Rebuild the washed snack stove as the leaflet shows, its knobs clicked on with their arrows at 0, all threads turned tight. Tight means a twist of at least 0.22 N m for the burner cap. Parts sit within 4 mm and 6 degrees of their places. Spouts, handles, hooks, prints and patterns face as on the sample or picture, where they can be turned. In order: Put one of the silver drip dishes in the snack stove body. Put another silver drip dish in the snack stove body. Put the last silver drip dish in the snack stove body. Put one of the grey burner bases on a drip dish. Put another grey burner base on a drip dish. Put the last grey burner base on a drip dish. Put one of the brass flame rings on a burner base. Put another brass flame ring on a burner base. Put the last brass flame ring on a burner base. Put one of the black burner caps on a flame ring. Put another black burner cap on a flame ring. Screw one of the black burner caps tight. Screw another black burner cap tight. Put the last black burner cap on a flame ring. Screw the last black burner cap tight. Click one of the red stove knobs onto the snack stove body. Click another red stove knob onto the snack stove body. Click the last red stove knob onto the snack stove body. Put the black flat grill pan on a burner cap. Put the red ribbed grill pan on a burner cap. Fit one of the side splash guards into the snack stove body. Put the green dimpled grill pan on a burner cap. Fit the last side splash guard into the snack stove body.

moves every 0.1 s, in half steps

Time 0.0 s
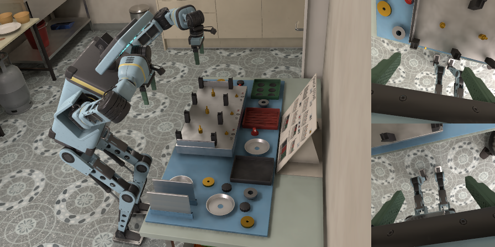C536 R426741636500600501478501402110e403703563 L484746720500600501478500402110e441710782

hold
B504502500
B514507498
B528514496
B540520495
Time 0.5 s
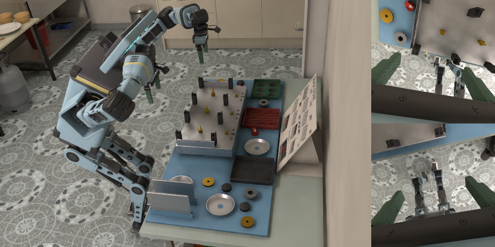C536 R433741637501600501478501403110e409703564 L492745721500600501477501403110e448710783

B547524495
B550525494
B548524494
B542521495
B532516496
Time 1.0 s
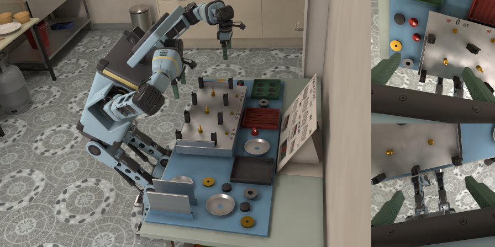C536 R462741642500600501476501403110e434703570 L522746725499600501475500403110e478710787

B520509498
hold
hold
hold
hold
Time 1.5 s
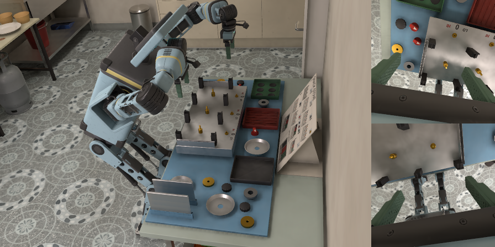C536 R464741643500600501475501403110e439703571 L524746725500600501475501403110e484710788

hold
hold
hold
R497508492497500500500
R497518480496500502500
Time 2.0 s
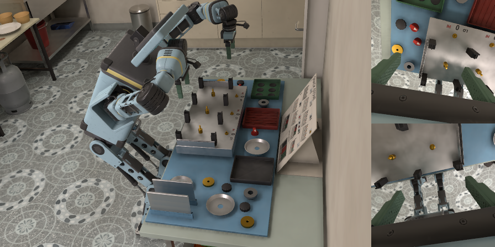C536 R464742641500600499475499403110e439703570 L525746726500600501475500403110e484710788

R495534465493500502500
R493548449489500503500
R488558437486500503500
R488566428485500505460e474532461
R487568427485500505460
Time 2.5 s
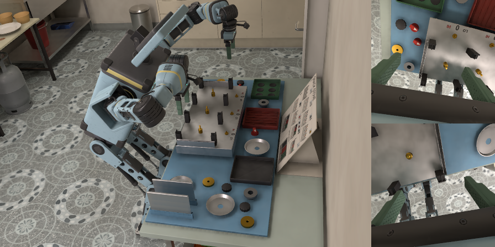C536 R462757625497599488475487404100e435711562 L525746726500600501475500403110e484710788

R487568427483500503460
R488568425483500503460
R488568425483500503460
R487568427482500505460e470534471
R487568427482500505464e467528474
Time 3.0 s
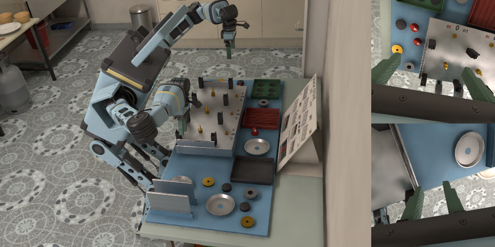C536 R458777604493596472476471407028e427722552 L525746726500600501475500403110e484710788

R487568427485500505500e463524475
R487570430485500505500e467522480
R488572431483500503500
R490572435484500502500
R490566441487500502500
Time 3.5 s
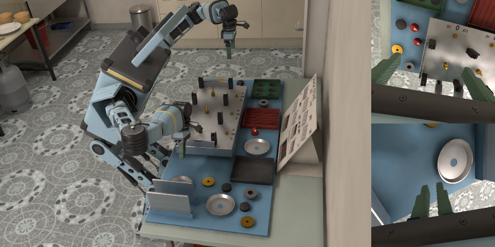C536 R455797585490590458477457413013e418731546 L525746726500600501475500403110e484710788

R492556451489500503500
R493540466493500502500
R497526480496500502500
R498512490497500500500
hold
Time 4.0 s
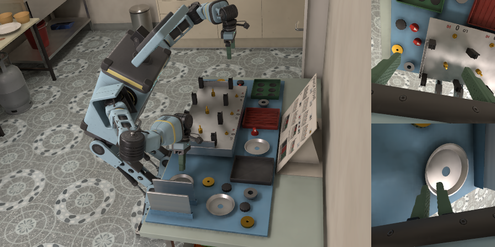C536 R454805578489588453478452415013e415736545 L525746726500600501475500403110e484710788

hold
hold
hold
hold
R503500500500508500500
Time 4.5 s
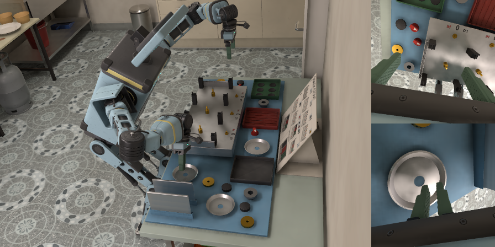C536 R454805578488588453477452415013e415736545 L525746726500600501475500403110e484710788

R507500498500518500500
R513500498500532500500e520492505
R517500497500544500500
R521500495500556500500
R524502495500564500500
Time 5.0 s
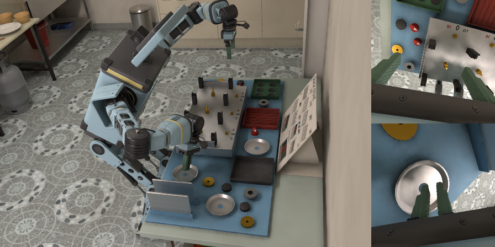C536 R459805577471588462446452431013e420736546 L525746726500600501475501403110e484710788

R527502495500568500500
R527500495500568500500e521500509
R527500495500568500500
R530500498500568500500
R531502496500568500500
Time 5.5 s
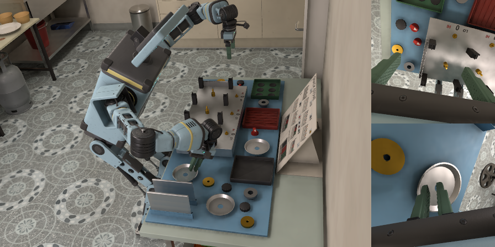C536 R467805576453588489415452479013e425737549 L525746726500600501475500403110e484710788

R531500496500566500500
R528500499500558500500
R524500498499550499500e506500503
R518500498499536499500
R511502500501522499500
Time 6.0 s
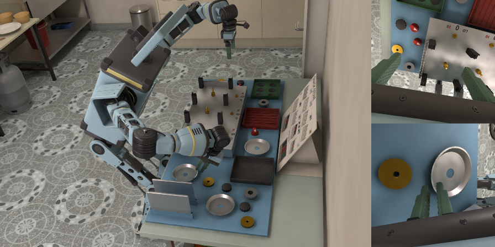C536 R473805576453588511415452520013e426738549 L525746726500600501475501403110e484710788

hold
R501500499500502500500
hold
hold
R496504502
R492512503
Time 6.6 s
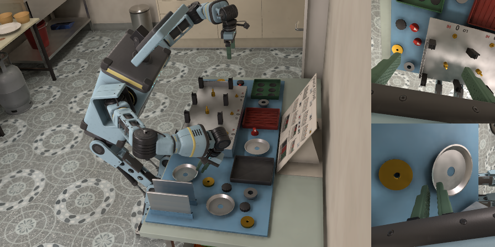C536 R473805576454588512415452522013e426739549 L525746726500600501475500403110e484710788

R489520503
R485526505
R485526505
R487522505
R493514502
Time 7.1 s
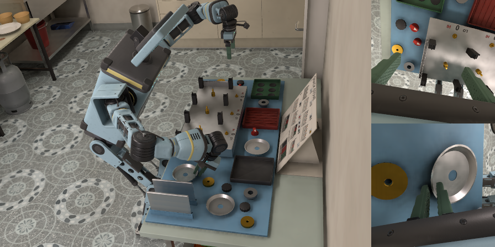C536 R470812577454588512415452522013e424741548 L525746726500600501475500403110e484710788

R497508500
hold
R497502500500500500487
hold
R500502500
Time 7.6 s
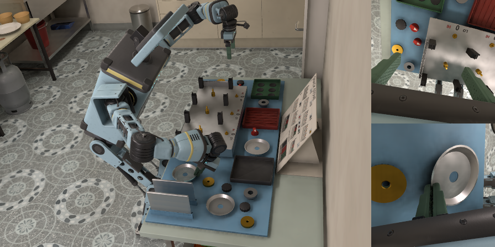C536 R469812577454588512415452522002e424742548 L525746726500600501475500403110e484710788

hold
hold
hold
R500494500
R501486501
R504468510
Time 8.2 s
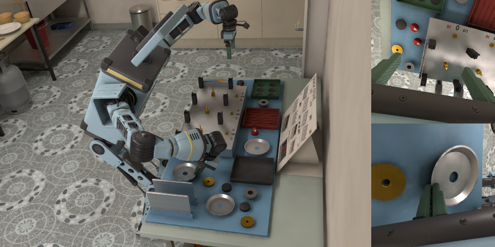C536 R470810577454588512415452522002e424741548 L525746726500600501475500403110e484710788

R506450520
R514434535e514468508
R518426548
R523420557
R524420564
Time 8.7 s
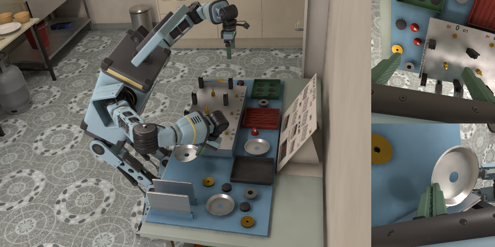C536 R474791590454588512415452522002e428734551 L525746726500600501475501403110e484710788

R527426570
R529434574
R530448581e549468541
R532466588e554472548
R535488591
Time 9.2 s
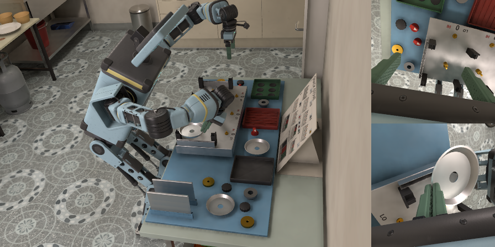C536 R482777612453588512415452522002e441726561 L525746726500600501475501403110e484710788

R535508591
R533524584501500499500
R529532571
R520526552
R511516532e519504524
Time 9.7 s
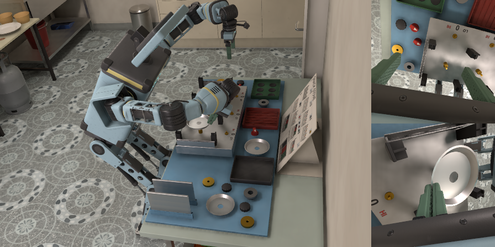C536 R489783631454588513415452522002e455728575 L525746726500600501475501403110e484710788

R506508514e507494513
Re503500503
hold
R499500499
hold
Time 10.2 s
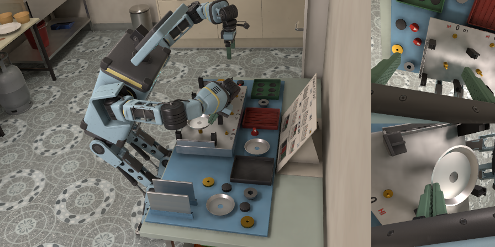C536 R490783632454588513415452522002e456728576 L525746726499600501475501403110e484709788

R500502500
R500508500
R499518499
R499524499
R500534500
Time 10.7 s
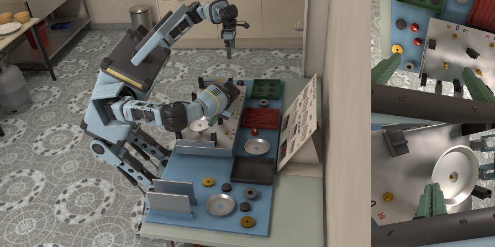C536 R490788632454588513415452522002e456730576 L525746726500600501475500403110e484709788

R500540500
R500540500
R500534500
R500524500
R500516500
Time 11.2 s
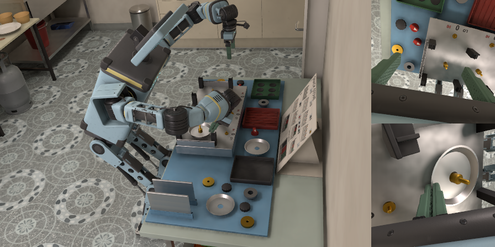C536 R490797632454588513415452522002e457735576 L525746726500600501475500403110e484709788

hold
R500502500
hold
hold
R500502500500500500511
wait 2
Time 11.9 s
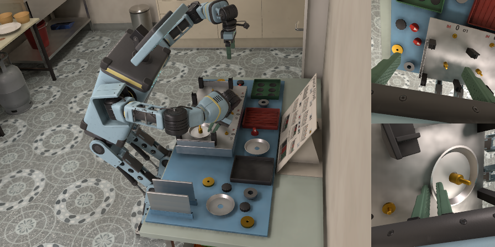C536 R489797632454588513415452522013e457736576 L525746726500600501475500403110e484709788

hold
R503500500 L501504493
R504494498 L504508482497498500500
R508482494 L506516464493496502500
R511470491500502497500 L508526442492496503500
R509456481498504496500 L511534422489496503500
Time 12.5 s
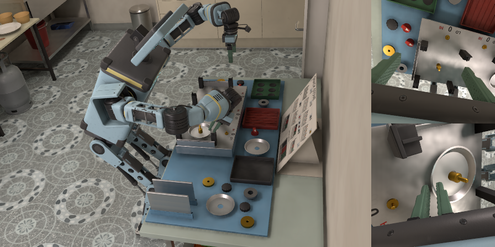C536 R491793631455588513415453522013e456734576 L526750718498600497477496403110e487710784

R505444469497508492500e477460478 L512540409487494502500e530508448
R500440453495512485500 L513542405486492503460e528510447
R494444439492516479500 L513542402484492502460e530516443
R492458427489520476500 L514544401484492502460e527520443
R492478415488524475500 L514544401484492502460e525524441
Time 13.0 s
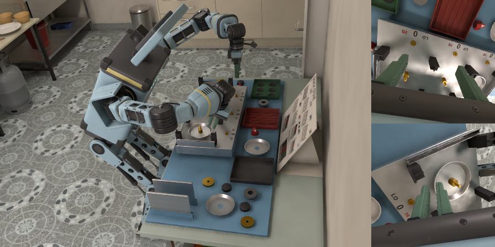C536 R491779617471595512412468536013e444724564 L530761691496599483484483403078e495714768

R491498408488524472500 L515542403484492502460e523524441
R491518405485524472500 L515542403484492502460e520526439
R491532405484524474500 L515542403484492502464e517526436
R491540405482524475500 L516542402486492500500e514530433
R491542405480524475500 L516542402484492499500
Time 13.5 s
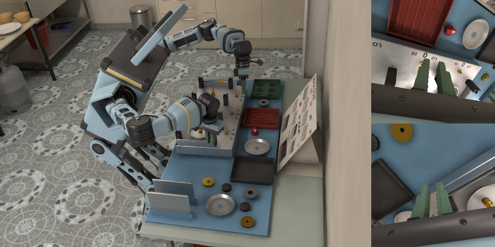C536 R489784591499600502419497558013e423725550 L534773664496595470492469405013e501722750

R489544407478524477500 L515544403483492500500
R489544407480524478500 L516542405484492499500
R489544407480524478500 L516542405484494499500
R486544404477524478500 L515550412486494500500
R486542404475524479500 L514562428489494500500
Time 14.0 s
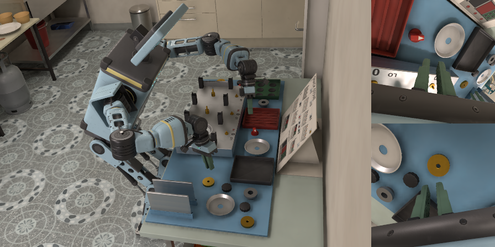C536 R486796564518596480437527573013e406733542 L537786638498590456498456410013e501734730

R488540411475524482500e463518492 L510570449491496497500
R488536420477522486500e474514492 L506574467494496497500
R491524437481516488500e482512496 L504564482
R493518458488510492500 L504544490
R497508477493506496500 L501524496499500499500
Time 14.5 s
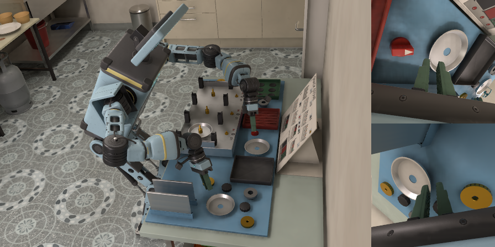C536 R483805545525588460455547576013e399737541 L539803629500588452501452412013e500745721

hold
R500500500 L501502501
hold
hold
R503506497 L500508497
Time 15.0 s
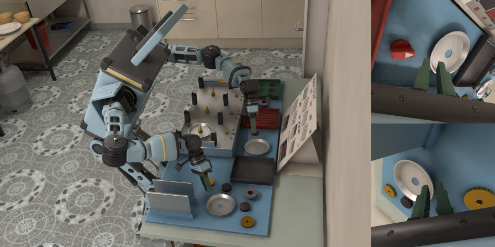C536 R483805544525587458456549576013e399738541 L539804629500588452500452412013e500746721

R507510493 L501516493
R511518488 L503528489500500503500
R514524488501498499500 L502534486
R511526488 L502532486
R508522488 L501524487
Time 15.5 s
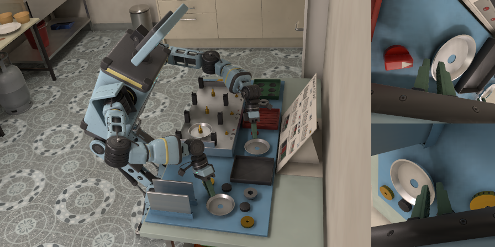C536 R486810541525588459456548576013e401739541 L540811626499588452501452412013e497751716

R504514493 L501516493
R503506497 L501508496
L501504499
hold
R501504499500500500487 L501504499500500500486
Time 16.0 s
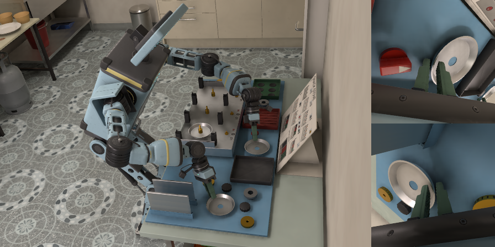C536 R486812540526588459456548576013e402739541 L540813625499587452501452413013e496752714

hold
hold
hold
hold
hold
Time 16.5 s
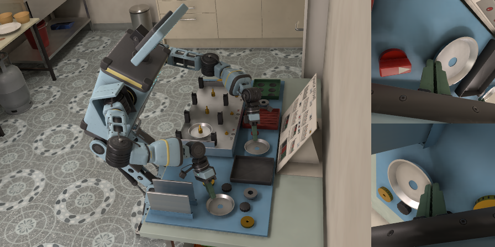C536 R486812540526587459456549575001e402739541 L540813625499587451501451413002e496752714

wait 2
L500496500
L500488500
L500474503500496500500
L496462507500490500500
L491456519500480500500e521450545
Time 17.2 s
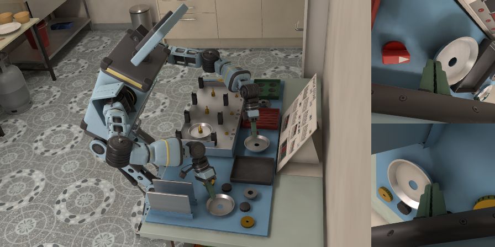C536 R486812540526587459456549575001e402739541 L539807626502588452506452413002e498748717

L484454526500472500500
L478458537500462500500
L473464543500454500500
L470468546499452501500
L470468546500452503500
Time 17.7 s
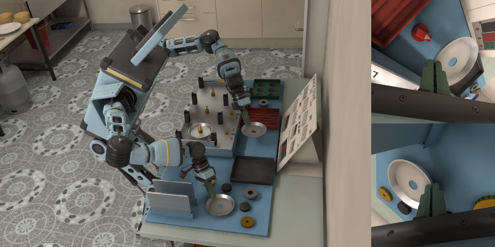C536 R486812540526587459456549575001e402739541 L532796638521587456539451422002e501729732

L471468547500450503500
L471470547501450501500
L471470547501450501500
L470470549500450500500e480442512
L470470549500450500500e480448509
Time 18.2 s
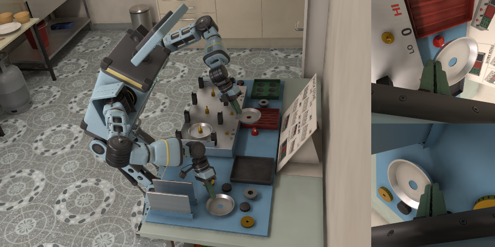C536 R486812540526587459456549575001e402739541 L524788651539588471570452448002e497711738

L470470549500450503500e480454506
L470470549500450503500
L469472550500452500500e488472510
L469472550500452500500e493486513
L469470550500450500500e493486510
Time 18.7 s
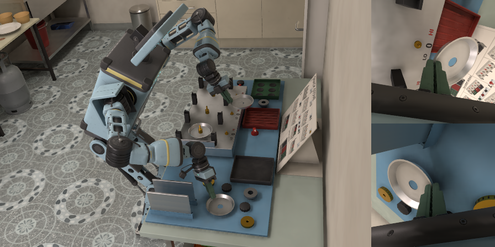C536 R486812540526587459456549575001e402739541 L516780665547588491587452486002e493702741

L466474550501450501500e497494509
L464476549501450501500e497496506
L466484550501450501500
L467488549500452500500e499498504
L464494549500452500500e506510506
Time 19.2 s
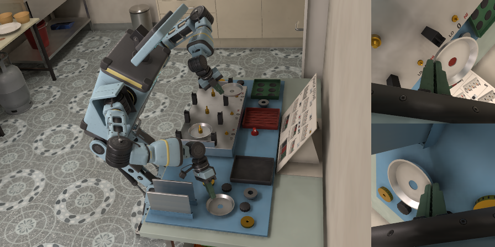C536 R486812540526587459456549575001e402739541 L506774679546588514584452527002e492700744

L463500550501450501500e504506504
L463502550501450501500
L464502549501452499500
L464512549501452499500
L463522548500452500500
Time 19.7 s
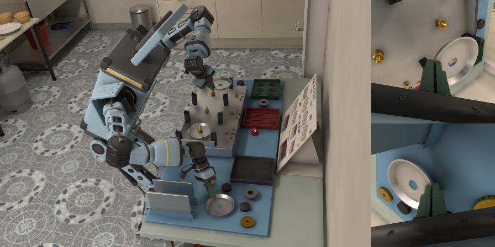C536 R486812540526587459456549575001e402739541 L496776693535587534562451561002e492700745

L466534542501456501500
L470538538501462501500
L478532526500472500500e504508501
L486522517500482500500
L493512507500492500500
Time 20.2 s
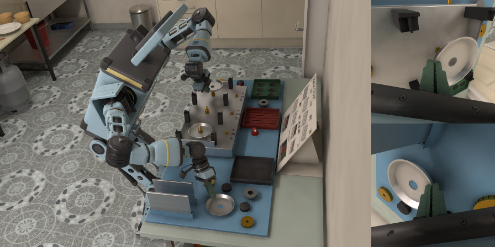C536 R486812540526587459456549575001e402739541 L489784701524587542543451576002e494703746

hold
L501500499500500500500
hold
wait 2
L501504499
L501508499
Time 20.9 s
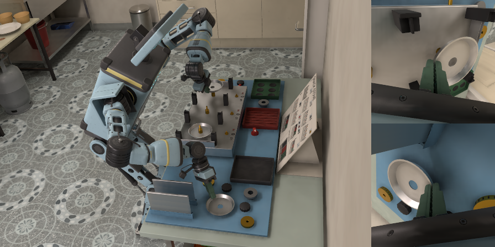C536 R486812540526587459456549575001e402739541 L490785701524587542543451576002e494704746

L500516500
L500526500
L500536500
L500540500
L500538500
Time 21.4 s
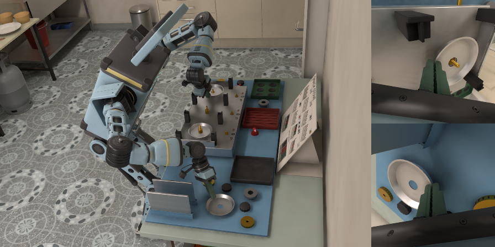C536 R486812540526587459456549575001e402739541 L490793701524587542543451576002e496708744

L500534500
L500524500
L500514500
L501506499499500499500
hold
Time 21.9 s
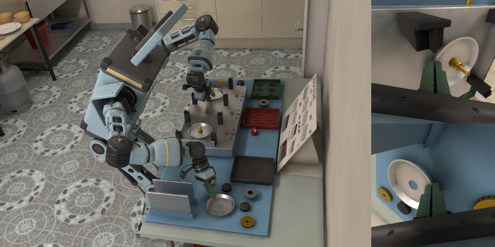C536 R486812540526587459456549575001e402739541 L490798701524587542543451576002e498712742

L500500500
hold
L500500500500500500511
hold
hold
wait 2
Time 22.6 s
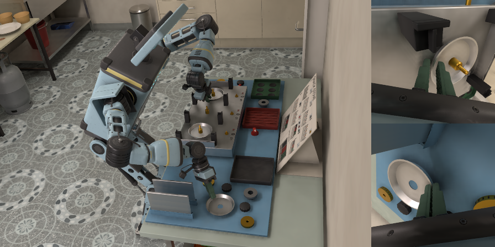C536 R486812540526587459456549575001e402739541 L490798701524587542543452576013e498712742

R500496500 L500496497
R500488500 L497490494
R500470503500498500500 L496476490
R500456511500494500500 L497462489500502500500e489474497
R502446527500484500500 L507452490499508501500e486468509
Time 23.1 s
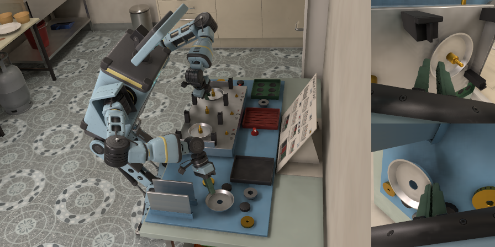C536 R486805542527588460453548574001e400738541 L489791699525588541544452575013e496709742

R504442545500474500500 L521446492497516503500
R504444565500464500500 L542444496494530506500
R505448579500456500500 L564446497490544507500
R505450585500452500500e493486502 L581450497489554512500
R504452586500452500500e494482500 L586454496490560513540
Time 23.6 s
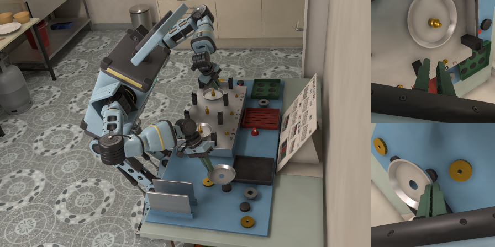C536 R487790562540587473429549550001e397735541 L505777698530592524573462557013e493704757

R502454588500452500500e503482503 L589464496492564514540
R502454588500452500500 L592476496490566516540
R502454588500452500500 L590496498493566516540
R502454588500450500500 L588514498496566516527e510540521
R502460588500450500500 L585536498499564516500e516544504
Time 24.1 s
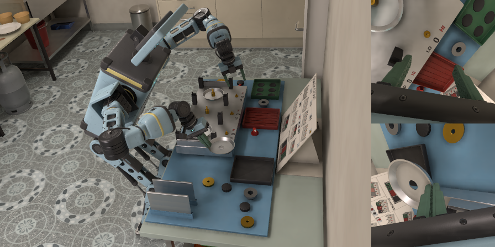C536 R487777586548587493414549512001e399730542 L530775697522598501598478504074e494713770

R502466588501452499500 L581550499502562516500e520546488
R499476588503452500500 L578560499502560516500e521548478
R499486588501452501500 L575564500503558514500
R499494588500452500500 L572566502505556513500
R498500586500452500500 L568570501506554511500
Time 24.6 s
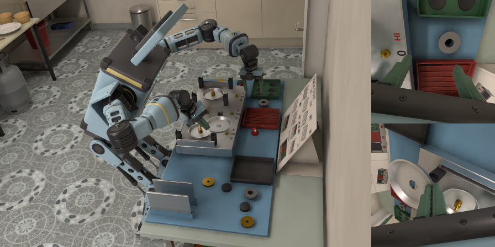C536 R487773611546587516417549472001e408725544 L551792697506600496587493452074e500727762

R498500586500450500500e544480517 L559566501507546510500
R497500588500450500500 L550558500507538507500
R497498588501452499500 L535542501504528504500
R495498586503452500500 L521526501504518501500
R495500586501452501500 L508514500503508500500
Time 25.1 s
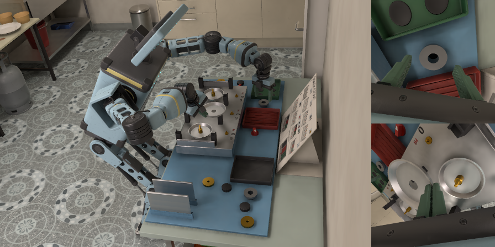C536 R485773635534587535439549437001e423721550 L561804698499600500571500430074e503738748

R495502586500452500500e563492535
R495510584501452499500e562496539
R494522579501454499500
R495534569500460500500
R496540557500468500500
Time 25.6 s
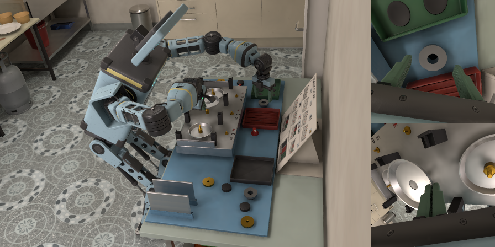C536 R484778657517587546471549418001e440722561 L561804698500600500571500430074e503738747

R498534540500478500500
R499524521500486500500
R499512510
hold
R500500500501500499500
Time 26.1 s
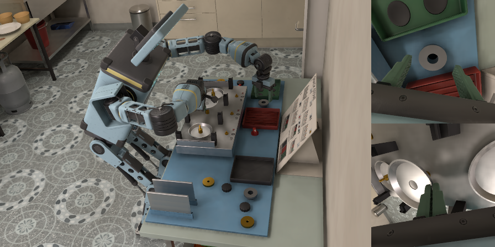C536 R484783662512587547478549415001e446726565 L561804698500600500571500430074e503738747

hold
hold
R500504500 L500506500
R499508499 L501514501
R497514500 L500524503
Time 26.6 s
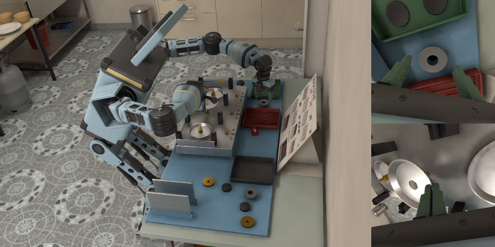C536 R483784661513587547479549416001e446727565 L561806698500600500571500430074e503739747

R499520501 L500530503500502500500
R499532501e504510501 L500534500
R500542500e507516504 L500530500
R500542500e507516504 L500520500
R500536500e506514503 L500510500500500500470
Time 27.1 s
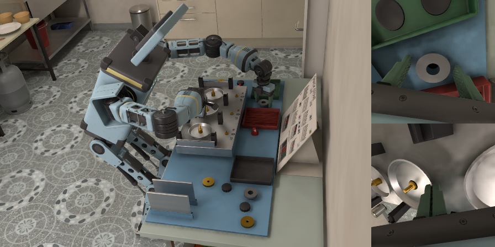C536 R483794662513587547479549416001e447730565 L561813698499600500571500429074e503743747

R500524500e501514499
R499514499 L500500500
R500506500
R500504500
hold
hold
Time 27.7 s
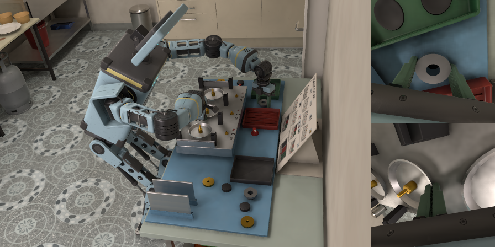C536 R483797662513587547479549416001e448732566 L561814698499600500571501429055e503743746

hold
hold
R500500500500500500511
hold
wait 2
R500498497 L500496500
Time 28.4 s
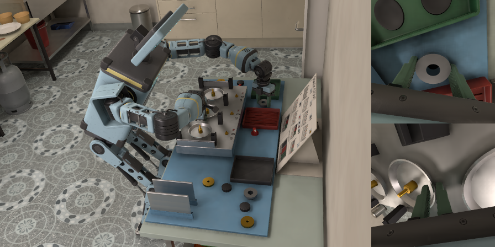C536 R483797662513587548479549416012e448732566 L561814698499600500571500429055e503743746

R497492494 L500490500
R497480492 L494480497500502500500
R497466489 L484468496500506500500
R497452486 L470454491500512500500
R501442482500502500500 L453446486500518500500
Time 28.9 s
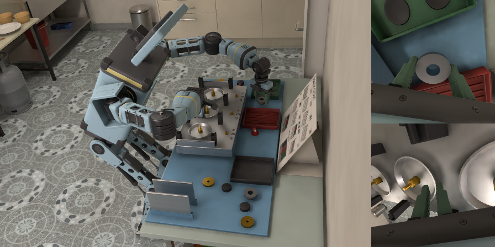C536 R483790659513587547479549416012e444729563 L558807697500600500567500426055e503739750

R509440470497508500500e476466488 L439440480500524500500
R517444453494512500500e468464484 L430438478500528500500e492454528
R525452433492518500500 L426438476500530503500
R532460414489524500500 L422440475500530503500
R536468404487526502500 L420442474501530501500
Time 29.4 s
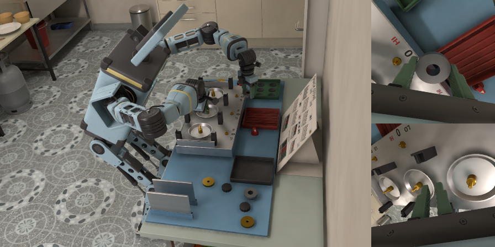C536 R488775644519590540467544417012e435722557 L539790691500600500545500411055e501727758

R537472400486526503500 L422444475500532500500
R537478397486526503540e466484484 L420452474499532501500
R537488397486526503540 L416466472500534503500
R536502399486528503540 L410478470501536501500e496476490
R536516399487528505540 L407494470501536501500
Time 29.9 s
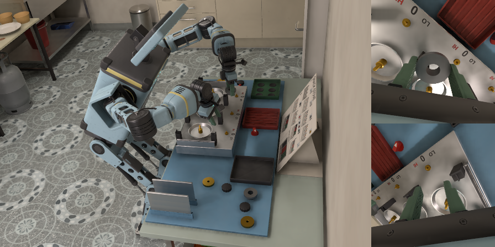C536 R499771615524594523445533423045e426720553 L516779684500600501515501401055e499720759

R534526400487526505529 L407506470500536500500
R534536400487526505500 L407516470499536501500
R533540402487526505500 L414522471499534501500
R533542404487526505500e507508501 L424524475501530501500e503502467
R533544404487526507500e514506505 L441522480500524500500e501498470
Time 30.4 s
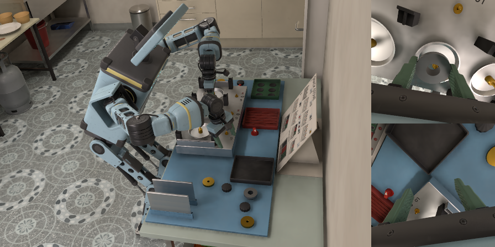C536 R508781588523597506426521437074e426724551 L491783676500600501482501402055e500720752

R533540404487526507500e520510508 L462516488500516500500
R531542403490526507500e520514508 L480508495499508501500
R532540406490526507500
R530542404489526509500 L499500499
R532542406489526509500
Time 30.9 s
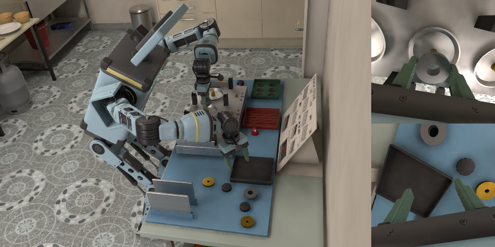C536 R517792561515599491411509456074e433728554 L486786674499600500474500403055e500720749

R529542412492524509500
R525540422493522507500
R520534439493516504500
R515526461494510503500
R509516481499506501500
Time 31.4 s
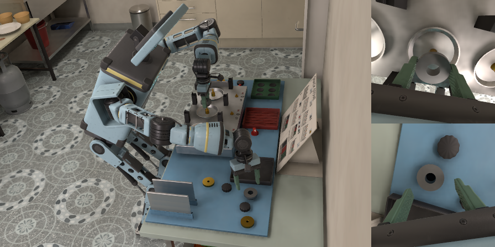C536 R523802542506598484404501472074e444736562 L486786674499600500475500403055e500720749

hold
hold
hold
hold
R501506499 L500502500
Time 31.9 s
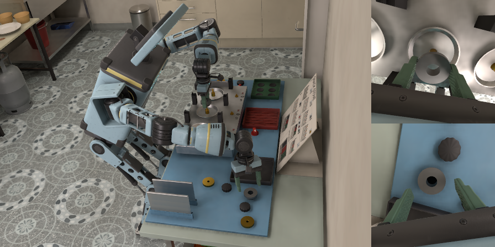C536 R524803541506598484404501473074e445736563 L486786674499600500475500403055e500720749

R503514497 L500506500
R504522496499500501500 L500514500
R504528493497500500500 L501522501
R504532493 L501532501501500499500
R503530494 L500538500
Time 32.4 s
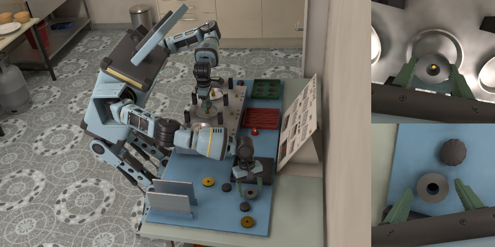C536 R525810539506598483404501473074e447740564 L486792674500600501475501403055e501723749

R501520499 L499538499
R501512499500500500470 L500532500
L500520500
L500512500
L500506500
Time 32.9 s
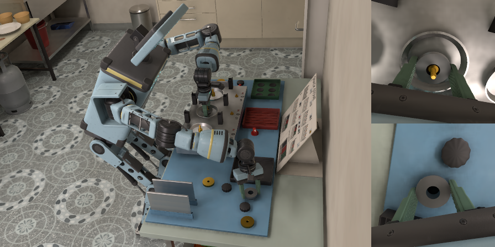C536 R525812539506598483404501473055e448742565 L486798674500600501475501403055e502727748

hold
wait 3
L500500500500500500513
hold
hold
hold
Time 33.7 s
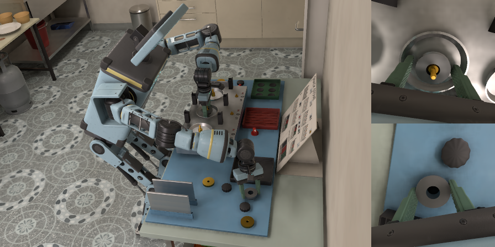C536 R525812539506598483404501473055e448742565 L486798674500600501475501403068e502727748

R500496500 L500498500
R499490501 L500490500
R496482507500498500500 L500478500
R490472516500494500500 L499464501
R484462534500490500500 L499452510500494500500
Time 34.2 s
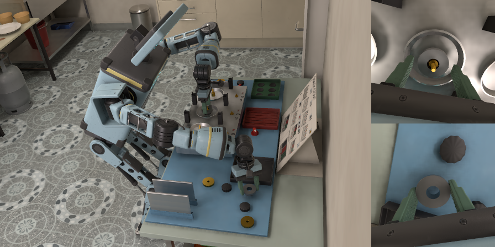C536 R524807542506598483404501470055e446739563 L486792674500600501475501403068e501725748

R474458553500484500500e462456470 L501444525500484500500e489464526
R466456567501478501500e457454470 L503446547500470497500
R461456579501476501500e455462474 L503454572500454494500
R461458584501474501500e461464480 L502466590500442494506
R460460586501474501500 L503478602501434496500
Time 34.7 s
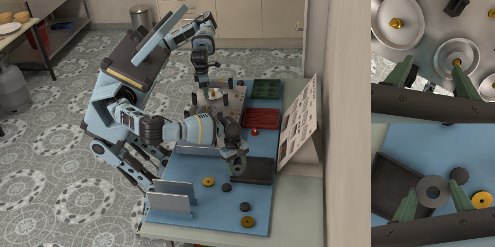C536 R514796562510598484413501450055e435728555 L487780692504600501515500401074e497716765

R460456586500474500500 L504482609503432494500
R458460585500474500500 L503486610504430493500e454492600
R461456584501474501500 L503486610506430494500e449496597
R460456583501474501500 L501486612504430496500e442508593
R461458584501472501500 L501490612507430496500e440518592
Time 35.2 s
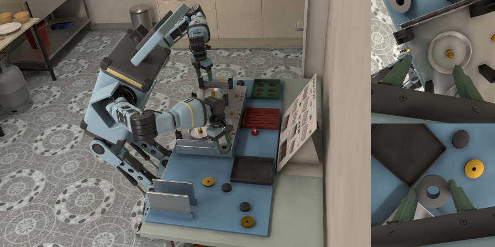C536 R502784585514598487428501430055e428721553 L487776723506599508574501432074e483716793

R460462586501474501500 L501496609507430496500e440536586
R460466586500474500500 L501510600506436497500e444552574
R458476587500472500500 L501530589507444498500
R458484590501472501500 L500554575507452498500
R457496589501472501500 L502578559506462500500
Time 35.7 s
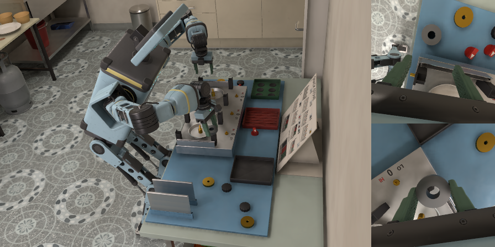C536 R490777609516598491449501414055e430715556 L487784747502599516598501481074e468728813

R457506589500472500500e526486522 L501588548504470498500
R457514589500472500500e533486529 L500586541504476498500
R460520583500474500500e536488532 L501570531503480500500
R465526572501478501500 L501546520500486500500
R475524556501482501500 L500524511500494500500
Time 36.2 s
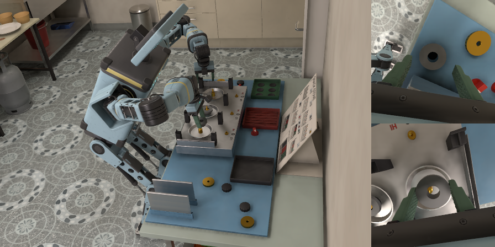C536 R479783632518598495471500404055e439713564 L487803756499598518600501500074e462738818

R481516537500488500500
R489508520500494500500 L500502500
R496502507
hold
hold
R501502501 L500506500
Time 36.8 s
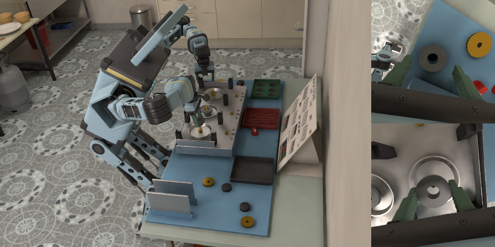C536 R477784635518598496475500403055e442713567 L487804756499598518600501500074e461738818

R501504501 L499512501
R501512501 L499522504499498499500
R500520500 L499530504
R500532500 L499532504
R501540499 L500530506
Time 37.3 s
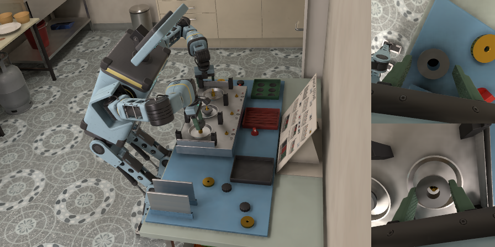C536 R478790636518598496475500403055e444716567 L487811757499598518600501501074e461740819

R500538500e510516501 L500520503
R500532500e507510501 L500510503501500499470
R500522500
R500514500 L500502500500500500500
hold
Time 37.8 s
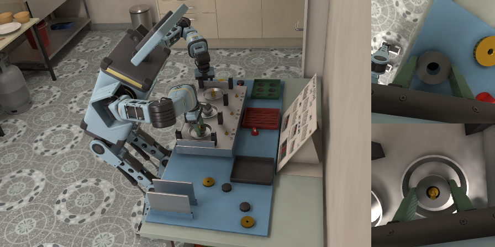C536 R478797636518598496475500403055e446719568 L487813758500598518600500501055e461741818

hold
hold
R500500500500500500513
hold
hold
hold
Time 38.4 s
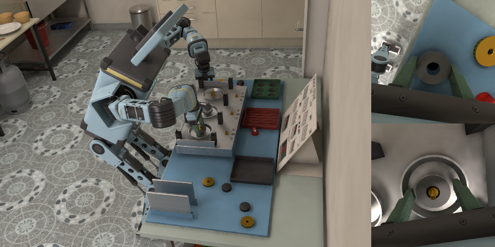C536 R478797636518598496475500403068e446719567 L487813758500598518600500501055e461741818

R500496500 L500496500
R499490501 L500490500
R497482500 L500478497
R494470500 L501460496500502500500
R496460493501500501500 L501440490500506500500
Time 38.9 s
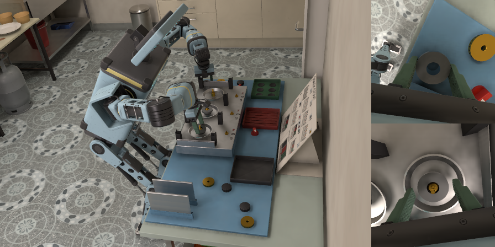C536 R477792636518598496475500403068e445717567 L487806757500598518600500499055e460740819

R498452482 L502424486500510500500
R500454462500500503500 L505414477501516501500e517466488
R503464439502500504500 L506408467501522501500e529454478
R506478421503500506500 L509412456500528500500e536454471
R508494408502500507500 L511424445500536500500e543452464
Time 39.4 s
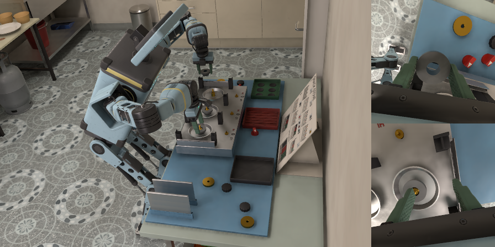C536 R478782620514599498475501403068e432716557 L489783748504598517598500479055e466731815

R507504402502500507503 L515444432500546500500e553450451
R507510402502500507500 L518468417500554500500e561454436
R507516402502500507500 L519492408500560500500e565466426
R507524405502500507500 L519512405500562500500e563478422
R508534411500500506500 L519526410500560500500e556490426
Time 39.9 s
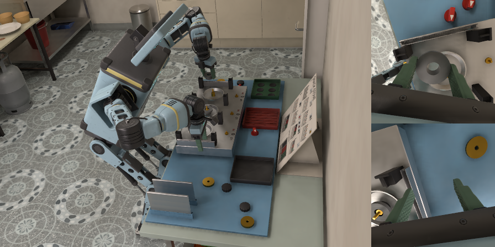C536 R480786593508600500475502403071e416724547 L494779724512598514572501431055e482720796

R506544415500500506500 L516532422499552501500e545498435
R506552418500500506500 L513530440497540500500
R506556418500500506500 L506524462499526499500
R507554423500500506500e487518493 L504514482499512499500
R507548432502500504500 L503506494500504500500
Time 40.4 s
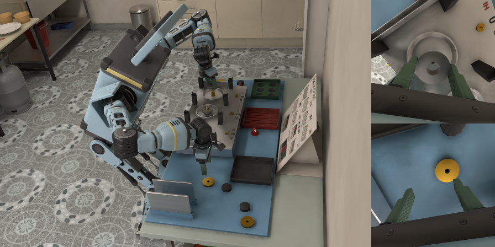C536 R482801571502600501475501403071e410731544 L496785712515598509551500414055e491720784

R504538449500500503500
R502526466
R502514480499500501500
hold
hold
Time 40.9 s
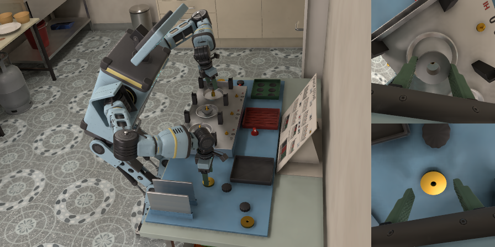C536 R483806564500600501475501403071e410734543 L496785713515598509551501414055e491721784

hold
R500500500
R500502500
R500508500 L500502500
R497516500 L500508500
R497522500 L500516500
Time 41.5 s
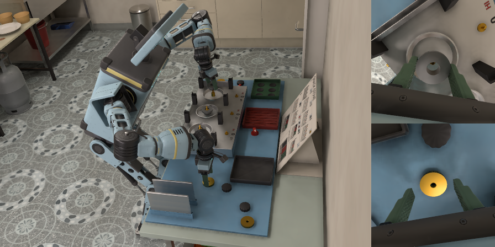C536 R483809564500600500475500403071e410734543 L496786713515598509551501414055e491721784

R497526500 L500526500
R499526501 L500536500
R500520500 L500540500
R500510500 L500534500
R500504500500500500468 L500526500
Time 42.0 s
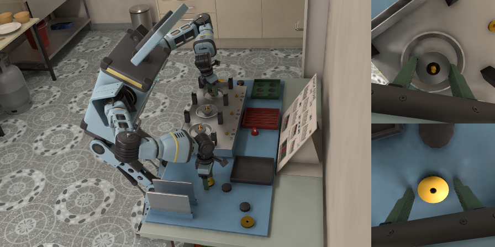C536 R482814564500600500475500403071e411736543 L496796713515598509551501414055e493726783

R500502500 L500518500
L500510500
hold
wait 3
L500500500500500500513
hold
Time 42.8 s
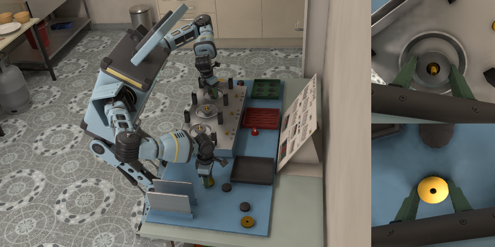C536 R482814564500600500475500403050e411736543 L496798713515598509551500414059e493727783

hold
hold
R500496500 L500496500
R500492500 L499490499
R500482506 L497480497
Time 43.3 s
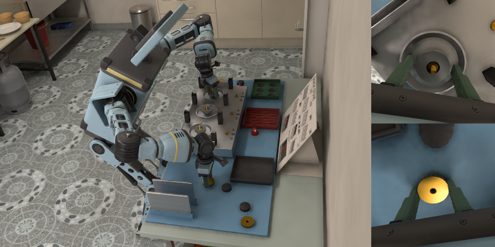C536 R482813564500600500475501403050e411736543 L496796713515598509551501414068e493727783

R498470517 L496468499
R497460533 L497458506499504501500
R498452551e507476504 L500452517497508503500e478478529
R496448568e513472507 L509456537497516506500e467488549
R494446579e519472509 L516466559496524510500e452504576
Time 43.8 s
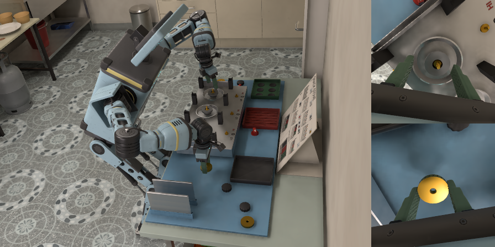C536 R481801577500600500475500403050e412731544 L497785718512599506542500409068e488723790

R495448584e524472512 L520480577495530514503e441520588
R495450586e532472516 L523494589493536516500e434534587
R495454586e534472519 L526506594496538516500e437536575
R494462588e542472523 L528512595498538517500e442532558
R494470591e547470529 L526520591498538517500
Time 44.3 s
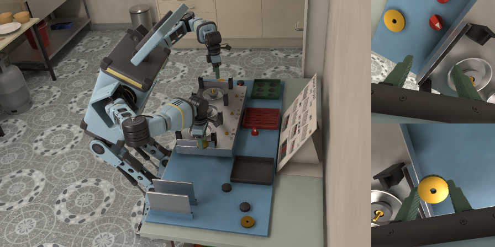C536 R479788601500600500475500403050e421723549 L504785743497600499510499401071e471731811

R495480595e553472534 L522532587500536514500
R494486596 L520546580502532513500
R494490596 L519560573502528513500
R495494592 L517566563503526511500
R495498581e552482547 L514564555503522508500
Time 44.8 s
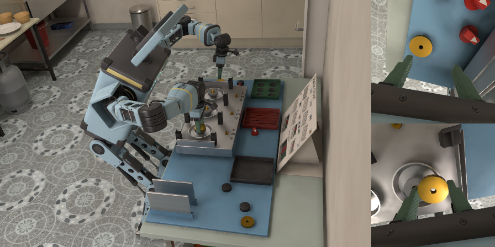C536 R478786628500600500475500403050e437717560 L509800763485599502482500402071e463738817

R496498562e539482540 L512552542502518507500
R497500541 L508536530502512504500
R498500523 L505518515501506501500
R500500508 L502506504
hold
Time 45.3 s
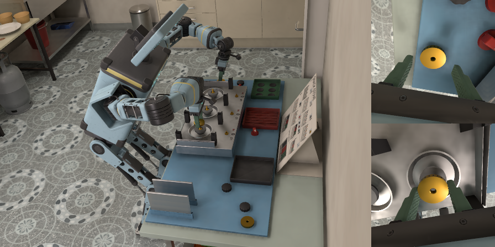C536 R477786636500600501475501403050e444715567 L510806769482598504475500403071e463740817

hold
hold
R500502500 L500504500
R500504500 L499510501
R500506500499502499500 L496520502
R501508499 L496526502
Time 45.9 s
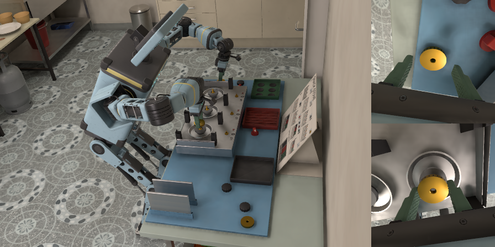C536 R477786636500600500474501403050e444715567 L510809769482598504475500403071e463740817

R501512499500500500500 L496526502
R500518500 L496524502
R500522500 L497516500
R500522500 L497508500500500500468
R500516500
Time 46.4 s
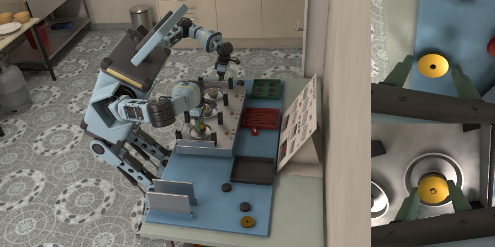C536 R477792636500600500474500403050e445718567 L509814769482598504475500403069e463742817

R500510500 L500500500
hold
hold
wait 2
R500500500500500500514
hold
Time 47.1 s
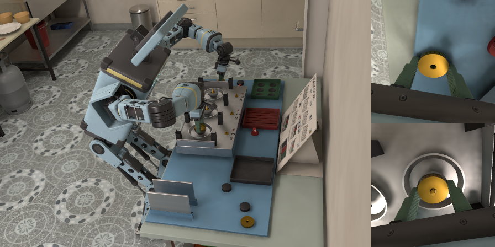C536 R477793636500600501475501403052e445719567 L509814769482598504475500403050e463742817

hold
hold
R500496500 L500496500
R500490500 L500490500
R500478497 L498480496
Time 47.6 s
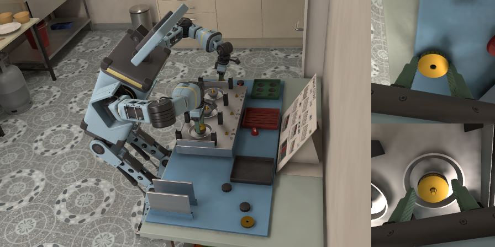C536 R477792636500600500475500403064e445718567 L509814769482598504475500403050e463741817

R501464493 L497468486
R507456479500502497500e477476489 L494454472
R512454459498506496500 L490442458
R520458436498508496500 L487436444
R526466417498510496500 L484434435501500501500
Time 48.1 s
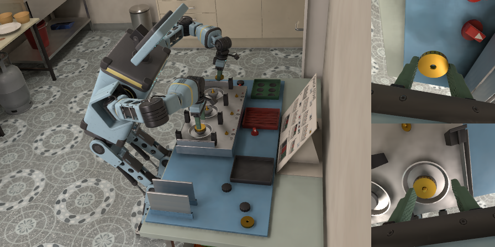C536 R480781627503600500471501404064e437714562 L507800760482598504475500403050e466738815

R531472403498512493500 L483438428
R531476397497514492500e444506463 L482446423e542464465
R531484397496514493506e450506469 L480460417e546462458
R531496397496512493500e460514473 L479472411e545472452
R534508397496512493500e465520475 L478484407e551478444
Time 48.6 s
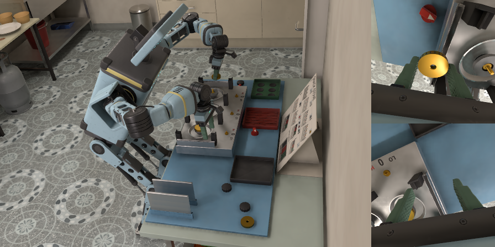C536 R489775599509600497460501409070e423717552 L502787738482598505475501403050e478730805

R533522399496514493500e470524480 L479490406e554480438
R531528400494514492500e475524482 L481494410e548482435
R530534402494512492500e480524486 L481496421e541484440
R530536402496512493500e484524488 L484498438
R530536402496512493500e491520492 L489500459
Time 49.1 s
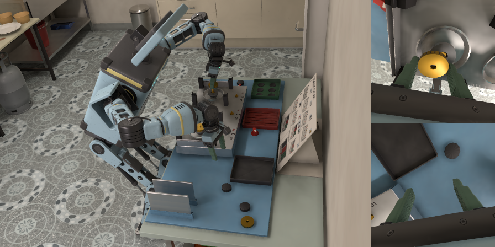C536 R498783571515598491449500414070e417724547 L496786716482598506475501403050e490725788

R531536403496512493500 L494502478
R533536402496514493500 L498502493
R531536400496514493500
R531536400494512492500
R530536402494512492500 L500498500
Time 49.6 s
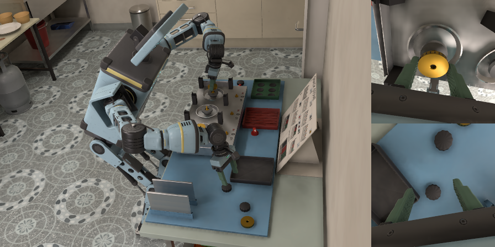C536 R507793543520597485439501421070e419730547 L496786713482598505475500403050e491725786

R531536403494512494500
R532536409494512494500
R528538419496512493500
R521532437496508493500
R515524461496504496500
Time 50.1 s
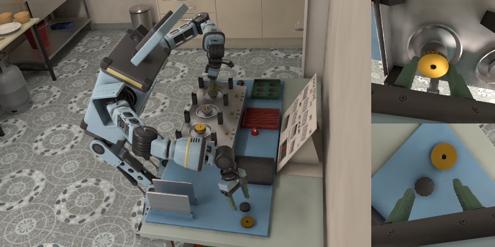C536 R514803519523595479431501428070e427737550 L496786713482598505475500403050e491725786

R509514481
R506506494500502500500
hold
hold
hold
L500502500
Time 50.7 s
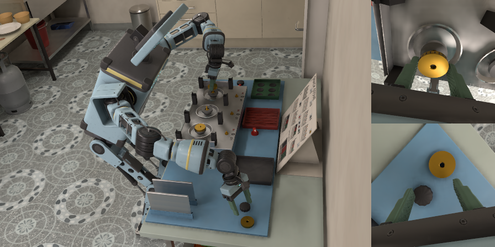C536 R515805517523595478430501429070e430739551 L496786713482598505475500403050e491725786

L500504500
L500506500
L499508499
L499514499
L500518500
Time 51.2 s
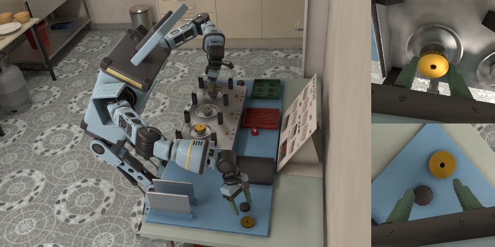C536 R515805517523595478430501429070e429739551 L496788712482598505475500403050e492726785

L500520500
L500522500
L500518500
L500510500
L500504500
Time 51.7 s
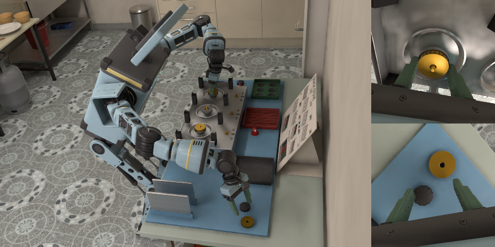C536 R515805517523595478430501429070e429739551 L496793713482598505475500403050e492729785

hold
hold
L500500500500500500513
hold
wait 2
L500498500
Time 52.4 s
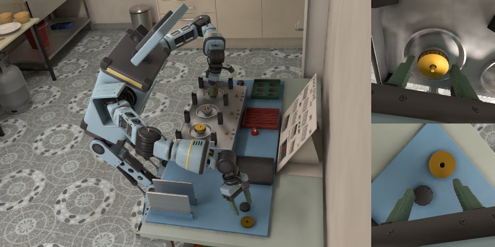C536 R515805517523595478430501429070e429739551 L496793712482598505475500403063e492729785

L501492501
L503480500
L506468500500498500500
L512460508500490500500
L520456522499478499500
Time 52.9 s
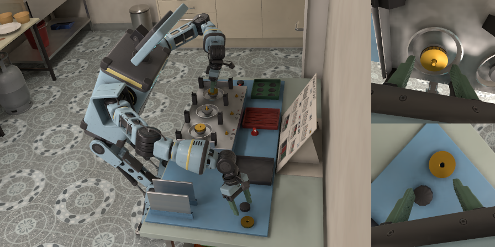C536 R515805517523595478430501429070e429739551 L497787713482598504478500402063e491726786

L531458540498462496500e471484539
Re500492500 L541462556500448494500e463484550
L547470567501438493496
L553476572503432494500
L554486574503430494500
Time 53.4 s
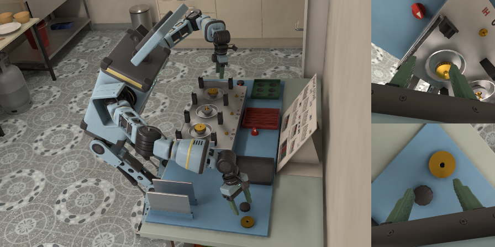C536 R515805517523595478430501429070e430738551 L509777729487599497529501404059e481725800

L553502572503432494500
L550520572506434494500
L547540570506436494500e475514526
L547554567504440496500
L546560565504442496500
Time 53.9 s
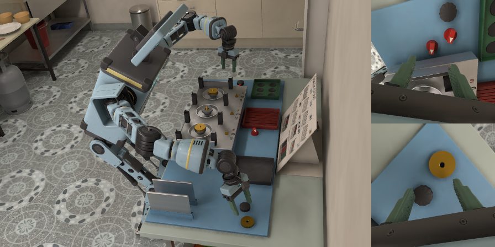C536 R515805517523595478430501429070e430738551 L522784748495600495580501440059e473729809

L543566563506442497500
L543566563506442497500
L541562558506446497500
L537554554506452497500
L528542543504464498500
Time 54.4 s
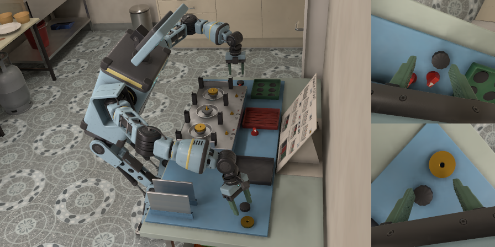C536 R515805517523595478430501429070e430738551 L534802765499600498599501488059e472736811

L518528528503476500500
L510516515503486500500
hold
hold
hold
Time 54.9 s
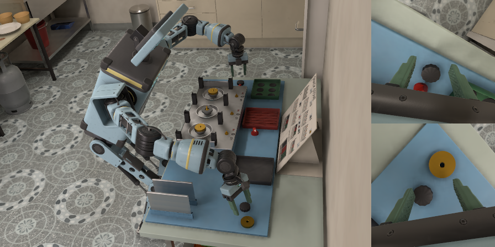C536 R515805517523595478430501429070e430738551 L536806769499600500600501501059e473737810

hold
B500499500
B502495500
B505487500
B507480500
B508479500
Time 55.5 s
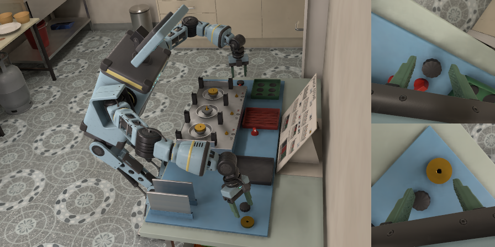C536 R516805512523595478430501429070e430738546 L537806764499600500600501500059e473737805

B506483500
hold
hold
hold
hold
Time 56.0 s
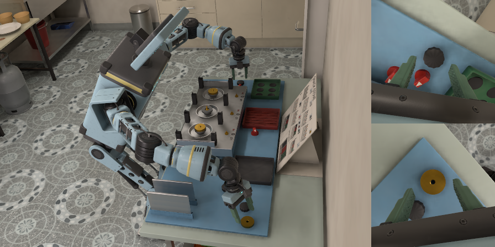C536 R516805507523595478430501429070e431738541 L537806760499600500600501500059e473737800

hold
hold
hold
hold
hold
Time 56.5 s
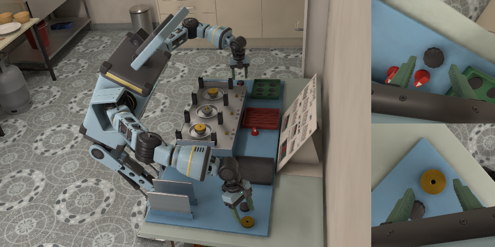C536 R516805507523595478430501429070e431738541 L537806759499600500600501500059e473737800

L500500500500492500500
L500500500500484500500
R501500501 L501500501500476500500
L503500500500472500500
R501502501500498500500 L501500499500474500500
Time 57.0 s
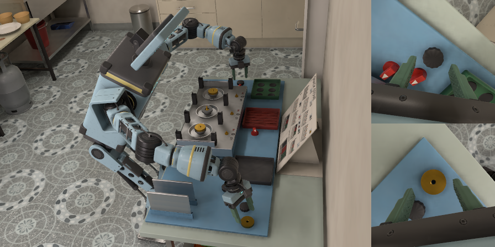C536 R516805507523595478430501429070e431738541 L537806759499600500599501517059e474737800

L501500499500480500500
L500500500500488500500
hold
hold
hold
R501504499
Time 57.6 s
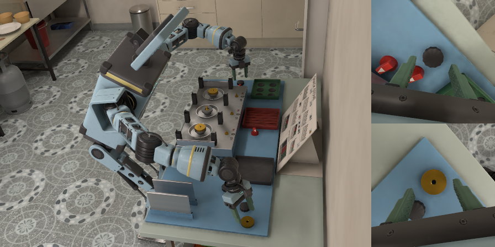C536 R516805507523595478430501428070e431738541 L537806759499600500596501527059e474737800

R503512497
R506520494
R505526491501502501500
R504526493
R504522496500500500500
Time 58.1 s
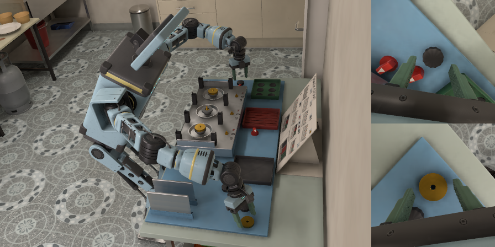C536 R517811506522595479430501429070e434741543 L537806759499600500596501527059e474737800

R504514496
R503508497
hold
hold
R500500500500500500469
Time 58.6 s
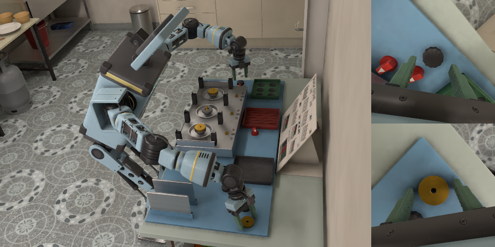C536 R518813505523595478430501429070e435743544 L537806759499600500596501527059e474737800

hold
hold
hold
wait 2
R500494500
R497486503
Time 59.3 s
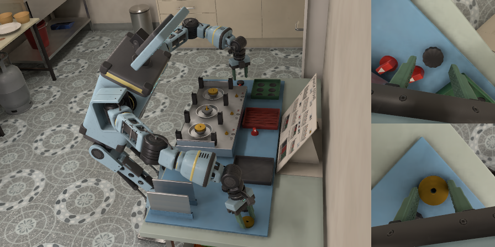C536 R518813505523595479430501429051e435743544 L537806759499600500596501527059e474737800

R496476516
R495470531500498500500
R491466553500494500500
R488466574500492500500
R485466588500492500500
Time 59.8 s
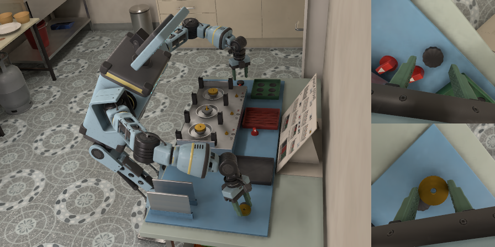C536 R516805516524595479432501426051e428736540 L537806759499600500596501527059e474737800

R483468597501492501500
R483470599501492501500e480472495
R483470599500492500500e486472498
R483470599500490500500e492476500
R483470599501490501500
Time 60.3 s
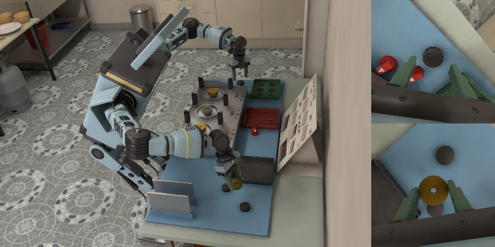C536 R511796544526595481439500421051e422729538 L538806759499600500596501527059e474737800

R484472598501492501500
R486468599501492499500
R486470599500490500500
R484470598501490501500e525474518
R483470599501492501500e527472521
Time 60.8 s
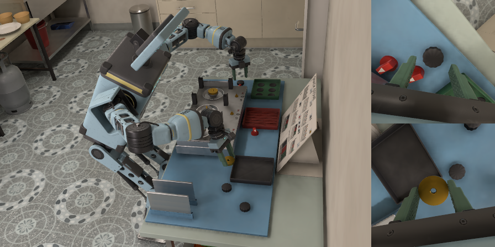C536 R506788571527595484446501416051e426723541 L537806759499600500596501527059e474737800

R483470599500492500500e526470522
R484472598500490500500
R484470598501490501500
R484474598501492501500
R483482599500492500500e543472541
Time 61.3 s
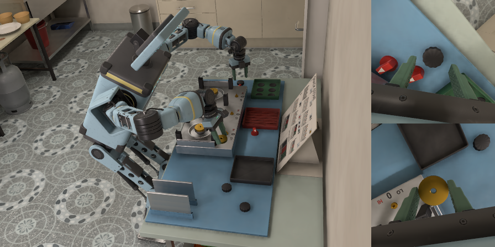C536 R501780599527595486453501412051e435716549 L537806759499600500596501527059e474737800

R483488602500490500500e546474547
R484494604500490500500e549478553
R483500602500490500500e550480558
R483498602501490499500
R483498602503490500500
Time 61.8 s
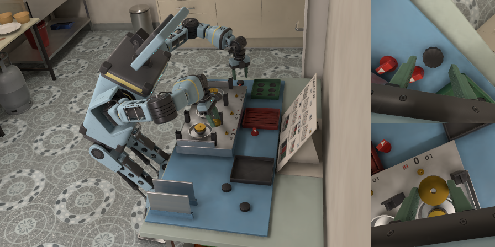C536 R496779627529595488461500408051e449710565 L537806759499600500596501527059e474737800

R483500602501492501500
R483502602500492500500e544488581
R483504602500490500500e540490585
R483510599500490500500e538498585
R483516597501492499500e533504584
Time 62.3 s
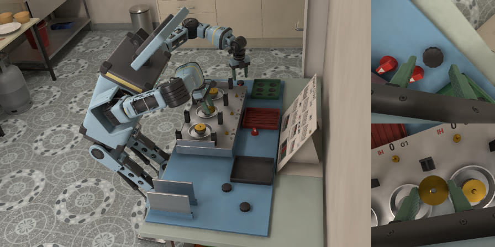C536 R491780656529595491469500405051e461708587 L537806759499600500596501527059e474737800

R485520591501492499500e529510580
R486520578501492501500e522510570
R492516555501494501500
R494510533
R498504514
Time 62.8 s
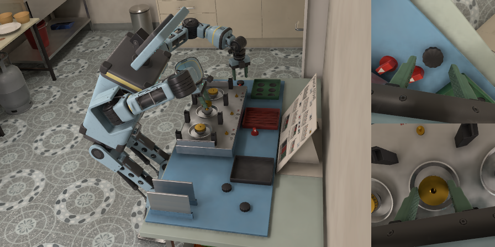C536 R487785674529595493474501403051e466710604 L537806759499600500596501527059e474737800

hold
R500498500
hold
hold
R500502500499498499500
R500504500
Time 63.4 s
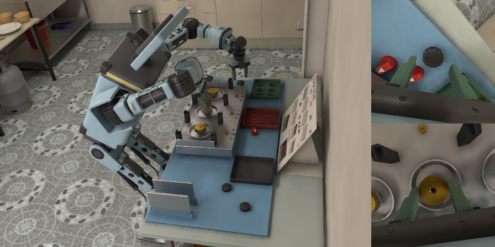C536 R487785674530595493475500403051e466710604 L537806759499600500596501527059e474737800

R499506499
R499508499
R500512500
R499516501
R499522501
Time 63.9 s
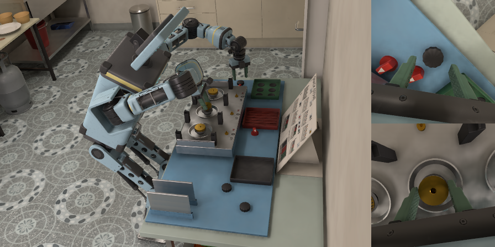C536 R487789674530595493475500403051e467712605 L537806759499600500596501527059e474737800

R500522500
R500516500
R500510500
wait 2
R501500499
hold
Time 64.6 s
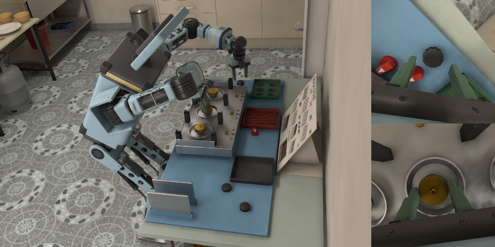C536 R487792674530595493475501403051e468714605 L537806759499600500596501527059e474737800

R500500500
L500502500500494500500
L500504500500488500500
L500506500500480500500
L499508501500474500500
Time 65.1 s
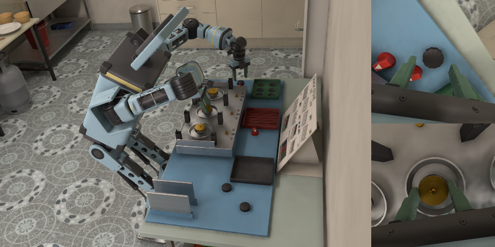C536 R487792674530595493475501403051e468714605 L537807759499600500593501538059e474737800

L499510501500474500500
L500510500501478499500
L500516500501486499500
L500522500
L500524500
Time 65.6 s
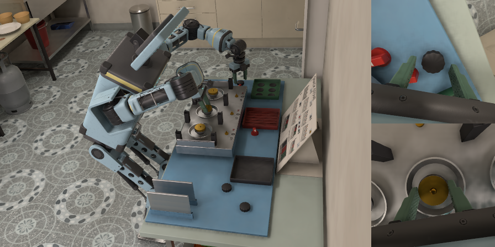C536 R487792674530595493475501403051e468714605 L537811759500600501586500550059e474738800

L500524500
L500518500
L500512500
hold
hold
L500498500500500500470
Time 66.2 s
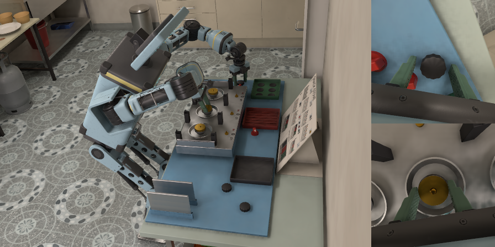C536 R487792674530595493475501403051e468714605 L537815759500600501587500550059e475740800

hold
L500500500
hold
hold
hold
R500500500500500500513
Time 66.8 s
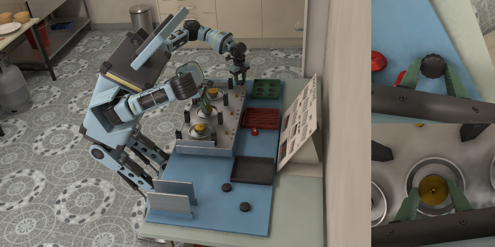C536 R487792674530595493475501403051e468714605 L537815759500600501587500550041e475740800

hold
hold
hold
R500498500 L500498500
R497492500 L500492500
R494480500 L497476497499496499500
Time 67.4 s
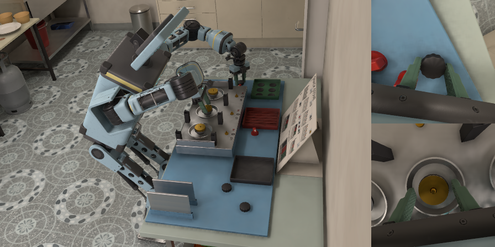C536 R487792674530595493475501403064e467714605 L537814759500600501587500550041e474740800

R493468499 L491460489500490500500e496482504
R493460487500504500500 L483446481500478500500
R498458468500510503500 L472434468500464500500
R503460445502518504500 L462428459499454501500
R505468422503524506500 L458424452499446501500
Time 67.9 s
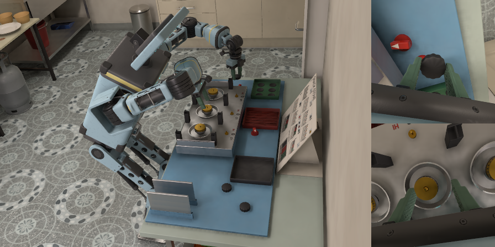C536 R486781668528596491468501405064e464708598 L531799753500600500571500571041e472735802

R509476406502528507500e470484422 L453426447501442501500
R512480401502530507500 L452430443501438501500
R512484398503530506496 L450438442499436501500e507474490
R510488396504530507500 L449454440499432501500e508472488
R512492398504532507500 L446472438500430500500e512474484
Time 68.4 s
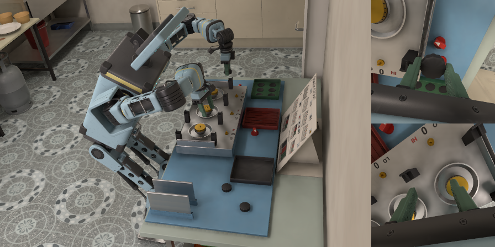C536 R489776640519597488443501418060e454707575 L518781737500600500518500598041e473729800

R512496398504532507500 L445492436500428500500
R512498398503532506500 L443508435499426501500
R512498398503532506500 L442518434499426501500
R512504401506532506500e453516445 L445522439499430501500
R512512404506530506500e456518450 L452522446499436501500e526482464
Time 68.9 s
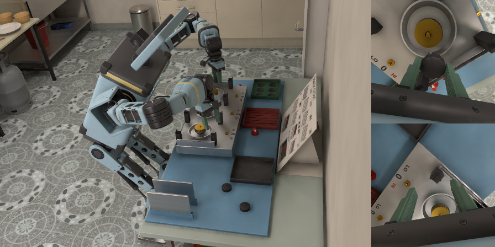C536 R493775612509599489420501439060e442712556 L502783720500600501452500588041e479725793

R510522405504528504500e462528456 L462520456501448501500
R512534406506528503500e462530459 L475514471500466500500
R512542409506530503500 L487508485499482501500
R510546411506530503500 L494502494499492501500
R510546411506528503500
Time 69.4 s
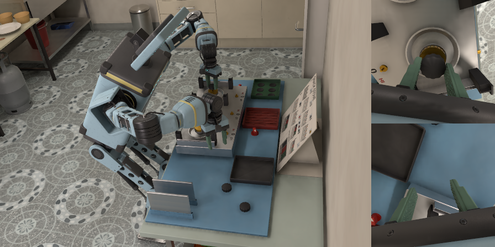C536 R496785586503600493407500464060e432721545 L496787713499600500429499571041e483722788

R512546409504528501500
R513546411506528500500
R512548412506528500500e481524485
R511548419506526500500
R511544430506522500500
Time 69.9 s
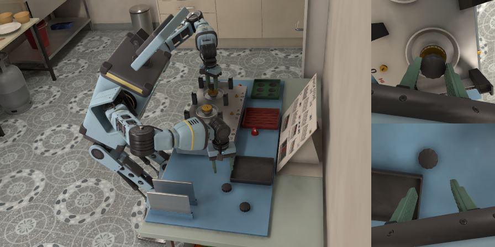C536 R500798562501600498401501490060e426729540 L496787713499600500429499571041e483723788

R507540446504516501500
R505530466501510501500
R502516483500504500500
hold
hold
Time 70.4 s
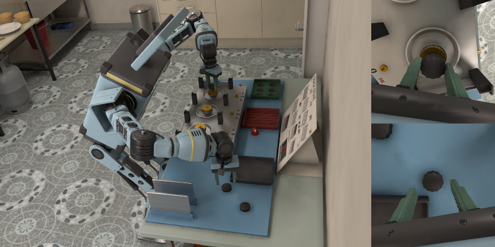C536 R501805553500600501400500498060e427733540 L496787713499600500429499571041e483722788

R500500500
hold
R500504500500502500500
R500508500 L500502500501500499500
R501516501 L500504500
R501526501500500497500 L499506499
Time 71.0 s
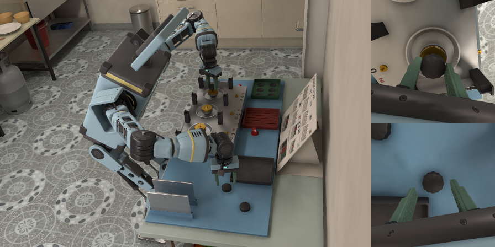C536 R501807553500600501400500499060e427734540 L496787713500600501429499571041e483723788

R500532500 L499510499
R499530499500502500500 L500512500
R500522500 L500512500
R500514500 L500510500
R500506500
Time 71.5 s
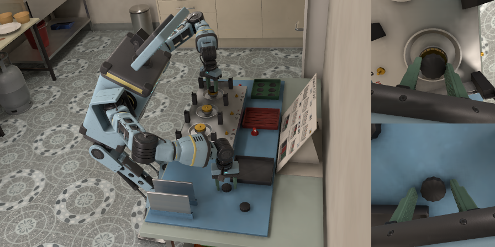C536 R501813553501600500400501500060e427737540 L496790712500600501429499571041e484724787

R500502500 L500502500
hold
R500500500500500500470
hold
hold
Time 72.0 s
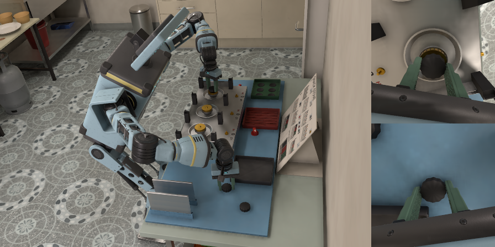C536 R501814553501600500400501500040e428737540 L496790712500600501429499571041e484724787

hold
hold
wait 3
R500494500 L500502500501522499500
R500484503500498500500 L500502500500550500500
R497470511500490500500e496480499 L500500500500582500500e500504503
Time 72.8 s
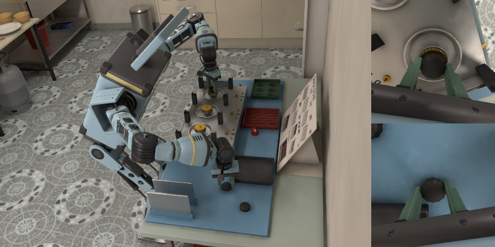C536 R501811554501600500400501498040e427736540 L496790712500600501450499586041e484724788

R494458524500478500500 L500500500500604500500
R487448546500462500500 L500500500500612500500e500506503
R482444566500448500500 L500500500500614500500
R479444580500436500500 L500500500500614500500e500504500
R475448587501428501500 L500500500500614500500
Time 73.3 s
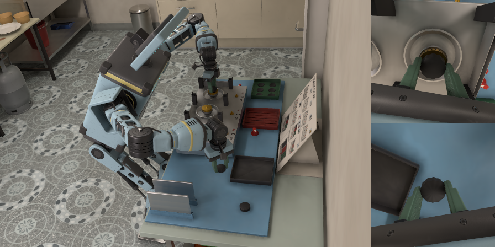C536 R496797570501600500412501453040e425729540 L496790713500600500552500586041e484726788

R475448590501426501500 L500500500500616500500e499504504
R475448590500426500500 L500500500500616500500
R474450591500426500500e517472517 L500500500500614500500e500502503
R474452591501426501500e525472521 L500500500500614500500
R474458591501428501500e527472523 L500500500500614500500
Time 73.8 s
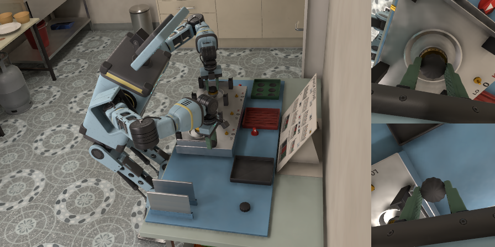C536 R489783595501600501464501407040e429722543 L496790713500600500600500493041e484727789

R475468590500426500500 L500500500500614500500
R474482591500426500500 L500500500500614500500
R474494591501426501500 L500500500500616500500e501504499
R474506591501426501500 L500500500500616500500
R474516591500426500500e552498544 L500500500500614500500e501504499
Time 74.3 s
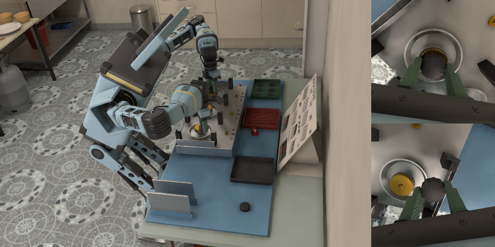C536 R481781621500600501535501406040e441719552 L496790712499600500540500408041e484729789

R477522583500432500500e551502545 L500500500500614500500
R481520573500440500500e545506543 L500500500500614500500
R486516553501456501500e533506535 L500500500500614500500
R491510533501474501500 L500500500500616500500
R496504516501488499500 L500500500500616500500e501502499
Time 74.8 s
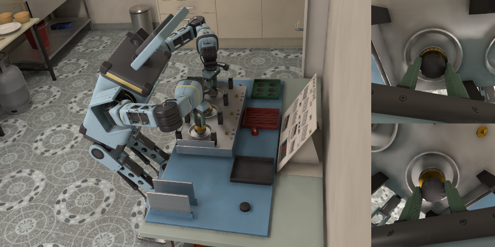C536 R477786636500600501571501429040e452720563 L496790712499600501437500423041e485730788

L500500500500610500500
L500500500500590500500
L500500500500564500500
L500500500500534500500
hold
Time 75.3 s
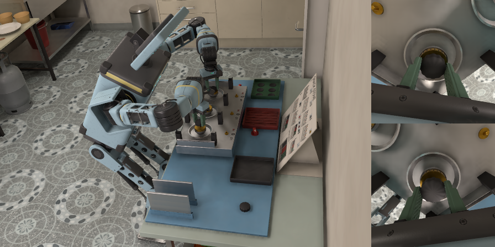C536 R477786636500600501571501430040e452720563 L496790712499600501404500473041e485731788

hold
R500500500
R500502500
R499506499
R499510499499498501500
R500510500
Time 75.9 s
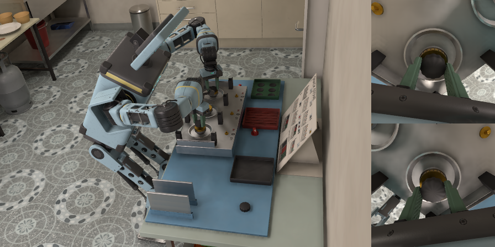C536 R477787636500600501571501430040e452721563 L496790712499600501404500473041e485731788

R500512500
R500510500
R500508500
hold
hold
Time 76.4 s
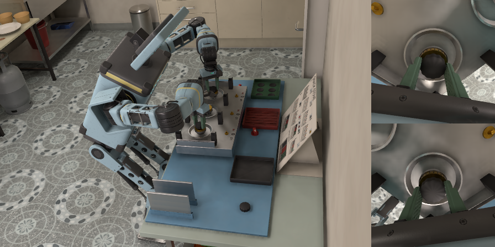C536 R477790636500600500572500430040e453722563 L496790712499600501404500473041e485731788

L500500500500500500513
hold
hold
hold
R500502500500504500500 L500500500500498500500
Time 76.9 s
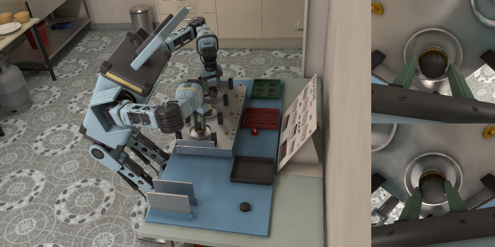C536 R477790636500600500571500430040e453722563 L496790712499600501404500473054e485731788

R500502500500524500500 L500500500500478500500e499490499
R500500500500548500500 L500500500500454500500
R500500500500576500500e499488504 L500500500500426500500
R500500500500600500500 L500500500500402500500
R500500500500610500500e497482506 L500500500500392500500
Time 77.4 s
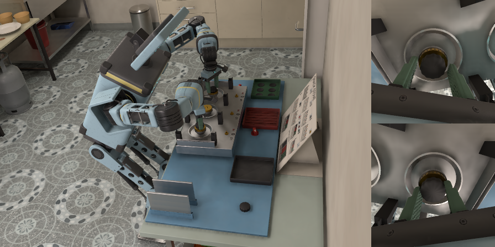C536 R477790636499600501513501401040e452720563 L496790712499600501439500421054e485730788

R500500500500612500500 L500500500500390500500
R500500500500612500500e496482504 L500500500500390500500e500494500
R500500500500612500500 L500500500500390500500
R500500500500612500500e496482504 L500500500500390500500
R500500500500612500500 L499500501500390500500e497496503
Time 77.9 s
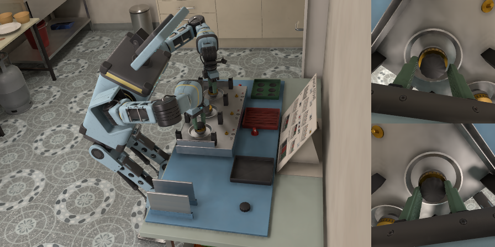C536 R477790636500600502419501441040e451715564 L496791712499600500539501408054e484729788

R500500500500612500500 L500500500500390500500
R500500500500612500500e497480509 L500500500500390500500e497492500
R500500500499612501500 L500500500500390500500
R500500500499612501500e496476510 L500500500500390500500
R500500500500612500500 L500500500500390500500e499496501
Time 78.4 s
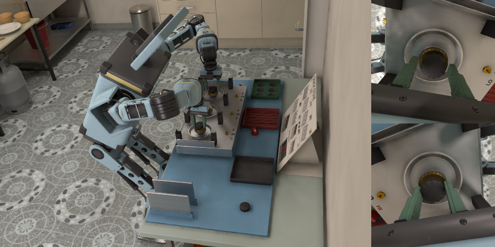C536 R477790636501600501409500542040e450710567 L496791712499600500599501488054e484728789

R500500500500612500500 L500500500500390500500
R500500500500612500500 L500500500500390500500e499492499
R500500500500612500500e495474514 L500500500500390500500
R500500500500612500500 L500500500500390500500
R500500500500612500500e495472517 L500500500500390500500
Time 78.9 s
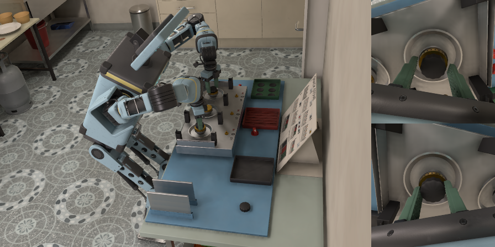C536 R477790636501600501493499600040e449703570 L496791713500600500560500580054e484726788

R499500501500612500500 L500500500500390500500
R499500501500612500500e493470521 L500500500501390499500e501490496
R499500501500612500500 L500500500501390499500
R499500501500612500500e492468526 L500498500500390500500
R499500501500612500500 L500500500500390500500
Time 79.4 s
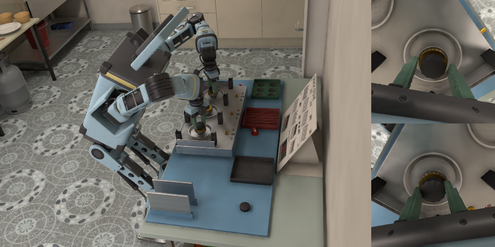C536 R477790636501600500584499554040e447695576 L496790712500600501460499592054e484725788

R499500501500608500500 L500500500500390500500e500490497
R499500501500586500500e497488511 L500500500500390500500
R500500500500560500500e504510493 L500500500500394500500
R500500500500532500500 L500500500500416500500
R500500500500512500500 L500500500500440500500
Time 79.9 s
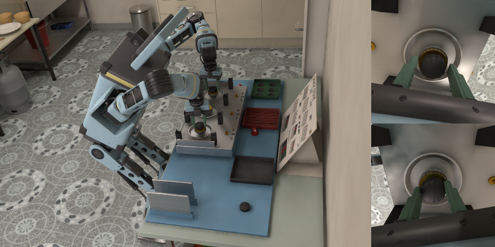C536 R477790636501600500600499498040e447692579 L496790712500600501403500524054e484723787

L500500500500468500500
L500500500500490500500
hold
hold
R499500501500500500514 L500500500500500500475
hold
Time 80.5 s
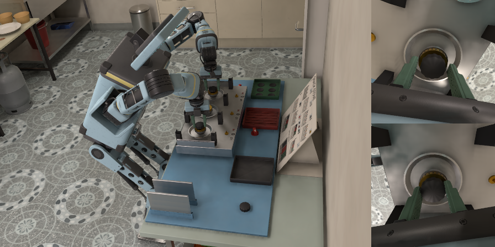C536 R477790636500600500600500497045e447692579 L496790712500600501401500515047e484723787

R500500500
hold
R500500500500486500500e505520483 L500500500500512500500
R500500500500462500500e513550460 L500500500500534500500
R500502500500434500500e518574446 L500500500500562500500
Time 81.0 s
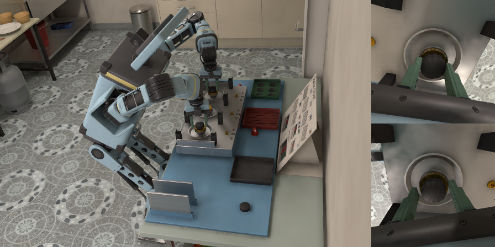C536 R477790636501600500599500510054e448698574 L496790712500600501404500527040e484723787

R501502499500408500500e516568457 L500500500500588500500
R501500499500392500500 L500500500500604500500
R500498500500386500500 L500500500500610500500e500502500
R500500500500384500500 L500500500500610500500
R500502500500384500500 L500500500500610500500
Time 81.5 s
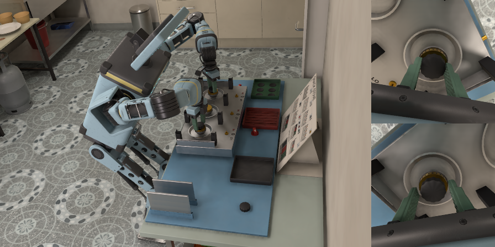C536 R477790636501600500545499589054e451710567 L496790712500600501466499594040e484725788

R500500500500384500500e501518490 L500500500500610500500e500504503
R500500500500384500500 L500500500500610500500
R500500500500384500500 L500500500500612500500
R500500500501386501500e501518493 L500500500500612500500e501504499
R499500499500386500500 L500500500500610500500
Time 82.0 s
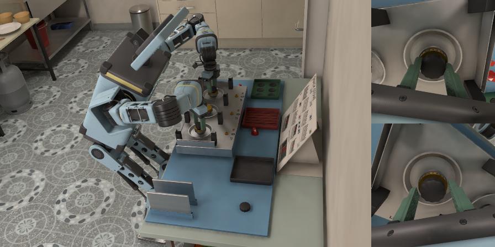C536 R477790636501600501441500580054e451716564 L496790713500600500565500576040e484727788

R500500500500384500500 L500500500500610500500
R500500500500384500500e503516494 L499500499500610500500e500502500
R501500499500384500500 L499500499500610500500
R500500500500384500500 L499500499500610500500
R500500500500384500500e503512497 L499500499500610500500e500504500
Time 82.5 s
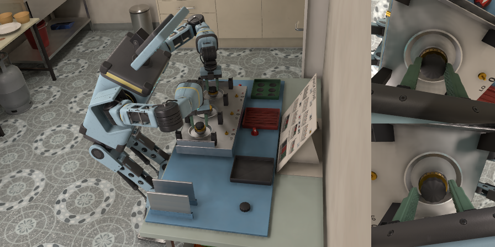C536 R477790636500600501401500483054e452721563 L496791713499600500598500481040e484728789

R500500500500386500500 L499500499500612500500
R500500500500386500500 L499500499500612500500e501500499
R500500500500384500500 L499500499500610500500
R499500499500384500500e501510499 L499500499500610500500
R499500499500384500500 L499500499500610500500
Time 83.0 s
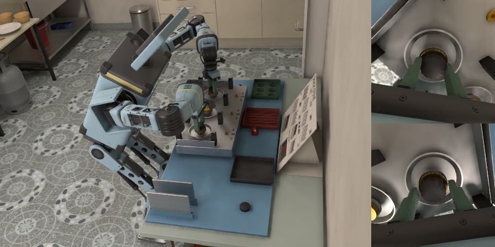C536 R477790636500600501470501404054e453725562 L496791713499600500532501405040e484729788

R500500500500384500500 L499500499500610500500e503504497
R500500500500384500500 L497500500500610500500
R500500500500384500500e503508500 L497500500500612500500e500502500
R499500501500398500500 L497500500501612501500
R499498501500422500500 L497500500501610501500e503502497
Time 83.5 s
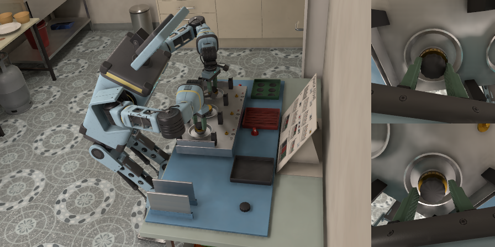C536 R477790636500600501569501428054e453728562 L496791712499600501434500425040e485730788

R499500499500450500500 L499500501500596500500
R499500499499478499500 L499500501500574500500
R500500500 L499500501500546500500
L499500501500520500500
hold
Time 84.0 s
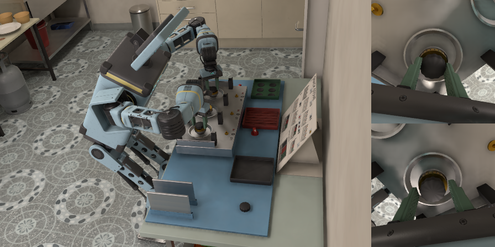C536 R477790636501600500584500446054e453729562 L496791712500600501403500475040e485732788

hold
R499500501500500500476 L499500501501498501514
hold
R500500500
hold
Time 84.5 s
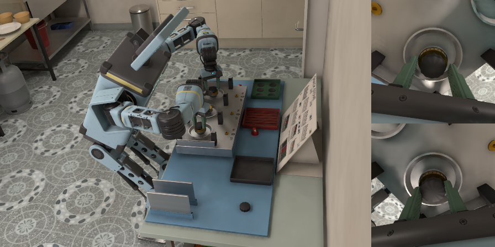C536 R477790636501600500584500446040e453729562 L496791713499600501403499475054e485732788

R500500500501506501500 L501500499500496500500
R500500500501526501500 L501500499500478500500e500494500
R500500500500550500500 L500500500500454500500
R500500500500578500500e499490501 L500500500500424500500
R500500500500602500500 L500502500500402500500e497492503
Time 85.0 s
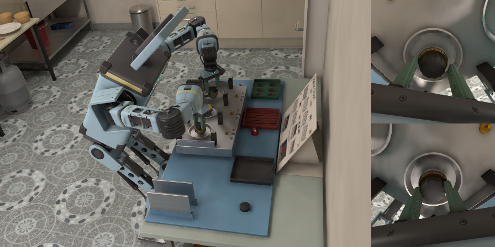C536 R477790636500600500558500419040e453727562 L496791712499600501418500443054e485731788

R500500500500614500500 L500500500500392500500
R500500500500616500500e499490501 L500498500500390500500
R500500500500616500500e497486500 L500500500500390500500
R500500500500614500500 L500500500500390500500
R500500500500614500500e497482503 L500500500500390500500
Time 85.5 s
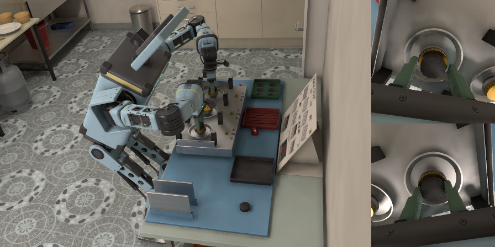C536 R477790636500600501455500411040e453724562 L496791712499600500507500400054e484730788

R500500500500616500500 L500500500500390500500
R500500500500616500500 L500500500500388500500e499494499
R500500500500616500500 L500500500500388500500
R500500500500616500500e496482502 L500500500500390500500e499492499
R500500500500614500500 L500500500500390500500
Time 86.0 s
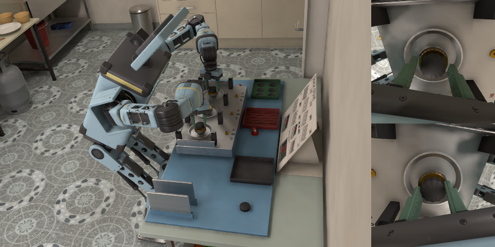C536 R477790636500600501400500500040e452720563 L496791712499600500591501458054e484728789

R500500500500614500500e496482502 L500500500500390500500
R500500500500616500500 L500500500500390500500
R500500500500616500500e497480506 L500500500500390500500e499492499
R500500500500616500500 L500500500500390500500
R500500500500616500500 L500500500500390500500
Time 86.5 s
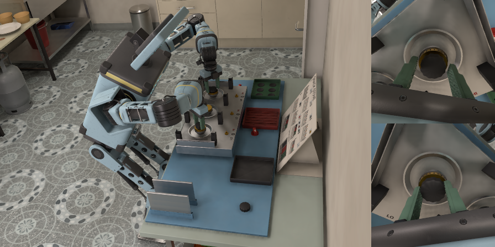C536 R477790636501600501454499589040e451715564 L496791712500600500582500558054e484727789

R500500500500614500500e497478509 L500500500500390500500e498496496
R500500500500614500500 L500500500500390500500
R500500500500616500500 L499500499500390500500e500488497
R500500500500616500500 L500500500500390500500
R500500500500616500500e496474513 L500500500500390500500
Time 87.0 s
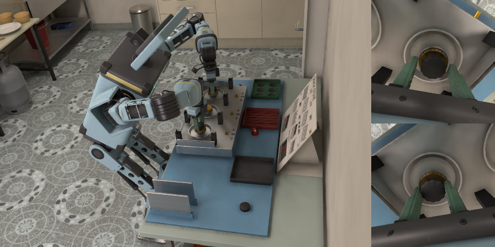C536 R477790636501600501558499581040e450710567 L496791712501600500491500600054e484725788

R500500500500616500500 L500500500500388500500
R500500500500612500500 L500500500500388500500e500490497
R500500500500590500500 L500500500500390500500
R500500500500564500500 L500498500500394500500
R500500500500534500500 L500500500501414501500
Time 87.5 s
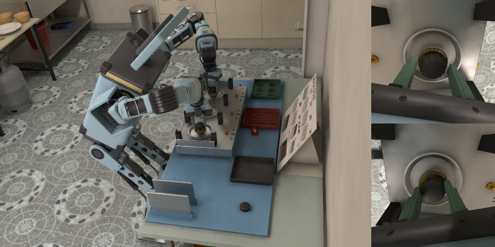C536 R477790636501600500600499504040e449705570 L496791712500600501409500542054e484724787

R500500500500512500500 L501500501500440500500e499492499
L500500500500468500500
hold
hold
hold
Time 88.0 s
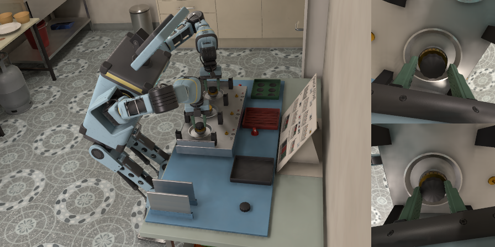C536 R477790636501600500600499499040e449704570 L496791712500600502401500514054e484723787

R500500500500500500514 L500500500500500500475
hold
hold
hold
R499500501500488500500 L500500500500514500500
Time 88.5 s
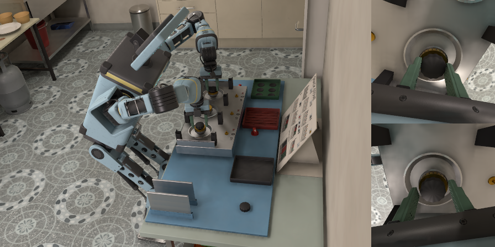C536 R477790636501600500600499500054e449704570 L496791712500600501401500516041e484723787

R499500501500466500500e501502501 L500500500500534500500
R500500500500440500500 L500500500500560500500
R500500500500412500500 L500500500500588500500
R500500500500396500500 L500502500500606500500e499504504
R501500499500392500500 L500502500500610500500
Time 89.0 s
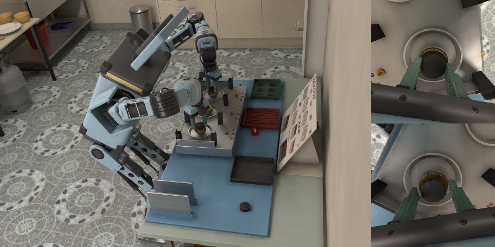C536 R477790636501600501574499568054e450708568 L496791712501600501438500579041e484724787

R500500500500392500500e503518491 L500502500500610500500
R500500500500392500500 L500502500500610500500
R499500499500390500500 L500502500500610500500e500504500
R500500500500390500500 L500502500500612500500
R500502500500390500500e503516494 L500502500500612500500
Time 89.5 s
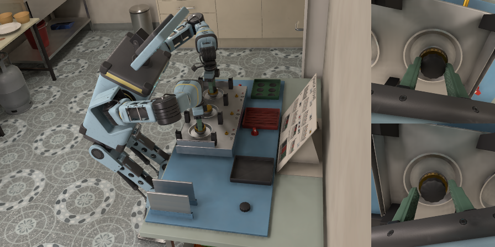C536 R477790636501600501479499598054e451714565 L496791712501600500538500592041e484726788

R501502499500392500500 L500502500500610500500
R501500499500392500500 L500502500500610500500e500502500
R500500500500392500500 L500502500500610500500
R500500500500390500500e503514497 L499502499500610500500
R500500500500390500500 L499502499500612500500
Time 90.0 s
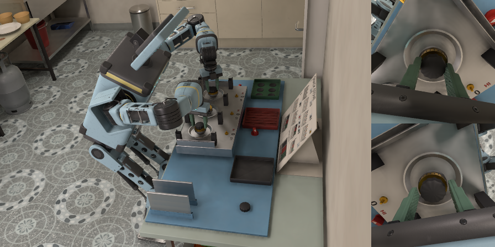C536 R477790636500600501405500531054e452718564 L496791713500600499599500513041e484728789

R500500500500392500500 L499502499500612500500e501502499
R500500500500392500500 L499502499500610500500
R500500500500390500500e501512496 L499502499500610500500
R500500500500390500500 L499502499500612500500
R500500500500390500500 L499502499500612500500e503504497
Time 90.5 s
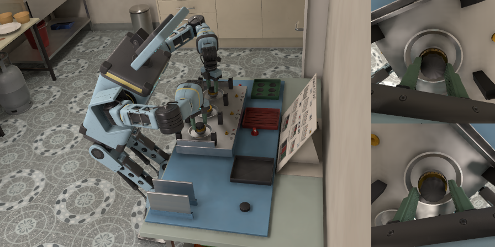C536 R477790636500600501425501434054e452723563 L496791713499600500560501420041e484729789

R500500500500390500500 L499502499500610500500
R500500500500392500500e501508499 L499502499500610500500e503504497
R500500500499392501500 L499502499500610500500
R500500500499390501500 L499502499500612500500e501502501
R500500500500390500500 L499502499500612500500
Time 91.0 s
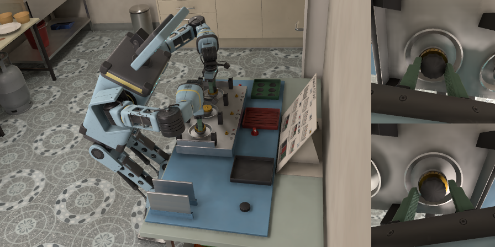C536 R477790636500600500520500402054e453726562 L496791712499600501460500408041e485730788

R500500500500392500500e501510499 L499502499500610500500
R500500500500392500500 L500502500500610500500e501504499
R500500500500404500500 L499502501500598500500
R500500500500428500500 L500502500500574500500
R500500500500456500500 L500502500500546500500
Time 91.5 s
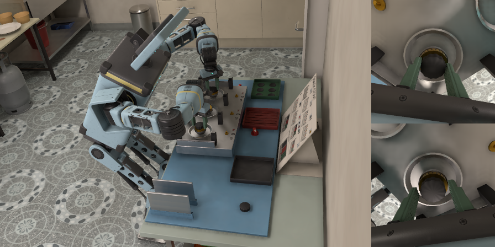C536 R477790636500600500586500450054e453729562 L496791712500600501405500470041e485731788

R500500500500480500500 L500502500500520500500
hold
hold
R500500500500502500476 L500502500500500500513
hold
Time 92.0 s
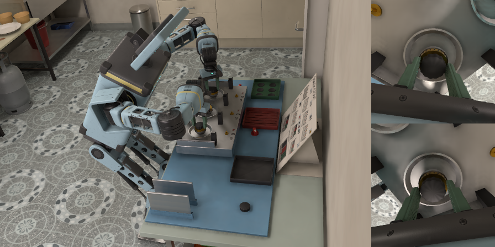C536 R477790636500600500589500454042e453729562 L496791712499600501403500476052e485732788

L500500500500498500500
hold
R500500500500504500500 L500500500500496500500e500494497
R500500500500522500500 L500500500500476500500e500494497
R500500500500544500500e499488501 L500500500500450500500
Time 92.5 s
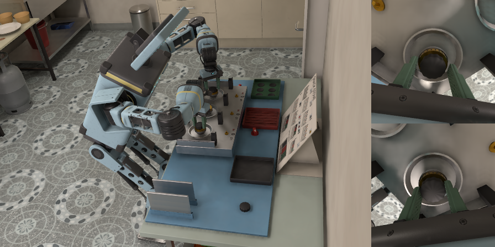C536 R477790636500600500582500443041e453729562 L496791712499600501407500463054e485731788

R500500500500574500500 L500500500500422500500
R500500500500598500500 L500500500500400500500
R500500500500606500500e499490501 L500500500500390500500e497492503
R500500500500608500500 L500500500500386500500
R500500500500610500500e497486500 L500498500500386500500
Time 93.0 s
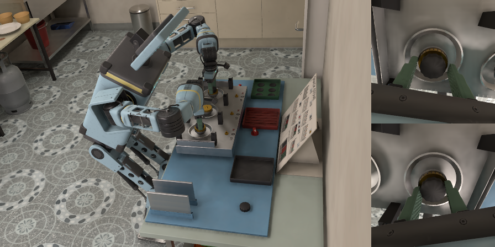C536 R477790636500600501503501400041e453726562 L496791712499600501479501402054e485730788

R500500500500610500500 L500500500500386500500
R500500500500610500500 L500500500500386500500e497494503
R500500500500610500500e497488500 L500500500500388500500
R500500500500608500500 L500500500500388500500
R500500500500608500500e496484499 L500500500500386500500
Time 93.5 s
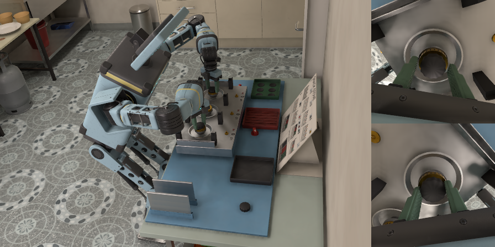C536 R477790636500600501415501447041e453723563 L496791712499600500577501436054e484729788

R500500500500610500500 L500500500500386500500
R500500500500610500500 L500500500500392500500e497492503
R500500500500610500500e497484503 L500500500500412500500
R500500500500610500500 L500500500500436500500
R500500500500608500500e497482506 L500500500500466500500
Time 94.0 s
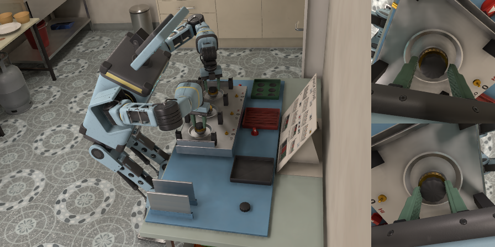C536 R477790636500600501412500547041e452719563 L496791712499600500599501511054e484727789

R500500500500608500500
R500500500500610500500
R500500500500610500500e497478509
R500500500500610500500
R500500500500610500500
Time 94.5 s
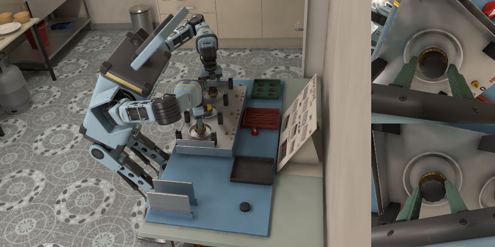C536 R477790636501600501496499600041e451714565 L496791712499600500599501513054e484727789

R500500500500610500500
R500500500500608500500e497478511
R500500500500608500500
R500500500500610500500
R500500500500610500500e496476513
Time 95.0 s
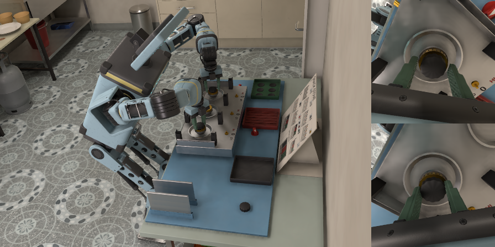C536 R477790636501600500578499562041e450709567 L496791712499600500599501513054e484727789

R500500500500606500500
R500500500500584500500
R500500500500558500500
R500500500500532500500
hold
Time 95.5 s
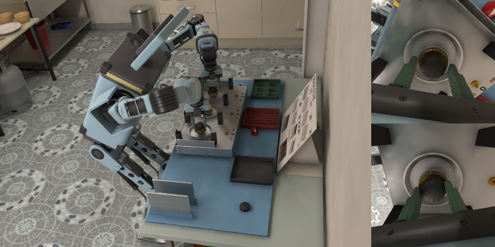C536 R477790636501600500600499499041e450705570 L496791712499600500599501513054e484728789

hold
R500500500500500500513 L500500500500500500475
hold
hold
hold
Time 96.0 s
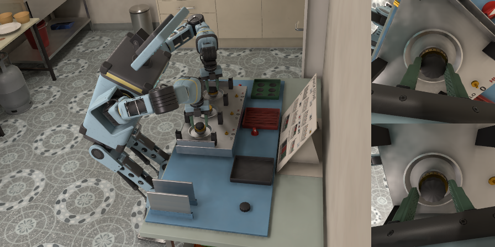C536 R477790636501600500600499499054e450705570 L496791712499600500599501513041e484728789

R500500500500496500500 L500500500500502500500
R500500500500478500500 L500500500500520500500
R500500500500456500500 L500500500500544500500
R500500500500426500500e503512494 L500502500500574500500
R500500500500404500500 L500502500500596500500
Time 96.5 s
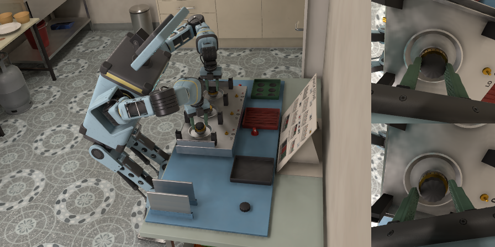C536 R477790636501600500591499541054e450707569 L496791712499600500595501470041e484728789

R500500500500394500500 L500502500500604500500e500500503
R500500500500392500500 L500502500500606500500
R500500500500392500500e503518491 L500502500500608500500
R500500500500392500500 L500502500500608500500
R500500500500392500500 L500502500500606500500e501500499
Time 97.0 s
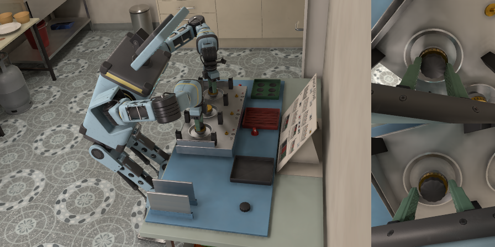C536 R477790636501600501512499599054e451713566 L496791712499600501525501403041e484730788

R500500500500392500500 L500502500500600500500
R500500500500390500500e501514493 L500502500500586500500
R500502500500392500500 L500502500500574500500
R500500500500392500500 L500502500500568500500
R500500500500396500500e501516493 L500502500500564500500
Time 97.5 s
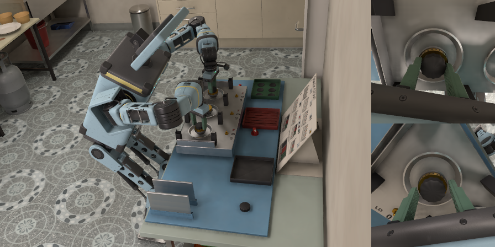C536 R477790636501600501421500561054e452718564 L496791712499600501452500412040e485730788

R501500499500416500500 L500500500500550500500
R500500500500442500500 L500500500500534500500
R500500500500470500500 L500500500500520500500
R500500500500490500500
hold
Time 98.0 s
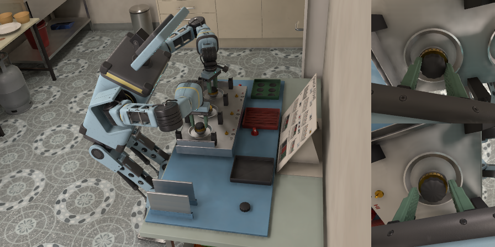C536 R477790636501600501404500528054e452720563 L496791712499600501436500423039e485731788

hold
R500500500500500500475 L500500500500504500514
hold
hold
R500500500
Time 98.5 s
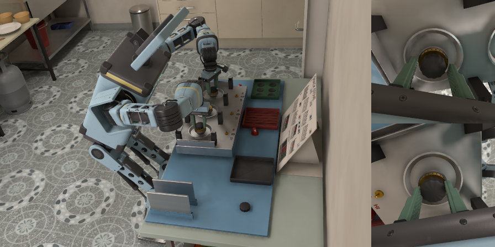C536 R477790636500600501404500528040e452720563 L496791712499600501435500424053e485731788

R500500500500512500500 L500498500
R500500500500532500500e499490501 L500492500e499488499
R500500500500556500500 L500480500
R500500500500582500500 L500468500
R500502500500598500500e497482506 L506462506500494500500
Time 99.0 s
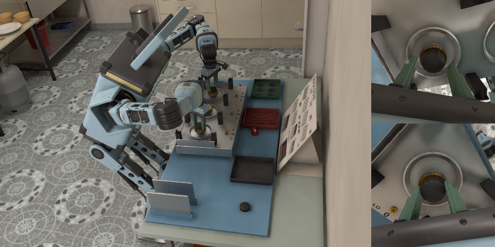C536 R477790636501600501430500571040e452718564 L496786713499600501435500424053e484728788

R500502500500604500500 L513458512501484501500
R500502500500606500500 L525460523502470504500
R500502500500606500500e497482506 L541468536503452506500
R500502500500602500500 L551478545503440506480
R500502500500598500500 L555484550503434506500e483498517
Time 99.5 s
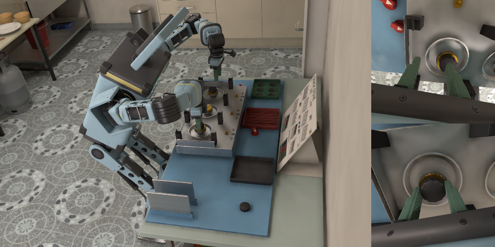C536 R477790636501600501521499598040e451713565 L506777722494600502471500404038e481727792

R500502500500590500500 L558488552502430507500e483500517
R500500500500578500500 L558490552500428508500e489504512
R500500500500568500500 L556496551500430508500e489502512
R500500500500564500500 L556504548500432506500
R500500500500556500500 L553520545499436504500
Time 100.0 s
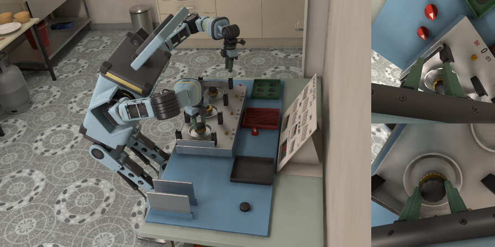C536 R477790636501600500577499563040e451710567 L522776736488599496537501407033e477727795

R500500500500542500500 L546542541497444506500
R500500500500528500500 L541562536497452506500
R500500500500514500500 L536578529497458503500
L532582525499464501500
L526576522499468501500
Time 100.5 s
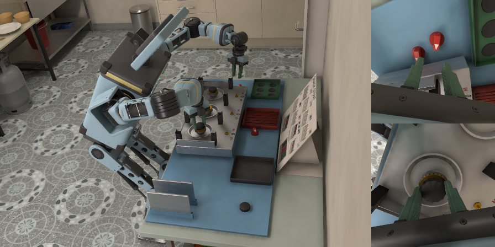C536 R477790636501600500586499550040e450709568 L532795744487598488572501431033e477734797

L520560516497476500500e506512500
L514540511499484499500
L509520505500492500500
L501508501500496500500
hold
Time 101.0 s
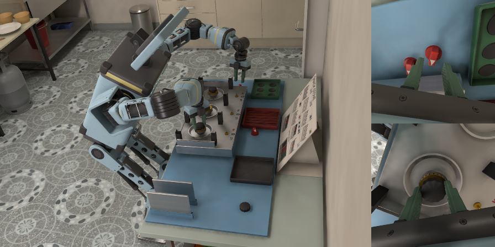C536 R477790636501600500587499550040e450709568 L534803746488598486579501439033e478737797

hold
hold
R501500499500502500514
Re499494504
hold
hold
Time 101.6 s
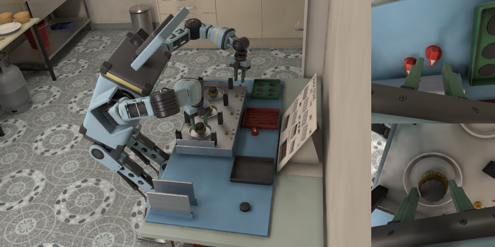C536 R477790636501600500587499549054e450708568 L534803746488598486579501439033e477737797

R499500501500490500500
R499500501500472500500
R500500500500446500500
R501500499500422500500
R500500500500420500500e501512493
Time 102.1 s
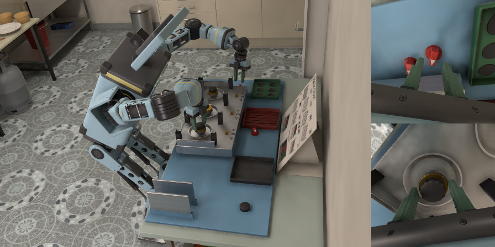C536 R477790636501600500561499579054e451711567 L534803746488598486579501439033e477737797

R499500499500436500500
R500500500500460500476
R500500500500484500500
hold
hold
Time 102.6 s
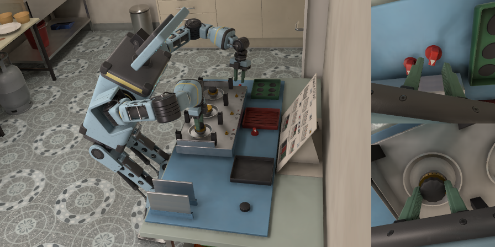C536 R477790636501600501533499594040e451712566 L534803746488598486579501439033e477737797

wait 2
R500500500500508500500
R500500500500522500500
R500500500500542500500
R500500500500558500500
R500500500500564500500e499486507
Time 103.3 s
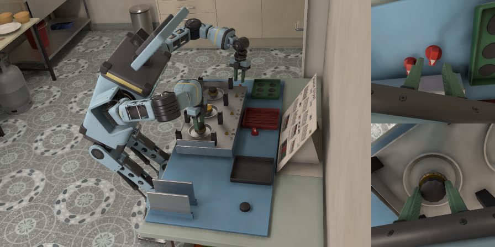C536 R477790636501600500555499583042e451711566 L534803746488598486579501439033e477737797

R500500500500566500500
R500500500500556500500
R500500500500542500500
R501500499500528500500
hold
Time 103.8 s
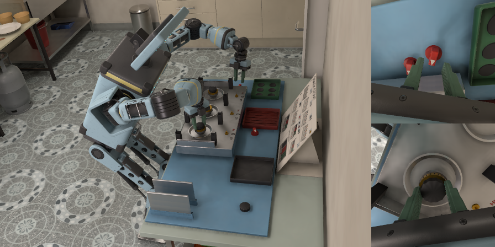C536 R477790636501600500585499553040e451709568 L534803746488598486579501439033e477737797

R500500500
hold
hold
R500500500500502500514
hold
hold
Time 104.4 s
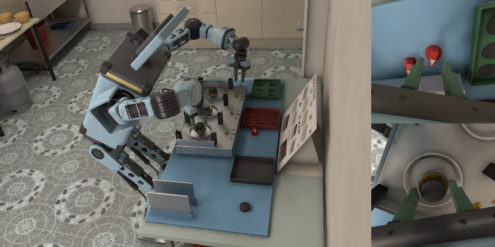C536 R477790636501600500586499552054e451709568 L534803746488598486579501439033e477737797

hold
R500496500
R500490500
R500478500e492484500
R500464500e487478499
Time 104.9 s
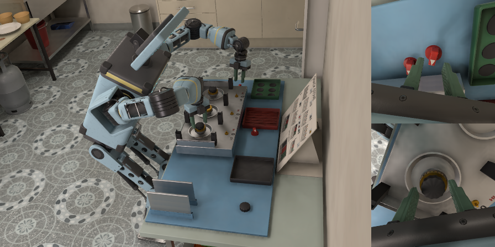C536 R477787636501600500586499551054e450707568 L534803746488598486579501439033e477737797

R504454490500492500500e480482489
R509452473500480500500e474490478
R517458450500464500500
R525468427500448500500
R530480410500436500500
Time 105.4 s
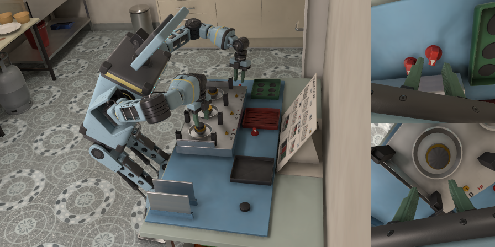C536 R481776623501600501565499576054e442707559 L534803746488598485579501439033e477737797

R534484403500428500500
R534490400500424500506
R536498399500422500500e464526463
R537508400499424499500e471528470
R536516401499426499500e477534472
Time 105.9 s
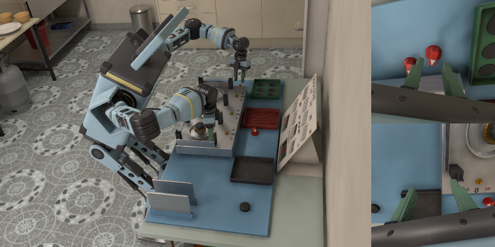C536 R492775595501600501499499600060e431716547 L534803746488598485579501439033e477737797

R533526402499426501500e482534478
R534534403500426500500e488532483
R534538406499426499500
R533538404499428499500
R533538404499428499500
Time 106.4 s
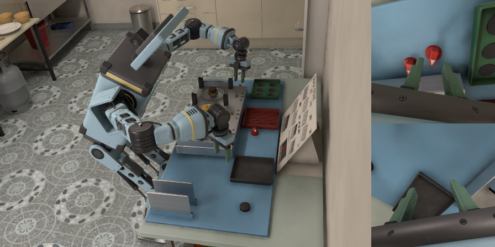C536 R501785568501600501435500576060e428725542 L534803746488598486579501439033e477737797

R534540406500428500500
R534538406500428500500
R534538406500428497500
R536538407500428497500
R534538409499428499500
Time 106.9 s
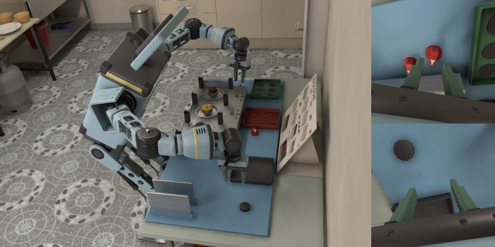C536 R511795541501600501402500519060e432734543 L534803746488598486579501439033e477737797

R533538416499434499500
R529538423499440499500
R525536439499450499500
R517526461499468499500
R511516480500482500500
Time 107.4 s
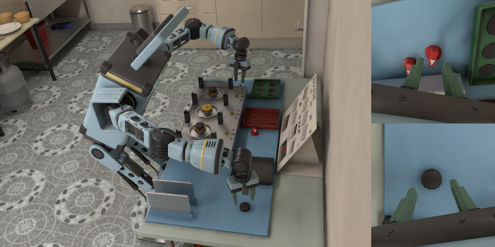C536 R517804525501600501403501475060e443742550 L534803746488598486579501439033e477737797

hold
R503502500
R501500501499500499500
hold
hold
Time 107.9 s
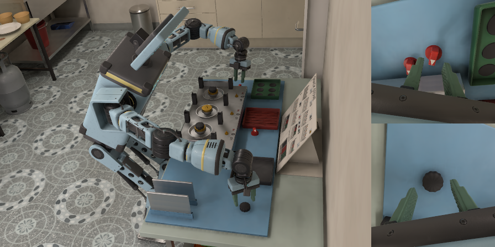C536 R517805524501600501404501473060e445742551 L534803746488598486579501439033e477737797

R501500499500494500500
R501502499500488500500
R501506501500480500500
R501508501500472500500
R501510501500472500500
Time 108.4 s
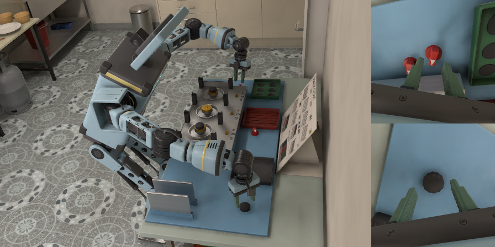C536 R517806524501600501410501457060e445743552 L534803746488598486579501439033e477737797

R500512500500478500500
R500514500500488500500
R500518500500496500500
R500524500
R500526500
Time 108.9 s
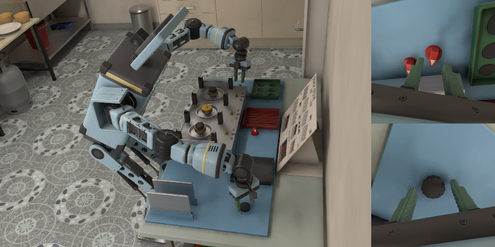C536 R517811524501600500414501450060e446746553 L534803746488598486579501439033e477737797

R500520500
R500510500
hold
hold
R500500500500500500469
hold
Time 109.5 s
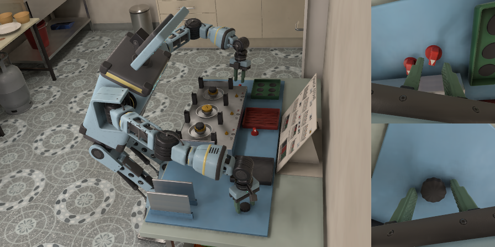C536 R517813524501600500414501450054e446747553 L534803746488598486579501439033e477737797

hold
hold
hold
hold
R500494500
R500486503
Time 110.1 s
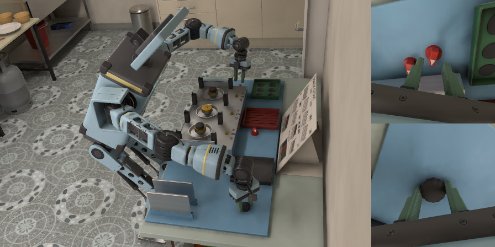C536 R517813524501600501414501450041e446747553 L534803746488598486579501439033e477737797

R497474511500496500500
R495464523500490500500e480466481
R491458541500482500500e470464474
R487454563500476500500e464468471
R485456580500468500500e465468475
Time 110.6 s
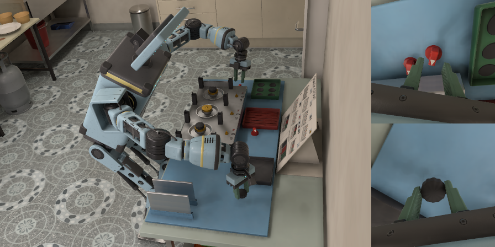C536 R515802536501600500423501436041e439739547 L534803746488598486579501439033e477737797

R483460591501464499500e474470481
R481462595501462501500
R481462595501462501500
R483462597501462501500
R481460595501462501500
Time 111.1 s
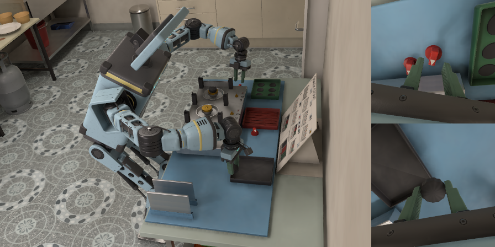C536 R510792562501600500450500413041e434732544 L534803746488598486579501439033e477737797

R481460595500462500500
R484462595500462500500e509474511
R484462595501462501500
R481462595501462501500
R481462595500462500500
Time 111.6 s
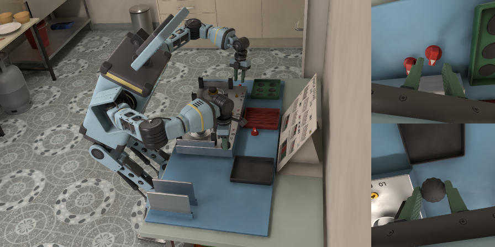C536 R504781588501600500485500401041e437726547 L534803746488598486579501439033e477737797

R481464595501462501500
R483472597501460501500e533480532
R483480597500460500500e533480535
R483488599501460499500e536482540
R481496601501460501500
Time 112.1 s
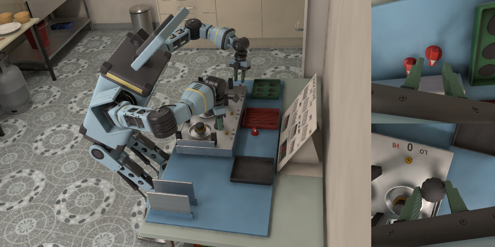C536 R499775616501600500523500403041e446721556 L534803746488598486579501439033e478737797

R480496602500460500500
R480500602500460500500
R481500601503460500500
R481500601501460501500e541492564
R481502601500460500500e541492573
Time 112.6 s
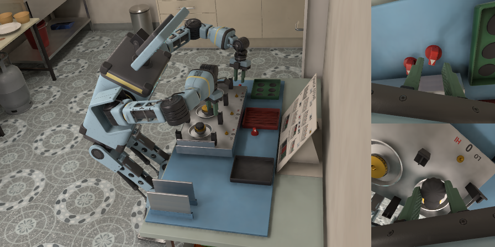C536 R493775644500600500558500419041e458720572 L534803746488598486579501439033e477737797

R480508600500460500500e539500573
R481518598501460499500e536508573
R483524594501462499500e533512576
R484530584500466500500e527514570
R486532570500472500500
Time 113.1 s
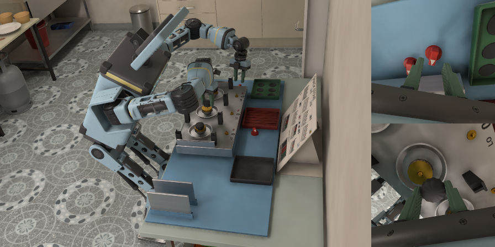C536 R488781667500600500582500442041e468722593 L534803746488598486579501439033e478737797

R490526548500480500500
R495518528501488499500
R497510511
hold
hold
hold
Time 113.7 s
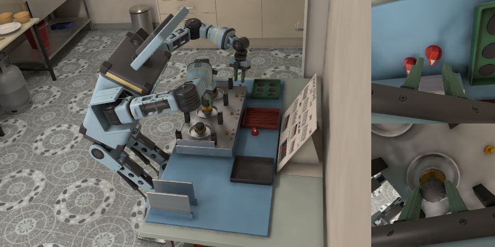C536 R487785675501600501587500451041e470724599 L534803746488598486579501439033e478737797

R500500500
R500504500500500503500
R500508500
R500508500
R500510500
R500512500
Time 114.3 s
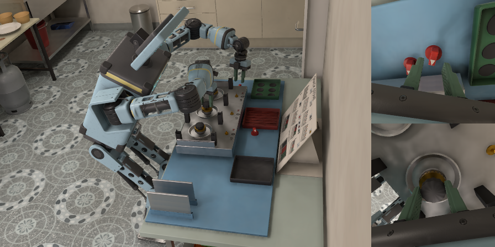C536 R487787675499600501587501451041e470726599 L534803746488598486579501439033e477737797

R500510500
R500508500
hold
hold
R501500499500524500500
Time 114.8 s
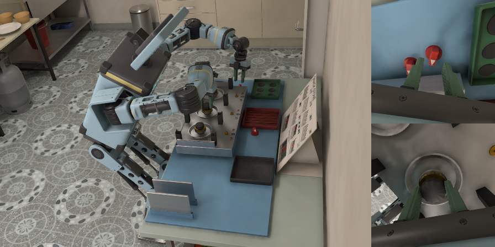C536 R487789675499600501587501451041e470727599 L534803746488598486579501439033e477737797

R501500499500552500500
R501500499500582500500e497486500
R501500499500604500500
R501500499499612501500
R501500499499614501500e496480504
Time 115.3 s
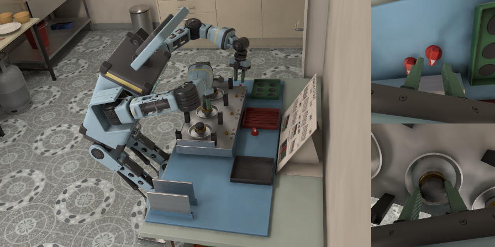C536 R487789675499600501526501403041e470724599 L534803746488598486579501439033e477737797

R501500499500616500500
R501500499499616499500
R501500499499614499500e495474509
R501500499500614500500
R501500499500616500500
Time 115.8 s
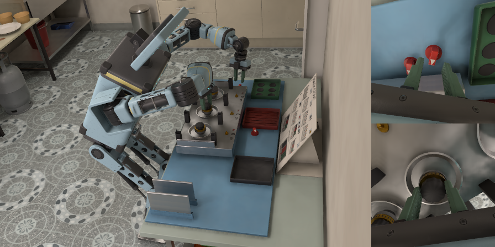C536 R487789674500600502426501433041e468718600 L534803746488598486579501439033e477737797

R500500500500616500500e492470509
R500500500499614501500
R500500500499614501500
R500500500499616501500e489468514
R500500500499616501500
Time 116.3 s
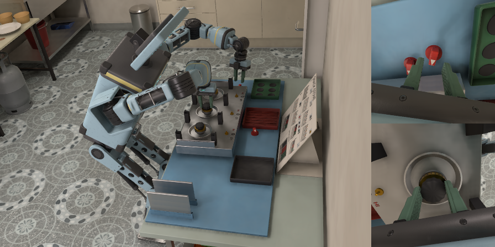C536 R486789674501600502406500535041e466710603 L534803746488598486579501439033e477737797

R500500500500616500500
R500500500500616500500
R501500501500614500500e485466524
R501500501500614500500
R501500501500616500500
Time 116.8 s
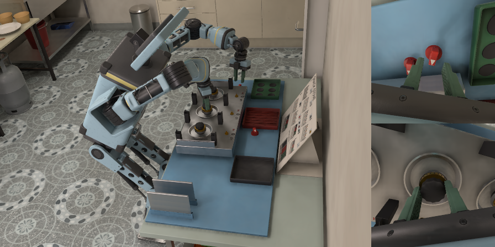C536 R486790675501600501478500598041e462701608 L534803746488598486579501439033e477737797

R501500501500616500500e481464532
R501500501500614500500
R501500501500614500500
R501500501500608500500
R501500501500602500500
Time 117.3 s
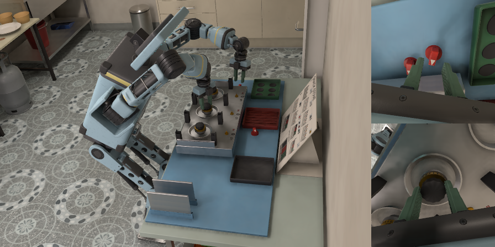C536 R487790675501600500576499565041e457693617 L534803746488598486579501439033e477737797

R501500501500586500500e493492513
R501500501500568500500e508512488
R501500501500542500500e511514486
R500500500500516500500
hold
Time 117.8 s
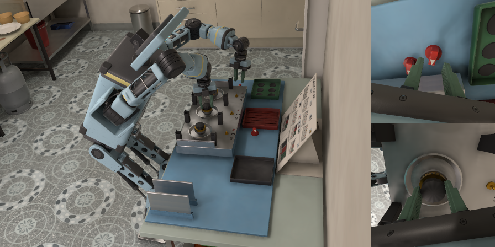C536 R487790675500600500600500507041e457693617 L534803746488598486579501439033e477737797

hold
R500500500500500500513
hold
hold
hold
hold
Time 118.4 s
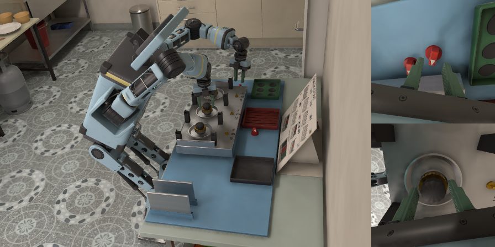C536 R487790675500600500600500507054e457693617 L534803746488598486579501439033e477737797

R500500500500482500500e514518483
R500500500500458500500e522530471
R500502500500430500500e527544460
R500500500500404500500
R501500499500392500500
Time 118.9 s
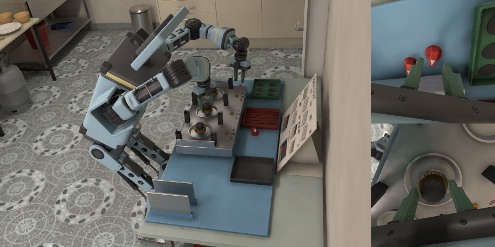C536 R487790675501600500577500564054e462701609 L534803746488598486579501439033e477737797

R501500499500388500500
R500500500500388500500
R500500500500388500500
R500500500500386500500
R500500500500386500500
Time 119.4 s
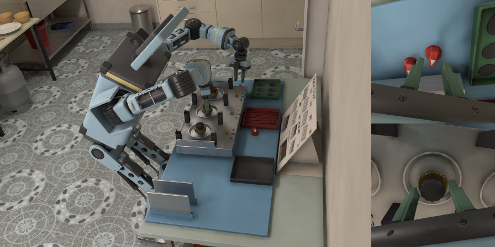C536 R487790675501600500480500598054e466710604 L534803746488598486579501439033e477737797

R500500500500386500500
R500502500500388500500
R500502500500388500500e505520491
R500500500500386500500
R500500500500386500500
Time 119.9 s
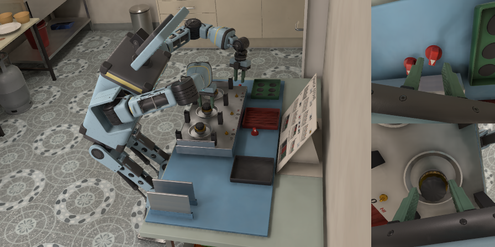C536 R487790675501600501404501529054e468718601 L534803746488598486579501439033e477737797

R500500500500388500500
R501500499500388500500
R501500499500386500500e503514494
R500500500500386500500
R499500501500386500500
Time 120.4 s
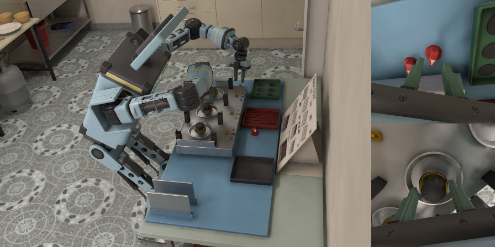C536 R487790675500600502430501429054e469723599 L534803746488598486579501439033e477737797

R500502500500388500500
R501500499499388501500
R500500500499386501500
R499500501500386500500e501508501
R499500501500386500500
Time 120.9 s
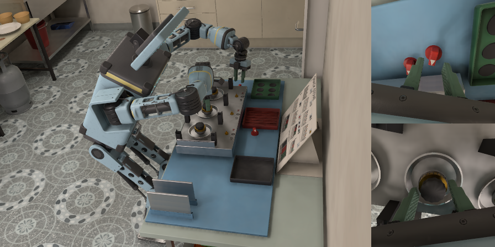C536 R487790675499600501529501404054e470728599 L534803746488598486579501439033e477737797

R500500500500388500500
R500500500500404500500
R500500500500428500475
R500500500500458500500
R500500500500484500500
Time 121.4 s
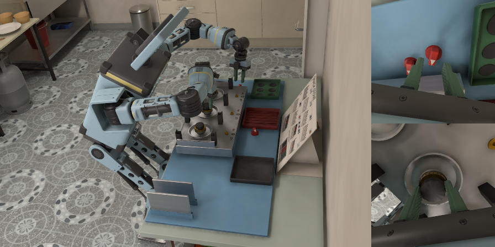C536 R487790675499600500583501444041e471731599 L534803746488598486579501439033e477737797

hold
hold
R501500499500518500500
R501500499500540500500
R501500499500568500500e499484501
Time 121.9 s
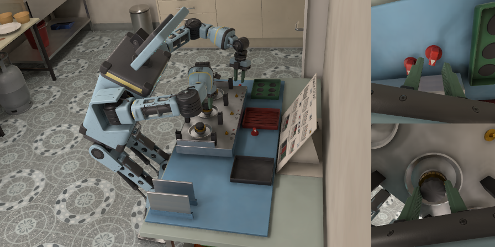C536 R487790675499600501570501428041e471731599 L534803746488598486579501439033e477737797

R501502499500592500500
R501502499500606500500
R501502499500610500500
R501502499500610500500
R501502499500612500500e497482503
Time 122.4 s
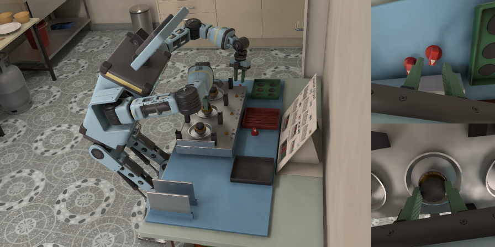C536 R487790675499600502476501403041e470728598 L534803746488598486579501439033e477737797

R500502500500612500500
R500502500500610500500
R500502500500610500500
R500502500500610500500e496478507
R501502501500610500500
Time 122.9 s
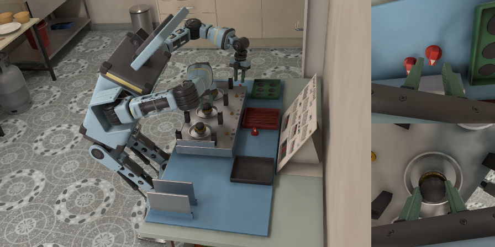C536 R487790674501600502404501473041e469722599 L534803746488598486579501439033e478737797

R501502501500610500500
R501502501500610500500
R501502501500612500500e495476509
R501502501500612500500
R503502500500610500500
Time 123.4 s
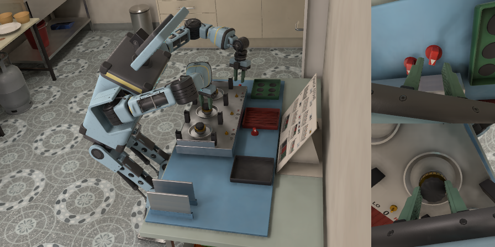C536 R486790675501600501422500563041e468716601 L534803746488598486579501439033e477737797

R503502500500610500500e493474513
R503502500500612500500
R503502500500612500500
R503502500500610500500
R503502500500610500500e490472516
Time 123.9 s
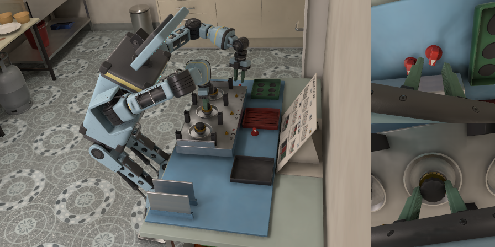C536 R486790675501600500526500597041e466710604 L534803746488598486579501439033e477737797

R503502500500610500500
R503502500500610500500
R503502500500612500500
R503502500500612500500e482464525
R501502499500610500500
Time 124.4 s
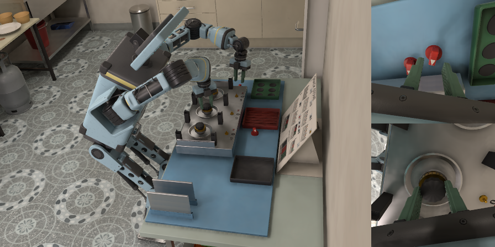C536 R487790675500600500597500525041e462701609 L534803746488598486579501439033e478737797

R501502499500592500500
R501502499499568501500
R500502500499540501500
R500502500500516500500
hold
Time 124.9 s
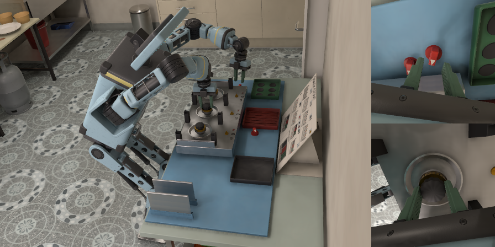C536 R487790675500600500598500481041e459697613 L534803746488598486579501439033e477737797

hold
R500500500500500500513
hold
hold
hold
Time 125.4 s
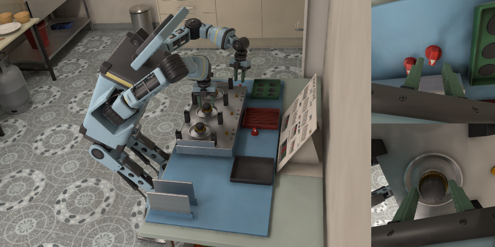C536 R487790675500600500598500481054e459697613 L534803746488598486579501439033e477737797

R500500500500492500500
R500500500500472500500
R500500500500446500500
R500500500500418500500
R501500499500398500500
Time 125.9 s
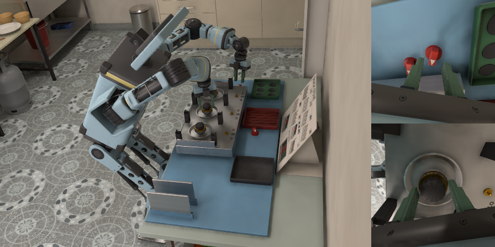C536 R487790675500600500595500530054e461700610 L534803746488598486579501439033e477737797

R500502500500392500500
R500500500500390500500
R500500500500388500500
R500500500500388500500
R500500500500388500500
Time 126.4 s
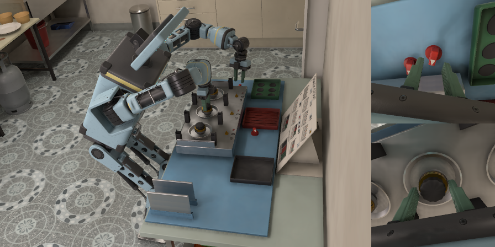C536 R487790675501600500520500598054e466709604 L534803746488598486579501439033e477737797

R500500500500390500500e507522487
R500500500500390500500
R501500499500388500500
R501500499500388500500
R500502500500388500500e505520491
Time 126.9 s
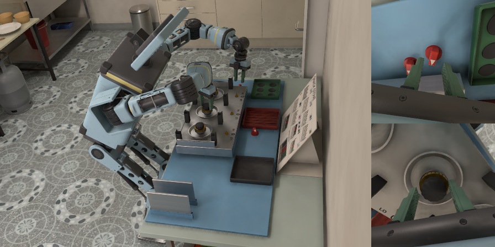C536 R487790674501600501424500565054e468717601 L534803746488598486579501439033e477737797

R499500501501390501500
R500500500501390501500
R501502499500388500500
R501500499500388500500e503514494
R501500501500388500500
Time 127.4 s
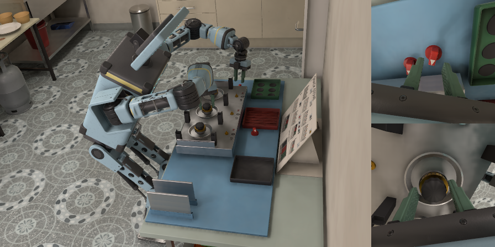C536 R487790674500600501406501466054e469722599 L534803746488598486579501439033e477737797

R499500501500388500500
R499500501500390500500
R500500500500390500500
R500500500501388501500e501512496
R500500500500388500500
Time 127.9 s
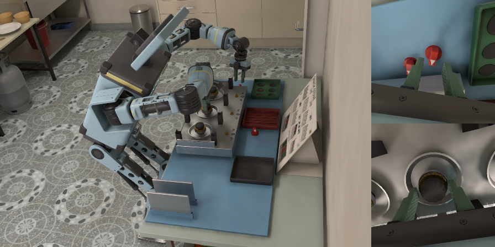C536 R487790675499600501484501401054e470727598 L534803746488598486579501439033e477737797

R500500500500388500500
R499500501500388500500
R500500500500388500500
R500500500500396500500e501508501
R500500500500418500500
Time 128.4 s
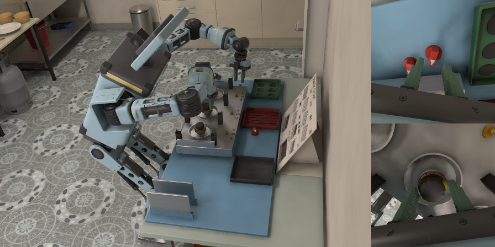C536 R487790675499600501576501435054e471731598 L534803746488598486579501439033e477737797

R500500500500444500476
R500500500500474500500
R500500500500494500500
hold
R501500499500506500500
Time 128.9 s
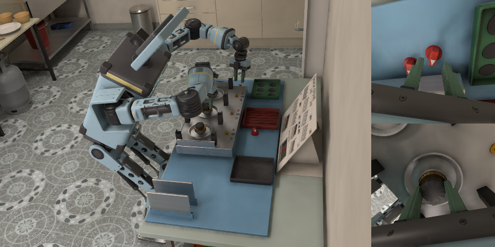C536 R487790675499600501586501449040e471732599 L534803746488598486579501439033e477737797

R501500499500526500500
R501500499500554500500
R501500499500582500500e499486501
R501502499500602500500
R501502499500610500500
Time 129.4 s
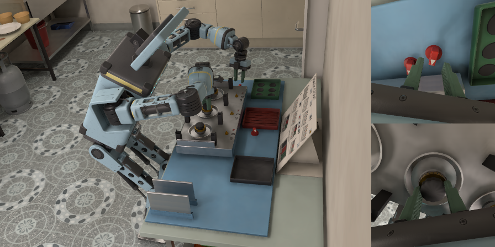C536 R487790675499600501535501406040e470730598 L534803746488598486579501439033e477737797

R501502499500612500500
R501502499500612500500e497482503
R501502499500612500500
R501502499499612501500
R501502499499612501500
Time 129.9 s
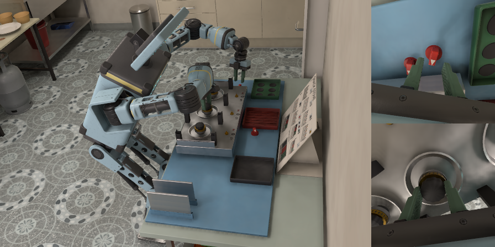C536 R487790675499600502435501424040e470726598 L534803746488598486579501439033e477737797

R501502499499612499500
R501502499499612499500e496476507
R501502499500610500500
R501502499500610500500
R501502499499610501500
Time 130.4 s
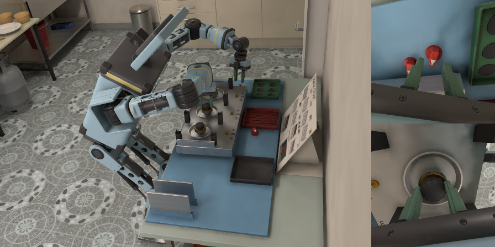C536 R487790675501600502402500519040e469721599 L534803746488598486579501439033e477737797

R501502499499610501500e495474511
R501502499500612500500
R503500500500612500500
R503500500499610501500
R503500500500610500500
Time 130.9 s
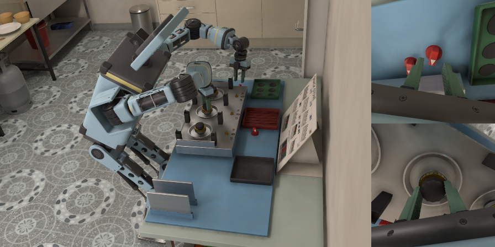C536 R486790675501600501468500595040e467715602 L534803746488598486579501439033e477737797

R503500500500610500500e490470513
R501500499500610500500
R501500499500612500500
R501500499500612500500
R500500500500610500500
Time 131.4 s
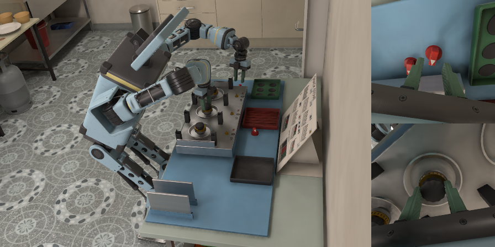C536 R487790675500600501567499575040e465708605 L534803746488598486579501439033e477737797

R500500500499610501500e487466526
R500500500499610501500
R500500500497604500500
R500500500497582500500
R500500500499554501500
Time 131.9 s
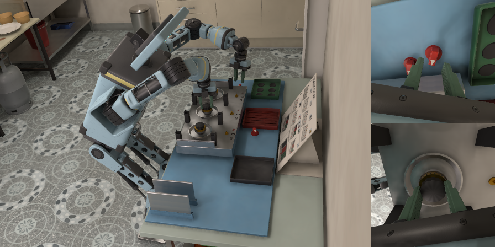C536 R487790675500600500600500494040e461699611 L534803746488598486579501439033e477737797

R500500500500526500500
hold
hold
R500500500500500500514
hold
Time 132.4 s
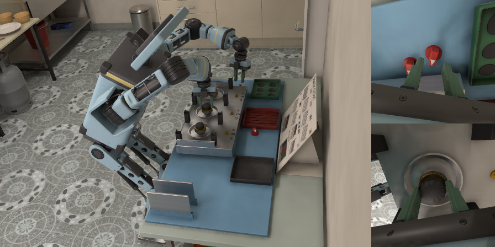C536 R487790675500600500599500487051e460698612 L534803746488598486579501439033e477737797

hold
hold
hold
R500500500500484500500
R500500500500460500500
R500500500500430500500
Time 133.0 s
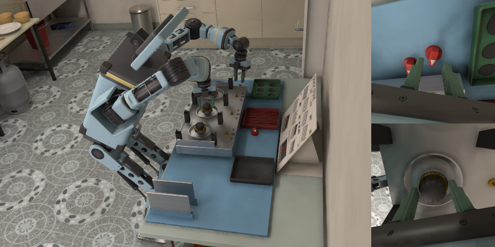C536 R487790675500600500600500509054e461699611 L534803746488598486579501439033e477737797

R501502499500404500500
R500500500500392500500
R500500500500388500500
R500500500500388500500
R501500499500388500500
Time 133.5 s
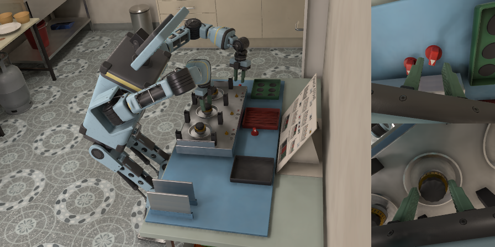C536 R487790675501600500543500590054e465708605 L534803746488598486579501439033e477737797

R501500499500388500500
R500500500500388500500e508524491
R500500500500388500500
R500500500500388500500
R500500500500404500500
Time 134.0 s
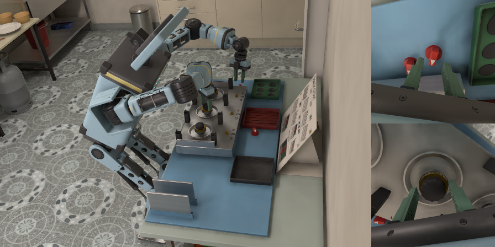C536 R487790675501600501451500587054e468716601 L534803746488598486579501439033e477737797

R500500500500428500476
R500502500500458500500
hold
R501500499500498500500
hold
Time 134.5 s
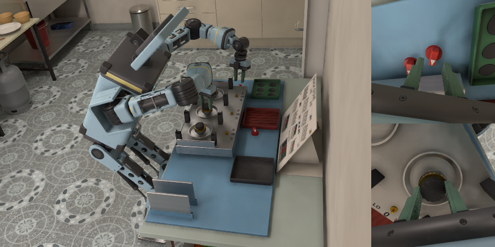C536 R487790675501600501423500564041e468718601 L534803747488598486579501439033e477737797

R501500499500516500500e497490503
R501500499500536500500
R501500499500564500500
R501500499500590500500
R501502499500602500500
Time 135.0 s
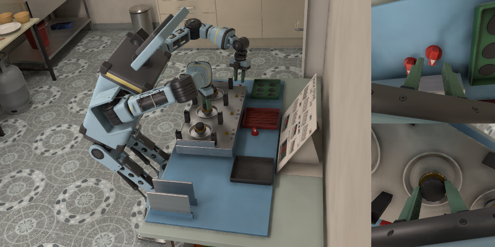C536 R487790675501600501468500595041e467715602 L534803746488598486579501439033e477737797

R500502500500606500500e492472512
R500502500500604500500
R500502500500600500500
R500500500500588500500
R500500500500574500500
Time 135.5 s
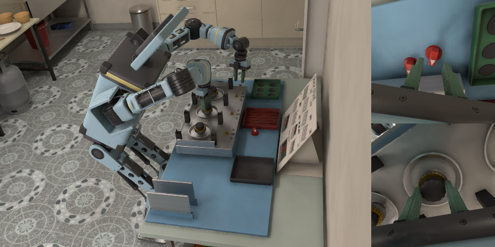C536 R487790675500600500549499587041e465709605 L534803746488598486579501439033e477737797

R500500500500566500500
R500500500500564500500e492480514
R500500500500554500500
R500500500500538500500
R500500500500524500500
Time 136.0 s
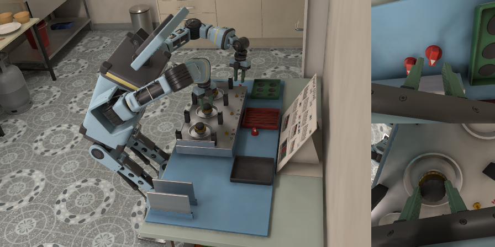C536 R487790675500600500587499550041e464705607 L534803746488598486579501439033e477737797

hold
hold
R500500500500502500514
hold
hold
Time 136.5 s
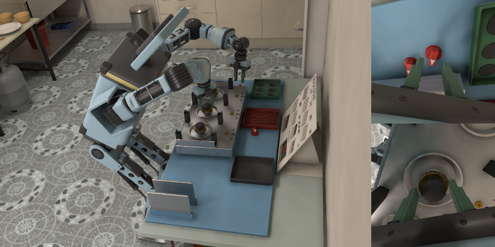C536 R487790675500600500588499548054e463704607 L534803746488598486579501439033e477737797

hold
hold
R501496501 L500504500
R500490500 L500510500
R501478499 L500520497
R506466497 L498530496
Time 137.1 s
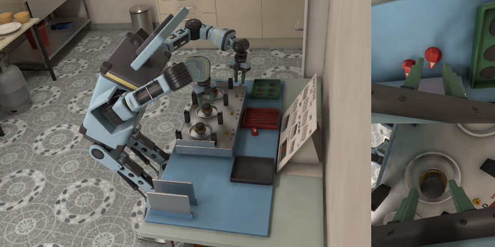C536 R487787675501600500588499548054e463703607 L534806746488598486579501439033e478738797

R518460490499504501500 L496532496
R532460481499508501500 L496532496
R552466469500512500500 L498524496
R571476457500516500480 L500514497501502499473
R582484451500518500500
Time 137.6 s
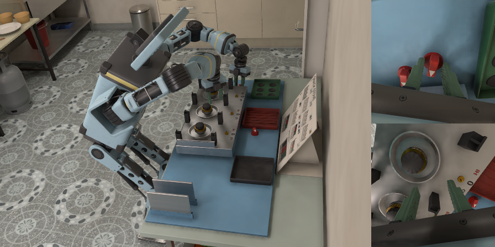C536 R501778666500600500593500538043e462702603 L534813745488598486579501439023e479740796

R586490450500518500500 L500502500500500500500
R585504448500518500500
R582520451499518499500
R577538454499518499500
R574552457500518500500
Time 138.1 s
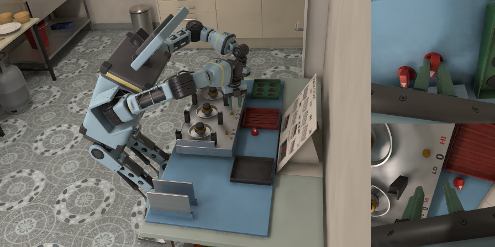C536 R523783653500600500598500521034e466712602 L534813745488598486579501439013e479740796

R573562459500516500500
R568566460500514497500
R561564464500514497500
R554560469499512499500
R540548478499508499500
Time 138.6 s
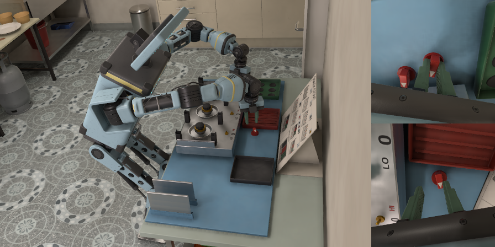C536 R540799643500600500600500508034e472730609 L534813745488598486579501439013e479740796

R527532487499506499500
R514516494
hold
R500500500
hold
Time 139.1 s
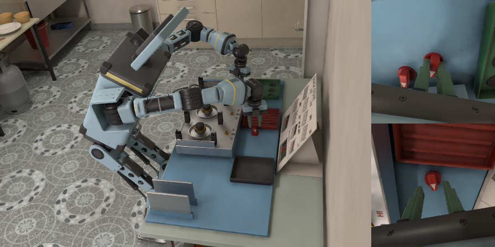C536 R543803642500600499600500507034e473735612 L534813745488598486579501439013e479740796

hold
R500504500
R500510500501498499500
R500520500501496499500
R500530500503496500500
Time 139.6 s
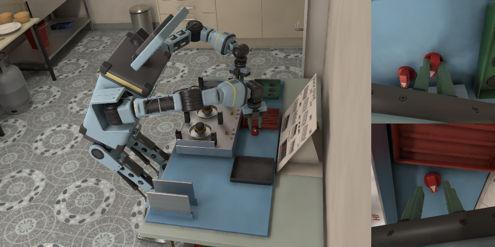C536 R543805642501600500600499508034e473736611 L534813745488598486579501439013e479740796

R499534501
R500532500
R500524500
R500514500
hold
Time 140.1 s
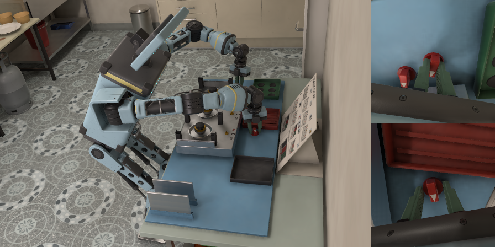C536 R543812642501600501600499509034e473740612 L534813745488598486579501439013e479740796

R500502500
R500502500499498499472
hold
R500498500500500500500
hold
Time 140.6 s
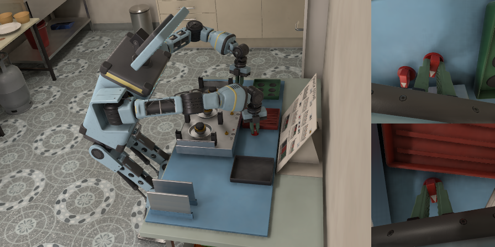C536 R543812642501600501600499510013e473740612 L534813745488598486579501439013e479740796

hold
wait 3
R500494500 L500494500
R499486499500498500500 L499484499500498500500
R489472495500488500500 L498464493500490500500
R476458491500476500500 L498446484500480500500
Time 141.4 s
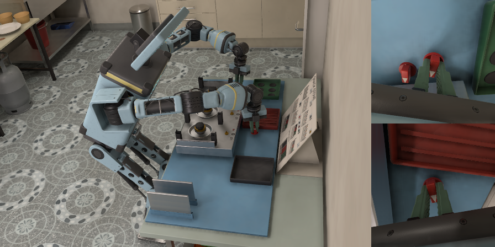C536 R542809641501600500599499513013e473737609 L534809745489598486581501441013e478739797

R457446484500460500500e487430438 L497426475500468500500
R443442479501444501500 L493414466500456500500
R431444473501432501500 L492406459500446500500
R424454472501426501500 L492410456500442500500
R426464471500426500500 L493424452500438500500e503468491
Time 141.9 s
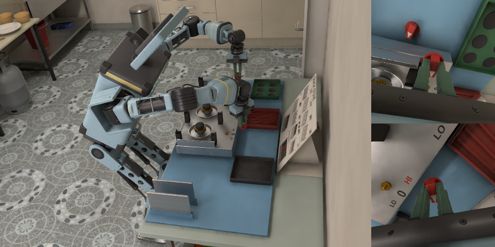C536 R526795635502600501578498563013e466720589 L532785735497598483598500481013e477732797

R427474472499426501500 L493446449499434501500e507470487
R431484473499432501500 L493468449499428501500e511474483
R441488477501442501500 L492488448500424500500
R457496484501458501500 L492508445500424500500
R474500489499474501500 L492520445500424500500
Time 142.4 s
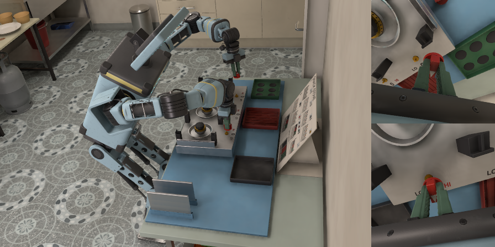C536 R509790629501600502530498595013e457715573 L530778721508598485588500547013e480725792

R489502495499486501500 L493532446500422500500
L492540448500424500500e530488460
L490542452499430499500e529488458
L490536458499436499500
L492528470499452501500
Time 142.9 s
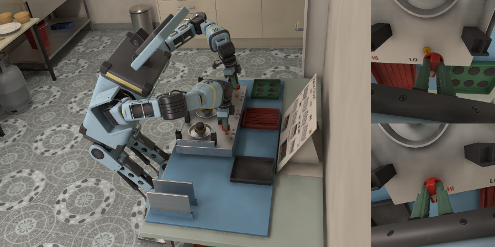C536 R508790628500600501524499597013e457715572 L527788707517598494539499592013e488723781

L497518480499472501500
L498508490500486500500
hold
hold
hold
R500502500 L501504501
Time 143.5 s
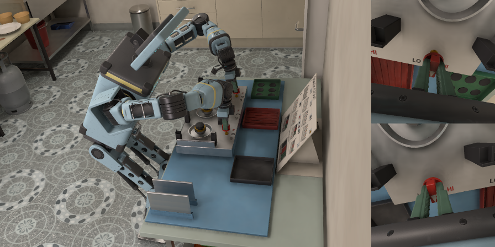C536 R508790628500600501525499597013e457715572 L527791704517598496526499597013e490723778

R500506500 L501508501
R500512500499502499500 L500510500
R500514500 L500512500499500499500
R500516500 L500516500
R501516499 L500518500
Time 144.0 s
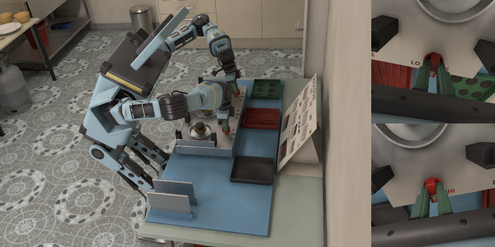C536 R508793628501600500525499597013e457716573 L527794705518598496526500597013e491725778

R501518499 L500520500
R500520500501500499500e501502501 L500520500
R499522501 L500520500
R500524500 L499524501
R500528500 L500530500
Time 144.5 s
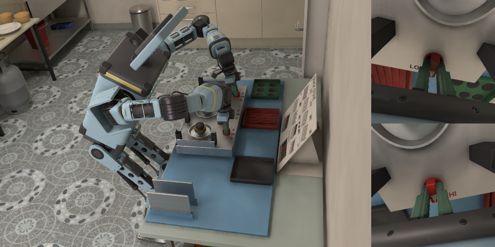C536 R508796628502600501525499597013e458717573 L527797704519598495526500597013e491726778

R500528500 L500530500
R500524500 L500526503
R500518500 L500520503
R500512500 L500514503
R500506500 L499506501
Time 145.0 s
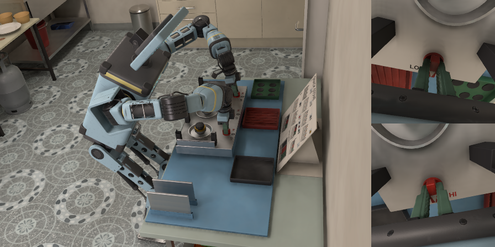C536 R508796628502600501525499597013e458717573 L527797704518598495526500597013e491727778

R500504500
hold
hold
R500500500 L499502501
R500496500 L499498501e500494497
Le499492499
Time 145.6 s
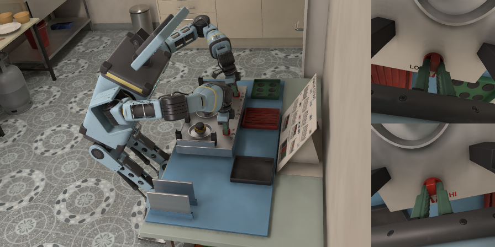C536 R508796628502600501525499597013e458717573 L527797704518598495526500597013e491726778

hold
hold
hold
R500496500501500501515 L499496501500500503515
hold
hold
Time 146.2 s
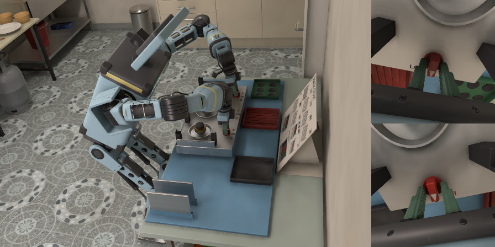C536 R508796628501600501525498597028e457717573 L527796705517598495526500597028e491726778

L501500501500498500500
R500498500 L500498500
R500490500 L497492500
R500478500 L497480500500502500500
R499466499499498499500 L496468502
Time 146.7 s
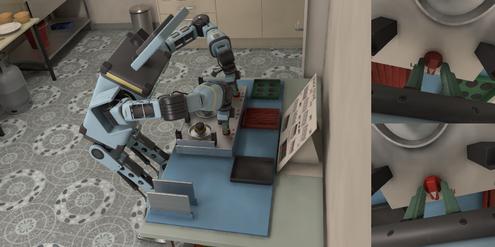C536 R508793628501600501525498597028e457716572 L527794705518598495525500597028e490725778

R500460497500490500500 L493458507500508500500
R504462493500476500500 L493452516500520500500
R507472487500458500500 L494450527500536500500
R508484480500440500500 L492452537500552500500
R511494474500430500500e495510487 L493460545500562500506e464500546
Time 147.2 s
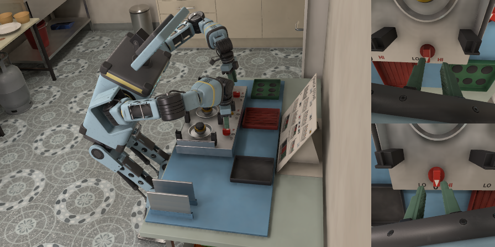C536 R509785625502600501494499600028e455715570 L525781710516598491550500587028e485723786

R512498473500426500500 L493468551501570501500e463504545
R512500476500422500494 L491480553501574501500e464512543
R513502474500422500500 L491490553500574500500
R512504473500422500500 L493498554500574500500
R511506474500422500500 L493506554500574500500
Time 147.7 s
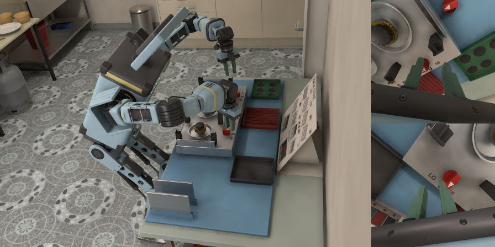C536 R512785618501600502429499570022e454719566 L522776725506598483594501535034e475727798

R512506473500422500500 L491518553500572500500
R512508473499422499500 L490536551500568500500
R512510476500422500500e497514492 L493556548501564499500
R513512474500422500500e498508496 L494574547501562499500
R512512473500422500500 L494582541500554500500e488518510
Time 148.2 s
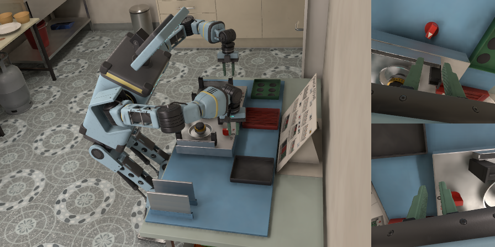C536 R516787610500600501400500503022e454723564 L520788739495598483596500472034e469734804

R512510473500422500500 L495578534500546500500
R513508474500422500500 L495562526501536499500
R511512474500422500500 L496544518500522500500
R511510474500422500500 L499522510500512500500
R513510474500422500500 L500508503
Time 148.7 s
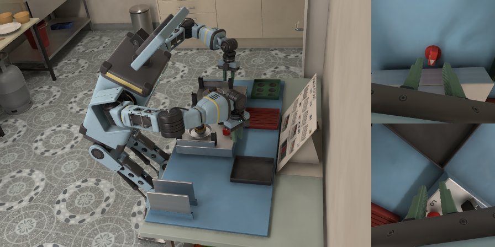C536 R519790603500600501424500435022e453728562 L519803745489598485584500446034e468738805

R512510476501426499500
R511508477501432499500 L500500500
R508508480499444499500
R505504489499462499500
R503502494500480500500
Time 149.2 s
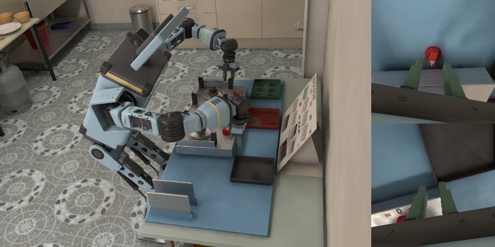C536 R522792598501600501471501404022e453731561 L519803745489598485584501446034e468738805

R501502499500492500500
hold
R500500500
hold
R504504498 L499504499
R514514497 L499510499
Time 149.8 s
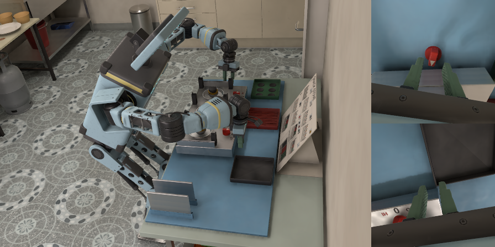C536 R522792597501600501475501403022e453732561 L519803745490598485584501446034e468738805

R527528492 L498518496
R538542489e523516528 L497528494
R542548488e526520533 L497532494500498500500
R542548488e529530536 L497532494
R538546489 L498526496
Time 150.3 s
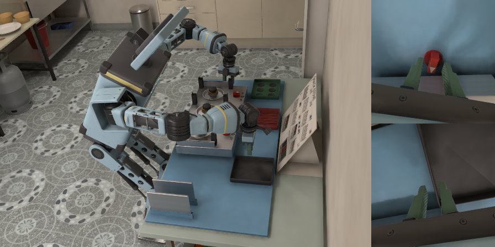C536 R532803594500600501475501403022e460738569 L518811744490598485584501446034e469739804

R524544492 L497516497
R513532495 L499506499500500500472
R504520498
R500510500500500500500
hold
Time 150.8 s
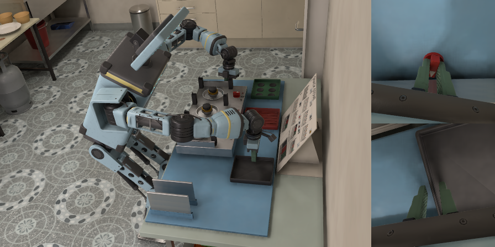C536 R536811593500600501475501403022e462743573 L518813743489598485584501446013e469740804

hold
R500500500500500500478
hold
hold
hold
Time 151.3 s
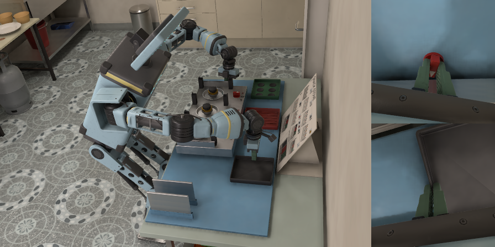C536 R536811593500600501475501403003e462743573 L518813744490598485584501446013e469740804

R500500500
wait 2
L500492500
L500482500
L500464497
L500446494500498500500
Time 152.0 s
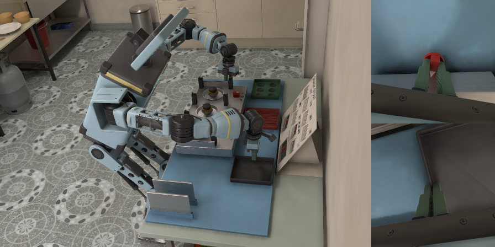C536 R536811593500600501475501403003e462743573 L518807743490598485585501447013e469739804

L500424492500494500500
L500408489500492500500
L499400480500486500500e503470494
L499404469500480500500e512468487
L500422450499468501500e519466480
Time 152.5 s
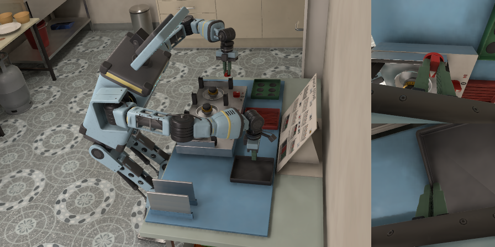C536 R536811593500600501475501403003e462743573 L518782737493598484591500459013e469733803

L498442432499454501500e528470474
L501464412500440500500e537470464
L500486398500432500500e545468452
L499498394500426500500e549468442
L500498392500424500500e552464431
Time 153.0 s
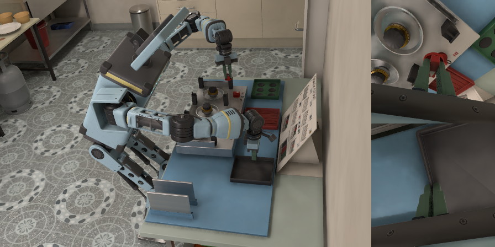C536 R536811593500600501475501403003e462743573 L518775711503599483598500520013e480724792

L500500392499424501500e550464424
L499502394499424499500e547462413
L497502395499426499500e543460403
L499506397499428499500
L498522404500432500500
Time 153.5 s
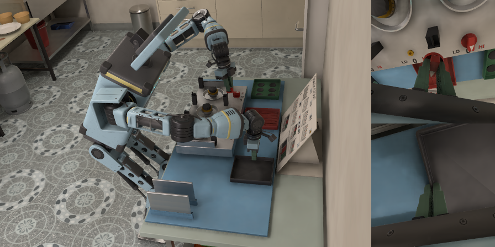C536 R536811593500600501475501403003e462743573 L518777682514598490563499578013e493713766

L498540415499438501500
L498552429497448500500
L497558445499458499500
L499548463500472500500
L499530477500482500500
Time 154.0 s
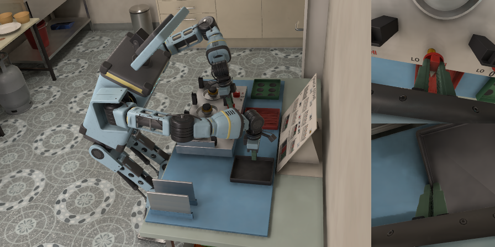C536 R536811593500600501475501403003e462743573 L517790666517598496528499596013e499715744

L500514489
hold
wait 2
L501502501
L501506501
L500510503
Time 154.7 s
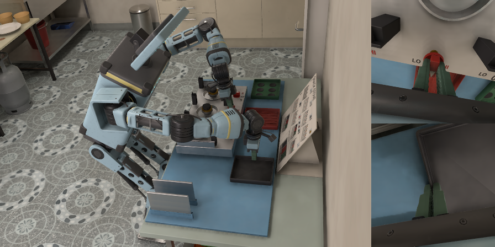C536 R536811593501600501475501403003e462743573 L517792666517598496526500597013e500717742

L500510503
L500514500500498500500e500500497
L500518500
L501518499
L500522500
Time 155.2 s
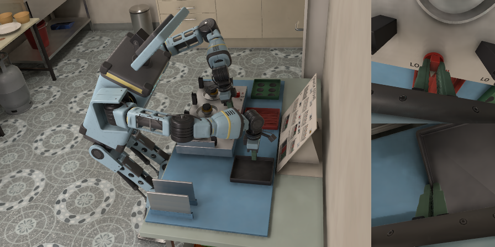C536 R536811593501600501475501403003e462743573 L517796666517598496525500597013e500718742

L499522501
L499524501
L499528501
L500532503
L500526503
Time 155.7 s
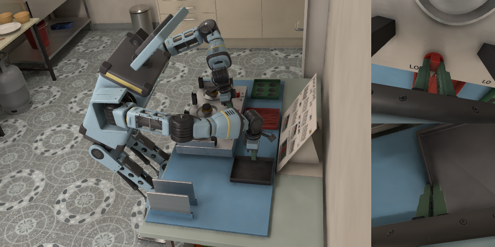C536 R536811593501600501475501403003e462743573 L517797666518598496525500597013e501719741

L500520503
L500512503
L500506503
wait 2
L500500503
L500496503
hold
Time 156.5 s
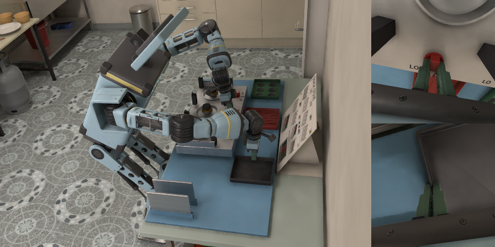C536 R536811593501600501475501403003e462743572 L517797666518598496525500597013e501719741

hold
L500496503500500500515
hold
hold
hold
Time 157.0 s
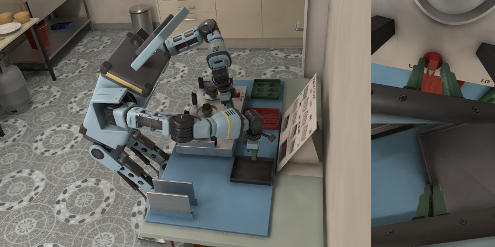C536 R536811593501600501475501403003e462743573 L517796666518598496525500597028e500718742

R500498500 L499496499
R500494500 L499490499
R500486500 L497480500500502500500
R500474500 L494466503
R500458500 L496458504501510501500
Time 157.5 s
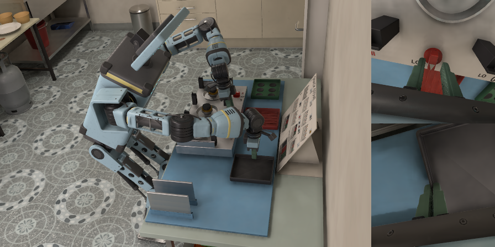C536 R536808593500600502475502403003e462742572 L517791666518598495526500596028e500716743

R500446500 L503460506501524501500e493484516
R500432500 L509472508500540503500e495492523
R500424500 L516482512500558503500
R496424504 L522492515502570504500
R490426510 L523500516504576504500
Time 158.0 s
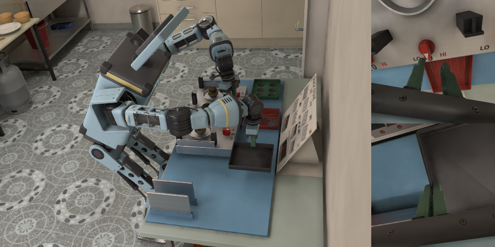C536 R535789594501600502475502403003e461733571 L520785669510599490570500572028e499717749

R481426520 L522502518504578501494
R468428533 L522504518504578501500
R457432548 L523504519504578501500e503518508
R450438555496500502500 L523506519504578501500e503516506
R444448562 L523508519504578501500e504518501
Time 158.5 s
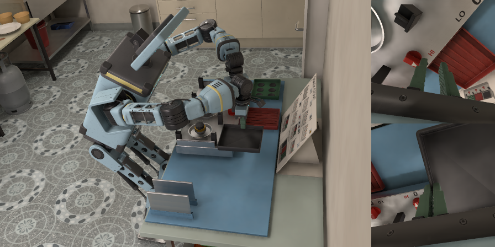C536 R525771606500600501474501403003e457723569 L527786674500599489600500506022e500723752

R441458568 L523510519503578500500e504516498
R438474571 L523512519504578498500
R434486572e494480503 L525510521506578497500
R431494575e497478509 L525508521504578496500
R433496577496498502500e502478516 L525508521503578497500
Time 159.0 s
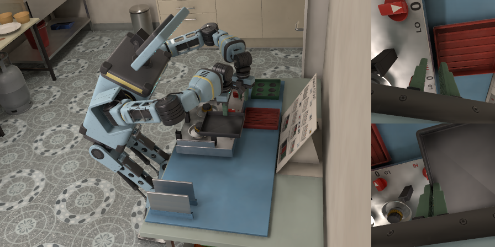C536 R507767625500600501474501403003e454716568 L534789680495600495577500436022e501727752

R431498578e508482521 L525510521503578497500
R431500578e509482525 L526512519504578496500
R433502577e511482529 L527510518503578494500
R434504575e514482535 L526510519501578496500
R442510567e515488534 L526508519501576496500
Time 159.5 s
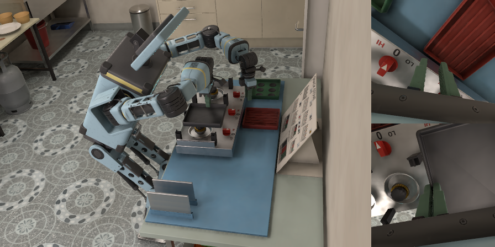C536 R488768646500600500475500403003e456711575 L541792685497600500514500401022e502730751

R452522554e516496532 L525508518500570494500
R466526539e515500528 L519506512500556497500
R481522523 L512504508500536497500
R490514510 L507504504500520497500
R496506502 L501502501500508500500
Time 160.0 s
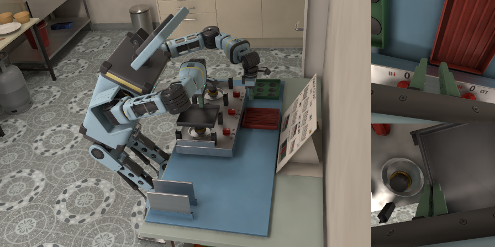C536 R481774654499600500475500403003e459712580 L545793688500600500476500403022e502732752

R499500499496500502500
hold
R500496500 L500500500
R500500500 L506506500
R500508500 L514514497
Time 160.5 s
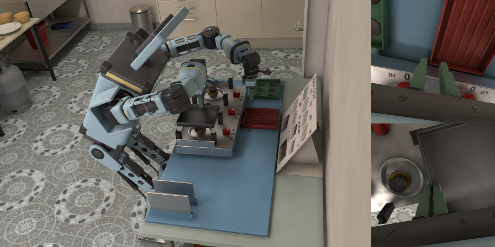C536 R481775654499600499475499403003e460712580 L545794688499600500476500403022e502732751

R500516500 L525528494
R500522500 L537540491500502500500
R500522500496500502500 L541548489
R499518499 L544548489
R499512499497500500500 L535546492
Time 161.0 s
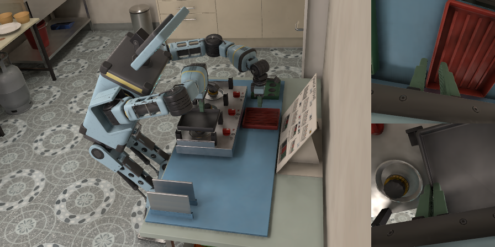C536 R481781654499600498475498403003e461715581 L556806685498600500475500403022e504739742

R499508499 L521542495
R500504500 L511534497
L506520500
L501510501
hold
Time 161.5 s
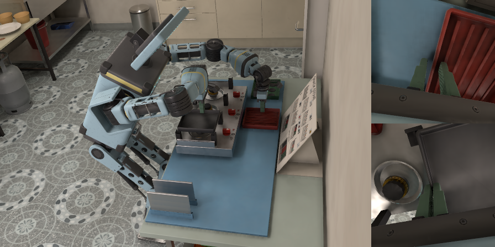C536 R482782654499600499475498403003e461716581 L558813684499600500475500403022e504744737

hold
hold
L500498500499500499478
hold
L500500500
hold
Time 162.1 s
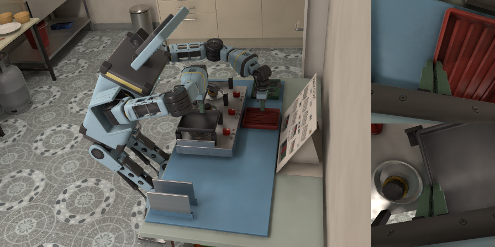C536 R482782654499600499475499403003e461716581 L558812684499600500475500403003e504744738

hold
hold
R499500499500500500514
hold
hold
hold
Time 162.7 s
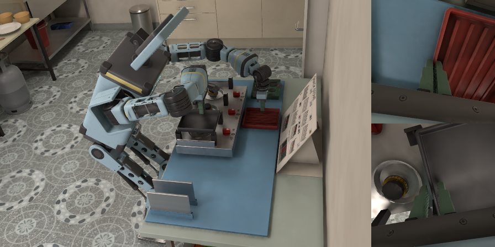C536 R481782654499600499475499403017e461716580 L558812684499600500475500403003e504744738

R500498500 L500498500
R501492501 L500494500
R501480501 L500482500
R500466500 L500468500500500500500
R498460490500506500500 L500452497
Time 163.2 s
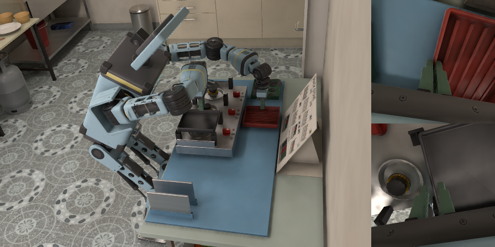C536 R482776654499600499475499403017e461714580 L558808685500600501475501403003e504742738

R495460473500514500500e477472478 L499436499
R493468449500526500500 L500424500
R490480427500538500500 L499418499
R488490411500546500500 L491416497
R486496401500550500500e439500422 L479416499
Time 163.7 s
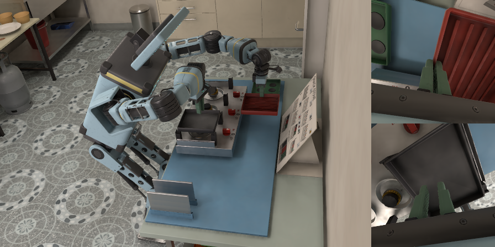C536 R480770635499600500445499417017e451710567 L557788685500600501475501403003e504733739

R485500397500552500500e432502424 L460418504
R485500397500552500500e427508428 L439422506496500502500
R485500397499552501512e428514434 L424430508e486458556
R483500399499552501500e425518440 L411444509e483462558
R483500399499552499500e422518445 L403456510e480470556
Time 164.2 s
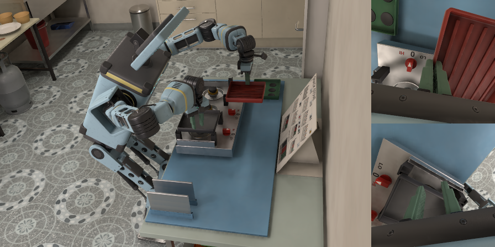C536 R476770607499600501411499454029e430713547 L538770687500600500474501403003e500721752

R483502399499552499500e422522451 L396470511497500503500e480480556
R483500399499554501500e424524458 L393476511e481484551
R482500397499554501500e424528464 L393482511e481488546
R480500399500552500500e428538468 L393488511e481490540
R480500399499552499500e433544472 L391494510e483490536
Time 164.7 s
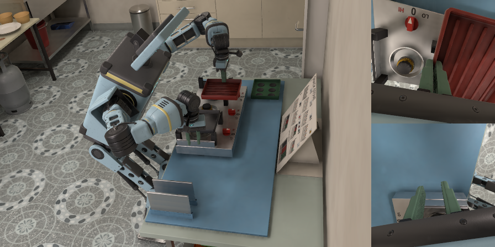C536 R471770578499600502400499504029e409721535 L509765690500600500474500403003e495717765

R479502397497552500500 L400504510494500503500e485494530
R479500397499552501500 L415516508
R479500400500554500500 L438524504
R479502400499554499500 L463526501
R476502397497552500500 L482516499
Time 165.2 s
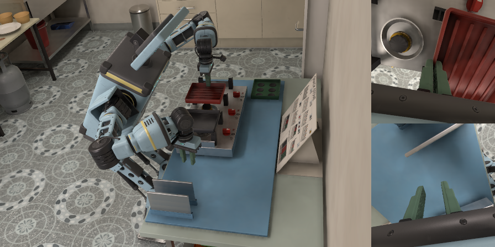C536 R465771549500600502415499553029e392731531 L491770692500600499474499403003e493717770

R475500399500552500500
R475500402500552500500
R473500400499552501500 L500498500
R473500400497552500500
R472500402497554500500
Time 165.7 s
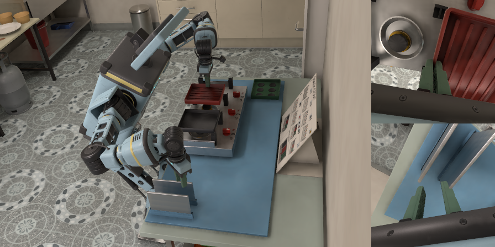C536 R459771524501600502447499585029e384736531 L491771692499600499474499403003e493718770

R472502402499554499500
R472506402499552499500
R471508400499552501500 L499496499496498502500
R472510402499552501500
R475512407499548499500
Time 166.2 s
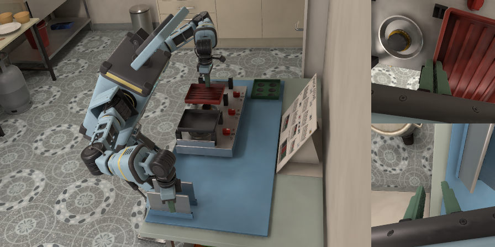C536 R450773494501600502500498600029e384736531 L491771692499600498475498403003e493718770

R477512414497544500500
R481508433497536500500
R489504456497524500500
R495502476499512499500
hold
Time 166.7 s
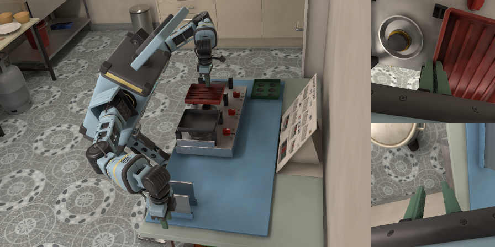C536 R446775480502600501525499597029e388735531 L491771692499600498475498403003e493718770

R501500499500500500500
hold
hold
L501510499
L501524499
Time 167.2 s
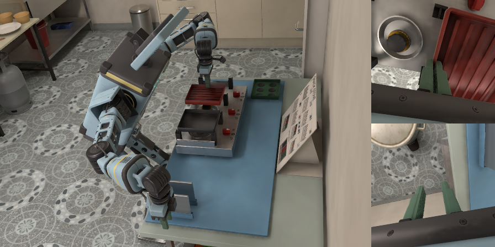C536 R446775480502600501525499597029e389735531 L491773692499600498475498403003e493718770

L499536499499502501500
L499538499e503512497
Re497494500 L499532499e501512496
L500520500e501512499
L500512500
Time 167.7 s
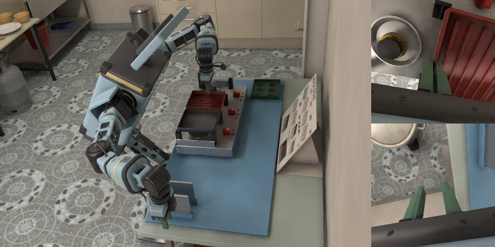C536 R446774480502600501525499597029e389734531 L491782692499600499474499403003e495722769

L500508500497500500500
hold
L499498499
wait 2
L500502500500500500514
hold
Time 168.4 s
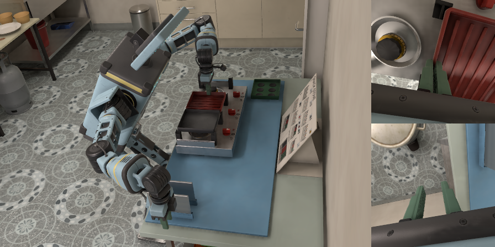C536 R446775480502600501525499597029e389734531 L491783692499600499474499403005e495723769

hold
L500500500
L500496500
L500490500
L500478500
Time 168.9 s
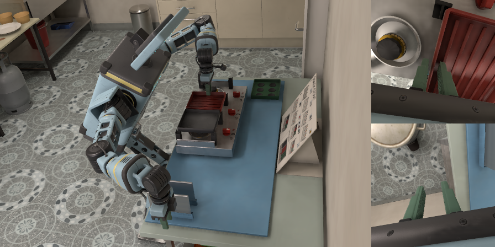C536 R446775480502600501525499597029e389734531 L491782692499600499474499403017e495722769

L501464501
L511456500500492500500
L524456498500478500500
L544468495500460500500e496478493
L565482493501444501500
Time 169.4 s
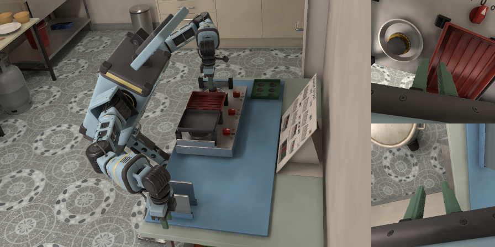C536 R446775480502600501525499597029e389734531 L496771691500600499491499400017e493717769

L579496492501432501504
L588506492501426499500
L589518491501424499500e511502474
L586532491500424500500e512506473
L586548491500424500500e518520467
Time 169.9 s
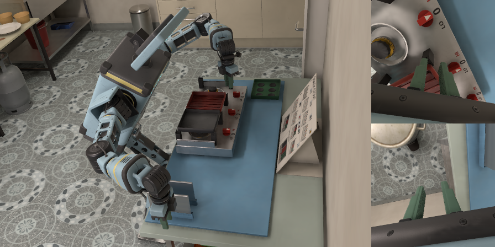C536 R446775480502600501525499597029e389735531 L520775689499600500557500418021e496718763

L585562492501426499500e519528466
L579568492501432499500e517528464
L572564491500438500500
L556552493500450500500
L540536496499466499500
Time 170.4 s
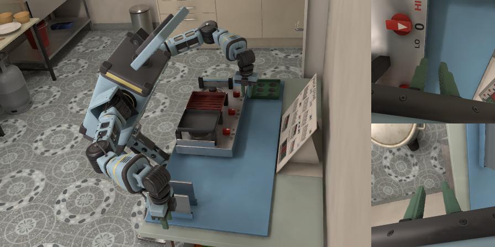C536 R446775480502600501525499597029e389734531 L540791687498600501594502467021e501726752

L521520498500482497500
L507508498
hold
hold
L500500500
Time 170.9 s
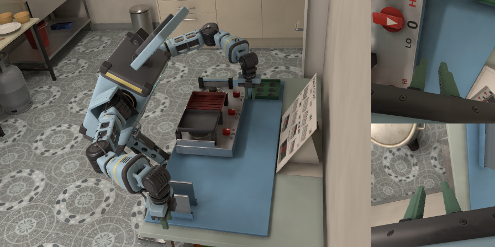C536 R446775480502600501525499597029e389734531 L543793686500600500597501474021e501727751

B500502500
B499506500
B498512500
B498518500
B497524500
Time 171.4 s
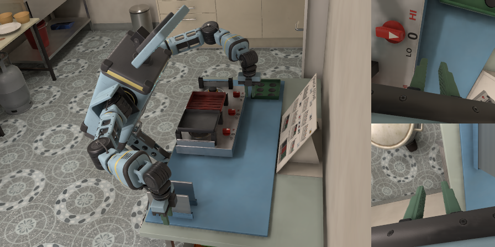C536 R447775486502600501525499597029e389734536 L543793692500600501597501474021e502727756

B497529501
B496532501
B496533501
B496534500
B496533500
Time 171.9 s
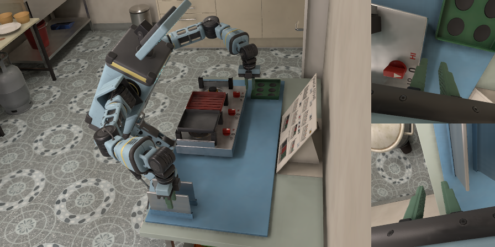C536 R450775505502600501525499597029e392734553 L546793711500600500597501474021e504727773

B496531500
B497528501
B497524501
B498519500
B499513500
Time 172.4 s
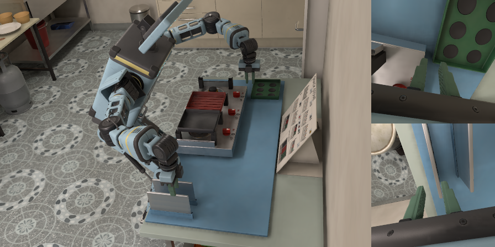C536 R452774518502600501525499597029e394734568 L548793725500600500597500474021e506727788

B499507500
R500502497
hold
hold
hold
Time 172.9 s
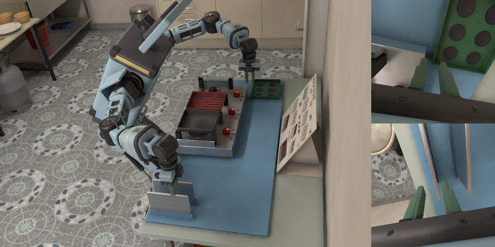C536 R452775519502600501525499597029e394734569 L548793726500600500597501474021e506727790

hold
hold
hold
R499504499
R497506500
R496506502
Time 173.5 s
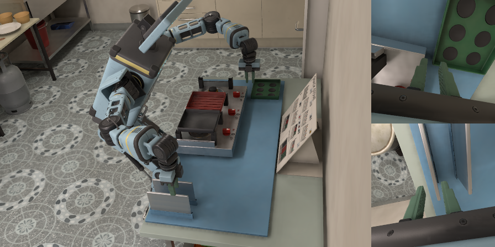C536 R451775519502600501525499597029e394735569 L548793726500600500597501474021e506727790

R497506500497500500500
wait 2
R500500500
hold
R499502501 L500502500
R500508503 L503510508
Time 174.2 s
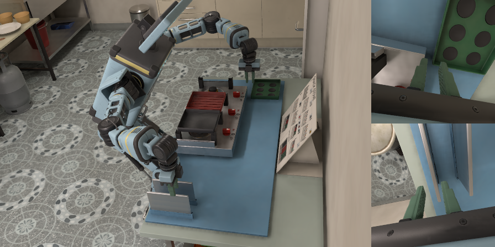C536 R451776519502600500525500597029e392735569 L548793726500600500597501474021e506727790

R500516503 L508522518499498501500
R502528504501502501500 L511534529
R500538506 L514544538
R502540504 L515548539
R499536501 L514548538
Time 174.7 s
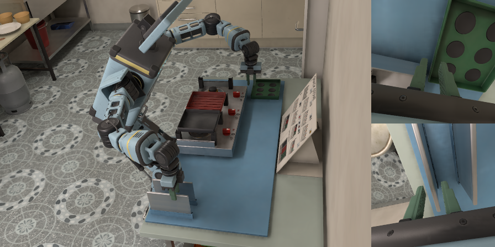C536 R451784520501600500526499597029e391737569 L551803734499600500597501475021e506733795

R500526500 L511546527
R500514500500500500470 L506540517
L503528506
R500502500 L501514501
hold
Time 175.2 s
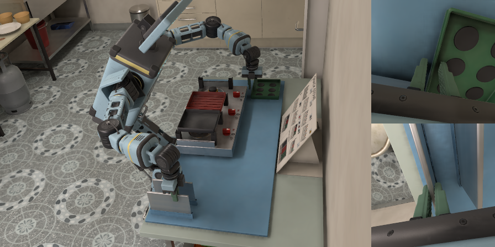C536 R451788520501600500525500597008e391738569 L552812738499600500597501475021e506737797

hold
L500500500499500499478
hold
hold
hold
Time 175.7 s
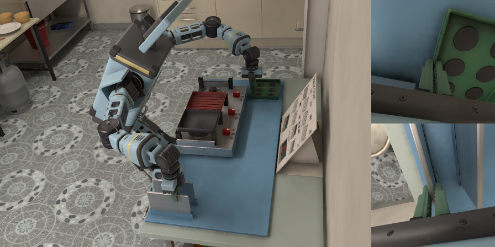C536 R451788520501600500525500597007e391738569 L552812738499600499597500475003e506737797

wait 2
R500496500 L499496499
R500490500 L499490499
R500480500 L500478500
R500472500 L501466499
R500464500 L501450499
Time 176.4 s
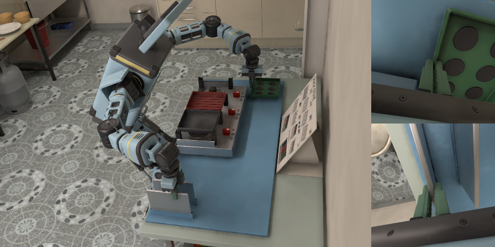C536 R451784520501600500526499597007e391738569 L552809738498600500597502475003e506736797

R501460501500498500500 L500434500e496464507
R504452504500496500500 L496422499500504497500e492460509
R506442508500494500500 L490414499500510497500e492460509
R515426517500488500500 L482408496498518496500e489454512
R522416523500482500500 L470410497499526499500e486456514
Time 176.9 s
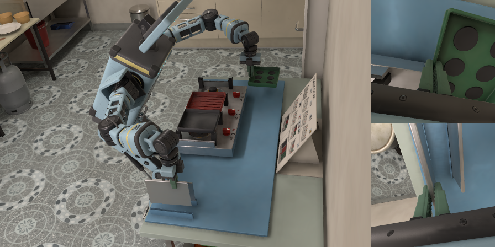C536 R453770522502600500520499598007e394734569 L550788738499600500595501468003e504726799

R529408530500476500500 L462412494499534499500
R535408536500472500500 L455418493498540496500
R539424543500468500500e534460508 L449430493498546496500
R544444550500464500500 L446442493499548499500
R551466557500458500500 L445456492499546499500
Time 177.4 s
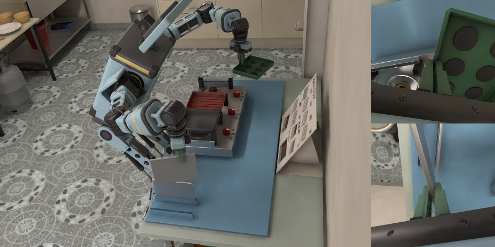C536 R463748533502600500492500600007e403724571 L537768736499600500574501433003e500717804

R557484562501454501500 L446470490499546499500
R558494566501450501500 L446478490499548499500
R557498568500448500500 L445484492499548499500
R554498568500450500500 L445488492497546497500e492492512
R553498569500450500500 L445488492496546499500e492492512
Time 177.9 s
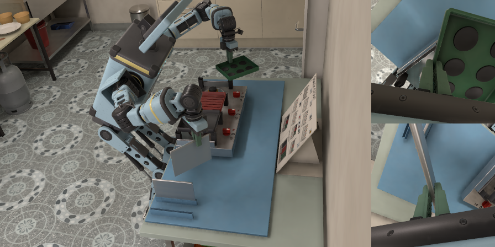C536 R479746552501600501447500585007e411722573 L521763733499600500537500407003e498715807

R551498571500448500500 L445492492497548500500e495496509
R548498571501448501500 L446496493497548500500
R543498571501450501500e529486513 L447502491497546500500
R541498573500450500500 L449512493497542500500
R537498574500450500500 L455522493497536500500
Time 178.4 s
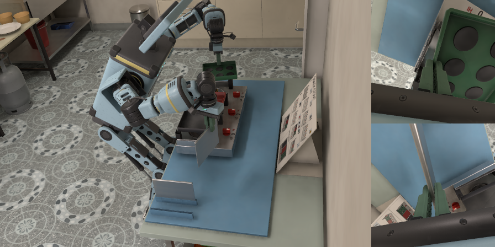C536 R492746572500600501413499549007e420719576 L507764731499600500492500400003e497715808

R534498574500450500500 L464530494497530500500
R532498574500450500500 L477530495497520500500
R529498574500450500500 L487524496497510500500
R525498576500448500500 L493512499497504503500
R520498577500448500500e527486518
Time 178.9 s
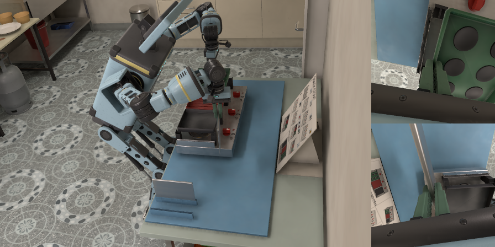C536 R500746593499600500400499502007e429718580 L501771730499600500475500403003e499719808

R519498579500450500500 L500496500496500502500
R516496579500450500500
R513498579501450501500
R509498580501450501500
R506498580500450500500
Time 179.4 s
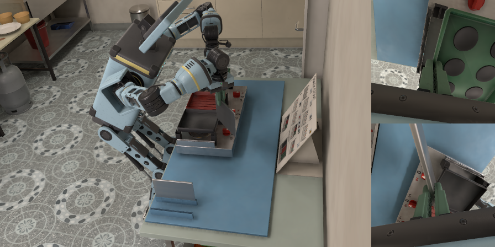C536 R504745615499600500411499454007e437715586 L501771730498600499475499403003e499719808

R505498582499450499500
R502498582500448500500e530490526
R501500583500448500500e529488528
R501498583500450500500e532492530
R499500582500450500500e533496532
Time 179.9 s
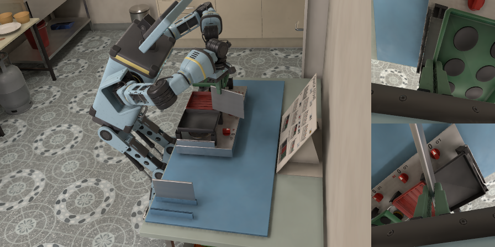C536 R505746636499600499440499420007e446713594 L501771730498600499475499403003e499719808

R496502576500454500500e531494532
R496504568500460500500e528496529
R498504548500470500500e520498522
R499504530500482500500
R499502513
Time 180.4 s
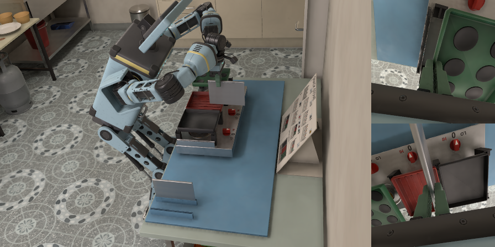C536 R504747654499600499474498403007e453712601 L501771730498600499475499403003e499719808

hold
hold
hold
L500510500
L500524500e500506500
L500534500496500502500
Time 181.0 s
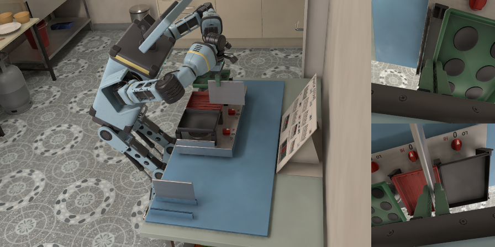C536 R504747655499600499474499403007e453713601 L501774731498600500475499403003e499720808

L500536497494500500500
L500532500
L500522500
L499514499
L499508499
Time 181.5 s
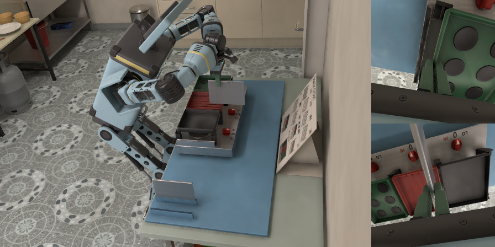C536 R504747654499600499474499403007e453713601 L501782730498600498475498403003e500724809

hold
hold
L500502500499500499514
hold
hold
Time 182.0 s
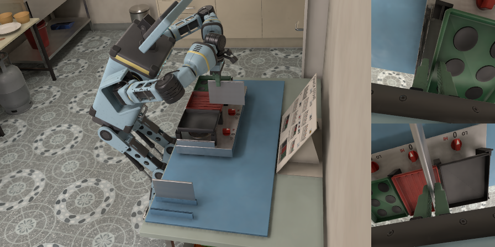C536 R504747654499600499474499403007e453712601 L501783730499600498475498403017e500725808

hold
L500498500
L500494500
L500486500
L500474503
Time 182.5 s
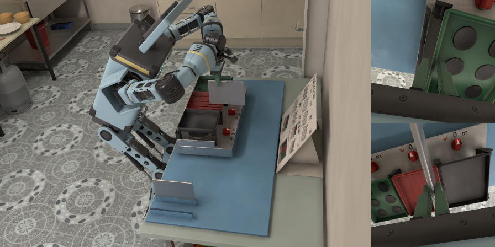C536 R504747654499600499474499403007e453713601 L501781730499600498475497403017e500724809

L500464508
L501462523
L500466541501500499540e477484536
L499474568503500500540e463490562
L499484588503500500540
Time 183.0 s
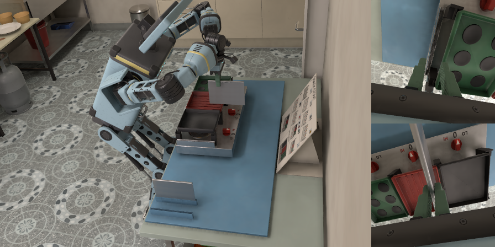C536 R504747654499600499474499403007e453713601 L501772740499600498475498403033e494721818

L500492599503500500540
L498494600501500501532
L500494593
L501496581501500499500
L500498558
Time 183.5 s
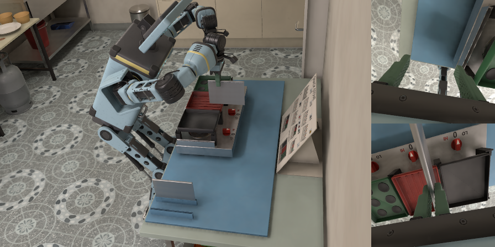C536 R504747655499600499474499403007e453713601 L501770765499600499475499403080e478728838

R500500500 L499500535
L499500516
hold
hold
hold
B499504500
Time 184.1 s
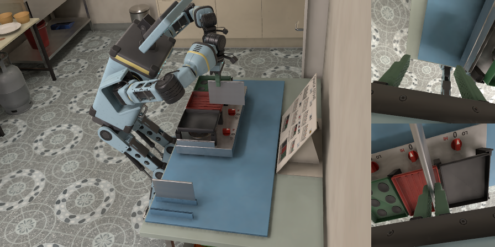C536 R504747655499600499474499403007e453713601 L501770770499600500475500403080e474730841

B497512500
B495521500
R499496507499498499500 B493527500
B492529500
R500498500 B492529500
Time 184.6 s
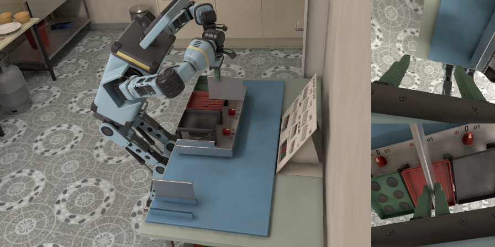C536 R504747667500600498475498403007e453713612 L501770782499600500475500403080e474730853

B494526501
B495520501
B497512500
hold
hold
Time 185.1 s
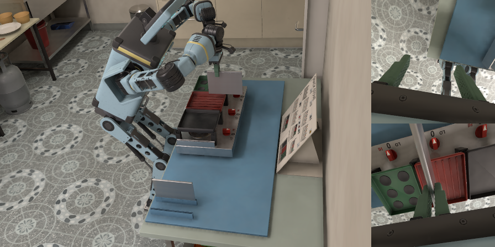C536 R504747677500600498475498403007e453713622 L500770792499600499475499403080e474730863

hold
hold
hold
hold
hold
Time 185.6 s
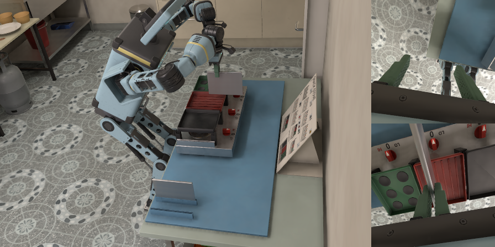C536 R504747676500600498475498403007e453713622 L501770791499600500475500403080e474730862

R499498510
R496496524
R494494547
R490494568
R487496587
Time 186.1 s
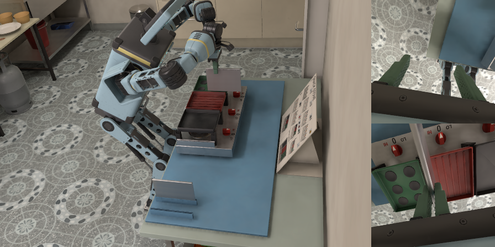C536 R503746685500600498475498403007e457711627 L501770791499600500475500403080e474730862

R485498597e530480559
R486500602e530480567
R487500604e529482571
R487498604
R486498602
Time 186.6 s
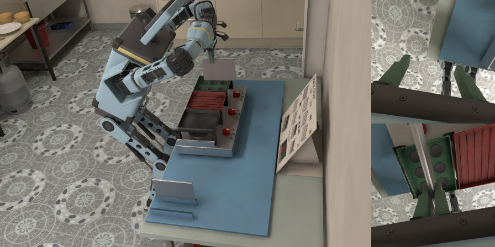C536 R499746713499600498475498403007e465706646 L501770791500600500475500403080e474730862

R486502599
R487508595
R489516581
R492524564
R494524541
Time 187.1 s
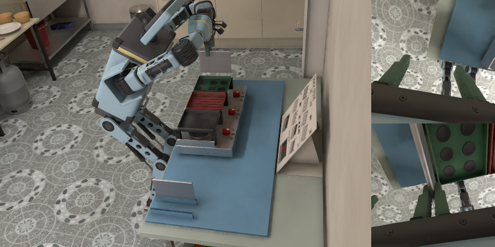C536 R495749736499600498475498403007e470706666 L501770791499600500475500403080e474730862

R496520521
R499512507e499496504
Re497494500
hold
hold
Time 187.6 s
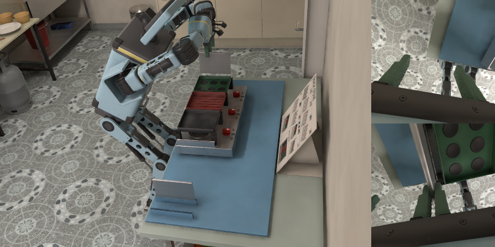C536 R494753740499600499475498403007e470707668 L500770791499600500475500403080e474730862

R501510499
R500522500
R500534500499500499500
R500542500
R500542500
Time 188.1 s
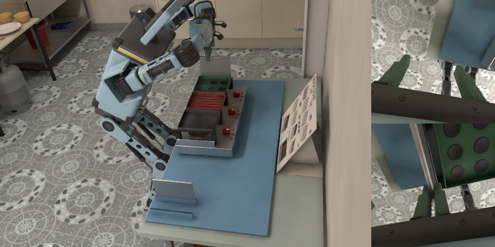C536 R494760740500600498475498403007e472710667 L501770791499600500475500403080e474730862

R501534499
R500526500
R500522500
R500522503
R500524503
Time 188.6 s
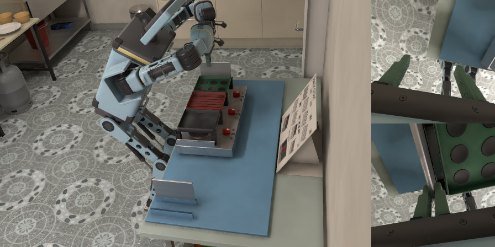C536 R495768740500600498475498403007e473714667 L501770791499600500475500403080e474730862

R500522503
R500520503
R500514503501500499500
R501508501
R501504501
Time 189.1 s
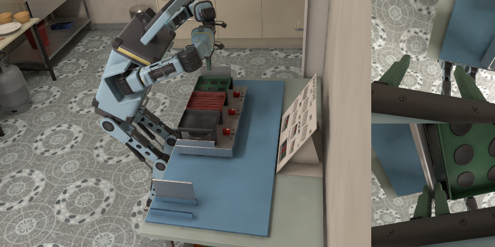C536 R495773741500600498475498403007e474717667 L501770791499600500475500403080e474730862

hold
hold
R500502500500500500518
hold
hold
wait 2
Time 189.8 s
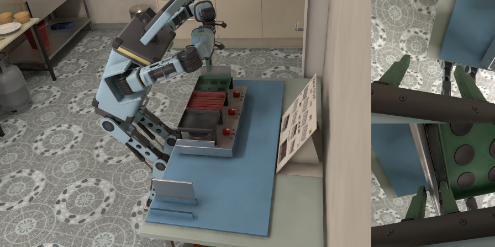C536 R495773741500600498475498403025e474717667 L501770791499600500475500403080e474730862

hold
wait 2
R500494500
R500486500
R500472500
R500462500
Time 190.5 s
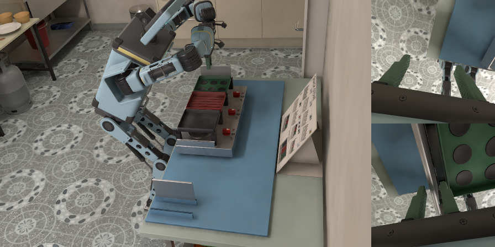C536 R495769741500600498475498403025e474716667 L501770791499600500475500403080e474730862

R500450500e490472504
R500442497500502500500e487466502
R497444486500508500500
R492452468500514500500
R489468442500524500500
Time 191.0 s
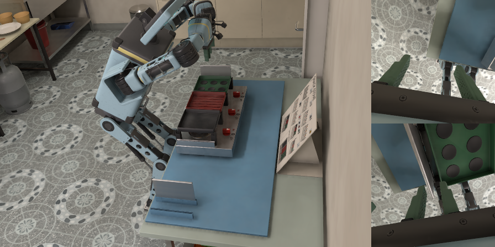C536 R494755736500600498468498405025e470708664 L501770791499600500475500403080e474730862

R484484421500534500500
R482498406500542500500
R479504400500546500500e464492405
R479508397500546500500e457494406
R479508397500544500500e452500408
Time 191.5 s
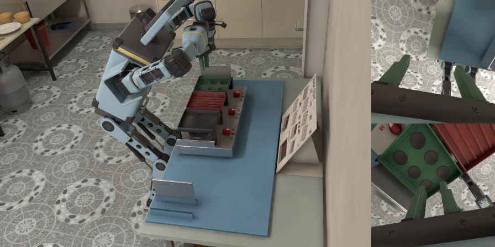C536 R489755712500600499436499424025e462706640 L501770791499600500475500403080e474730862

R480508399501544501500e448504412
R479508400500546503504
R478508399499546501500
R479508397500546500500
R479508397500546500500e429516430
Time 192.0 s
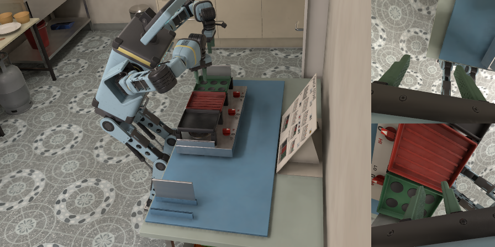C536 R483757680499600501407499463029e445709616 L501770791499600500475500403080e474730863

R480508399499544501500e425512437
R480508399497544500500
R480508399499546499500
R480508399500546500500
R479508397500544500500
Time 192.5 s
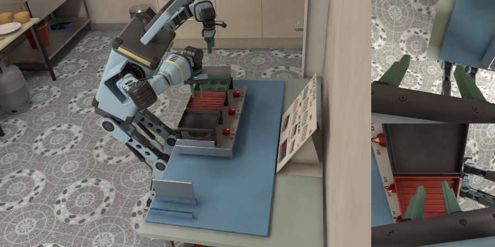C536 R478760652499600501400499505029e424716600 L500770791499600500475500403080e474730863

R478508399500544500500e423530465
R479508400499546501500e431528473
R480508399497546500500e437530479
R480508399499544499500e439530483
R479508397500544500500
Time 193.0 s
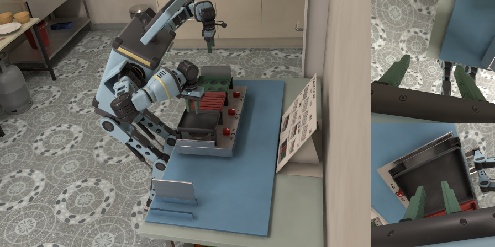C536 R473762626500600501410500543029e405725593 L501770791499600500475500403080e474730863

R479508397500546500500
R480508399497546500500
R480508399497546500500
R480508399500544500500
R480508399500544500500
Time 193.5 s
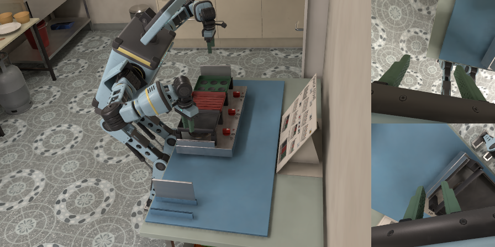C536 R467764595500600502440499580029e393732591 L501770791499600500475500403080e474730863

R480508399497546500500
R480508399497546500500
R480508399499544499500
R480508399499544499500
R482508397499546501500
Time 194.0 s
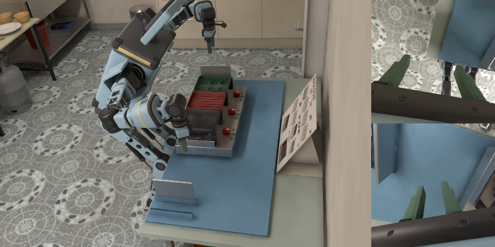C536 R461767566501600501480499598029e390735591 L500770791500600500475500403080e474730862

R483508399499546501500
R483512401497544500500
R483516407497542500500
R487524421499534499500e533490501
R493532438499526499500e528492502
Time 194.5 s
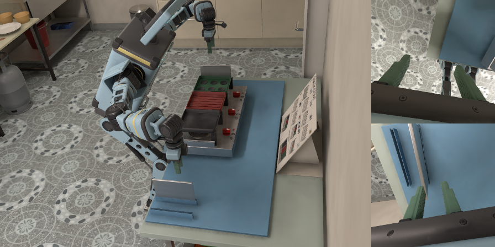C536 R456772541501600501519499598029e398733591 L501770791499600500475500403080e474730862

R496530460497516500500
R499524480497508500500
R500512492
hold
R503500500
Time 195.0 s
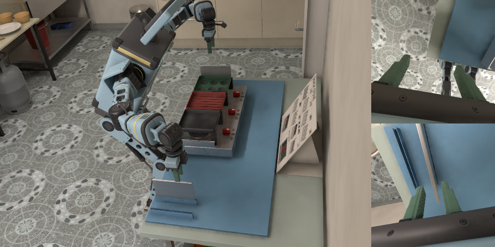C536 R455776537501600500525500597029e400733591 L500770791499600500475500403080e474730862

hold
hold
hold
R500508500
R501518501
R500530503500502500500
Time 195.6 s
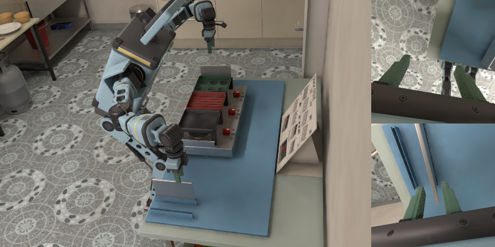C536 R456779537501600500525500597029e400734591 L501770791499600500475500403080e474730862

R500536500
R500538500
R500538500
R500526500
R500514500
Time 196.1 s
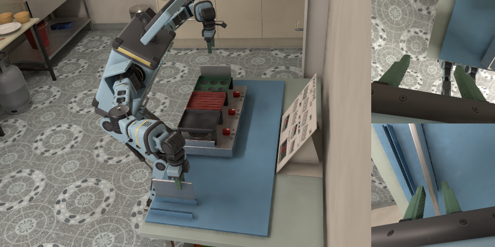C536 R456788537501600500525500597029e399737590 L501770791499600500475500403080e474730862

hold
hold
R500500500499500499470
hold
hold
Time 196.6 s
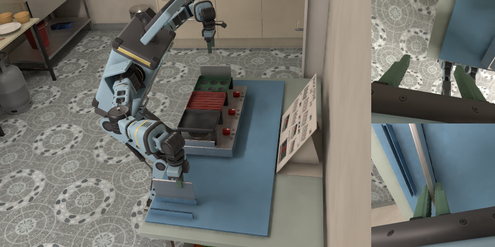C536 R456788537502600499525500597008e398737590 L500770791499600500475500403080e474730862

hold
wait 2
R500496500
R500490500
R500482500
R500474500
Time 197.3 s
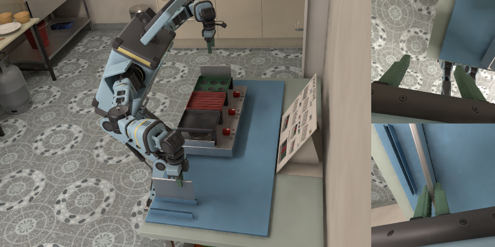C536 R456785537502600499525500597007e398737590 L501770791499600500475500403080e474730862

R500466500
R501462501
R503460506
R505456513
R511456529501500501500
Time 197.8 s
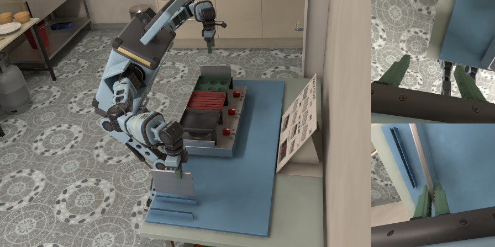C536 R457775539502600499525500597007e399734591 L501770791499600500475500403080e474730862

R517456549
R523462572
R528468587
R531472593e487494502
R532474594503498500500e493490502
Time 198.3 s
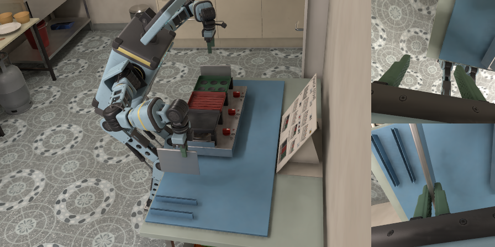C536 R464765561502600500525500597007e395733591 L500770791499600500475500403080e474730862

R532474597
R532474597503500500500
R532474597
R532474597
R534474598
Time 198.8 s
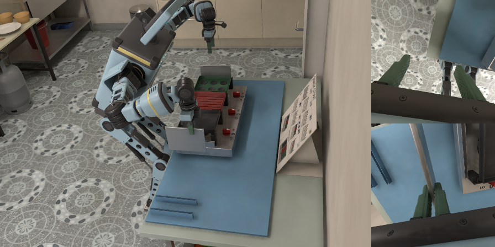C536 R472758588502600501525499597007e398731591 L501770791499600500475500403080e474729862

R534474595e533474506
R529476586
R526478574
R518484553
R512490534
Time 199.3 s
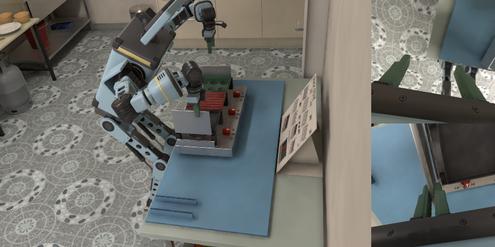C536 R479753607502600501525498597007e406725593 L501770791499600500475500403080e474730862

R505496515
R502498504
hold
hold
R500510500
R500524500503500500500
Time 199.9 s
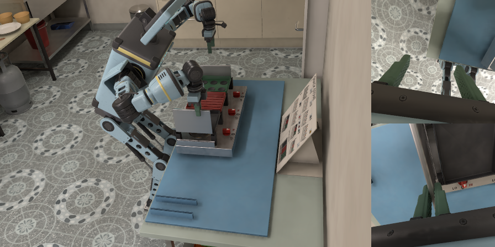C536 R479754609502600502525498597007e407725593 L501770791499600500475500403080e474730862

R500536500
R500542500
R500542500
R500536500
R500528500
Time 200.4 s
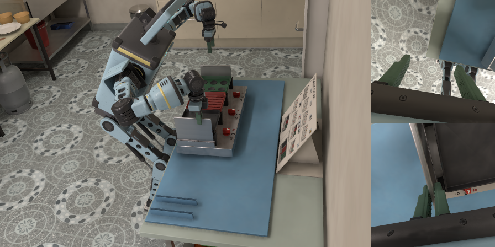C536 R480765609502600503525497597007e405729592 L501770791499600500475500403080e474730862

R500522500
R499522499
R497522497
R498522496e490500499
R500520497
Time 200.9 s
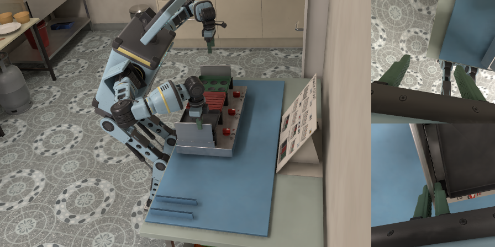C536 R479772608502600503525496597007e403731591 L501770791499600500475500403080e474730862

R500514500
R500510500
R500504500
hold
hold
R499504499500500500518
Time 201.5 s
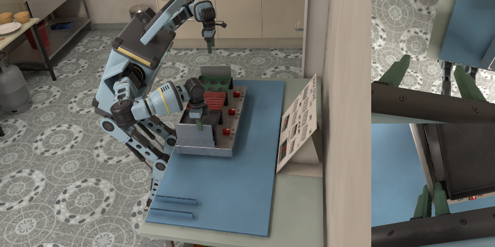C536 R479773608502600503525497597007e403731591 L500770791499600500475500403080e474730862

hold
hold
hold
hold
hold
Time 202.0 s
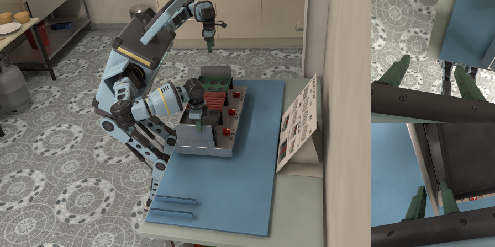C536 R479774608502600503525497597025e403731591 L501770791499600500475500403080e474730862

hold
R500498500
R500494500
R500486500
R500474500
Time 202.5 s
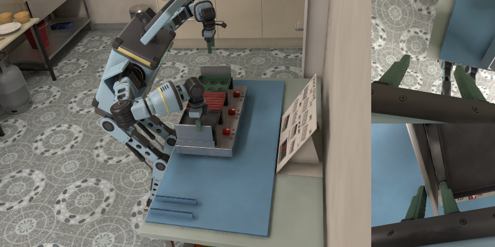C536 R479771608502600503525497597025e403731591 L501770791499600500475500403080e474730862

R500462500
R499452499
R497446494
R492448482
R486456465
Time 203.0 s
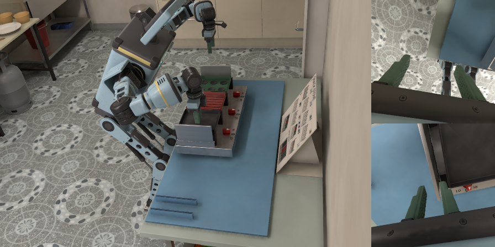C536 R478758605502600503525497597025e404728592 L501770791499600500475500403080e474730862

R474474443
R467492424499500501540
R462508412499500501540
R461516410497500500540
R463520417497500500540
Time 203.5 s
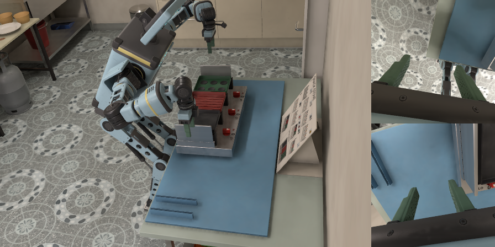C536 R469758583502600502525498597061e397731591 L501770791499600500475500403080e474730862

R468520429
R480516448
R488510469499500501500
R494504486
R498502496
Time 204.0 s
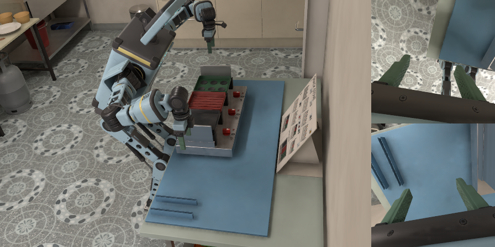C536 R464761573501600501525499597080e393733591 L501770791499600500475500403080e474730862

hold
R500500500
hold
hold
hold
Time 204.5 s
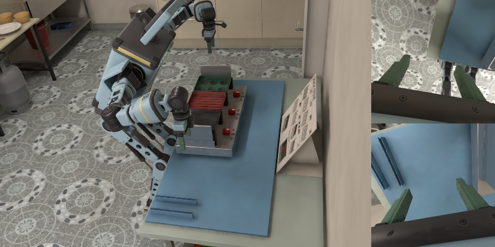C536 R464761573501600501525499597080e393733591 L501770791499600500475500403080e474730862

hold
hold
hold
hold
hold
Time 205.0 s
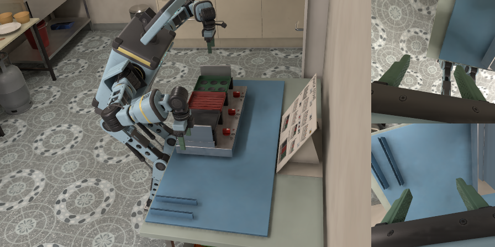C536 R464761573501600501525499597080e393733591 L501770791499600500475500403080e474730862

done
